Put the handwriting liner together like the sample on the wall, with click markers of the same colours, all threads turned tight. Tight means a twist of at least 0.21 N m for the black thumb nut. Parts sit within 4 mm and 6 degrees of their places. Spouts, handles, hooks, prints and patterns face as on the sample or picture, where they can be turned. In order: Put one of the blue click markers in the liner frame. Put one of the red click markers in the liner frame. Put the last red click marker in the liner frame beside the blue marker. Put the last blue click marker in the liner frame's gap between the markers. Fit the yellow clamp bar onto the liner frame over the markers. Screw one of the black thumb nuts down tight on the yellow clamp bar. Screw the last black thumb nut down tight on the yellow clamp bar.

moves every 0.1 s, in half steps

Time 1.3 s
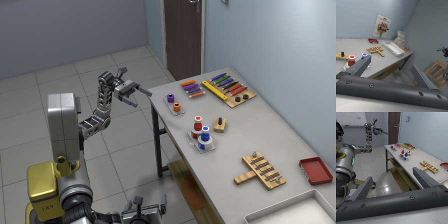C541 R468763443507536593597475503110e432806381 L458768583583518447450482415110e394828619

hold
R500496500 L500496500
R500488500e500488500 L500488500e500488500
R500474500e500474500 L500474500e500474500
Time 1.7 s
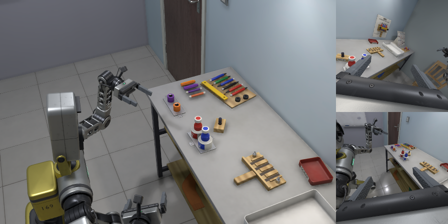C541 R468761443507536593597475503110e432805381 L458767583583518447450482415110e394826619

R500462500e500462500 L500462500e500462500
R500452500e499452499 L500452500e501452501
R500448500e499446499 L500448500e503448503
R500456500e499454499 L500456500e501456501
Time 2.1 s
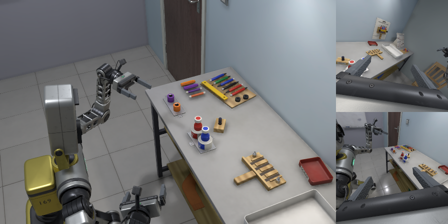C541 R468750443507536593597475503110e432795381 L458756583583518447450482415110e394817619

R500460500e500460500 L500460500e500460500
R500460500e500460500 L500460500e500460500
R500462500e500462500 L500460500e500462500
R500462500e500462500 L500462500e500462500
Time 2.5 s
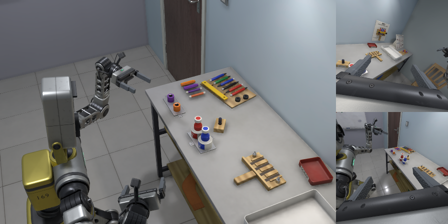C541 R468742443507536593597475503110e431787381 L458747583583518447450482415110e394808619

R500462500e501462501 L500462500e499462499
R500458500e500458500 L500458500e499458499
R500456500e500456500 L500456500e500456500
R500456500e500456500 L500456500e500456500
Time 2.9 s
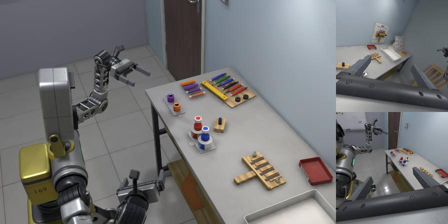C541 R468733443507536593597475503110e431778381 L458738583583518447450482415110e394799619

R500458500e500458500 L500458500e500458500
R500460500e500460500 L500458500e500458500
R500462500e501464501 L500462500e499462499
R500470500e504472504 L500470500e496470496
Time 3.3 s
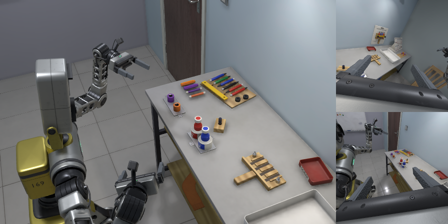C541 R468724443507536593597475503110e431769381 L458730583583518447450482415110e394790619

R500484500 L500484500e496484496
hold
hold
hold
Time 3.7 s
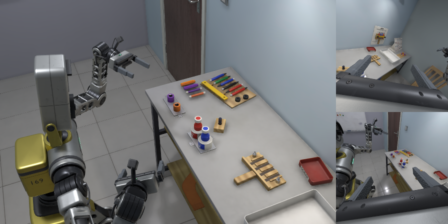C541 R468723443507536593597475503110e432767381 L458729583583518447450482415110e394788618

hold
R500498500
B502500502
B508500510
B518500522
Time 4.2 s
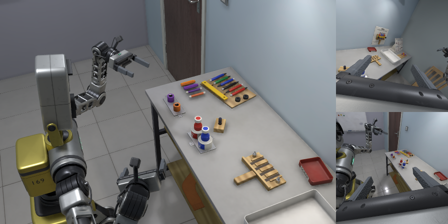C541 R471723445505536593597474505110e434767382 L458728585584518449452482414110e394788619

L503500503 B529501534
R504500504 B539502545
L501502504 B548502555
L500502503 B555503563
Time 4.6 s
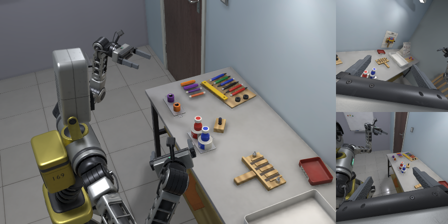C541 R494723467492536593595475518110e463767397 L461729603590518462465482408110e392788627

R503502503 B560504570
B564505575
B566505578
L499500501 B567505579
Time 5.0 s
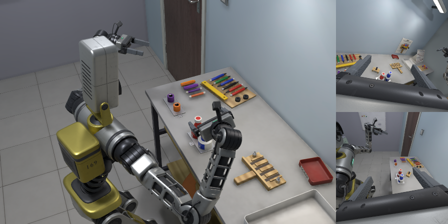C541 R523723506471536589589475539110e507767430 L460729632597518483486482403110e388788639

B566505579
R499498501 B564504576
B560504570
B554503563
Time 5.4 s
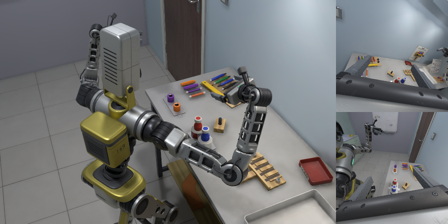C541 R542723550452536580578475558110e544767473 L454729659598518504507482402110e382788650

B546503555
L499498499 B538502546
R499498496 L500498497 B529501535
B519500523
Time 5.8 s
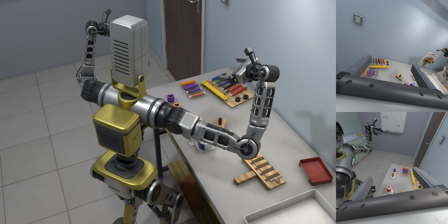C541 R548723577443536573570475567110e562767504 L447729673597518516520482404110e376788656

R500500494 B509500510
L500498497 B502500499
B499500492
B499500486
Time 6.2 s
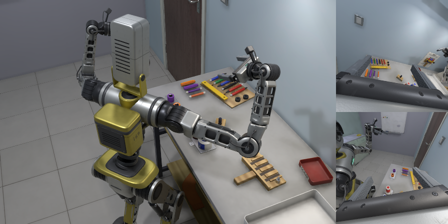C541 R549723576443536574570475566110e563767507 L448729674597518516519482404110e376788658

B500500479
R501500499 L503500500 B501500473
B501500467
B500500461
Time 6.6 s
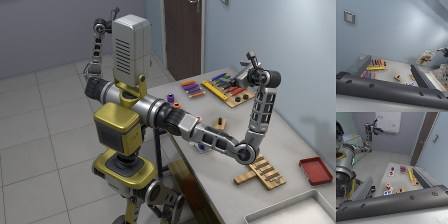C541 R550723569449536578575475561110e559767498 L457729673598518509512482402110e384788663

B500500455
R499498499 B500500450
B500500445
B500500440
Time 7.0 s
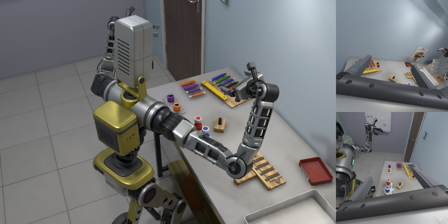C541 R551723550462536585584475548110e550767481 L477729669598518492496482402110e401788670

B500500435
L501500499 B500500431
B500500427
R500500497 B500500424
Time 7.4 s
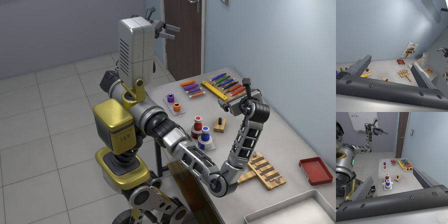C541 R548723527481536591592475529110e533767461 L500729659594518472475482405110e425788676

B500500421
B500500419
B500500416
B500500415
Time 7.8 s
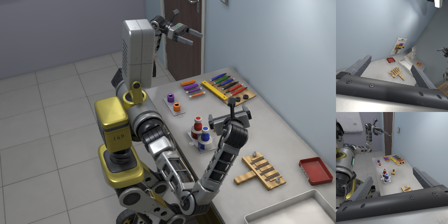C541 R538723502504536593597475506110e507767442 L523729642585518450453482414110e454788676

B500500414
B500500413
B500500413
B500500414
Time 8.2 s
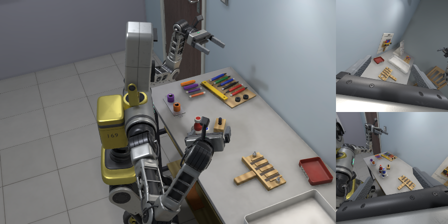C541 R523723482525536590595475484110e476767429 L541729621571518432435482426110e485788669

B500500415
B500500416
B500500417
B500500420
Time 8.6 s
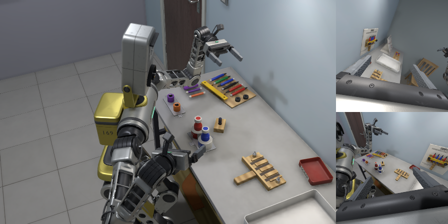C541 R500723462549536580587475458110e444767424 L555729591550518415417482448110e512788654

B500500423
B500500426
B500500429
B500500434
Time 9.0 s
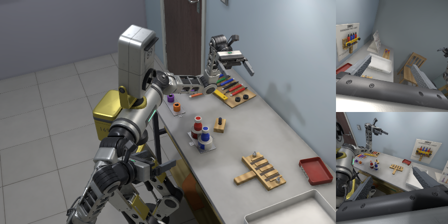C541 R478723452565536567576475440110e415767427 L560729565530518406407482467110e532788636

R501500501 B500500438
B500500443
B500500448
B500500454
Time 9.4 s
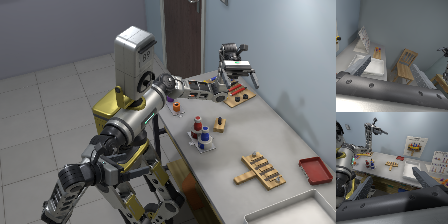C541 R461723447575536555565475428110e393767433 L560729546514518403403482482110e545788619

B500500459
L500500503 B500500465
B500500471
B500500477
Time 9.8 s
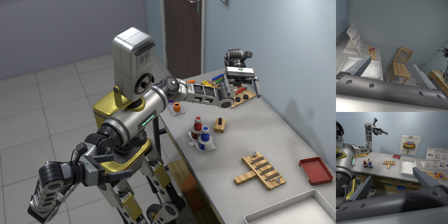C541 R450723446580536548558475422110e380767439 L559729534505518402402482492110e551788608

R503500500 B500500483
L501500501 B500500490
hold
hold
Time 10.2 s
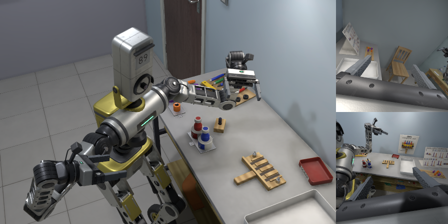C541 R448723445581536546556475421110e376767441 L559729531502518402402482495110e553788604

hold
hold
L501504516501496499497
L500510535503490500488
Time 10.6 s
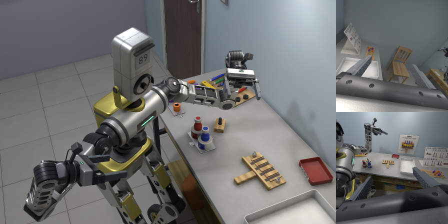C541 R448723445581536546556475421110e376767441 L559729534504519402402482492098e553788605

L500518564506482500500
L500524585507474499491
L500528599510470499500e472520552
L501532603510468499490
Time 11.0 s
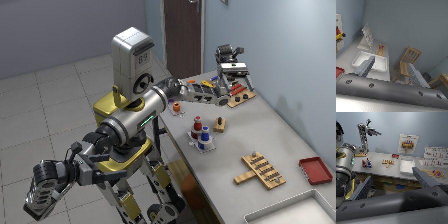C541 R448723445581536546556475421110e376767441 L559734552523524406405484473079e548792616

L503534608510468502500e465522547
L504536609510468502490e454520562
L501536609510468502500e446518568
L500536608510468502491e443518562
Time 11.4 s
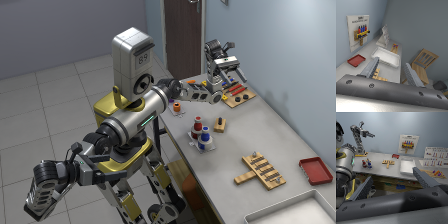C541 R448723445581536546556475421110e376767441 L559742575544530415414485450060e538797628

L501538609511468503500e441520554
L503540608510468505490e436522546
L503542608510468505500e432524542
L501544609510468505491e427526536
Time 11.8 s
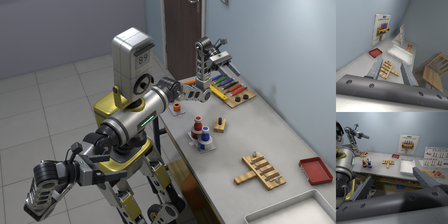C541 R448723445581536546556475421110e376767441 L560750598562536430429488431041e525802638

L503546610510468505500e420524535
L503548608508466506491e411524531
L503548608507466507500e403520528
L501550606507468507495e395516525
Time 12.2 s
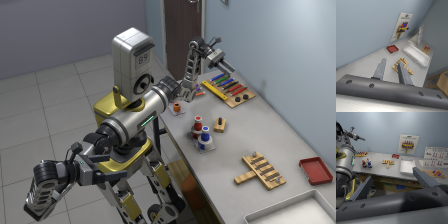C541 R448723445581536546556475421110e376767441 L560760621574543449448489415027e507807644

L501552606508470506500e389510520
L501554603508468506500e392504514
L501554603507468507500e418506501
L501556603504468507500e448512489
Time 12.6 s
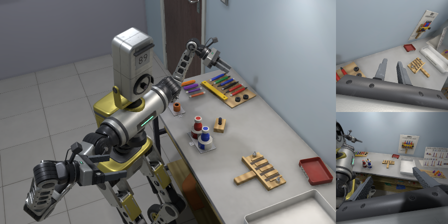C541 R448723445581536546556475421110e376767441 L560772643582549469469492405027e486808647

L503558602504470507500
L501560600504470507500
L502560598505470509500
L502562598504470507500
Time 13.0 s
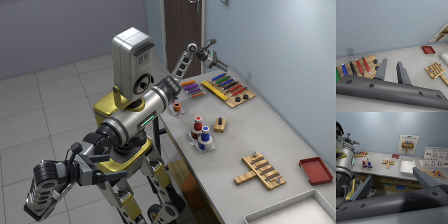C541 R448723445581536546556475421110e376767441 L561784664583554489491494401027e479811644

L502562598504470507500
L500564596503470509500
L502564595503470509500
L502564595503470509500
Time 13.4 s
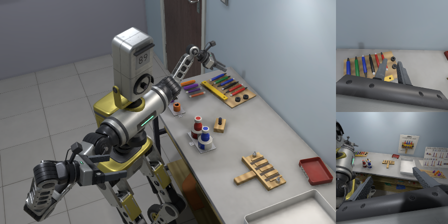C541 R448723445581536546556475421110e376767441 L561798685580559507512496401027e476812643

L502564595501472507500e511504500
L503566593501472507500e518502502
L505566592501472507500e520498503
L503566591500472508500e521494508
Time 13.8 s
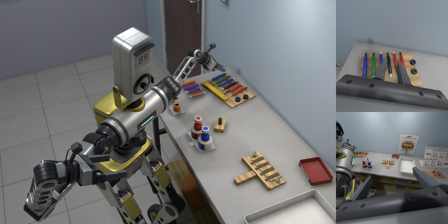C541 R448723445581536546556475421110e376767441 L561813705574563523532497405027e479812643

L503566591500472508500e527492511
L503566591500472508500
L505562586500472506500
L503558579500474506500
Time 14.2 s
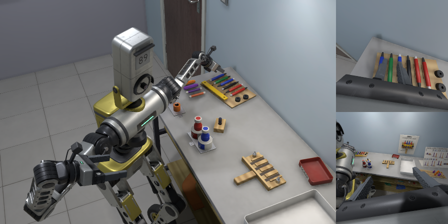C541 R448723445581536546556475421110e376767441 L561827724564568537550499414027e485809646

L503542561498480504500
L502526540500488503500
L504510518500494500500
L503504506
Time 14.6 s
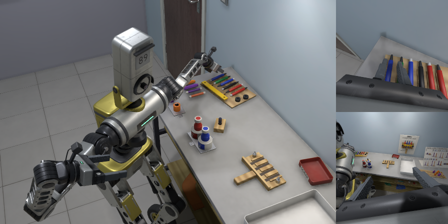C541 R448723445581536546556475421110e376767441 L562832731560569541557500418027e490806649

hold
hold
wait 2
L503506503
L506514503
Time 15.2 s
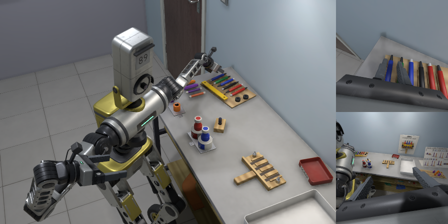C541 R448723445581536546556475421110e376767441 L562833732560569541557500418027e490806649

L510524505
L511532509
L510532507
L507524504
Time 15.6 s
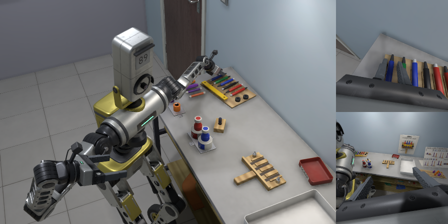C541 R448723445581536546556475421110e376767441 L564839733560569541557500418027e493805649

L506514503
L503508503
L501506501
hold
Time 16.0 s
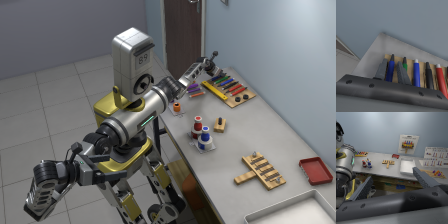C541 R448723445581536546556475421110e376767441 L565841733560569541557500418027e494805649

L500500500
L500500500500500500485
hold
hold
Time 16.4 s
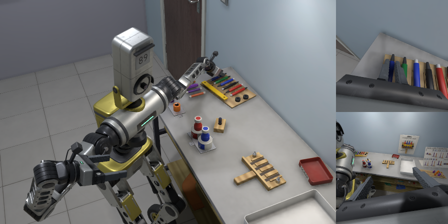C541 R448723445581536546556475421110e376767441 L565841733560569541557500418015e494805649

hold
hold
L500500500500500500495
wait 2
L500488500
L500476497e500500500
L502458487501498501500e494506497
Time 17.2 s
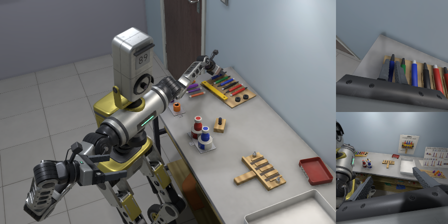C541 R448723445581536546556475421110e376767441 L565838733560569541557500418015e494805649

L505448473500494503500e489512491
L513446449500488503500
L519456427501482504500e478526480
L522472410501478504500e465520486
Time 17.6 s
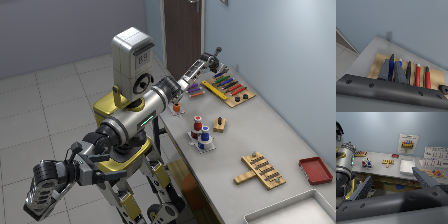C541 R448723445581536546556475421110e376767441 L568827721553570548565503424015e491809646

L524484400500478506500e462506498
L526494393500478506500e469492508
L527496392500478506500e481478518
L527498392500480506500e495468527
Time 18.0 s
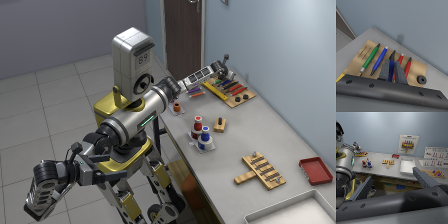C541 R448723445581536546556475421110e376767441 L573825698542571556577506436015e484808647

L527498392500482506500e512460533
L526498390500482506500e527452538
L526498390500484506500e546454531
L526500390500488506500e557452526
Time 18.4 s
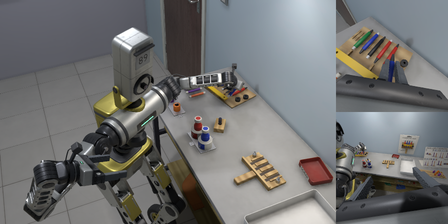C541 R448723445581536546556475421110e376767441 L578825675532572562584509446015e489800653

L527500392498490504500e570446522
L526500390500492503500e579444516
L526500390499494501500e587438508
L524500389499498501500e593438497
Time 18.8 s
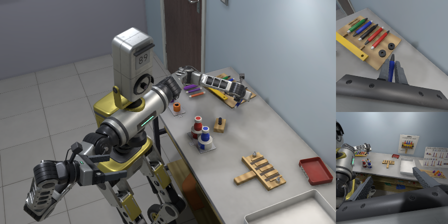C541 R448723445581536546556475421110e376767441 L584824652528572563586510450015e505788657

L524502389e592456481
L526502390499504501500e590462470
L526500393497506500500
L521500417497506500500
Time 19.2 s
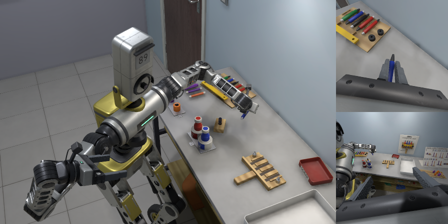C541 R448723445581536546556475421110e376767441 L588825629529572563585511448015e525777651

L514500442497506500500e550456475
L510502458
L510502461497504497500
L511502459499506499500
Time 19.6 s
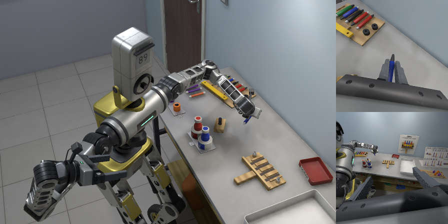C541 R448723445581536546556475421110e376767441 L590825620532573561583509445015e533773647

L512504442499510499500
L518502414499514499500
L524504392499518496500
L527502383499522496500
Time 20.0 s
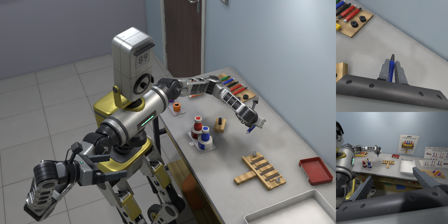C541 R448723445581536546556475421110e376767441 L594826601539573557577508436015e537789636

L526502385497524494500
L523504385497526494500
L523506385499528493500e526522429
L524506383499530493500e530504436
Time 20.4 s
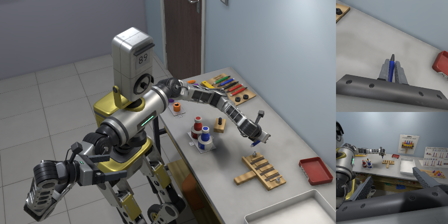C541 R448723445581536546556475421110e376767441 L599826579551571548565505424015e543797619

L523512387496532493500e530492444
L523518396497530494500e525488448
L518522414496524496500e520488457
L512522439497518497500e515488472
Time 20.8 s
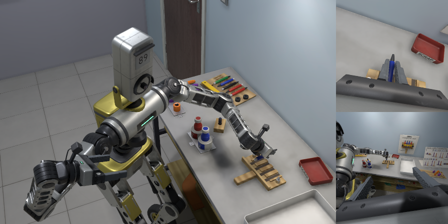C541 R448723445581536546556475421110e376767441 L604830556563569535547501412015e549795607

L505516468499510499500e509490486
L502508487
hold
hold
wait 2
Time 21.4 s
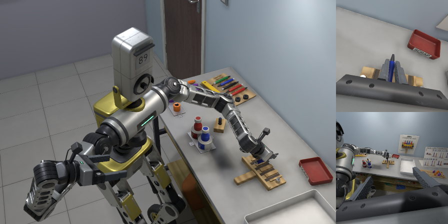C541 R448723445581536546556475421110e376767441 L604832553565569532545500411015e550794605

L501510501
L501520501e501496504
L500530500e503492503
L501534501e504492502
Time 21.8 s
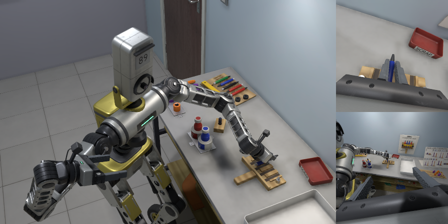C541 R448723445581536546556475421110e376767441 L604835553565569533545500411015e550793605

L500532500497502500500e503494500
L497522500e503494500
L499510499500500500500e503494500
L499506499500500500510e504494496
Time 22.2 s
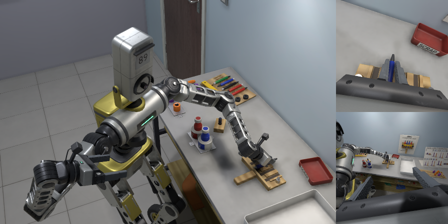C541 R448723445581536546556475421110e376767441 L604840553565569532544500410015e551792605

hold
L500500500500500500500
hold
hold
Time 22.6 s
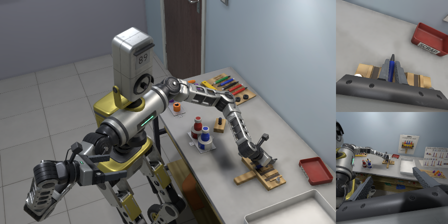C541 R448723445581536546556475421110e376767441 L604841553565569532544500410015e551791605

hold
hold
hold
hold
L496490498
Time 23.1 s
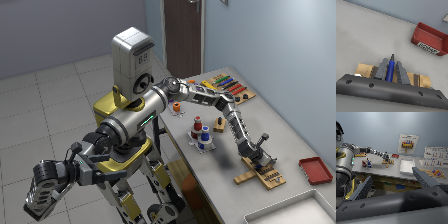C541 R448723445581536546556475421110e376767441 L604841553565569532544500410025e551791605

L493478501e508482506
L490460510499502501500e514460520
L488448525497506503500e512446541
L487448551494510505500e498444571
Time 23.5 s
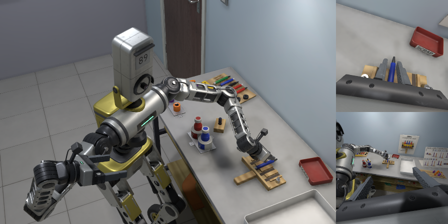C541 R448723445581536546556475421110e376767441 L602833555565570530542499409025e553784609

L487456573493514507500
L486470590491516508500
L485484597493516510500
L486490601491516508500
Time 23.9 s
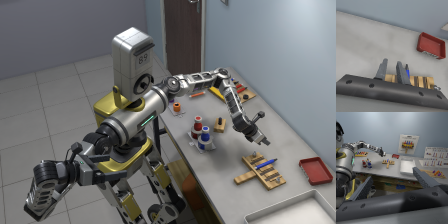C541 R448723445581536546556475421110e376767441 L599826573563575518532496405025e546772632

L484494603491516508500
L486494604493514507500
L487494606494512505500
L487496606496508507500
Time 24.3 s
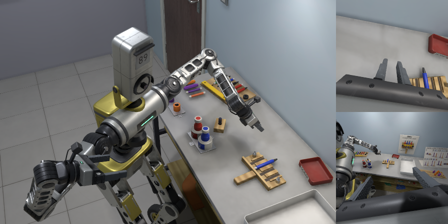C541 R448723445581536546556475421110e376767441 L596825595561579507522492403025e530756651

L487496606497506506500
L490498606497504503500e428446532
L489498607497502503500e433452522
L490500609499498501500
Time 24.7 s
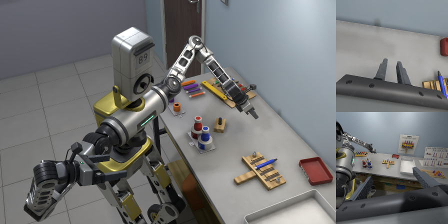C541 R448723445581536546556475421110e376767441 L593824618559581503519490402025e515743658

L491500610503496500500
L493500609504492499500
L491502610504490496500
L491504610504486496500
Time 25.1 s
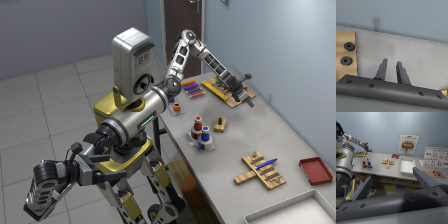C541 R448723445581536546556475421110e376767441 L592825642559580508524492403025e506736659

L493504612506482495500
L494506613509480495500
L494506613510478493500
L494506613512476492500
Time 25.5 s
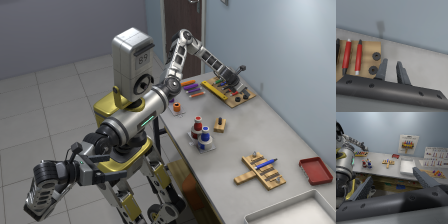C541 R448723445581536546556475421110e376767441 L590826666561577521537496407025e502737660

L494508610510476490500
L494518605510476490500
L495524593510478490500
L498524568509484495500
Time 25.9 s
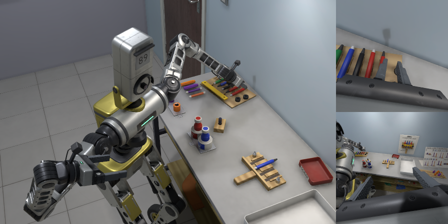C541 R448723445581536546556475421110e376767441 L589829688561570537552499415025e500745663

L499520542506490497500
L498512521503494497500
hold
hold
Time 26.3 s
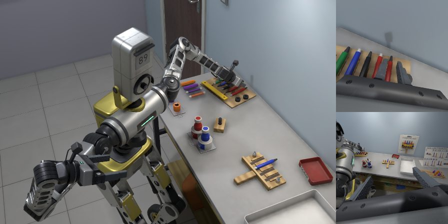C541 R448723445581536546556475421110e376767441 L589832694560568541557500418025e500749663

hold
L503506500
L504516502
L507526504
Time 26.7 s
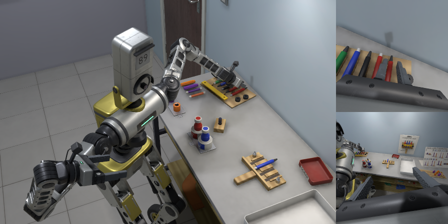C541 R448723445581536546556475421110e376767441 L589834694560568541557500418025e501750663

L508532506e524516496
L508532506e524518496
L507526504e517518498
L504516504e507512499
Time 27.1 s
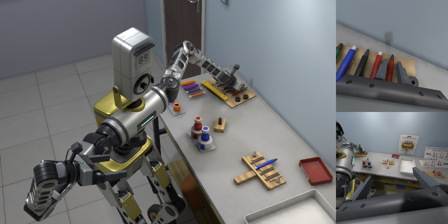C541 R448723445581536546556475421110e376767441 L591840695560568541557500418025e505754663

L503508503e507506499
Le504500499
hold
L500500500
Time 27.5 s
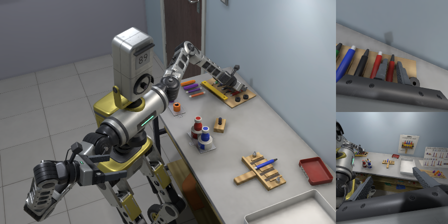C541 R448723445581536546556475421110e376767441 L591841696560568542557500418025e506755663

L500500500500500500486
hold
L500500500
hold
L500500500500500500495
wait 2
L500490500
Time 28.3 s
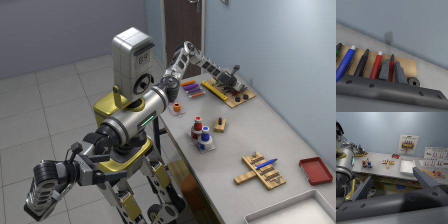C541 R448723445581536546556475421110e376767441 L591841696560568542557500418015e506755663

L500476497
L502458487
L504446472
L507446446
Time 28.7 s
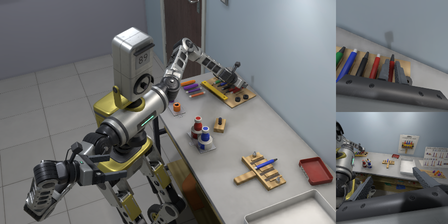C541 R448723445581536546556475421110e376767441 L591833693560568541557500418015e504749663

L512456423500502500500
L515472403
L514484393500504500500
L517492387
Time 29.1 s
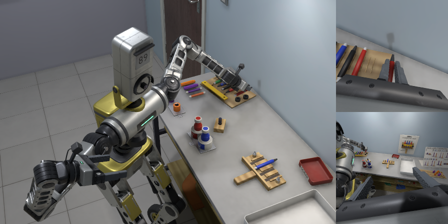C541 R448723445581536546556475421110e376767441 L594826673561568541555500417015e503747662

L517494387500502500500
L517496387499504501500
L517496387
L517496387500502500500
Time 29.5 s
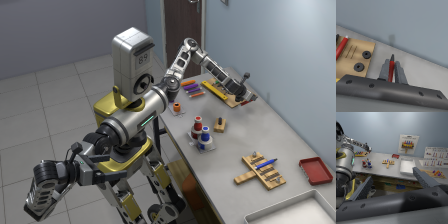C541 R448723445581536546556475421110e376767441 L597825649561569539554500416015e511750660

L516498386500504500500
L514498387
L516498389500504500500
L517500387
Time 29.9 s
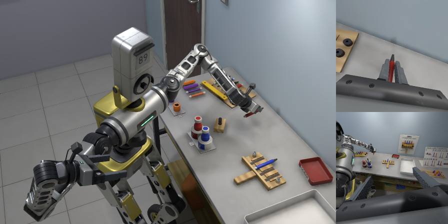C541 R448723445581536546556475421110e376767441 L601824625562569538552500414015e524756654

L517500387500502500500
L517500387500504500500
L514502387
L514502387
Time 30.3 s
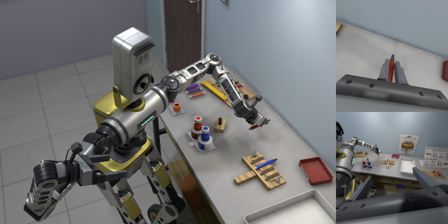C541 R448723445581536546556475421110e376767441 L604824601563569536550500413015e539763642

L516502389500504500500
L517504387e555524418
L516504386499504499500e551518411
L516504386
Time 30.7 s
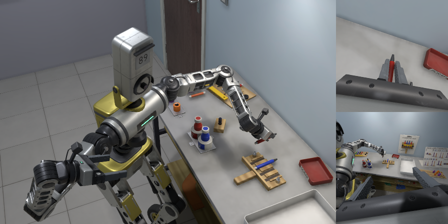C541 R448723445581536546556475421110e376767441 L608825577564568535548500412015e552769624

L516504389499504501500
L516506389
L514508390500504500500
L513516394
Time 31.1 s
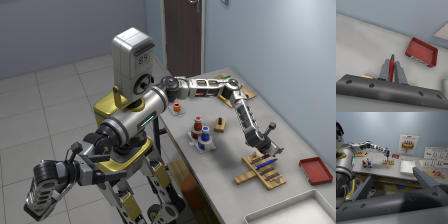C541 R448723445581536546556475421110e376767441 L611826553564569534546500411015e558773603

L513522406499504499500
L510522430
L505518456
L502510479
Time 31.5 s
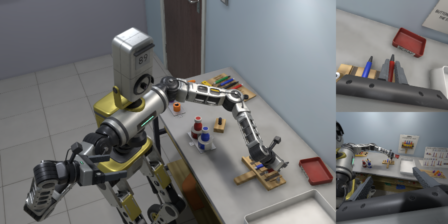C541 R448723445581536546556475421110e376767441 L613831537565569532545500411015e558777587

hold
hold
hold
L500510500
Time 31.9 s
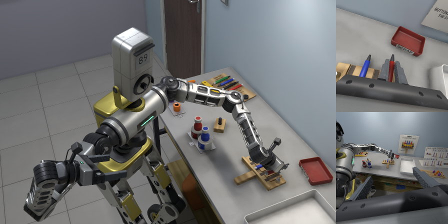C541 R448723445581536546556475421110e376767441 L613831536565569532544499410015e558777586

L500520500501500501500
L500532500503502500500
L499538501
L497534500
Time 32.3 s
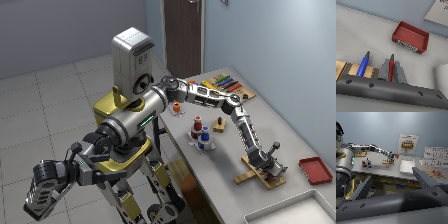C541 R448723445581536546556475421110e376767441 L613838537565568532544501410015e557780585

L499522499
L499514499
L499508499500500500510
hold
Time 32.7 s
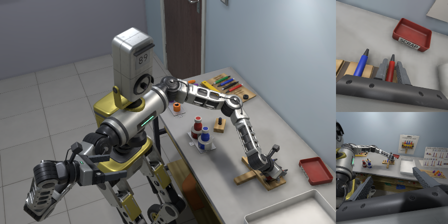C541 R448723445581536546556475421110e376767441 L612841536566568532544501410025e556781584

hold
hold
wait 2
L497490500
L493478501
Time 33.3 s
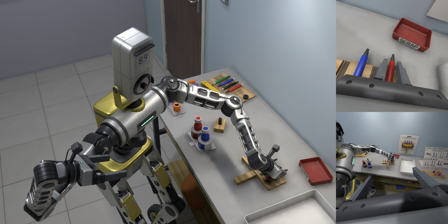C541 R448723445581536546556475421110e376767441 L612840536566568532544501410025e557781584

L487460510499500501500
L482448525498498504500
L480446549496498507500
L478456573495498510500e503464585
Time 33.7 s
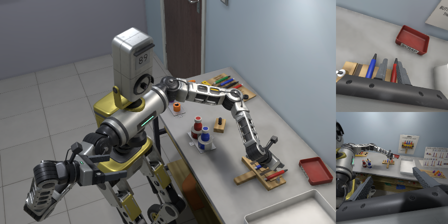C541 R448723445581536546556475421110e376767441 L609830541564571531544500410025e558776593

L478472593495498513500
L476484600494496514500
L474492604492496515500
L473496605492496515500
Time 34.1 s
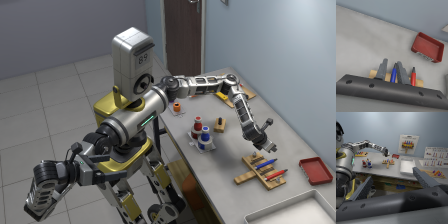C541 R448723445581536546556475421110e377767441 L604826562556578529546500411025e555770615

L473496605494496514500
L473496605493496513500
L473496605491498514500
L473498605492498515500
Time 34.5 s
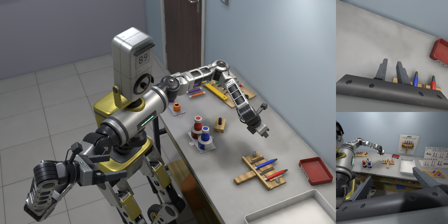C541 R448723445581536546556475421110e376767441 L598825585547585525548500412025e545765636

L474498604494496514500
L474498604494496514500
L474498604491496514500
L473500605491498514500e425474555
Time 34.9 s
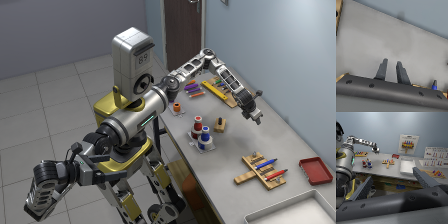C541 R448723445581536546556475421110e376767441 L592824607537590521550500413025e530757651

L473500605493498513500
L474500604493496513500
L473502605494496514500
L473504605492496515500
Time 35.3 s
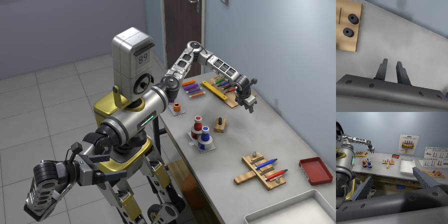C541 R448723445581536546556475421110e377767441 L587825629528594517552500415025e514753659

L473504605491498514500
L474502604493498513500
L474502604493498513500e463496510
L474504604491496514500e471504508
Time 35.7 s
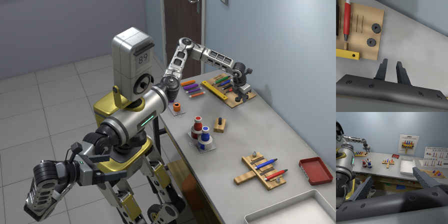C541 R448723445581536546556475421110e377767441 L582825649519597512553500415025e504750662

L474506604491496514500e480506505
L473506603493498513500e491504503
L473508603493498513500e499512501
L473512603493498513500
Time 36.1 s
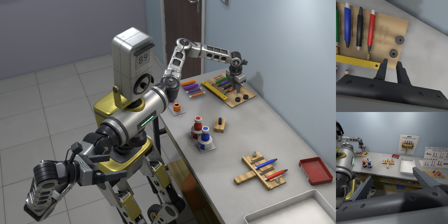C541 R448723445581536546556475421110e376767441 L575827674508600505556499417025e502752663

L476522594493498513500
L481530582494498511500
L486530560
L492526538498500504500
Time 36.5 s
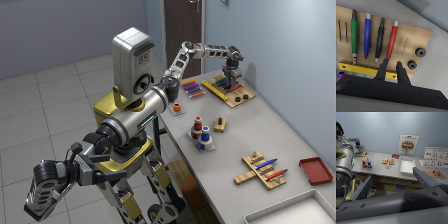C541 R448723445581536546556475421110e376767441 L571832691501600500557499418025e508756662

L495514518
hold
L499500501
hold
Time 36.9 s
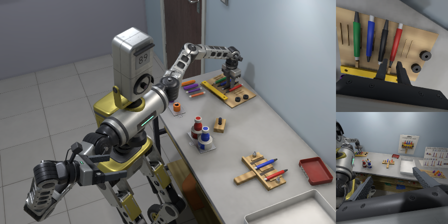C541 R448723445581536546556475421110e376767441 L571834693500600500557500418025e510757661

L500502500
L500510500
L500522500
L501532499501498499500
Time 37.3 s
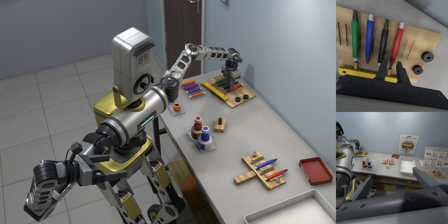C541 R448723445581536546556475421110e376767441 L570837693500600500557500418025e511758661

L501538499
L501530499
L500518500
L500508500
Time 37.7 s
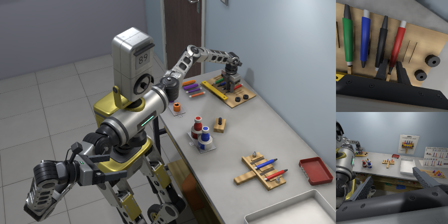C541 R448723445581536546556475421110e376767441 L571843693500600500558500418025e512759660

hold
hold
L500500500500500500487
hold
hold
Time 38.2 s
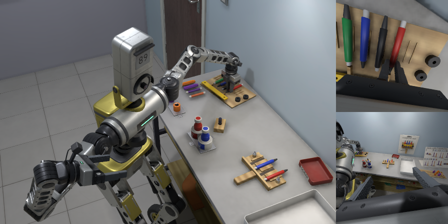C541 R448723445581536546556475421110e376767441 L571843693500600500558500418015e513760660

hold
L500500500500500500495
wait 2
L500490500
L499476499500502500500
L502456490500508500500e481486507
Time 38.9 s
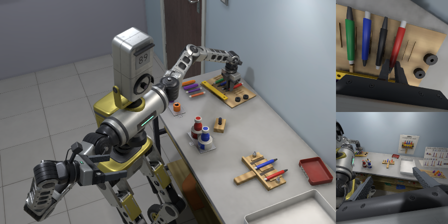C541 R448723445581536546556475421110e376767441 L571840693500600500556500417015e512759661

L506442478500516500500e474482508
L511440454500532500500e471480508
L513448432500548500500
L518464414499562501500
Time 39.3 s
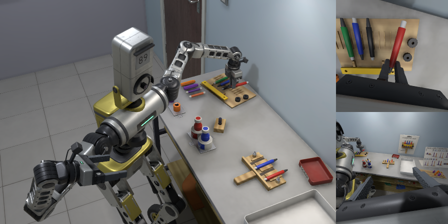C541 R448723445581536546556475421110e376767441 L573828682501600501532500405015e506754662

L522478404499568501500
L523490399499572501500
L521494397500574500500e511506497
L521496397500574500500
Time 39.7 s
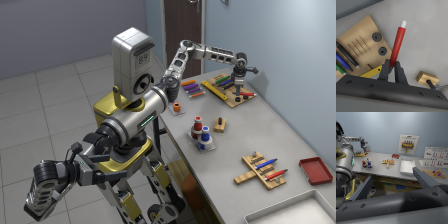C541 R448723445581536546556475421110e376767441 L578825660500600501479501402015e507753662

L524496397499572501500
L524496397499572501500
L523498396497574500500
L521498397500574500500
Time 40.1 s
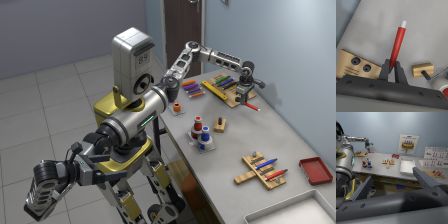C541 R448723445581536546556475421110e376767441 L582825638500600500431500428015e514754660

L521500400500572500500
L523500399499572501500
L523500399497574500500
L521502397500574500500
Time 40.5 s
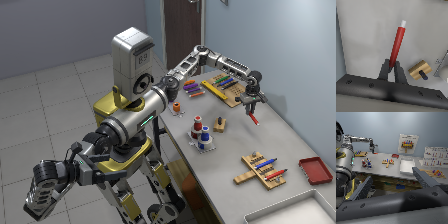C541 R448723445581536546556475421110e376767441 L587825617500600500403500474015e525756654

L521502397500572500500
L521504397500572500500
L523504399499572499500
L523506399499574499500
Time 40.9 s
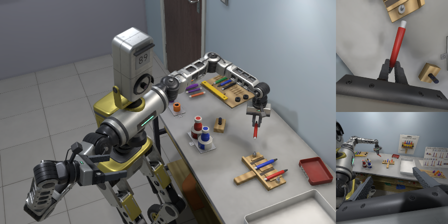C541 R448723445581536546556475421110e376767441 L592825595500600500404500528015e537761644

L523506399500574500500e558514437
L523508399500572500500
L524510400499572499500
L521522406499568499500
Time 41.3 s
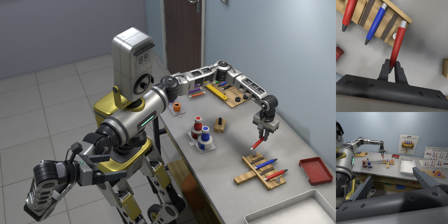C541 R448723445581536546556475421110e376767441 L596828573500600500432500573015e549764630

L518528414500560500500
L513530438500544500500
L508526462500528500500
L503514483499514499500
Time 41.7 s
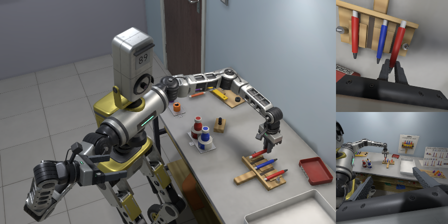C541 R448723445581536546556475421110e376767441 L599834561499600500455499590015e555767618

hold
hold
hold
L501510501
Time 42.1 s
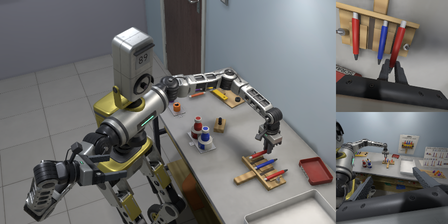C541 R448723445581536546556475421110e376767441 L599834561500600500456500590015e555768617

L504520502501498501500
L504530502
L501536501500498500500
L500532500
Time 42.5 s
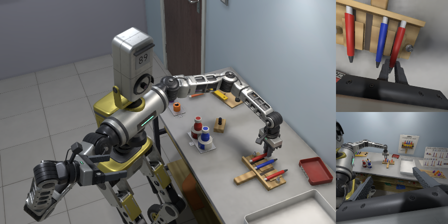C541 R448723445581536546556475421110e376767441 L599840561500600500455500589015e555770616

L497522500
L499510499
L500504500500500500510
L500502500
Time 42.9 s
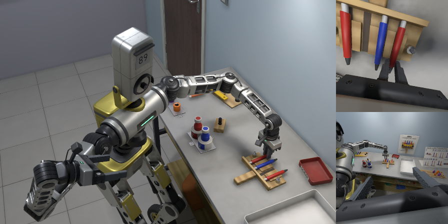C541 R448723445581536546556475421110e376767441 L599842561500600500455500589025e555771616

hold
hold
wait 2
L500488500
L500474503500498500500
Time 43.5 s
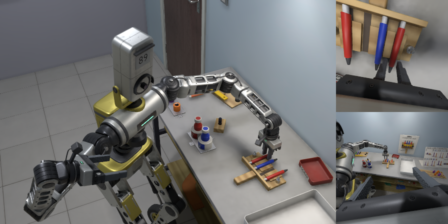C541 R448723445581536546556475421110e376767441 L599842561500600500455500589025e555771616

L497456511500492500500
L494442525500484500500
L487440551500468500500
L481450573500454500500
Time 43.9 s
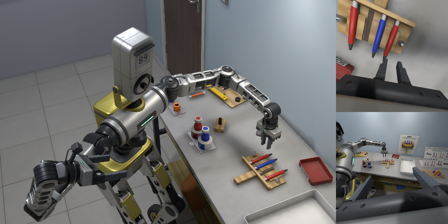C541 R448723445581536546556475421110e376767441 L597830569500600500440500580025e553766623

L475468590500442500500
L475480598500436500500
L472490604500434503500
L472494604500434503500
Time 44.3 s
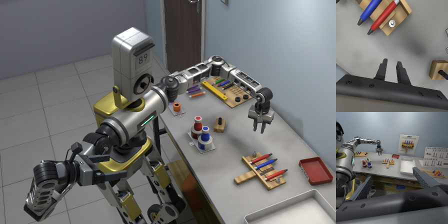C541 R448723445581536546556475421110e376767441 L592826590499600500410500544025e542762639

L472496604500434500500
L472496604500434500500
L472496604500432500500
L472496604501432501500e435486548
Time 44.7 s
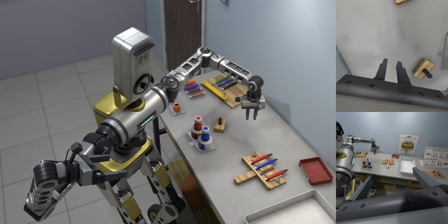C541 R448723445581536546556475421110e376767441 L586825612500600500400500496025e529757652

L472498604501434501500
L473498605500434500500
L473500605500434500500
L472500604500434500500
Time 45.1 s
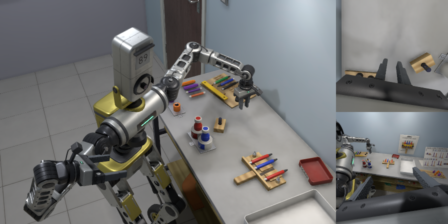C541 R448723445581536546556475421110e376767441 L580824635500600499414500449025e515754659

L472500604501434501500e449490518
L473500605501434501500e451496516
L473502605500434500500e454496513
L472504604500434500500e464492509
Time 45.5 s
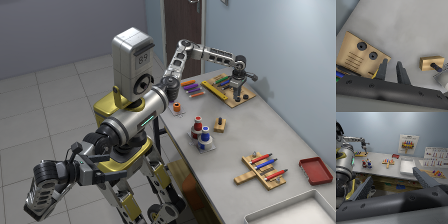C541 R448723445581536546556475421110e376767441 L574825657500600499449499414025e505753663

L472504604503434500500e470494506
L472504604503434500500e477500505
L472504604500434500500e484504504
L472504604500434500500e493502501
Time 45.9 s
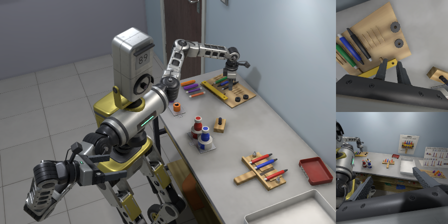C541 R448723445581536546556475421110e376767441 L568825680500600499496499400025e500752664

L472506604501434501500e501504499
L473512603501434501500e511516497
L475522595501438499500
L478530587501444499500
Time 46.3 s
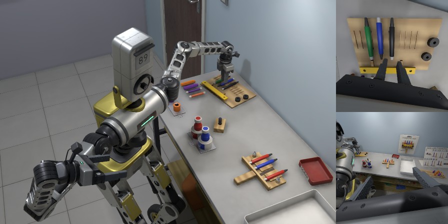C541 R448723445581536546556475421110e376767441 L562829701500600500542500409025e502755664

L483532566501458501500
L490528542501474501500
L495516521501488499500
L498504507501496499500
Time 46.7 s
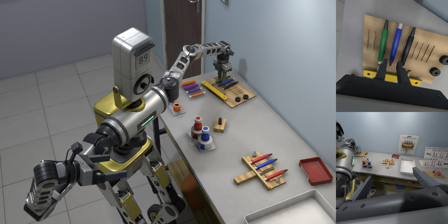C541 R448723445581536546556475421110e376767441 L560834709500600500557500418025e508760662

hold
hold
L500508500
L500516500
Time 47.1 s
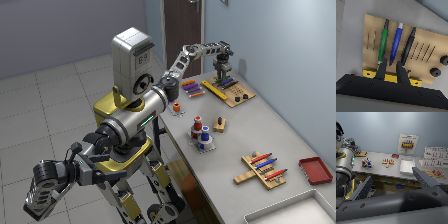C541 R448723445581536546556475421110e376767441 L560835708500600500557500418025e508760662

L503526500
L503532500
L501532499
L500526500
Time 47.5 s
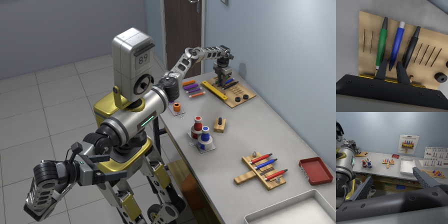C541 R448723445581536546556475421110e376767441 L560841708500600500557500418025e510764661

L501516499
L501510499
hold
hold
hold
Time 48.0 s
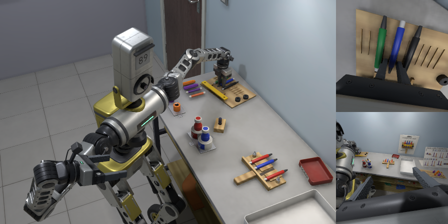C541 R448723445581536546556475421110e376767441 L560843708500600500557500418025e511765661

L500500500500502500486
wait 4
L499500501500500500495
hold
hold
L500500500
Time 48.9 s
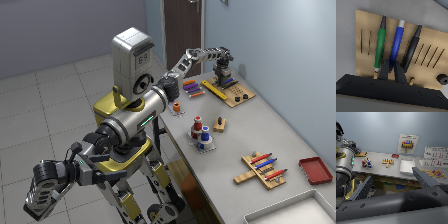C541 R448723445581536546556475421110e376767441 L560843708500600500556500417015e511765661

L500494500
L500484500
L502468493500502500500
L505450485500508500500
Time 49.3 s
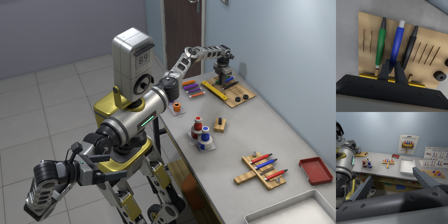C541 R448723445581536546556475421110e376767441 L561838707500600500555500417015e510763661

L509440466500520500500
L516442444500532500500e460462510
L523454423500544500500
L528472410500552500500
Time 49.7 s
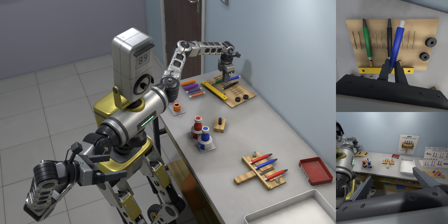C541 R448723445581536546556475421110e376767441 L564827694500600501532501405015e502754663

L530486400499556501500
L530494398499558501500
L530496398499558501500e504500499
L530496398499558499500
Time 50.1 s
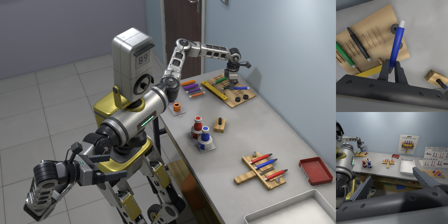C541 R448723445581536546556475421110e376767441 L571825673500600501489501401015e502752663

L531496399499558499500
L531498399499558501500
L530498398499560501500
L530498398500558500500
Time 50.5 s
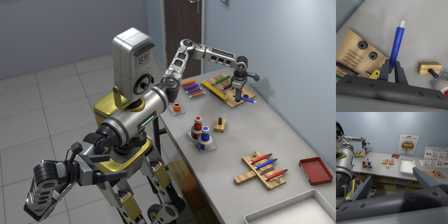C541 R448723445581536546556475421110e376767441 L577825651500600500448500415015e507752662

L530498398500558500500
L531500399499558501500e550520483
L531500399499558501500
L531500399499558499500
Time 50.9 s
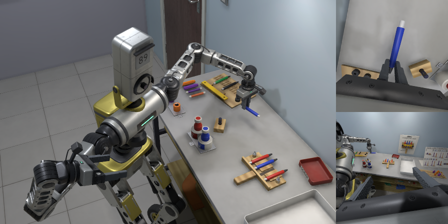C541 R448723445581536546556475421110e376767441 L584825629500600500417500444015e517755658

L528500399499558499500
L528500399500558500500
L530502398500558500500
L533502398500558500500
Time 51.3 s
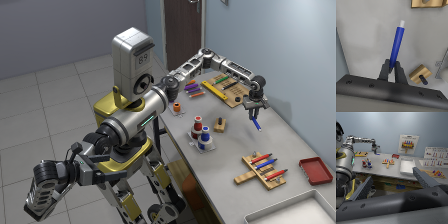C541 R448723445581536546556475421110e376767441 L590825608500600500401500485015e530758650

L531504399500558500500
L531504399499558499500
L530504400499558499500
L530502398500558500500
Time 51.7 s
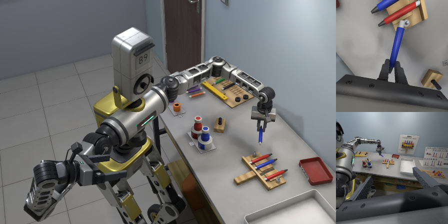C541 R448723445581536546556475421110e376767441 L596826586500600500404500528015e543763638

L530504398500558500500
L530506398500558500500e548506419
L530506400500558500500e545506411
L531506399499558499500
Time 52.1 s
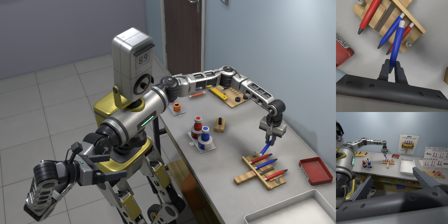C541 R448723445581536546556475421110e376767441 L603827564499600500424499565015e554765620

L528516405499556499500
L527526412499552499500
L522530427500542500500
L514528451500528500500
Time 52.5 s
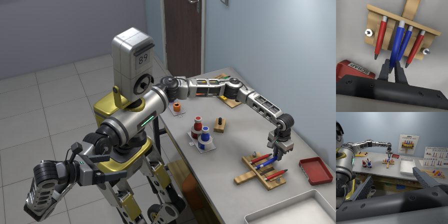C541 R448723445581536546556475421110e376767441 L608832547499600500451500587015e559769601

L508520473500516500500
hold
hold
hold
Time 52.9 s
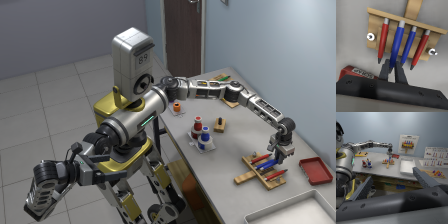C541 R448723445581536546556475421110e376767441 L608834545500600500455500589015e559770596

L499508499499502499500
L500518497499504499500
L499530499
L499534499500502500500
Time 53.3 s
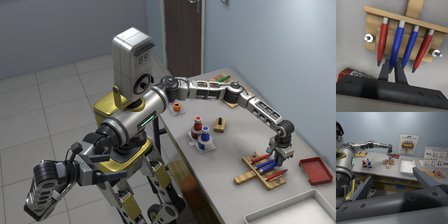C541 R448723445581536546556475421110e376767441 L608838544500600500457500590015e559771596

L499530499
L499520499
L497512500
L497504500500500500510
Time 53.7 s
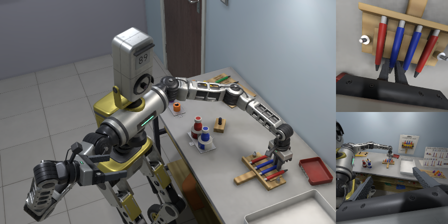C541 R448723445581536546556475421110e376767441 L608842544500600500457500590015e559773595

L500502500
hold
hold
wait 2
L500488500
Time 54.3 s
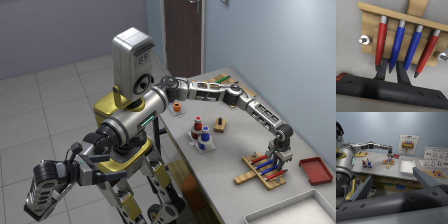C541 R448723445581536546556475421110e376767441 L608842544500600500457500590025e559773595

L499474501
L495456510499492501500
L492444521498480504503
L485442542497464506500
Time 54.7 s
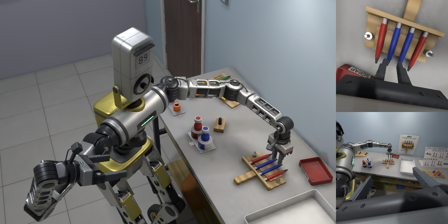C541 R448723445581536546556475421110e376767441 L607832547499600499449500586028e559770599

L477450557496450507500
L471466569493438507500
L470480573493434507500
L470492576493432507500
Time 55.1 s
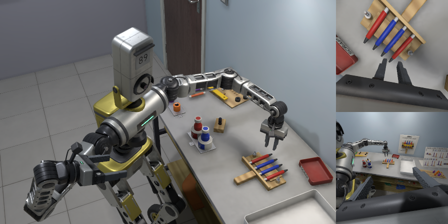C541 R448723445581536546556475421110e376767441 L601826562496600492416501555028e555767617

L468496574491432505504
L468496574491432505500
L470496576490432504500
L470496576489432503500
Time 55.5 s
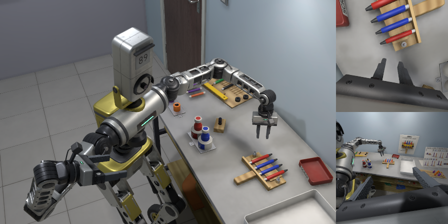C541 R448723445581536546556475421110e376767441 L594825578499599484400501507032e545764635

L468498577490432501503
L468498574490434498500
L468498574490434498500
L470498576492432497500e425476557
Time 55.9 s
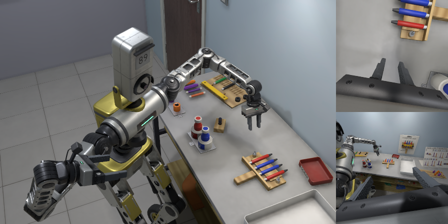C541 R448723445581536546556475421110e376767441 L587825594510597479409500459035e530758651

L470498576492432497503e418474550
L470498573492432494500e422476540
L470498576493432493500
L471498574493434493500
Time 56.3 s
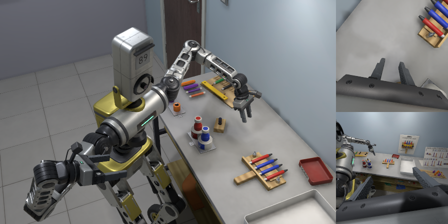C541 R448723445581536546556475421110e376767441 L581824610525595482440501420038e513752660

L468500577496434493503
L468500574496432490500
L468500574496432490500e433482511
L470500576497432491500e439490508
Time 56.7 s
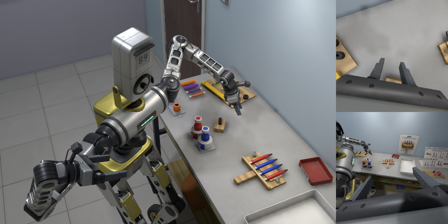C541 R448723445581536546556475421110e376767441 L574824626537593495486500401041e498747663

L471500574499432490500e445494506
L470500576502432490500e453498503
L470500576502432490500e456502503
L470502576503432492500e465508503
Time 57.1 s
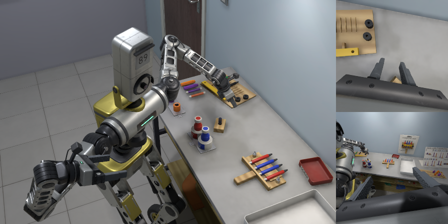C541 R448723445581536546556475421110e376767441 L568824642542590516535500406041e487746664

L468504574506432492500
L470502576506432492500
L470502576506432492500
L468504577507432493500
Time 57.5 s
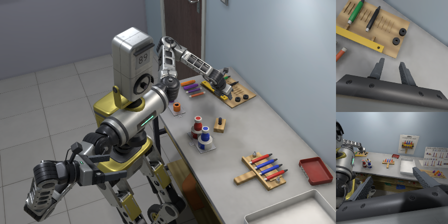C541 R448723445581536546556475421110e377767441 L561825658533586539576500434041e483748665

L470504576509432495500
L470504576510432496500
L468504574510432496500e518518502
L468504574511432497500e521520502
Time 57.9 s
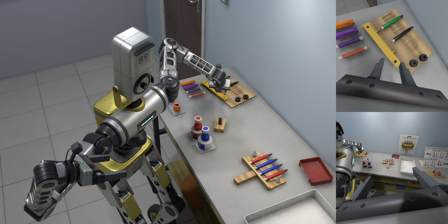C541 R448723445581536546556475421110e377767441 L554826675512582556598500479041e485751665

L468504574510432499500e528518501
L470504576511432500500e531516501
L471506574510434502500
L471514571510436502500
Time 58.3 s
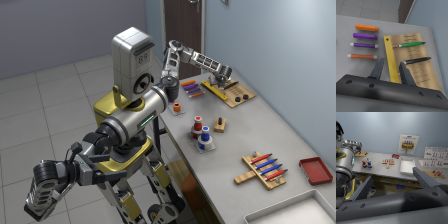C541 R448723445581536546556475421110e377767441 L548827691482577561596501528041e491755665

L473516564508440503500
L479516548506456503500
L486512532504472502500
L494506517504486502500
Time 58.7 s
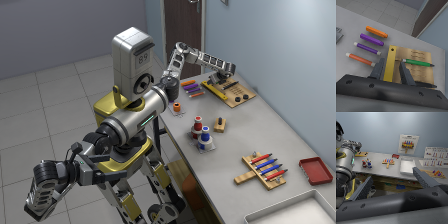C541 R448723445581536546556475421110e377767441 L544830700463574555583500555041e499757664

hold
L500500500500500500500
hold
L500502500
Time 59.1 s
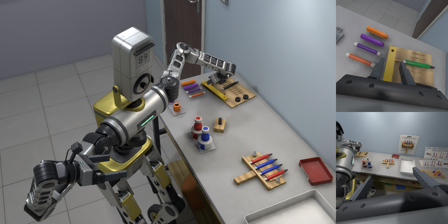C541 R448723445581536546556475421110e377767441 L544830700462574555583500556041e500757664

L499508501
L496516504
L494526508e501512501
L493534510501500499500
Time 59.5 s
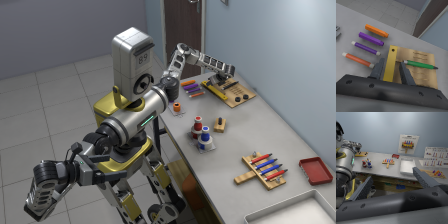C541 R448723445581536546556475421110e377767441 L543834701462574555583500556041e500758664

L494532508
L494526505
L496518504
L497510503
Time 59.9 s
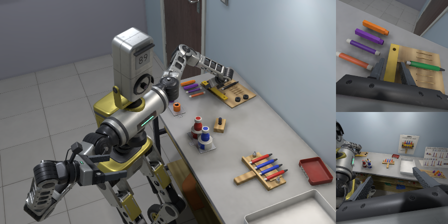C541 R448723445581536546556475421110e376767441 L542839703463574556583500556041e502760664

hold
hold
L500500500500500500481
hold
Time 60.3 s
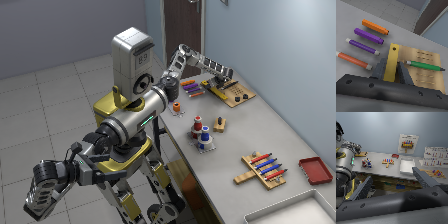C541 R448723445581536546556475421110e376767441 L541840703463574556583500556026e502760664

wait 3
L500500500500500500495
hold
hold
L500488500
L501476499
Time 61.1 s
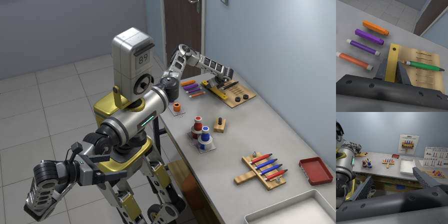C541 R448723445581536546556475421110e376767441 L542839703463574556583500556026e501760664

L505458490500506500500
L509446475500514500500e472484505
L515446452500528500500e466480505
L523454428500540500500e467480503
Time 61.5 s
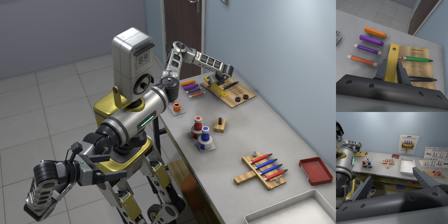C541 R448723445581536546556475421110e376767441 L544828695472574561590499543026e496756665

L531464410501548501500e482480501
L534472402501554501500e492484500
L535480398499558501500e494486500
L537482396497558500500e501490499
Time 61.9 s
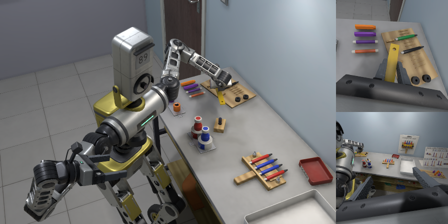C541 R448723445581536546556475421110e377767441 L551822674498574567600500504026e493752665

L537484396500558500500e511494497
L538484395500558500500
L537486394499558501500
L535486395499558501500
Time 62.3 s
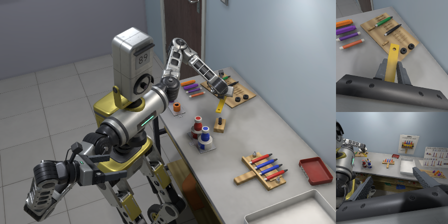C541 R448723445581536546556475421110e377767441 L559818651526574562592500462026e496751664

L537488396500558500500
L540490396499558499500e533508494
L544490395499558499500e537512493
L545490397500558500500e541510491
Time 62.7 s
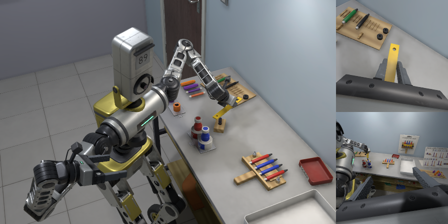C541 R448723445581536546556475421110e376767441 L568816629550574546568500426026e504752663

L545494397500560500500e543510487
L544496395499560501500
L538496395499558501500
L533498395500558500500
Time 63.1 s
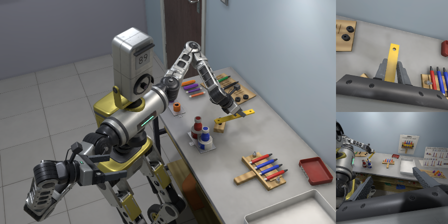C541 R448723445581536546556475421110e376767441 L577815607564574520530500405026e513754660

L527500395499558499500
L526500393499558499500
L528504393500558500500
L533508395500560500500
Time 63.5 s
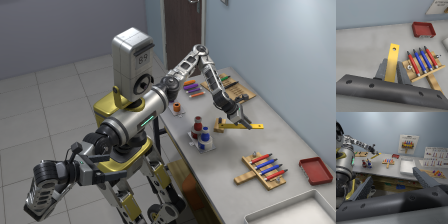C541 R448723445581536546556475421110e376767441 L582816584566574492487500401026e523756655

L534510396499560501500
L534514396499558501500
L537520396500558500500
L537522396499558499500
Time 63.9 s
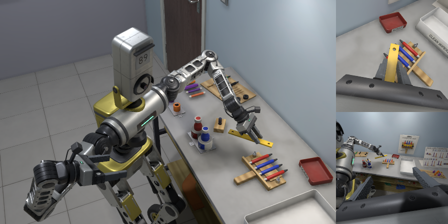C541 R448723445581536546556475421110e376767441 L590819561557574464447500415026e534760648

L535526398499558499500
L535530398500558500500
L534534405500554500500e556522431
L529536415500548500500e549516432
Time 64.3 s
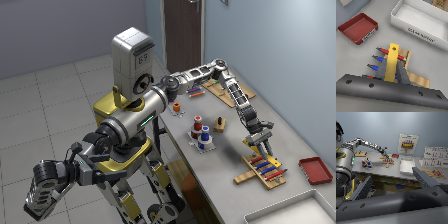C541 R448723445581536546556475421110e376767441 L597826540538574444417500444026e545765635

L522532438500534500500e536512444
L514526462500522500500
L509512483500512500500
L502504496500504500500
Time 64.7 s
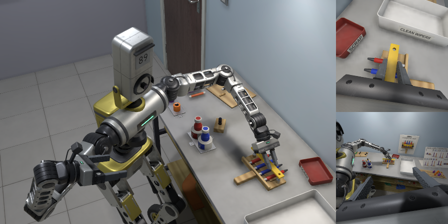C541 R448723445581536546556475421110e377767441 L600830533529574439410500457026e551767626

hold
hold
hold
hold
L501504501
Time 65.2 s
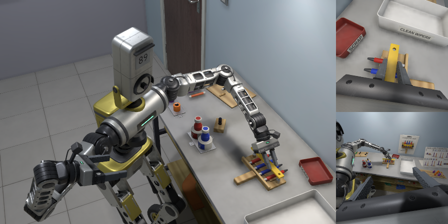C541 R448723445581536546556475421110e377767441 L600830533529574439410500456026e551767626

L500510503
L499516501
L499518501503498500500
L500518500
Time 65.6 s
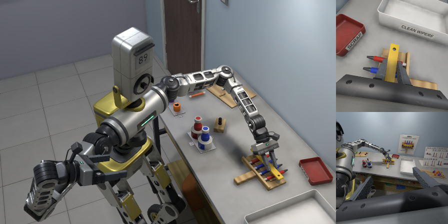C541 R448723445581536546556475421110e377767441 L600834533530574440410500456026e551768626

L501518501
L500518500
L500516500
L500512500
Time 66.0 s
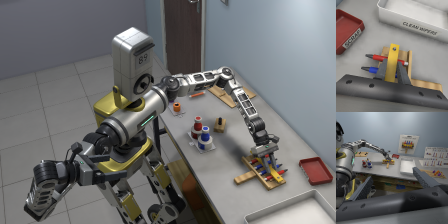C541 R448723445581536546556475421110e377767441 L600837533530575441410500456026e551770625

L500506500
L500502500
hold
hold
R511508509501496499497 L500502500500500500510
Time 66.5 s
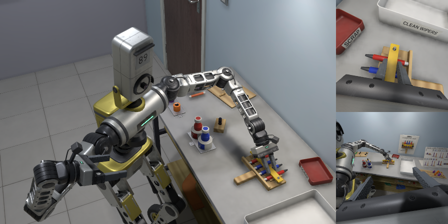C541 R448723445581536546556475421110e377767441 L600838533530574440410500456026e551770625

R526520519504492499500 L499500501
R547536532507488499491 L498490504
R561548544509484497482 L498478510501498501500
R571558551510482496500 L495464524501490501500
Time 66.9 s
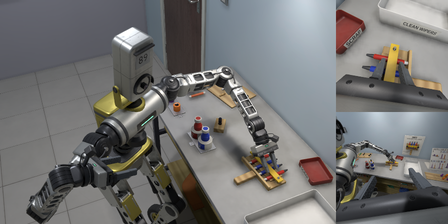C541 R457730452577533554562477425089e378771441 L599836534530575441411500455036e550769626

R576560554510482496491 L490454542503480503500
R576562554510482499500e497494500 L487458568508464506500
R573560554509482497491e493468498 L488468583511452509503
R560550546507486499500 L489480576508456509500
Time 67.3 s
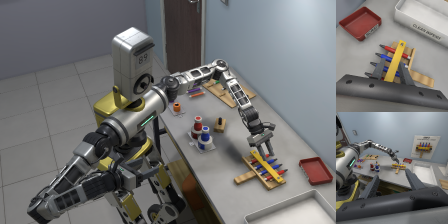C541 R473743463570527566572481433071e378770441 L597827547540579453424500435039e545764636

R544538532504492499500e483422502 L491492561505464506500
R536530524503494500500e477372514 L493498551505468506500
R539532524501496501491e497358514 L493498551505468506500
R550540533501496501500e531378504 L493496565505462509500
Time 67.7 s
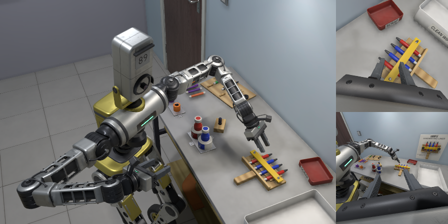C541 R482751470566526571575483436062e375747443 L595826560547582468443500418039e541763641

R561552541501494501491e564398492 L489496582507454513500
R569562547503494503500e585426480 L488496592505446514500
R572566550501496504495 L486496599504440516503
R572568553500498506500 L486498601504438516500
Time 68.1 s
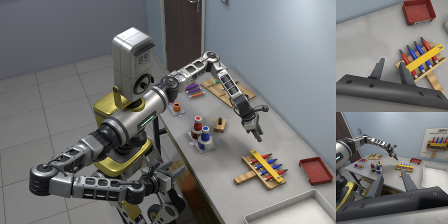C541 R496763480562526574578486439048e392731439 L593825579547588489478499402042e535760647

R572570553498500507500 L486498604502438517500
R572570553497502508500 L486498604500438517500
R574570552495504510500 L486500604498438516500
R572572550494508511500 L484500603498440516500
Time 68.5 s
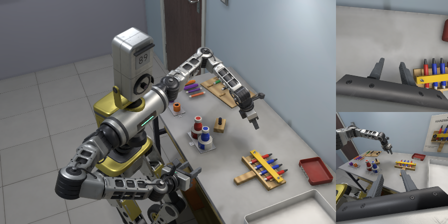C541 R511778491560532573579490439048e415730435 L590825601536593508524499403042e527758653

R574574549494512511500 L484500603495440515500e467498523
R567568544494512511500 L486502596494444514500
R558558538493512510500 L488502583494450511500
R550550533493512510500e573512516 L489502576493454510500
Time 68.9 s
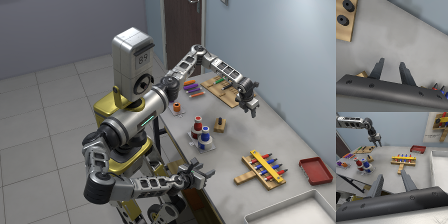C541 R525793501562540567575494434048e435737434 L587825621521596516561500421042e520757657

R532532519496510507500e548496515 L489502585491450508500
Re518496508 L489504593490444510500
L490502568493460507500
L495500527497484503500
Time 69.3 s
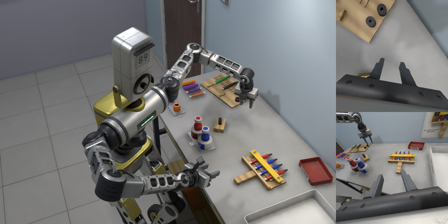C541 R529797504564544564572495431048e442736437 L585825638510598515585500447042e515756659

R501500499
hold
hold
R499498496
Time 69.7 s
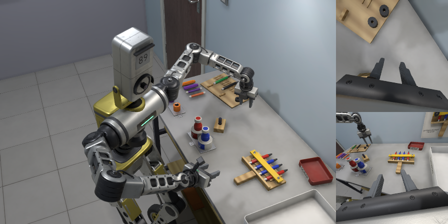C541 R529798504564544564572495431048e442737436 L584825638509598515585500448042e515756659

R496496484497502500500
R494494467497506500500
R489492450497510500500
R482488432497512500500e447484490
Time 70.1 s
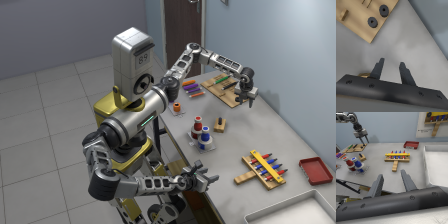C541 R527796496567545559568494427048e437734436 L585825638509598515585500448042e515756659

R474482420497514500500e435482493
R466478411499518499500e420482494
R457474405500520500500e410484497
R447472407503522500500
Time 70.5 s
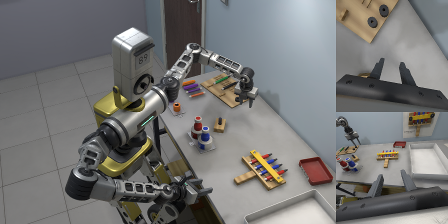C541 R519791476575545549558493419048e420731434 L585825638509598515585500447042e515756659

R440474413507522499500 L499500501
R436476423511522497500e391518507
R432478437516520496500e388536510
R433482456520516495500e395550514
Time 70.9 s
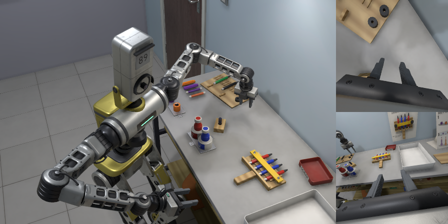C541 R505786461583538541545500411048e397734436 L584825638509598515585500448042e515756659

R437488477524512494500e405560519
R448494497527508494500e420576518
R458496517529502492500e436584517
R469496535530496491500e451590516
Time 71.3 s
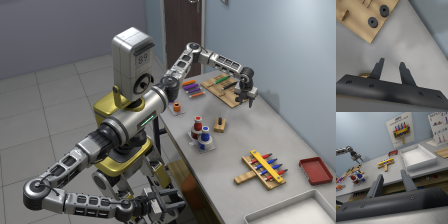C541 R496785461586527543541514410048e379749440 L584825638509598515585500448042e515755659

R479496548530492491500e467596515
R487494559527488491500e483594514
R494490566524484491500
R501486571521480491500
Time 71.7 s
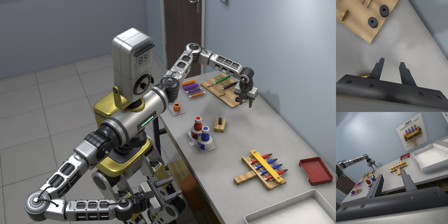C541 R493783473583511554549528418048e375769442 L584825638509598515585500447042e515756659

R501488568517480492500
R502486564514482492500e524566505
R501486557511482495500e524558505
R500488547507484496500
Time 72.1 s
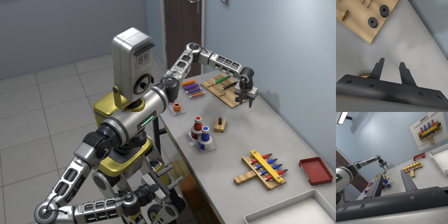C541 R493780488574499567563534430048e380783443 L584825638509598515585500448042e515756659

R499492534504488496500
R501494521503494497500
hold
hold
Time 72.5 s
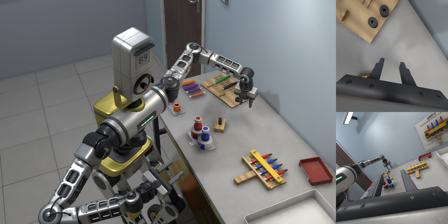C541 R493779492571497570566534434048e383787443 L584825638509598515585500448042e515756659

hold
R511512506496500501500 L498502510499492501500
R528524515490502504500 L497504523496482501500
R550540527483504508500 L495506541494468503500
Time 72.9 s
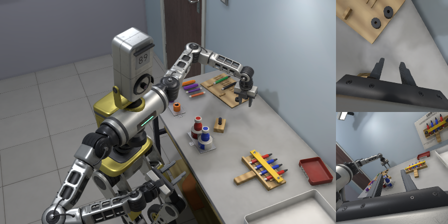C541 R497783494572502569565532431048e386788442 L584826641507599514589500455042e515756659

R568554534477506511500 L493506556491458503500
R575560539476506512500 L491504563491454503500
R574560537474506513500 L491502563491454503500
R573560536476506515500 L491504561490454501500
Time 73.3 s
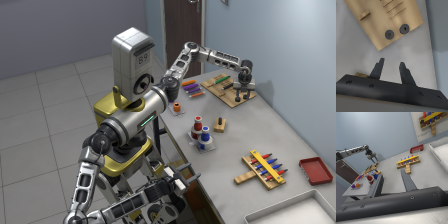C541 R513795502574520565560525424048e405788436 L582827655501600509599500487042e512755660

R571558537476506515500 L491508561492456500500e490508504
R572560539476506515500 L493512559492456500500e491508503
R578564539476508515500 L493520559492454500500e500506500
R582568540474508516500 L491526555492458500500e500508500
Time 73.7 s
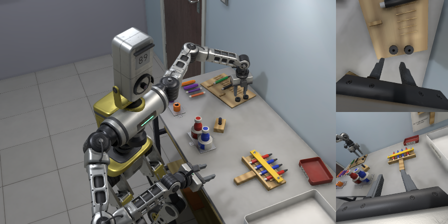C541 R529808511573539556554517418048e427792437 L580830667499600503598500521042e511756661

R585568541473508518500 L493526542494470500500
R584566542473508518500 L496520525496482498500
R584564542474508519500 L500510511499492499500
R581562542474506519500 L500502503
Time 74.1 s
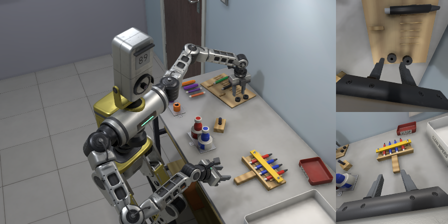C541 R547822520569558543548508413048e450798449 L580834672500600500595500533042e511758661

R578560539475506518500e599484566
R567556533480506516500e583478562
R547544524486504511500
R528530515491502508500
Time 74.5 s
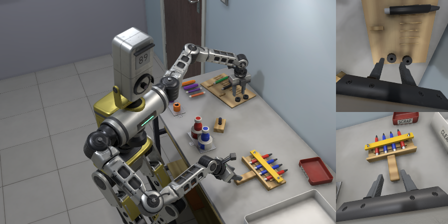C541 R560833526564570533545500411048e468795462 L580834672500600500595500532042e511757661

R513514505
hold
hold
R503508500500500500497 L500508500
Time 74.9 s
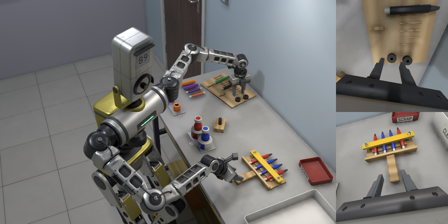C541 R561834526563571532545500411047e469795464 L580834672500600500595500532042e511757661

R507518502500502500496 L500516500
R511526503 L500526500
R511530503 L499534499
R510530505500500497500 L499532499
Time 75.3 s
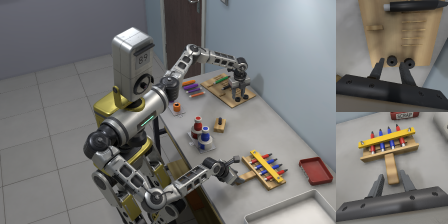C541 R563839527563571531544500410044e470797467 L579840672500600500595500532042e513758660

R508528503 L500526500
R507520502500500500500 L500516500
R506514503 L500510500
hold
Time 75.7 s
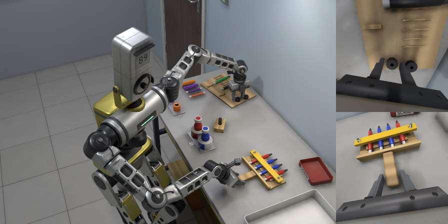C541 R564843528564571531544500410044e470798469 L580843672500600500595500532042e515759660

hold
hold
R499500499500500500497 L500500500500500500497
L500500500500500500496
R500500500
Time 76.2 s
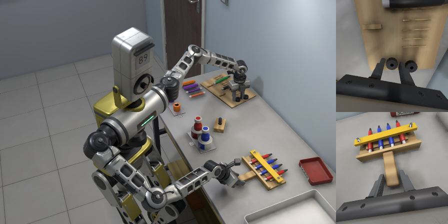C541 R564843528564571531544500410041e470799469 L580843672500600500595500532038e515759660

R500500500500500500497 L500500500500500500497
hold
R500500500500500500497 L500500500500500500497
hold
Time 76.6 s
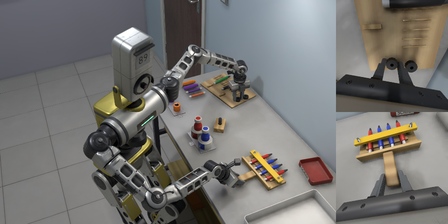C541 R564843528564571531544500410035e470799469 L580843672500600500595500532032e515759660

R500500500500500500497 L500500500500500500497
hold
hold
hold
hold
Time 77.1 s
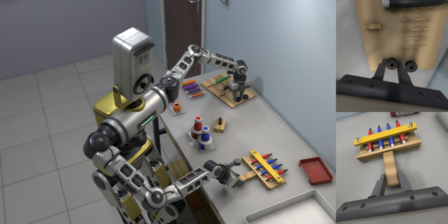C541 R564843528564571531544500410034e470799469 L580843672500600500595500532030e515759660

R500500500500500500493 L500490500500500500492
L500476497
L500456489
L499442476500502500504e476494509
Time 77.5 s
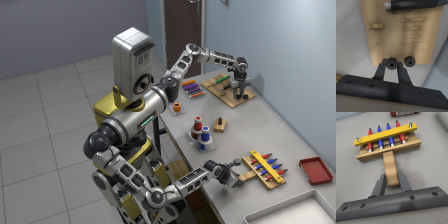C541 R564843528564571531544500410033e470799469 L580836670500600500595500532029e513757660

L503440451501504501500e479494506
L505446427500506500500
L505462407500508500500
R500500500 L504478397499508501500
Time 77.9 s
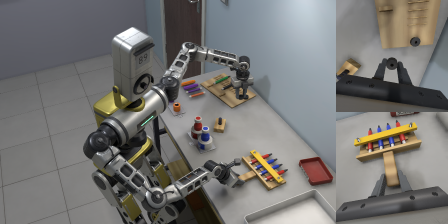C541 R564843528564571531544500410033e470798469 L580826654500600501596499528029e510756661

L507490388499508501500
L507494386499508501500
L506496387500508500500e534512487
L507498388500510500500
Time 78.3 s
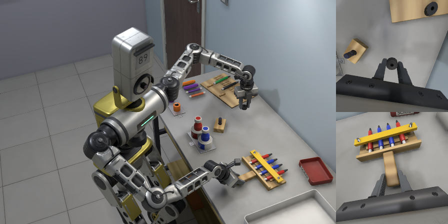C541 R564843528564571531544500410033e470799469 L582825630500600501598500522029e516756659

L507498388500510500500
L506500387499508501500
L506502387499508501500
L506504387500508500500
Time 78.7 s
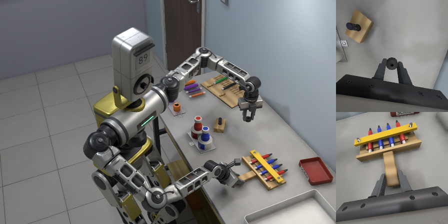C541 R564843528564571531544500410033e470799469 L583825606499600501599501515029e527758653

L506504387499510499500
L506504387499510499500
L505508388500508500500
L506510390500508500500
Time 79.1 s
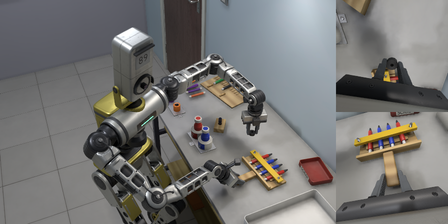C541 R564843528564571531544500410033e470799469 L584826582500600501600500509029e540761641

L506516395499508501500
L505522407499508501500e549510429
L505522429
L503516453499504499500
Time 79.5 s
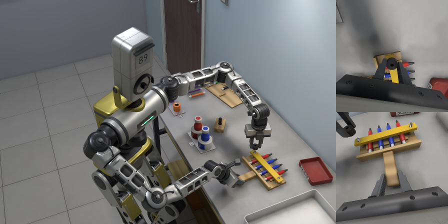C541 R564843528564571531544500410033e470798469 L585830564499600501600501504029e551764627

L501510480
L500504494
L500500500
hold
L500500500500498500500
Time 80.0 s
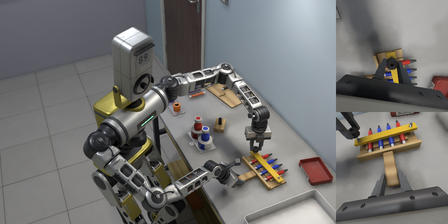C541 R564843528564571531544500410033e470798469 L585831562500600500600500504029e552764625

L500502503500494500500
L498506504501488499500
L498510504501484499500
L498512504500482500500
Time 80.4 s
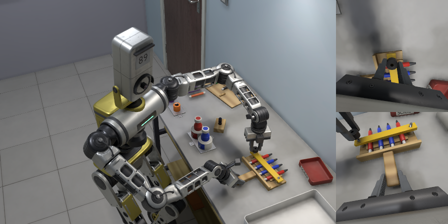C541 R564843528564571531544500410033e470798469 L585832563500600501599500511029e551765625

L500512503
L501510501500496500500
L500508500
L500504500500508500500
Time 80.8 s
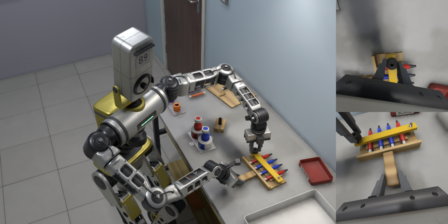C541 R564843528564570531544500410033e470798469 L585835563500600501599500516029e551765625

L500502500500546500500
L500500500500588500500
L500500500500610500500
L500500500500614500500
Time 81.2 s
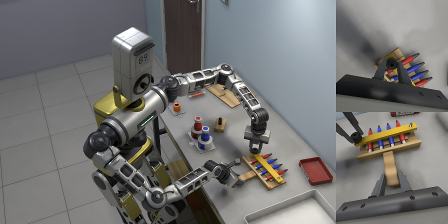C541 R564843528564571531544500410033e470798469 L585835563500600500589500454029e551766626

L500500500501614499500e501494499
L500500500501614499500
L500500500503614500500
L500500500503614500500
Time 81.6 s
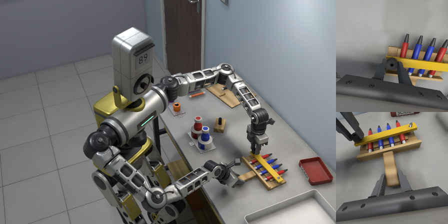C541 R564843528564570531544500410033e470798469 L585835563500600500526500403029e551765625

L500500500503614500500
L501500501503616500500
L500500503503616500500e501494499
L500500503503614500500
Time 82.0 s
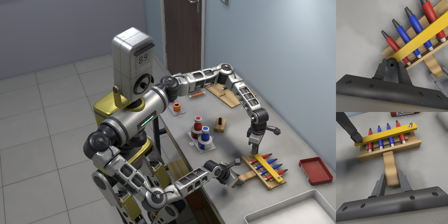C541 R564843528564570531544500410033e470798469 L585835563500600500445500416029e551765625

L500500500503614500500
L500500500503614500500
L500500500503614500500
L501500501503614500500
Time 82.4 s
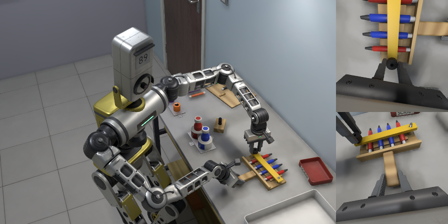C541 R564843528564570531544500410033e470799469 L585835563500600500401500484029e551765625

L501500501503616500500
L501500501503616500500e501492499
L499500501503614500500
L500500500503614500500
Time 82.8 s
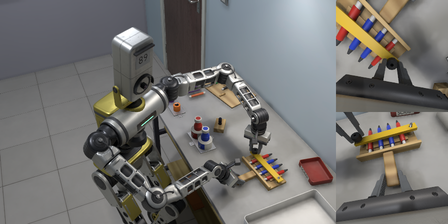C541 R564843528564570531544500410033e470799469 L585835563500600500422500563029e552764625

L500500500503614500500
L501500501503614500500
L501500501503616500500
L501500501503616500500
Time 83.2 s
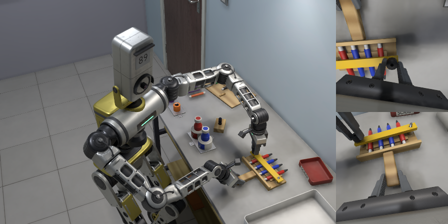C541 R564843528564570531544500410033e470799469 L585835563500600500485500599029e552765625

L500500500503614500500e501494499
L500500500503614500500
L500500500503614500500
L501500501500600500510
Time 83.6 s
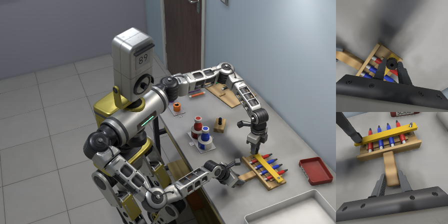C541 R564843528564570531544500410033e470799469 L585835563500600500570500571029e552764625

L501500501500522500500
L499500501503438500500
L499500499503394500500
L500500500500386500500e501494499
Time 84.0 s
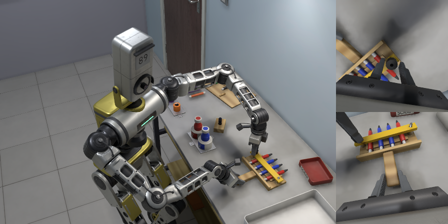C541 R564843528564570531544500410033e470799469 L585835563500600501534499594039e552765625

L500500500499386499500
L500500500499386499500
L500500500500386500500
L500500500500386500500
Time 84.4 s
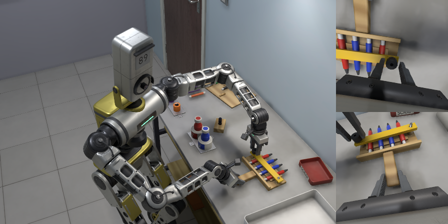C541 R564843528564570531544500410033e470799469 L585835563500600501453500588039e552764625

L500500500500386500500
L500500500500384500500
L500500500499384499500
L500500500499386499500e501494499
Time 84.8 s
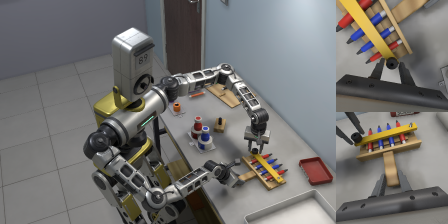C541 R564843528564570531544500410033e470799469 L585835563500600501406500534039e551765625

L500500500500386500500
L500500500500386500500
L499500501500386500500
L500500500499386499500
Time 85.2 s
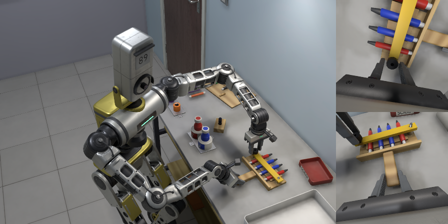C541 R564843528564570531544500410033e470799469 L585835564500600500417500444039e551765625

L500500500499386499500
L500500500500390500500
L500500500500416500500
L500500500500444500500
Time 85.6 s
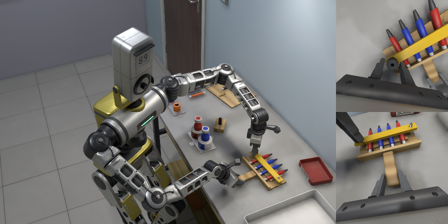C541 R564843528564570531544500410033e470799469 L585835563500600500472500404039e551765626

L500500500500460500500
L500500500500462500500
L500500500500462500500e501494499
L500500500500464500500
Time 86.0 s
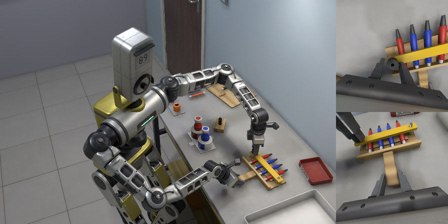C541 R564843528564570531544500410033e470799469 L585835564500600500497500400039e551765625

L501500499500464500500
L500500500500462500500
L500500500500462500500
L500500500500464500500
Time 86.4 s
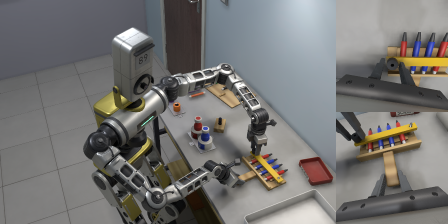C541 R564843528564570531544500410033e470799469 L585835563500600500527500404039e551765625

L500500500500464500500
L499500499500458500500
L500500500500432500500
L500500500500408500500
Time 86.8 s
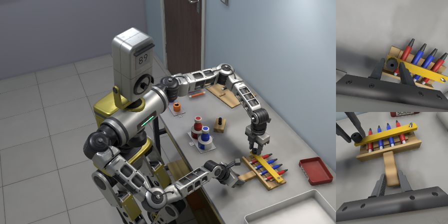C541 R564843528564570531544500410033e470799469 L585835563500600500564500423039e551765625

L500500500500420500500
L500500500500444500500
L500500500500458500500
L500500500500462500500
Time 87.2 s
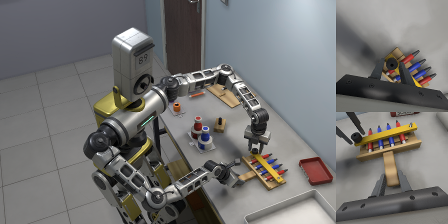C541 R564843528564570531544500410033e470799469 L585835563500600500590500456039e551766625

L499500501500464500500e501492499
L499500501500458500500
L500500500500432500500
L500500500500412500500
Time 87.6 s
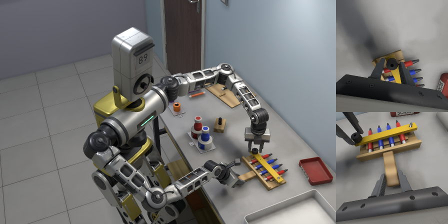C541 R564843528564570531544500410033e470799469 L585835563500600500600500496039e551765625

L500500500500436500500
L500500500500474500500
hold
hold
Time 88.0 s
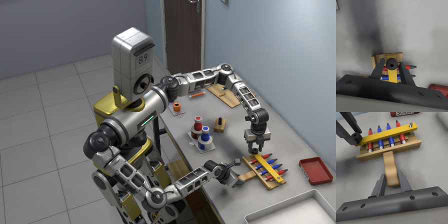C541 R564843528564570531544500410033e470799469 L585835563500600500599500517039e551765625

L500500500500548500485
L500500500500594500500
L500500500500612500500
L500500500500614500500
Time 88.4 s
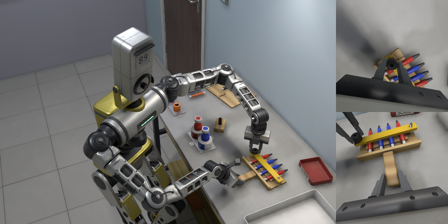C541 R564843528564570531544500410033e470799469 L585835563500600500589500455030e551766625

L499500499500616500493
L499500499500614500500e501494499
L499500499500614500500
L500500500500614500500
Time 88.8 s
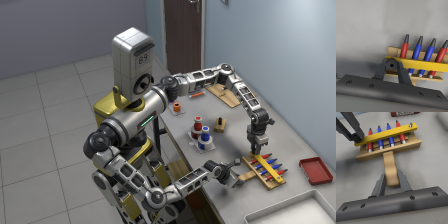C541 R564843528564570531544500410033e470799469 L585835563500600500526500403029e551765625

L499500501500616500500
L499500501500616500500
L499500501501614501500
L500500500501614501500e501494499
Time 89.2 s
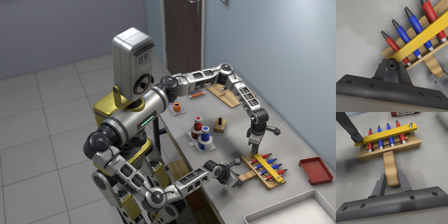C541 R564843528564570532545500411033e470798469 L585835563500600500445500416029e551765625

L500500500500614500500
L501500501500614500500
L501500501501614499500
L501500501501614499500
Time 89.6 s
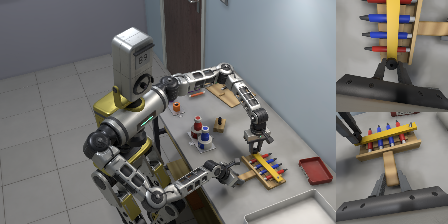C541 R564843528564570532545500410033e470799469 L585835563500600500401500484029e551765625

L501500501501614499500
L501500501501614499500e501494499
L501500501501616499500
L501500501501616499500
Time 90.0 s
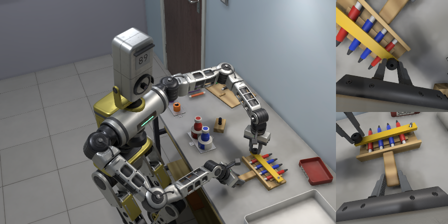C541 R564843528564570531544500410033e470799469 L585836563500600500423500563029e551764625

L501500501501614499500
L501500501501614499500
L501500501501614499500
L501500501501610499500e501492499
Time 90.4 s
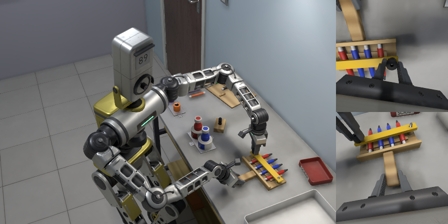C541 R564843528564570531544500410033e470799469 L585836563500600500494500600029e551765625

L501500501501584499500
L501500501501556499500
L503500500501542499500
L503500500501538499500
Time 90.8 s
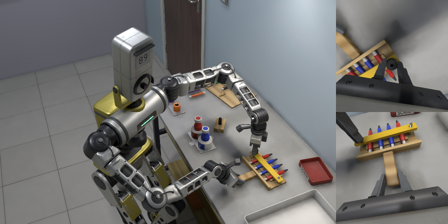C541 R564843528564570531544500410033e470799469 L585836563500600500533500595029e552764625

L500500500501536499500
L500500500501538499500
L500500500501538499500
L500500500501538499500
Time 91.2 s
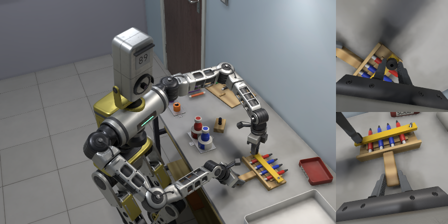C541 R564843528564570531544500410033e470799469 L585836563500600500560500580029e552764625

L500500500501538499500
L501500501500538500500
L501500501500538500500
L500500500501526499510
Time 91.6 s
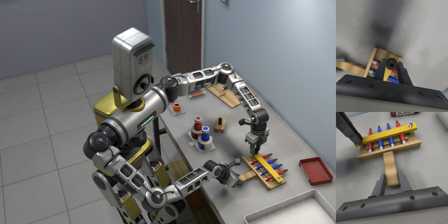C541 R564843528564570531544500410033e470799469 L585836563500600500580500561029e552764625

L500500500501474499500
L500500500500420500500
L500500500500392500500
L500500500500386500500e501494499
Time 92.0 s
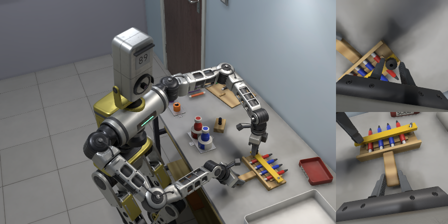C541 R564843528564570531544500410033e470799469 L585836564500600501544500590039e552765625

L500500500499386499500
L500500500499390499500
L500500500500416500500
L501500499500444500500
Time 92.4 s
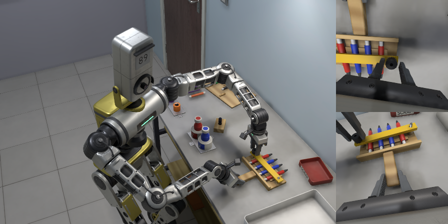C541 R564843528564570531544500410033e470799469 L585835563500600500466500594039e552764625

L500500500500460500500
L500500500500462500500
L500500500500462500500
L500500500500458500500
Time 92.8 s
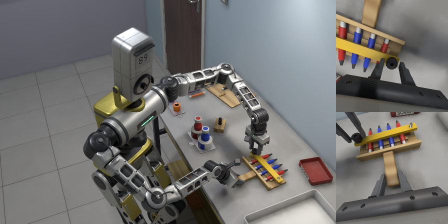C541 R564843528564570531544500410033e470799469 L585836563500600500441500581039e552764625

L500500500500432500500
L500500500500404500500
L499500499500390500500
L499500499499386499500e501494499
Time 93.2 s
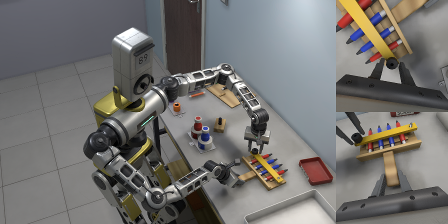C541 R564843528564570531544500410033e470799469 L585836563500600501403500524039e552765625

L500500500499386499500
L500500500500386500500
L499502501500386500500
L500500500500386500500
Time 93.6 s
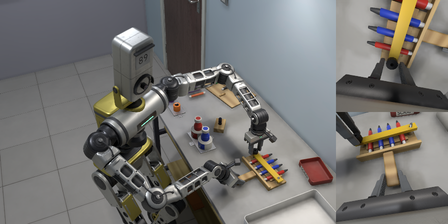C541 R564843528564570531544500410033e470799469 L585836563500600500417500444039e552765625

L500498500499386499500
L500500500500384500500
L500500500500384500500
L500500500500386500500e501494499
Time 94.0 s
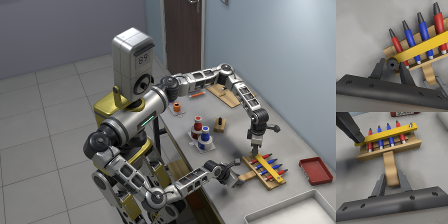C541 R564843528564570531544500410033e470799469 L585836563500600500486500401039e551766625

L500500500500386500500
L500500500499386499500
L500500500500386500500
L500500500500386500500
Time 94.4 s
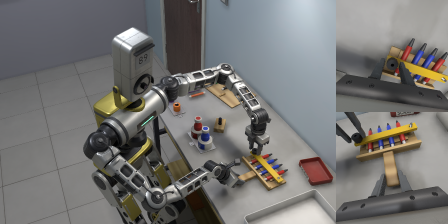C541 R564843528564570531544500410033e470799469 L585835563500600500564500423039e551765625

L500500500500386500500
L500500500500386500500
L500500500500386500500
L500500500500392500500
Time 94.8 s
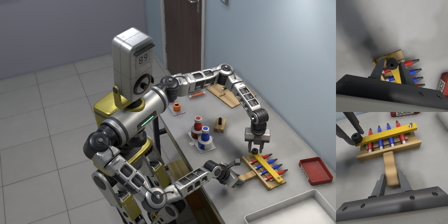C541 R564843528564570531544500410033e470799469 L585836563500600500600500496039e551766625

L500500500500432500500e501494499
L500500500500474500500
hold
hold
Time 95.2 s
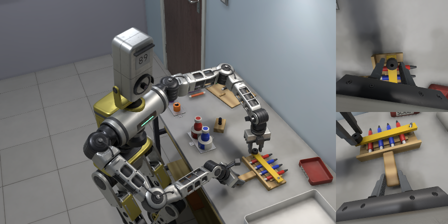C541 R564843528564570531544500410033e470799469 L585836563500600500599500517039e551765625

L500500500500548500485
L500500500500594500500
L500500500500614500500
L500500500500614500500
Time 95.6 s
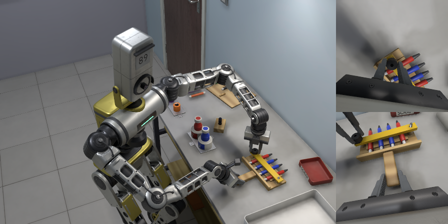C541 R564843528564570531544500410033e470799469 L585836563500600500589500454030e551766625

L500500500500614500493
L500500500500614500500
L500500500500614500500e501494499
L499500501500614500500
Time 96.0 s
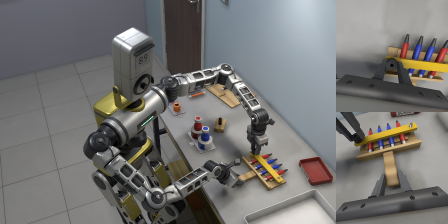C541 R564843528564570531544500410033e470799469 L585836563500600500526500403029e551765625

L499500501500616500500
L499500501501616501500
L500500500501614499500
L500500500500614500500
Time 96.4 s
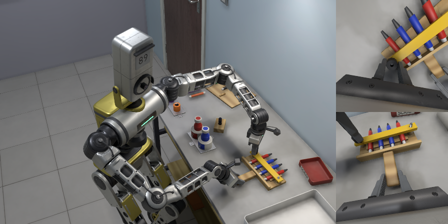C541 R564843528564570532545500411033e470799469 L585836563500600500454500411029e551765625

L500500500501614499500e501492499
L500500500501614499500
L501500501501614499500
L501500501501616499500
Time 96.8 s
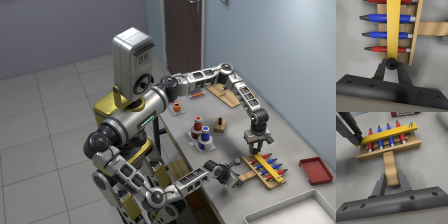C541 R564843528564570532545500410033e470799469 L585836563500600500401500484029e551765625

L501500501501616499500
L501500501501614499500
L501500501501614499500
L501500501501614499500
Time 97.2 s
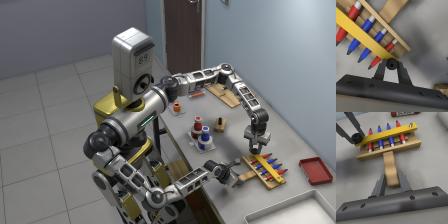C541 R564843528564570531544500410033e470799469 L585836563500600500422500563029e551765625

L501500501501614499500e501494499
L501500501501614499500
L501500501501616499500
L501500501500616500500
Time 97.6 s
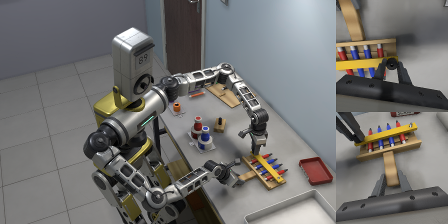C541 R564843528564570531544500410033e470799469 L585836563500600500495500600029e552764625

L501500501500614500500
L500500500501614499500
L500500500501614499500
L500500500500600500510e501494499
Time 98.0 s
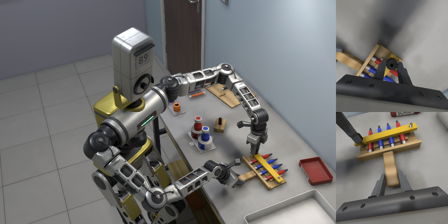C541 R564843528564570531544500410033e470799469 L585836563500600500570500571029e551765625

L500500500500522500500
L501500499501438499500
L501500499501394499500
L500500500500386500500
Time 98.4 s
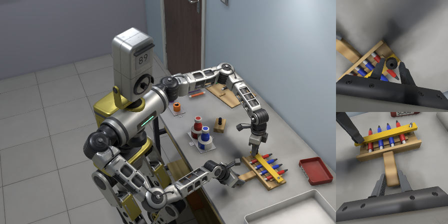C541 R564843528564570531544500410033e470799469 L585836563500600501534499594039e552764625

L499500501500386500500
L500500500500386500500
L499500499499386499500e501494499
L500500500499386499500
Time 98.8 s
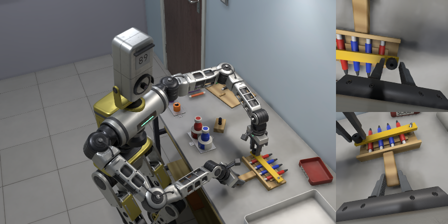C541 R564843528564570531544500410033e470799469 L585836563500600500463500593039e552764625

L500500500500386500500
L500500500500384500500
L500500500500384500500
L500500500500386500500
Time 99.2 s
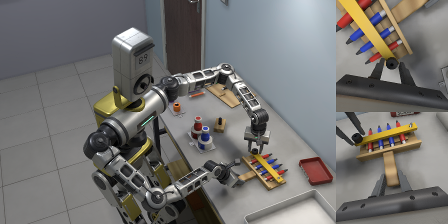C541 R564843528564570531544500410033e470799469 L585836563500600500403500524039e552765625

L500500500499386499500
L500500500499386499500
L500500500500386500500e501494499
L500500500500386500500
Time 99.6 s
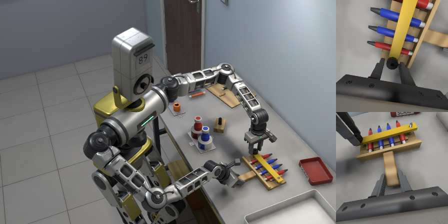C541 R564843528564570531544500410033e470799469 L585836563500600500417500444039e551765625

L500500500500386500500
L500500500500386500500
L500500500500386500500
L500500500500386500500
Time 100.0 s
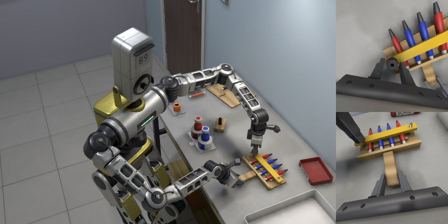C541 R564843528564570531544500410033e470799469 L585836563500600500486500401039e551765625

L500500500500384500500
L500500500500384500500
L500500500500386500500e500498500
L500500500500386500500
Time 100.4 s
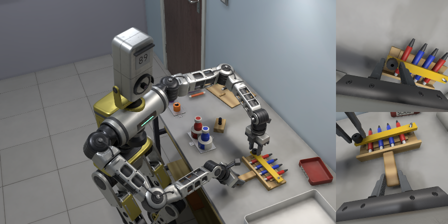C541 R564843528564570531544500410033e470799469 L585836563500600500564500423039e551766625

L500500500501386499500
L500502500501386499500
L500500500499386499500
L500500500499394499500e501496499
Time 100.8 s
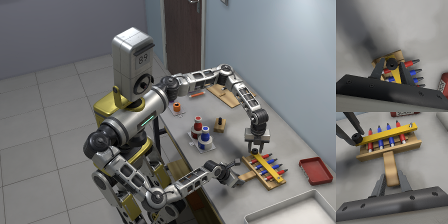C541 R564843528564570531544500410033e470799469 L585836564501600500600499496039e551766625

L500500500500432500500
L501498499500474500500
L500500500
hold
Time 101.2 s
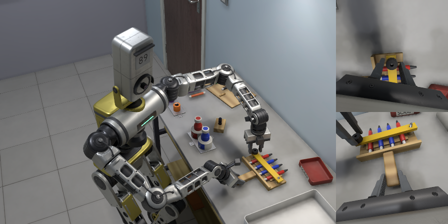C541 R564843528564570531544500410033e470799469 L585836563501600500599499517039e551766625

L500500500500508500485
L500500500500546500500
L500500500500588500500
L500500500500610500500
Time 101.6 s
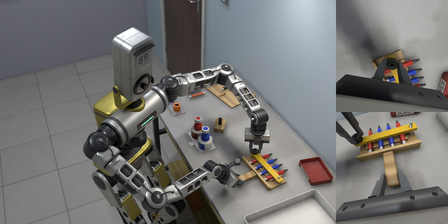C541 R564843528564570531544500410033e470799469 L585836563501600500597499474030e551766625

L500500500501614501500
L499500501501616501492
L499500501501616501500e501494499
L499500501501614501500
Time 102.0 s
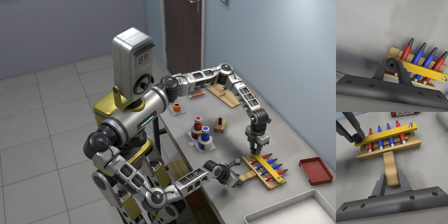C541 R564843528564570531544500410033e470799469 L585836563501600500545500411030e551765625

L500500500501614501500
L499500501503614500500
L499500501503614500500
L499500501503614500500
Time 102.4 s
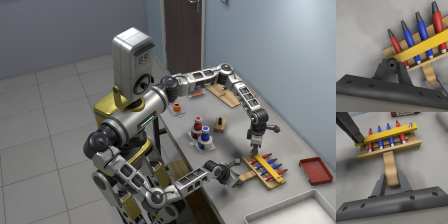C541 R564843528564570532545500411033e470799469 L585836563500600500464500407030e551765626

L501500501503616500500
L501500501503616500500e501492499
L501500501501614499500
L500500500501614499500
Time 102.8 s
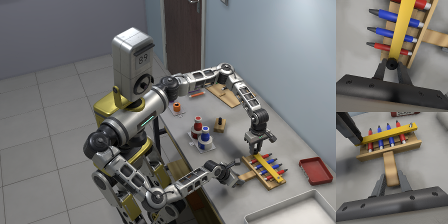C541 R564843528564570532544500410033e470799469 L585836563500600500407499464030e551765625

L500500500501614499500
L501500501501616499500
L501500501501616499500
L501500501501614499500
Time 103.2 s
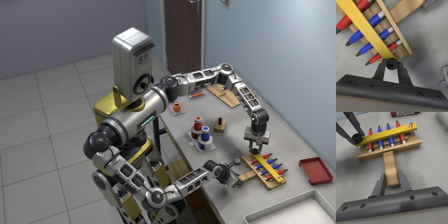C541 R564843528564570531544500410033e470799469 L585836563499600500407499536030e551765625

L501500501501614499500e501494499
L501500501500614497500
L501500501500614497500
L501500501501614499500
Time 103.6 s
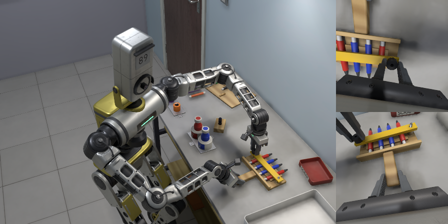C541 R564843528564570532544500410033e470799469 L585836563500600500474499597030e552765625

L500500500500614500500
L500500500500616500500
L500500500500610500500e501492499
L500500500500584500500
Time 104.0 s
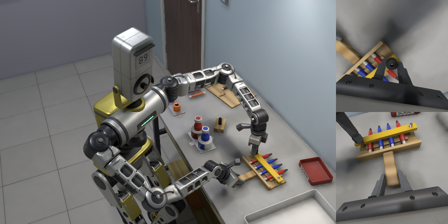C541 R564843528564570532544500410033e470799469 L585836563500600501551500586030e552764625

L500500500500556500500
L500500500500542500500
L500500500500538500500
L500500500500536500500
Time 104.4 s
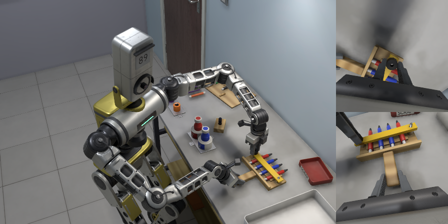C541 R564843528564570532544500410033e470799469 L585836563500600501573499568030e552764625

L500500500500526500510
L500500500500476500509
L500500500500420500500
L501500499499392499500
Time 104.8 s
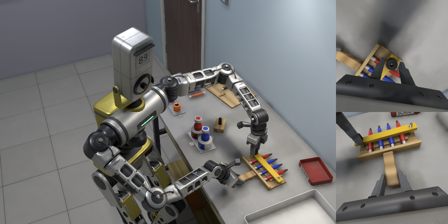C541 R564843528564570532544500410033e470799469 L585836564500600501561499579039e552764625

L500500500499386499500
L500500500500386500500
L500500500500386500500e501494499
L500500500500386500500
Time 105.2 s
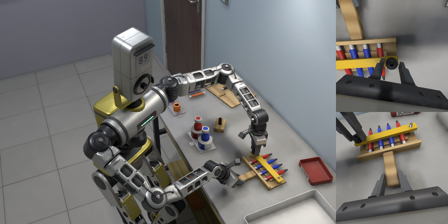C541 R564843528564570531544500410033e470799469 L585836564500600501473499596039e552764625

L499500499499384499500
L500500500499384499500
L500500500500386500500
L500500500500386500500
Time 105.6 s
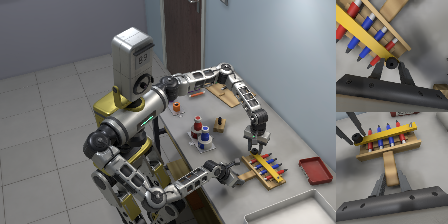C541 R564843528564570531544500410033e470799469 L585836564500600501415500553039e552765625

L500500500500386500500
L500500500499386499500
L500500500499386499500e501494499
L500500500499386499500
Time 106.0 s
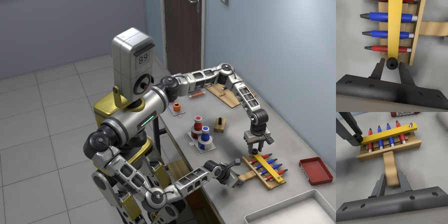C541 R564843528564570531544500410033e470799469 L585836563501600500407501463039e552765625

L500500500500386500500
L500500500500386500500
L500500500500386500500
L500500500500386500500
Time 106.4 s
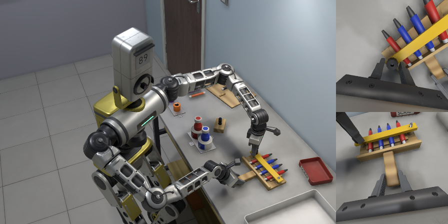C541 R564843528564570531544500410033e470799469 L585836564500600501465501406039e552765625

L500500500500384500500
L500500500499384499500
L500500500499386499500e501494499
L500500500500386500500
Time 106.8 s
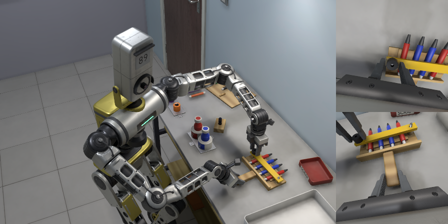C541 R564843528564570531544500410033e470799469 L585836563500600500547500412039e551765625

L500500500500386500500
L499502501500386500500
L500500500500386500500
L501498499500386500500
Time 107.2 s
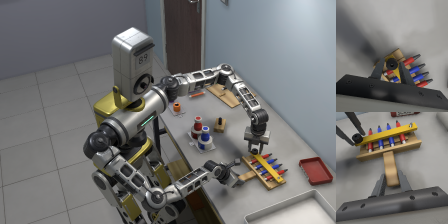C541 R564843528564570531544500410033e470799469 L585836563500600500597500476039e551766625

L500500500500394500500
L500500500500432500500
L500500500500474500500
hold
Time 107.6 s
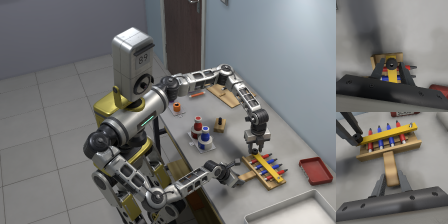C541 R564843528564570531544500410033e470799469 L585836563500600500599500517039e551766625

hold
L500500500500546500485
L500500500500594500500
L500500500500614500500e501494499
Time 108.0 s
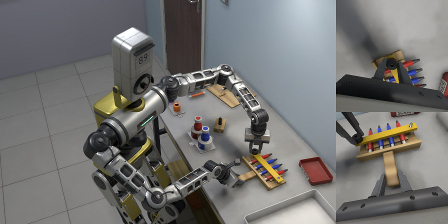C541 R564843528564570531544500410033e470799469 L585836563500600500596500474030e551766625

L500500500500614500500
L500500500500614500492
L500500500500614500500
L499500501500614500500
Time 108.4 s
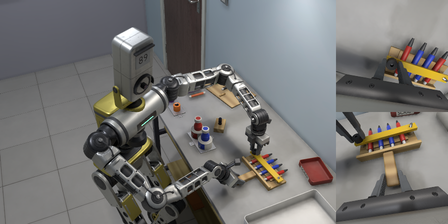C541 R564843528564570531544500410033e470799469 L585836563500600500554500416030e551766625

L499500501500614500500
L499500501500614500500e501494499
L500500500500616500500
L500500500500616500500
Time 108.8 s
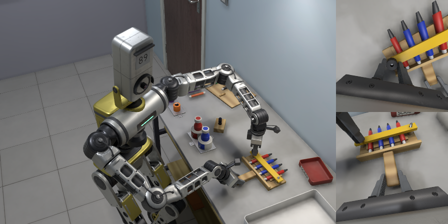C541 R564843528564570532544500410033e470799469 L585836563500600500464500407030e551765625

L500500500501616499500
L499500501503616500500
L499500501503614500500
R500500500500500500500 L501500499500462500500
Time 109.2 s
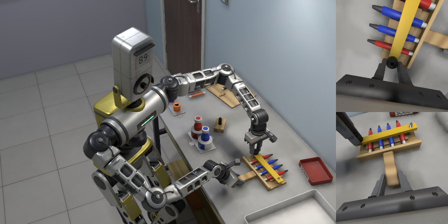C541 R564843528564570530543500410033e470799469 L585836563501600500412501453030e551765625

L500500497
hold
hold
L503500500499496499504
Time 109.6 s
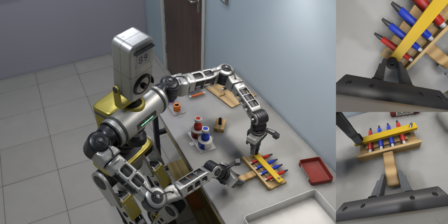C541 R564843528564570531544500410033e470799469 L585836563500600500434500425029e551766625

L501500499499504499490
L501500499499518499500
L501500499499532499500
R500500500 L500500500499542499500
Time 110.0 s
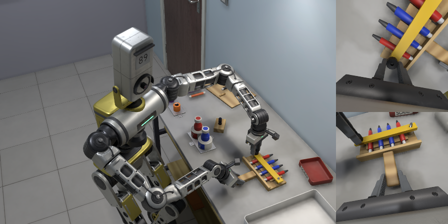C541 R564843528564570530542500409033e470799469 L585836563501600500425500434029e551766625

L497500500500538500500
L497500500
hold
hold
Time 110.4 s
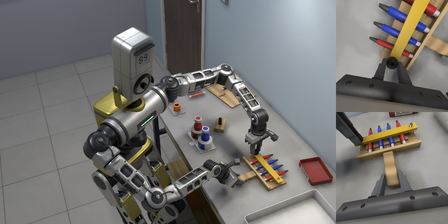C541 R564843528564570530542500409033e470799469 L585836563501600499419500442029e551766625

L497500500500508500510
hold
hold
hold
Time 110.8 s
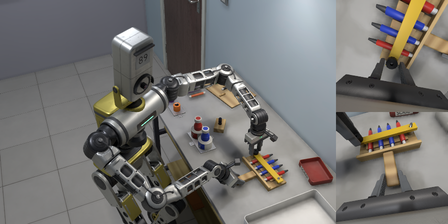C541 R564843528564570530543500410033e470799469 L585836563501600499417500444039e551766626

L501494501
L501486501
L501474513500492500500
L502462531501480501500
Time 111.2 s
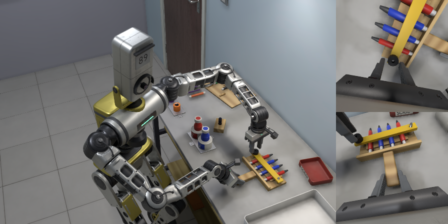C541 R564843528564570530543500410033e470799469 L585832565501600500419500441039e551765627

L504458554501466501500
L508464575500452500500
L507476592500442500500
L509486599500438500500
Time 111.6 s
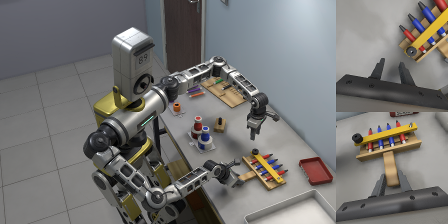C541 R564843528564570530543500410033e470799469 L587826582501600500445500416039e544762637

L509492599500436500503
L510494601500436500500
L508496602500436500500
L510496601501438501500
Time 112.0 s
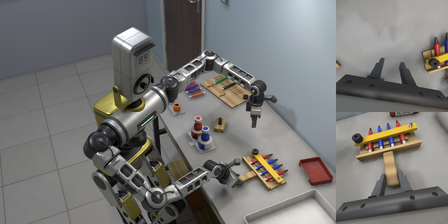C541 R564843528564570531543500410033e470799469 L589824603501600500490500400042e534759648

L509498599501438501500
L509498599500436500500
Re500500500 L508498602500436500500e465500525
L510500601501438499500
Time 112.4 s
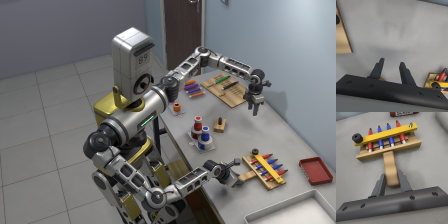C541 R564843528564570531543500410033e470799469 L591824625500600500536500407042e526758653

L509502599501438499500
L507504601500436500500
L510504601500436500500
L510504601501438501500
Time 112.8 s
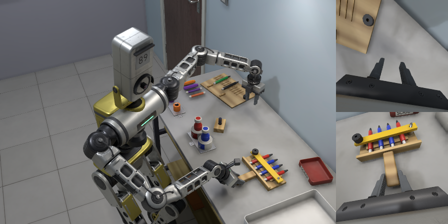C541 R564843528564570531543500410033e470799469 L593825646500600500575500434042e522757656

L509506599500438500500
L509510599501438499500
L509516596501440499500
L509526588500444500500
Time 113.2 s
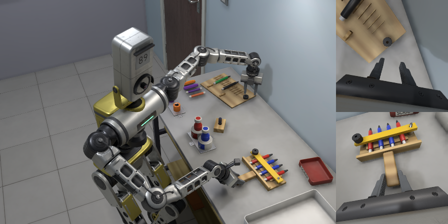C541 R564843528564570531543500410033e470799469 L594828667500600500596500473042e524758655

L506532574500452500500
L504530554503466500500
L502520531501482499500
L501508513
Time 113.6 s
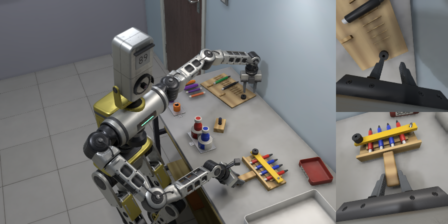C541 R564843528564570531543500410033e470799469 L595833676500600500600500494042e530760651

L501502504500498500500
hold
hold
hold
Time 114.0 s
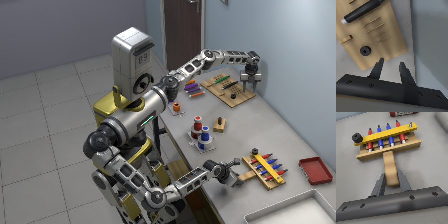C541 R564843528564570531543500410033e470799469 L595833677500600500600500495042e531760650

hold
hold
L494492500500498500500
L487486501500492500500
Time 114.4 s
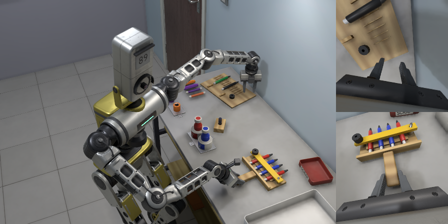C541 R564843528564570531543500410033e470799469 L595832677500600500600500496042e530760651

L473482503500480500500
L459484503500470500500e447490534
L445490506500462500500e434490538
L440498507500456500500e434486532
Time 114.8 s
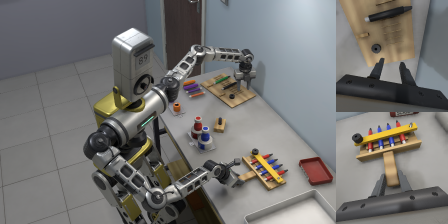C541 R564843528564570531543500410033e470799469 L585829678500600500598500520042e520757657

L439508505500454500500e440486527
L443516504500458500500
L456518503500468500500
L470518503499478501500
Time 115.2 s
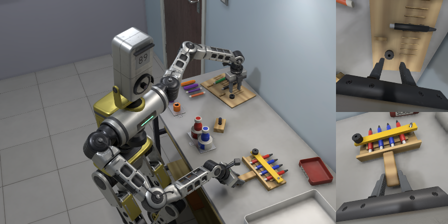C541 R564843528564570531543500410033e470799469 L575832679500600501589499545042e509755662

L486510502
hold
L500500500500500500500
hold
hold
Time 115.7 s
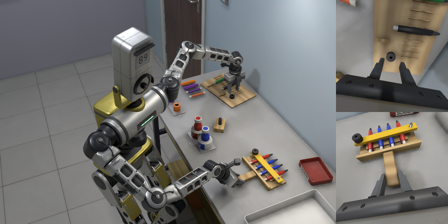C541 R564843528564570531543500410033e470799469 L574833679500600500588500548042e508755662

L497512500
L493526501
L494538503
L496540501
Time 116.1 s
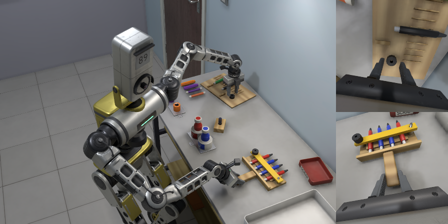C541 R564843528564570531543500410033e470799469 L572839679500600500588500548042e508755662

L499532499
L500518500
L500508500
hold
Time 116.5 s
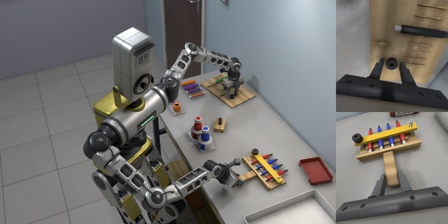C541 R564843528564570531543500410033e470799469 L572843679500600500588500548042e510756661

hold
L499500501500500500482
hold
hold
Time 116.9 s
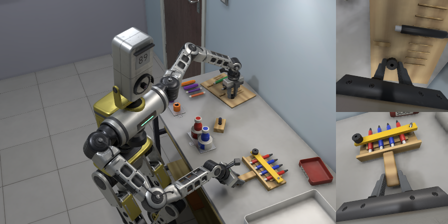C541 R564843528564570531543500410033e470799469 L572843679500600500588500548029e510756661

hold
hold
L500500500500500500493
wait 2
L500488500
L501474499e487498504
L503456489e480494505
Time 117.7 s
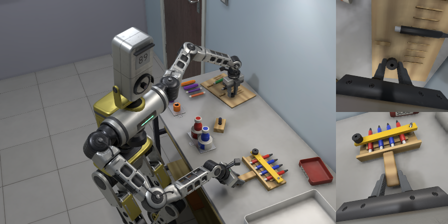C541 R564843528564570531543500410033e470799469 L572839679500600500588500548029e509756662

L505444473
L508440451500502500500
L515448428
L521464409500504500500
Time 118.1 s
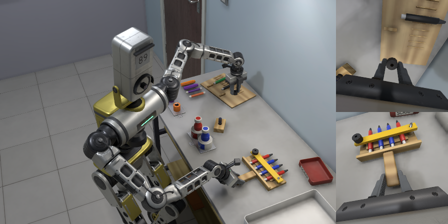C541 R564843528564570531543500410033e470799469 L575827667500600501588499547029e505752663

L523480396
L524490389499504501500e526506492
L524494389499504501500e534512490
L524496389500506500500e541510486
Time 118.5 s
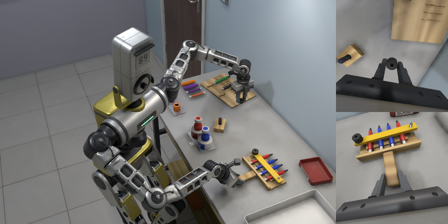C541 R564843528564570531543500410033e470799469 L580825644500600500590500544029e511753661

L523496390e544508483
L523496390499504499500e553514477
L524496389497504500500e559520472
L524498389499506501500
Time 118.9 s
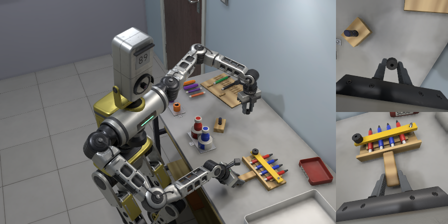C541 R564843528564570531543500410033e470799469 L585824620500600500591500541029e521755656

L524498389
L524498389500504500500
L523500390499504499500
L524502389499504499500
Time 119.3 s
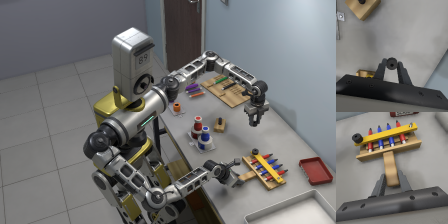C541 R564843528564570531543500410033e470799469 L590824597500600500592500538029e535760647

L524502389500504500500
L524502389500504500500
L523502390499506499500
L523502390e550512419
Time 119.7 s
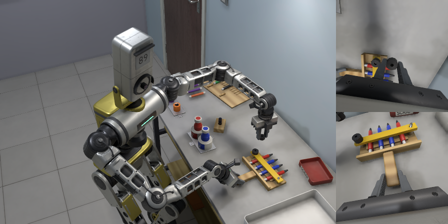C541 R564843528564570531543500410033e470799469 L595825573500600500594500535029e548765631

L523504390500504500500
L524504389500504500500
L524506389500504500500
L523506390499504499500
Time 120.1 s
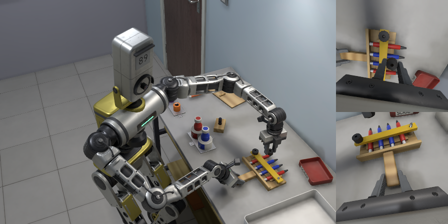C541 R564843528564570531543500410033e470799469 L600826549499600500595500532029e557767610

L523508390499506499500
L523514396
L521520406501504499500
L515520431
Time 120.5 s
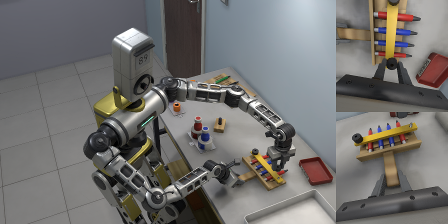C541 R564843528564570531543500410033e470799469 L604829528500600501596500529029e559769587

L510516455499502499500
L506508480
hold
L500500500
hold
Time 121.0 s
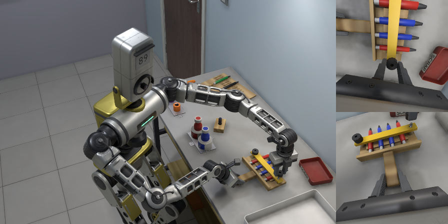C541 R564843528564570531543500410033e470799469 L605831524500600500596500529029e558770579

hold
L500504500500496500500
L499508499500492500500
L499514496501490499500
L500516497503490500500
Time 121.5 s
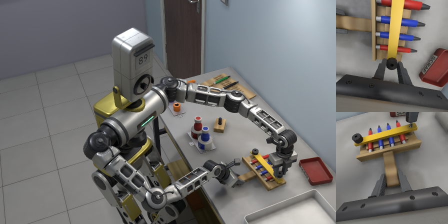C541 R564843528564570531543500410033e470799469 L605832524500600500595500533029e558771579

L499514499
L499510501500498500500
L500508500
L500506500500508500500
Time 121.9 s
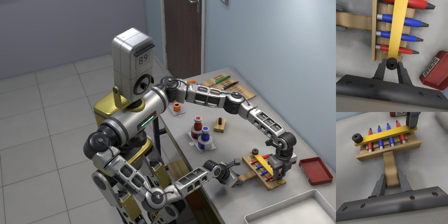C541 R564843528564570531543500410033e470799469 L605834523500600500593499536029e558772578

L500506500500546500500
L500500500500588500500
L500500500500610500500
L500500500500614500500
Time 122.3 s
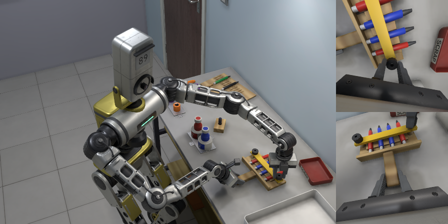C541 R564843528564570531543500410033e470799469 L605835523500600500599500484029e558772578

L500500500500614500500
R500500500500500500500 L500500500500614500500
L500500500501614501500
L500500500501614501504
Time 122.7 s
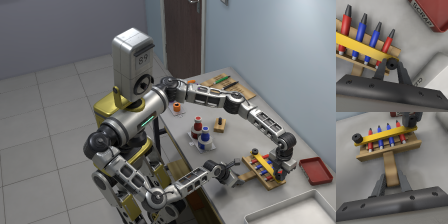C541 R564843528564570531543500410033e470799469 L605835523500600500554500416029e558771578

L500500500501616501500
L500500500501614501500
L500500500501614501500
L500500500501614501500
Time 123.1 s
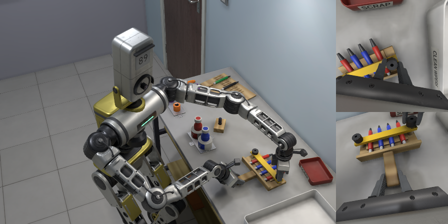C541 R564843528564570531543500410033e470799469 L605835523500600500474500404029e558771578

R500500500 L500500500503614500500
L500500500503614500500
L499500501503616500500
L499500501503616500500
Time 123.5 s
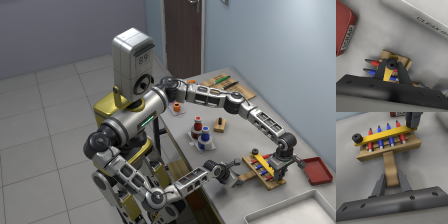C541 R564843528564570531543500410033e470799469 L605835523500600500411500455029e558771577

L499500501503614500500
L500500500503614500500
L500500500503614500500
L500500500500614500500
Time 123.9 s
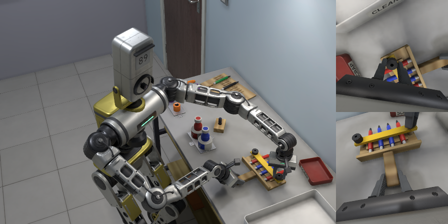C541 R564843528564570531543500410033e470799469 L605835523500600501407500536029e558771577

L500500500500616500500
L500500500500616500500
L500500500499614501500
L500500500500614503500
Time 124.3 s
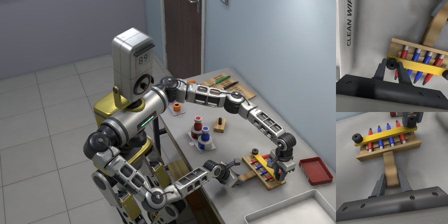C541 R564843528564570531543500410033e470799469 L605835523501600501465500594029e558770578

L500500500501614501500
L500500500501614501500
L500500500501614501500
L500502500500600500510
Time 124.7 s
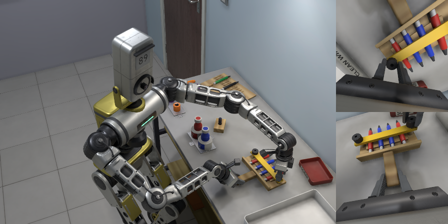C541 R564843528564570531543500410033e470799469 L605835523500600500546500589029e558770578

L501502501500522500500
L500500503501438501500
L499500501501394501500
L499500499500386500500
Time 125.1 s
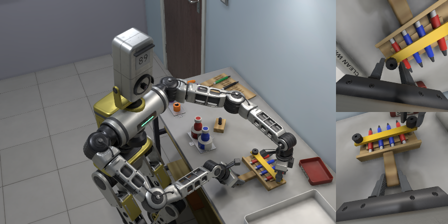C541 R564843528564570531543500410033e470799469 L605835523500600500524500597039e558770577

L500500500500386500500
L500500500500386500500
L500500500500386500500
L500500500500386500500
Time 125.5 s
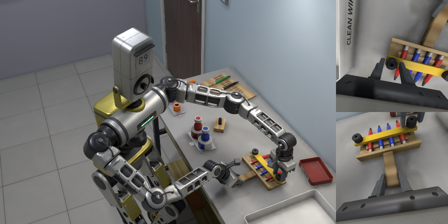C541 R564843528564570531543500410033e470799469 L605835523500600500445500583039e558771577

L500500500500386500500
L500500500500386500500
L500500500501386499500
L500500500501384499500
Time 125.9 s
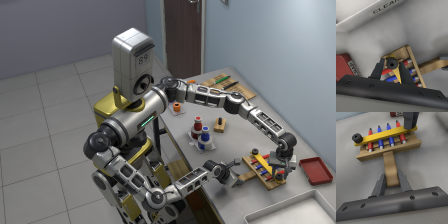C541 R564843528564570531543500410033e470799469 L605835523500600501401500515039e558771577

L499500499499384499500
L500500500499386499500e500494506
L501500501500386500500
L500500500500386500500
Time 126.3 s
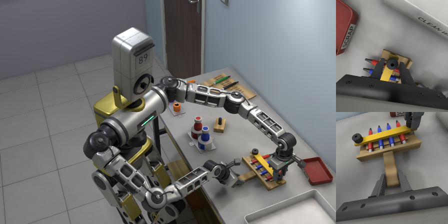C541 R564843528564570531543500410033e470799469 L605835523500600500423500436039e558770577

L499502499500386500500
L500500500500386500500
L500500500500386500500
L500500500500386500500
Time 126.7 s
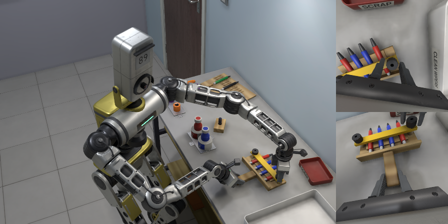C541 R564843528564570531543500410033e470799469 L605835523500600500496500400039e558771577

L500500500500386500500
L500500500500386500500
L500500500501386499500
L500500500501384499500
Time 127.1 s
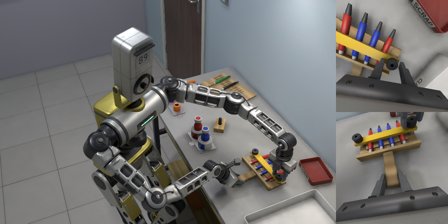C541 R564843528564570531543500410033e470799469 L605836523500600500564500423039e558771577

L500500500499386499500
L500500500499386499500
L500500500500386500500
L500500500500392500500
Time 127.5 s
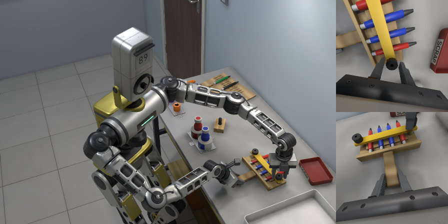C541 R564843528564570531543500410033e470799469 L605836523500600500600500506039e558772577

L500500500500432500500
L500500500500474500500
hold
hold
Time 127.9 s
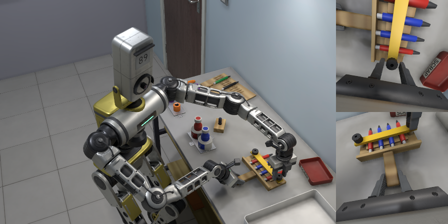C541 R564843528564570531543500410033e470799469 L605836523500600501593500537039e558772577

L500500500500548500485
L500500500500594500500
L500498500500612500500
L500498500500614500500
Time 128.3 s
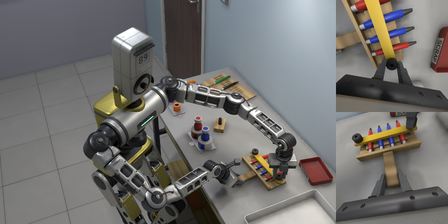C541 R564843528564570531543500410033e470799469 L605836523500600500599500484030e558772577

L500498500501616501493
L500498500501614501500
L499498501501614501500
L499498501501614501500
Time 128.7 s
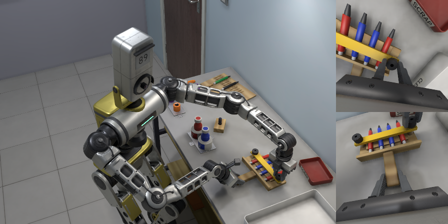C541 R564843528564570531543500410033e470799469 L605836523501600500554500416029e558771578

L499498501501614501500
L500498500501614501500
L500498500501616501500
L499500501503616500500
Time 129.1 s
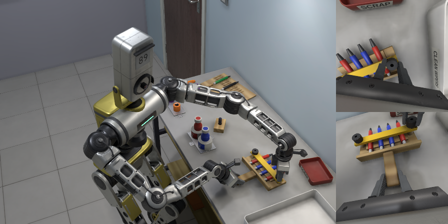C541 R564843528564570531543500410033e470799469 L605836523500600500473500404029e558771577

L499500501503614500500
L499500501503614500500
L500500500501614499500
L500500500501614499500
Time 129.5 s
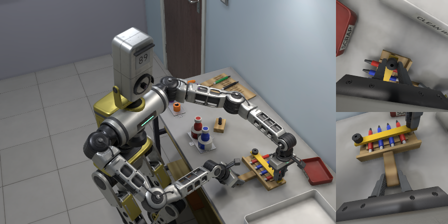C541 R564843528564570531544500410033e470799469 L605836523500600500411500455029e558771578

L500500500501616499500
L500500500501616499500
L500500500501614499500
L500500500501614499500
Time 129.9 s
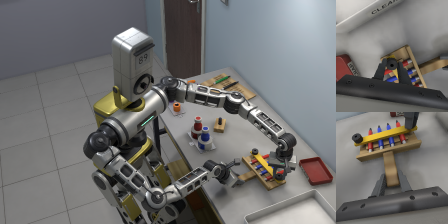C541 R564843528564570531544500410033e470799469 L605836523500600500407500536029e558771577

L500500500500614500500
L500500500500614500500
L500500500500616500500
L500500500500616500500
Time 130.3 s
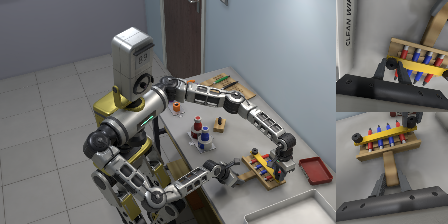C541 R564843528564570531544500410033e470799469 L605836523500600500465500594029e558771577

L500500500500614500500
L500500500500614500500
L500500500500614500500
L500500500500600500510
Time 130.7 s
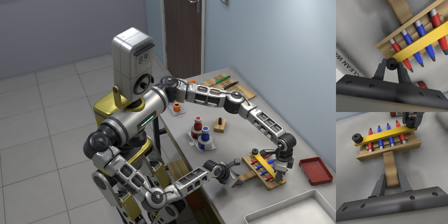C541 R564843528564570531544500410033e470799469 L605836523500600500546500589029e558770577

L500500500500522500500
L501500501500438500500
L501500501500394500500
L500500500500386500500
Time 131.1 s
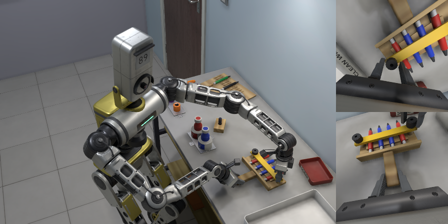C541 R564843528564570531544500410033e470799469 L605836523500600500525500597039e558770577

L499500499500384500500
L500500500500384500500
L500500500500386500500
L500500500500386500500
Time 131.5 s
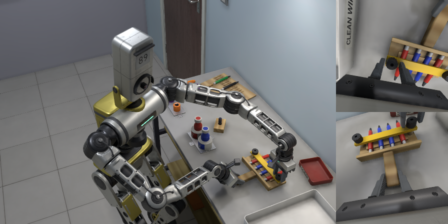C541 R564843528564570531544500410033e470799469 L605836523500600500444500583039e558771577

L500500500500386500500
L500500500500386500500
L500500500500386500500
L500500500501386499500
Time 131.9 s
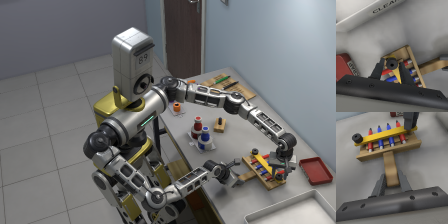C541 R564843528564570531544500410033e470799469 L605836523500600500401500514039e558771577

L500500500501386499500
L500500500499386499500
L500500500499386499500
L500500500500386500500
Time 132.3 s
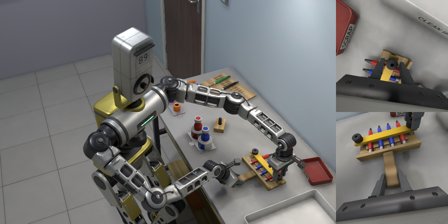C541 R564843528564570531544500410033e470799469 L605836523500600500423500436039e558771578

L500500500500384500500
L500500500500384500500e500494500
L500500500500386500500
L500498500500386500500
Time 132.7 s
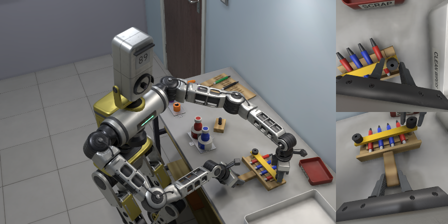C541 R564843528564570531544500410033e470799469 L605836523500600500496500400039e558771577

L500500500500386500500
L500500500500386500500
L500500500501386499500
L500500500501386499500
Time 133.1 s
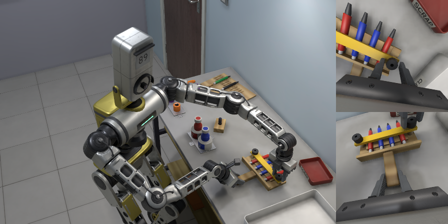C541 R564843528564570531544500410033e470799469 L605836523500600501572500430039e558771577

L500500500500386500500
L500500500500386500500
L500500500499386499500
L499500499499392499500
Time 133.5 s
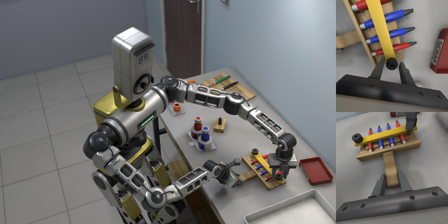C541 R564843528564570531544500410033e470799469 L605836523500600501600500506039e558772577

L500500500500432500500
L500500500500474500500
hold
hold
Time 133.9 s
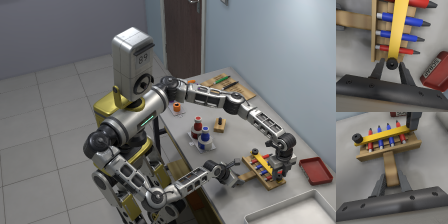C541 R564843528564570531544500410033e470799469 L605836523501600500593499536039e558772578

L500502500501548501485
L500502500501594501500
L500500500500612500500
L500500500500614500500
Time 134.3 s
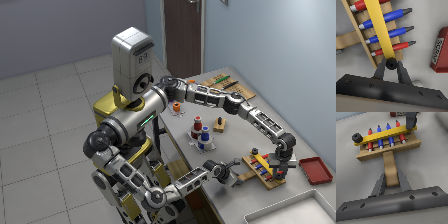C541 R564843528564570531544500410033e470799469 L605836523500600500599500484030e558772577

L500500500500614500492
L500500500500614500500
L500500500501616501500
L500500500501616501500
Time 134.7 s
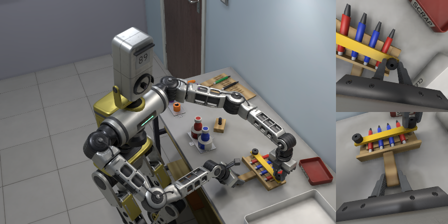C541 R564843528564570531543500410033e470799469 L605836523501600500554500416030e558771577

L500500500501614501500
L499500501501614501500
L499500501501614501500
L499500501501614501500
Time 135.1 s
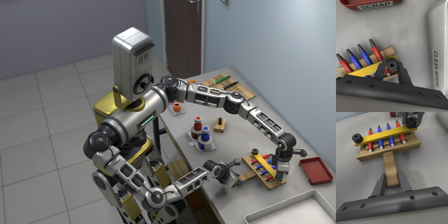C541 R564843528564570531543500410033e470799469 L605836523500600500474500404030e558771578

L500500500503614500500
L500500500503616500500
L499500501503616500500
L499500501503614500500
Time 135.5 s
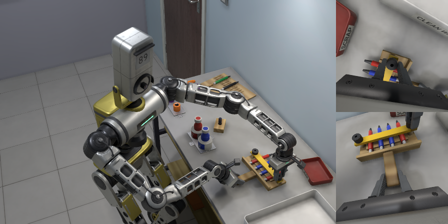C541 R564843528564570531544500410033e470799469 L605836523500600500410500455030e558771577

L500500500501614499500
L500500500501614499500
L500500500501614499500
L500500500501616499500
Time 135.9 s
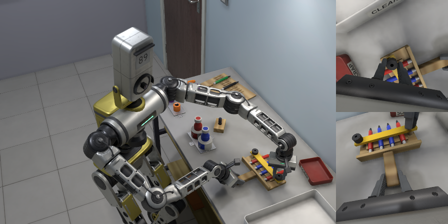C541 R564843528564570531544500410033e470799469 L605836523500600500407500536030e558771577

L500500500501616499500
L500500500501614499500
L500500500501614499500
L500500500501614499500
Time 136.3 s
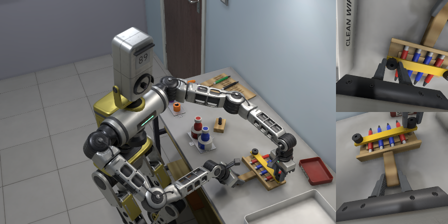C541 R564843528564570531544500410033e470799469 L604836523500600500465500594030e558771577

L500500500500614500500
L500500500500610500500
L500500500500584500500
L500500500500556500500
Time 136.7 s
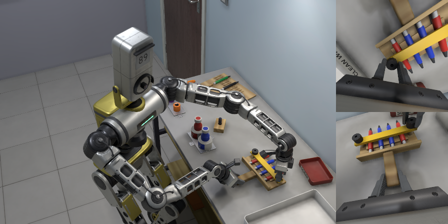C541 R564843528564570531544500410033e470799469 L604836523500600501538500593030e558770577

L500500500500542500500
L500500500500538500500
L500500500500536500500
L500500500500526500510
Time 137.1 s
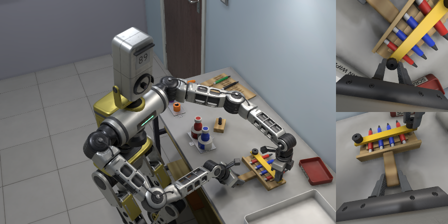C541 R564843528564570531544500410033e470799469 L605836523500600501563500578030e558770577

L500500500500476500509
L500500500500420500500
L500500500500392500500
L500500500500386500500
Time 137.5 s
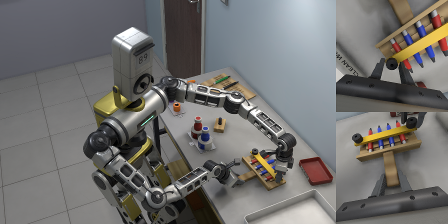C541 R564843528564570531544500410033e470799469 L604836523500600500525500597039e558770577

L500500500500386500500
L500502500499390499500
L500502500500416500500
L500500500500444500500
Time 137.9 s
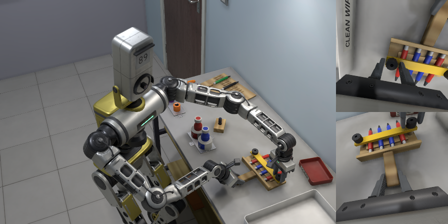C541 R564843528564570531544500410033e470799469 L605836523500600500452500588039e558771577

L501500499500460500500
L500500500500462500500
L500500500500462500500
L500500500500458500500
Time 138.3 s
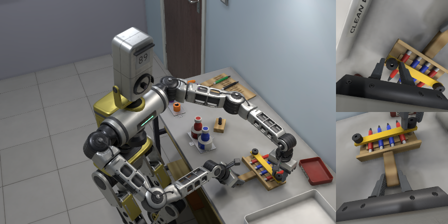C541 R564843528564570531544500410033e470799469 L605836523500600500431500572039e558771577

L500500500500432500500
L500500500500404500500
L500500500500390500500
L500500500501386499500
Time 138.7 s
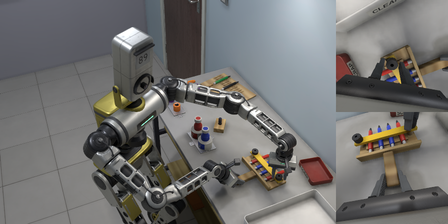C541 R564843528564570531544500410033e470799469 L605836523500600500401500514039e558771577

L500500500501386499500
L500500500499386499500
L500500500499386499500
L500500500500386500500
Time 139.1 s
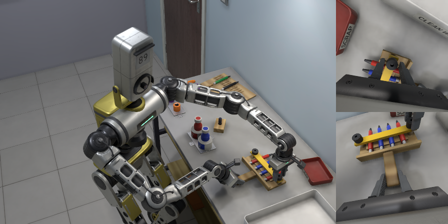C541 R564843528564570531544500410033e470799469 L605836523500600500423500436039e558772577

L500500500500386500500
L500500500500384500500
L500500500500384500500
L500500500500386500500e501494499
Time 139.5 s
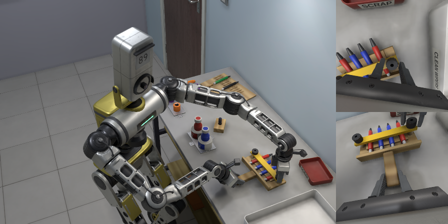C541 R564843528564570531544500410033e470799469 L605836523500600500496500400039e558772577

L500500500500386500500
L500498500500386500500
L500500500500386500500
L500500500500386500500
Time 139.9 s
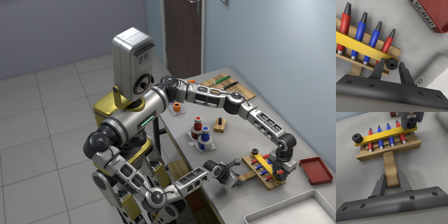C541 R564843528564570531544500410033e470799469 L605836523500600500572500430039e558771577

L500500500500386500500
L500500500501386499500
L500500500501386499500
L500500500500392500500
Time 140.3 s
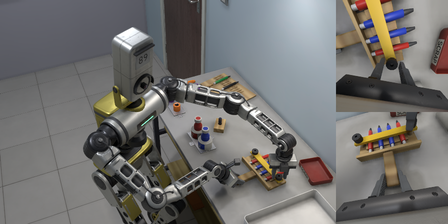C541 R564843528564570531544500410033e470799469 L605836523500600501600500506039e558772577

L500500500500432500500
L500500500500474500500
hold
hold
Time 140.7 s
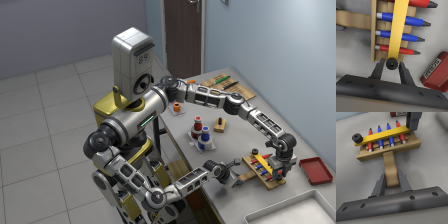C541 R564843528564570531544500410033e470799469 L605836523500600501593500537039e558772577

L500500500500548500485
L500500500500594500500
L500500500500612500500
L500500500500614500500
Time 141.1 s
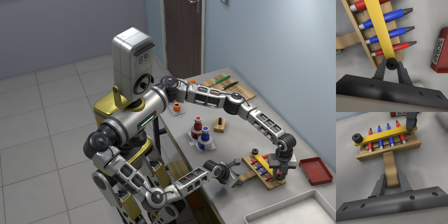C541 R564843528564570531544500410033e470799469 L605836523500600501599500484030e558772577

L500500500500616500500
L500500500500614500493
L500500500501614501500
L500500500501614501500
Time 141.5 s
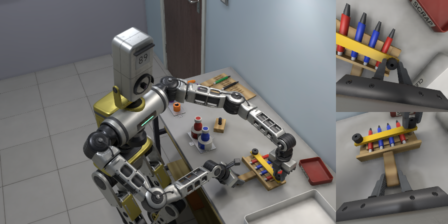C541 R564843528564570531544500410033e470799469 L605836523501600500554500416029e558771578

L500500500501614501500
L500500500501614501500
L499500501501616501500
L499500501501616501500
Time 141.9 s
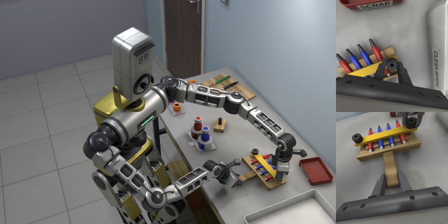C541 R564843528564570531543500410033e470799469 L605836523501600500473500404029e558771578

L499500501503614500500
L500500500503614500500
L500500500503614500500
L500500500503614500500
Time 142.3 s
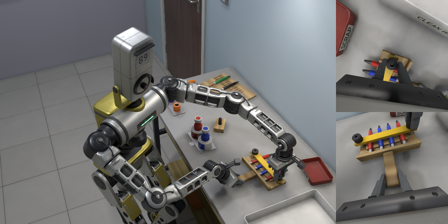C541 R564843528564570531543500410033e470799469 L605836523500600499411500455029e558771577

L500500500503614500500
L500500500501616499500
L500500500501616499500
L500500500501614499500
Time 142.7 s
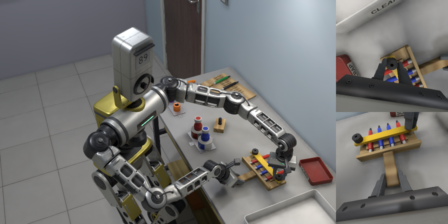C541 R564843528564570531543500410033e470799469 L605836523500600500404500527029e558771577

L500500500501614499500
L500500500500614500500
L500500500500616500500
L500500500500616500500
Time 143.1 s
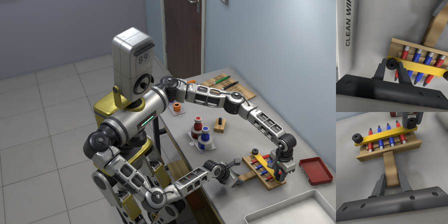C541 R564843528564570531543500410033e470799469 L605836523500600500465500594029e558771577

L500500500500614500500
L500500500500614500500
L500500500500614500500
L500500500500600500510
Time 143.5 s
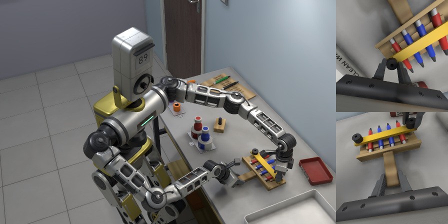C541 R564843528564570531543500410033e470799469 L605836523500600500546500589029e558770577

L500500500500522500500
L500500500500442500500
L500500500500424500500
L500502500500444500500
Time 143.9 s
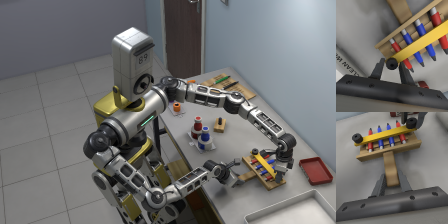C541 R564843528564570531543500410033e470799469 L605836523500600500533500594039e558771577

L500502500500460500500
L500500500500462500500
L500500500500462500500
L500500500500458500500
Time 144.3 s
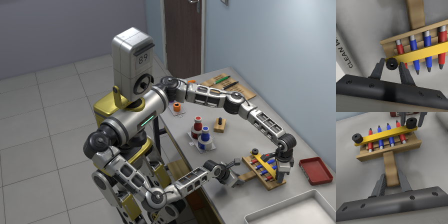C541 R564843528564570531543500410033e470799469 L605836523500600500504500600039e558771577

L500500500500432500500
L500500500500404500500
L500500500500390500500
L500500500500386500500
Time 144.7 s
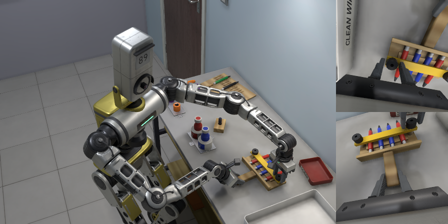C541 R564843528564570531543500410033e470799469 L605836523500600500445500583039e558771577

L500500500500386500500
L499500501501386499500
L500500500501386499500
L501500501499384499500
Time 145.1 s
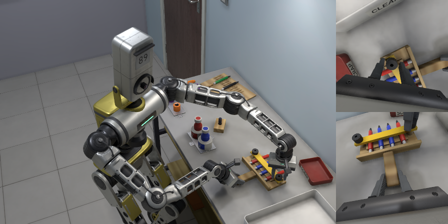C541 R564843528564570531543500410033e470799469 L605836523500600501401500515039e558771577

L500500500499384499500
L500500500500386500500
L499500499500386500500
L500500500500386500500
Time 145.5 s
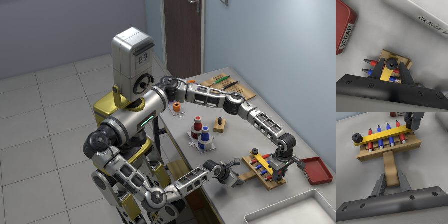C541 R564843528564570531543500410033e470799469 L605837523500600500423500436039e558772577

L501500501500386500500
L500500500500386500500
L500500500500386500500
L500500500500386500500
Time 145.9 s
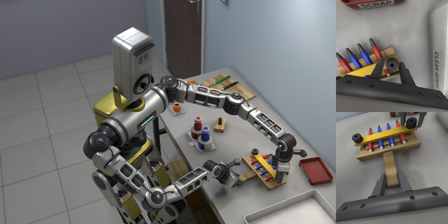C541 R564843528564570531543500410033e470799469 L605836523500600500496500400039e558772577

L500500500501386499500
L500500500501394499500e500494500
L500500500500432500500
L500498500500474500500
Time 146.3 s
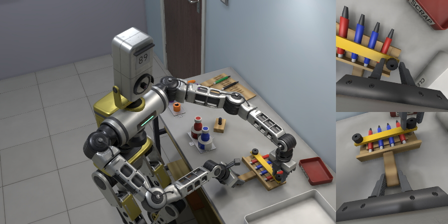C541 R564843528564570531543500410033e470799469 L605837523500600501562500421039e558772577

hold
L500500500500500500500
L500500500500508500485
L500500500500546500500
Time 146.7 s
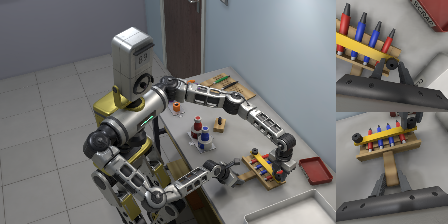C541 R564843528564570531544500410033e470799469 L605836523500600501562500421030e558771577

L500500500500588500500
L500500500500610500500
L500500500500614500492
L500500500500616500500
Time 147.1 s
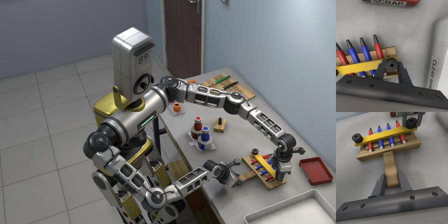C541 R564843528564570531544500410033e470799469 L605836523500600500494500400030e558771577

L500500500501616501500
L500500500501614501500
L500500500501610501500
L499500501501594501500
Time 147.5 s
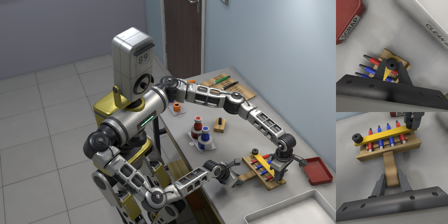C541 R564843528564570531544500410033e470799469 L605837523500600500422500437030e558771577

L499500501501578501500
L499500501501570501500
L499500501501566501500
L499500501501566501500
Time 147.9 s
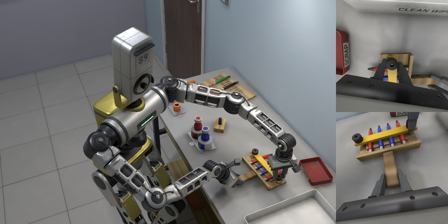C541 R564843528564570531544500410033e470799469 L605837523500600500401500486030e558771577

L500500500501566501500
L500500500501566501500
L499500501503564500500
R500500500 L500500500500498500500
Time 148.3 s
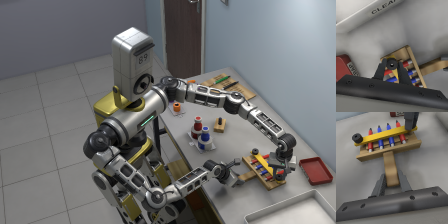C541 R564843528564570531543500410033e470799469 L605837523500600500405500531030e558771577

hold
hold
hold
hold
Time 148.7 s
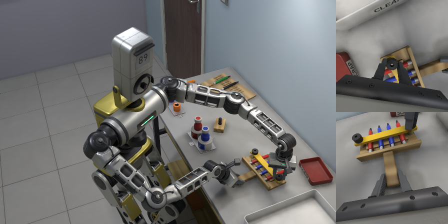C541 R564843528564570531544500410033e470799469 L605837523500600500402500521030e558771577

L501500499500512500490
L501500499500528500500
L500500500500538500500
L499500501500538500500
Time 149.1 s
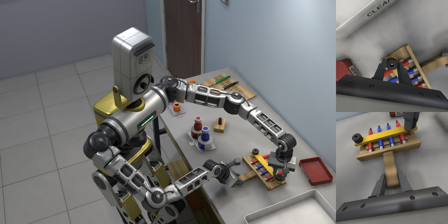C541 R564843528564570530543500410033e470799470 L605837523500600500407500538030e558771577

L499500501500528500500
hold
hold
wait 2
R499500499500498500514 L501500501500506500510
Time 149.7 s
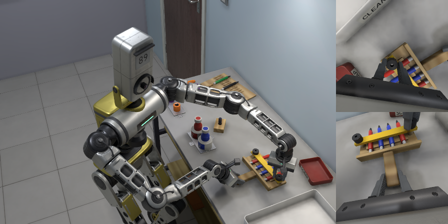C541 R564843528564570530542500409033e470799470 L605837523500600500410500544030e558771577

hold
hold
hold
R500494500 L497494500
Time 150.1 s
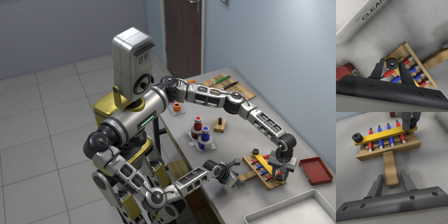C541 R564843528564570530543500410047e470799469 L605837523500600500411500546040e558771577

R496486498 L497484500
R490470495500500500503 L497472503497500497503
R485454492 L491460505496500493500
R480442491500500500507 L483454511492500486509
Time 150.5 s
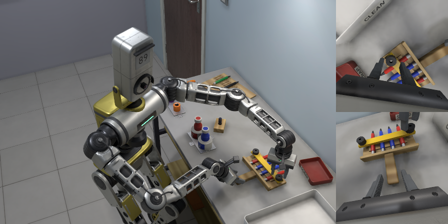C541 R562837527564570530543500410050e470797466 L604831524503600498411503546043e559768582

R479440490 L473456518488500478500
R480446491500500500503 L464462523484500474508
R486458494 L460464524481500471500
R490474495 L460468522482500473503
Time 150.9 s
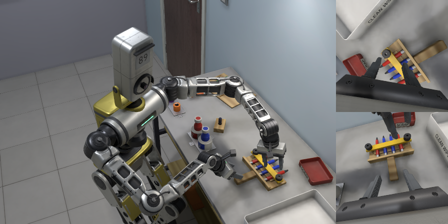C541 R558826525564570530543500410060e468793461 L597822528521597487414525544057e559765602

R496488498 L466474516488500478500
L477484511492502486500
L490492504
hold
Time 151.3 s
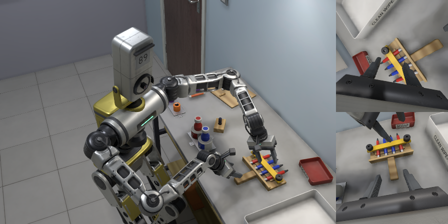C541 R558825525564570530543500410060e468793461 L592818531533593481418538542060e557764612

L499500499499500501500
hold
L500502500
hold
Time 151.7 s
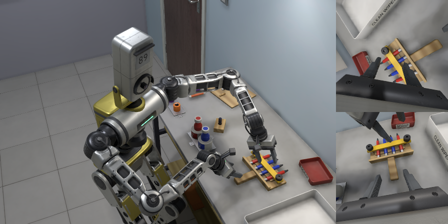C541 R558825525564570530543500410060e468793461 L592818531532593480418538542060e557764612

hold
hold
hold
hold
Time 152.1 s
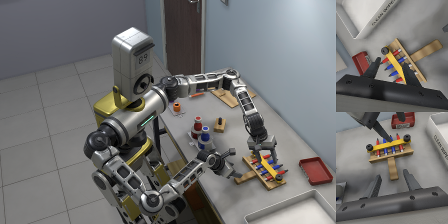C541 R558825525564570530543500410060e468793461 L592819531532593480418538542060e557764612

hold
hold
hold
hold
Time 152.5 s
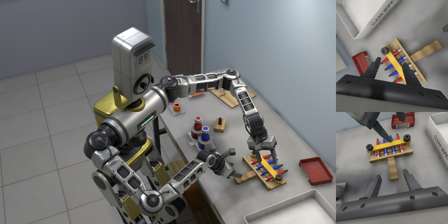C541 R558825525564570530543500410060e468793461 L592819531532593480418538542060e557764612

done
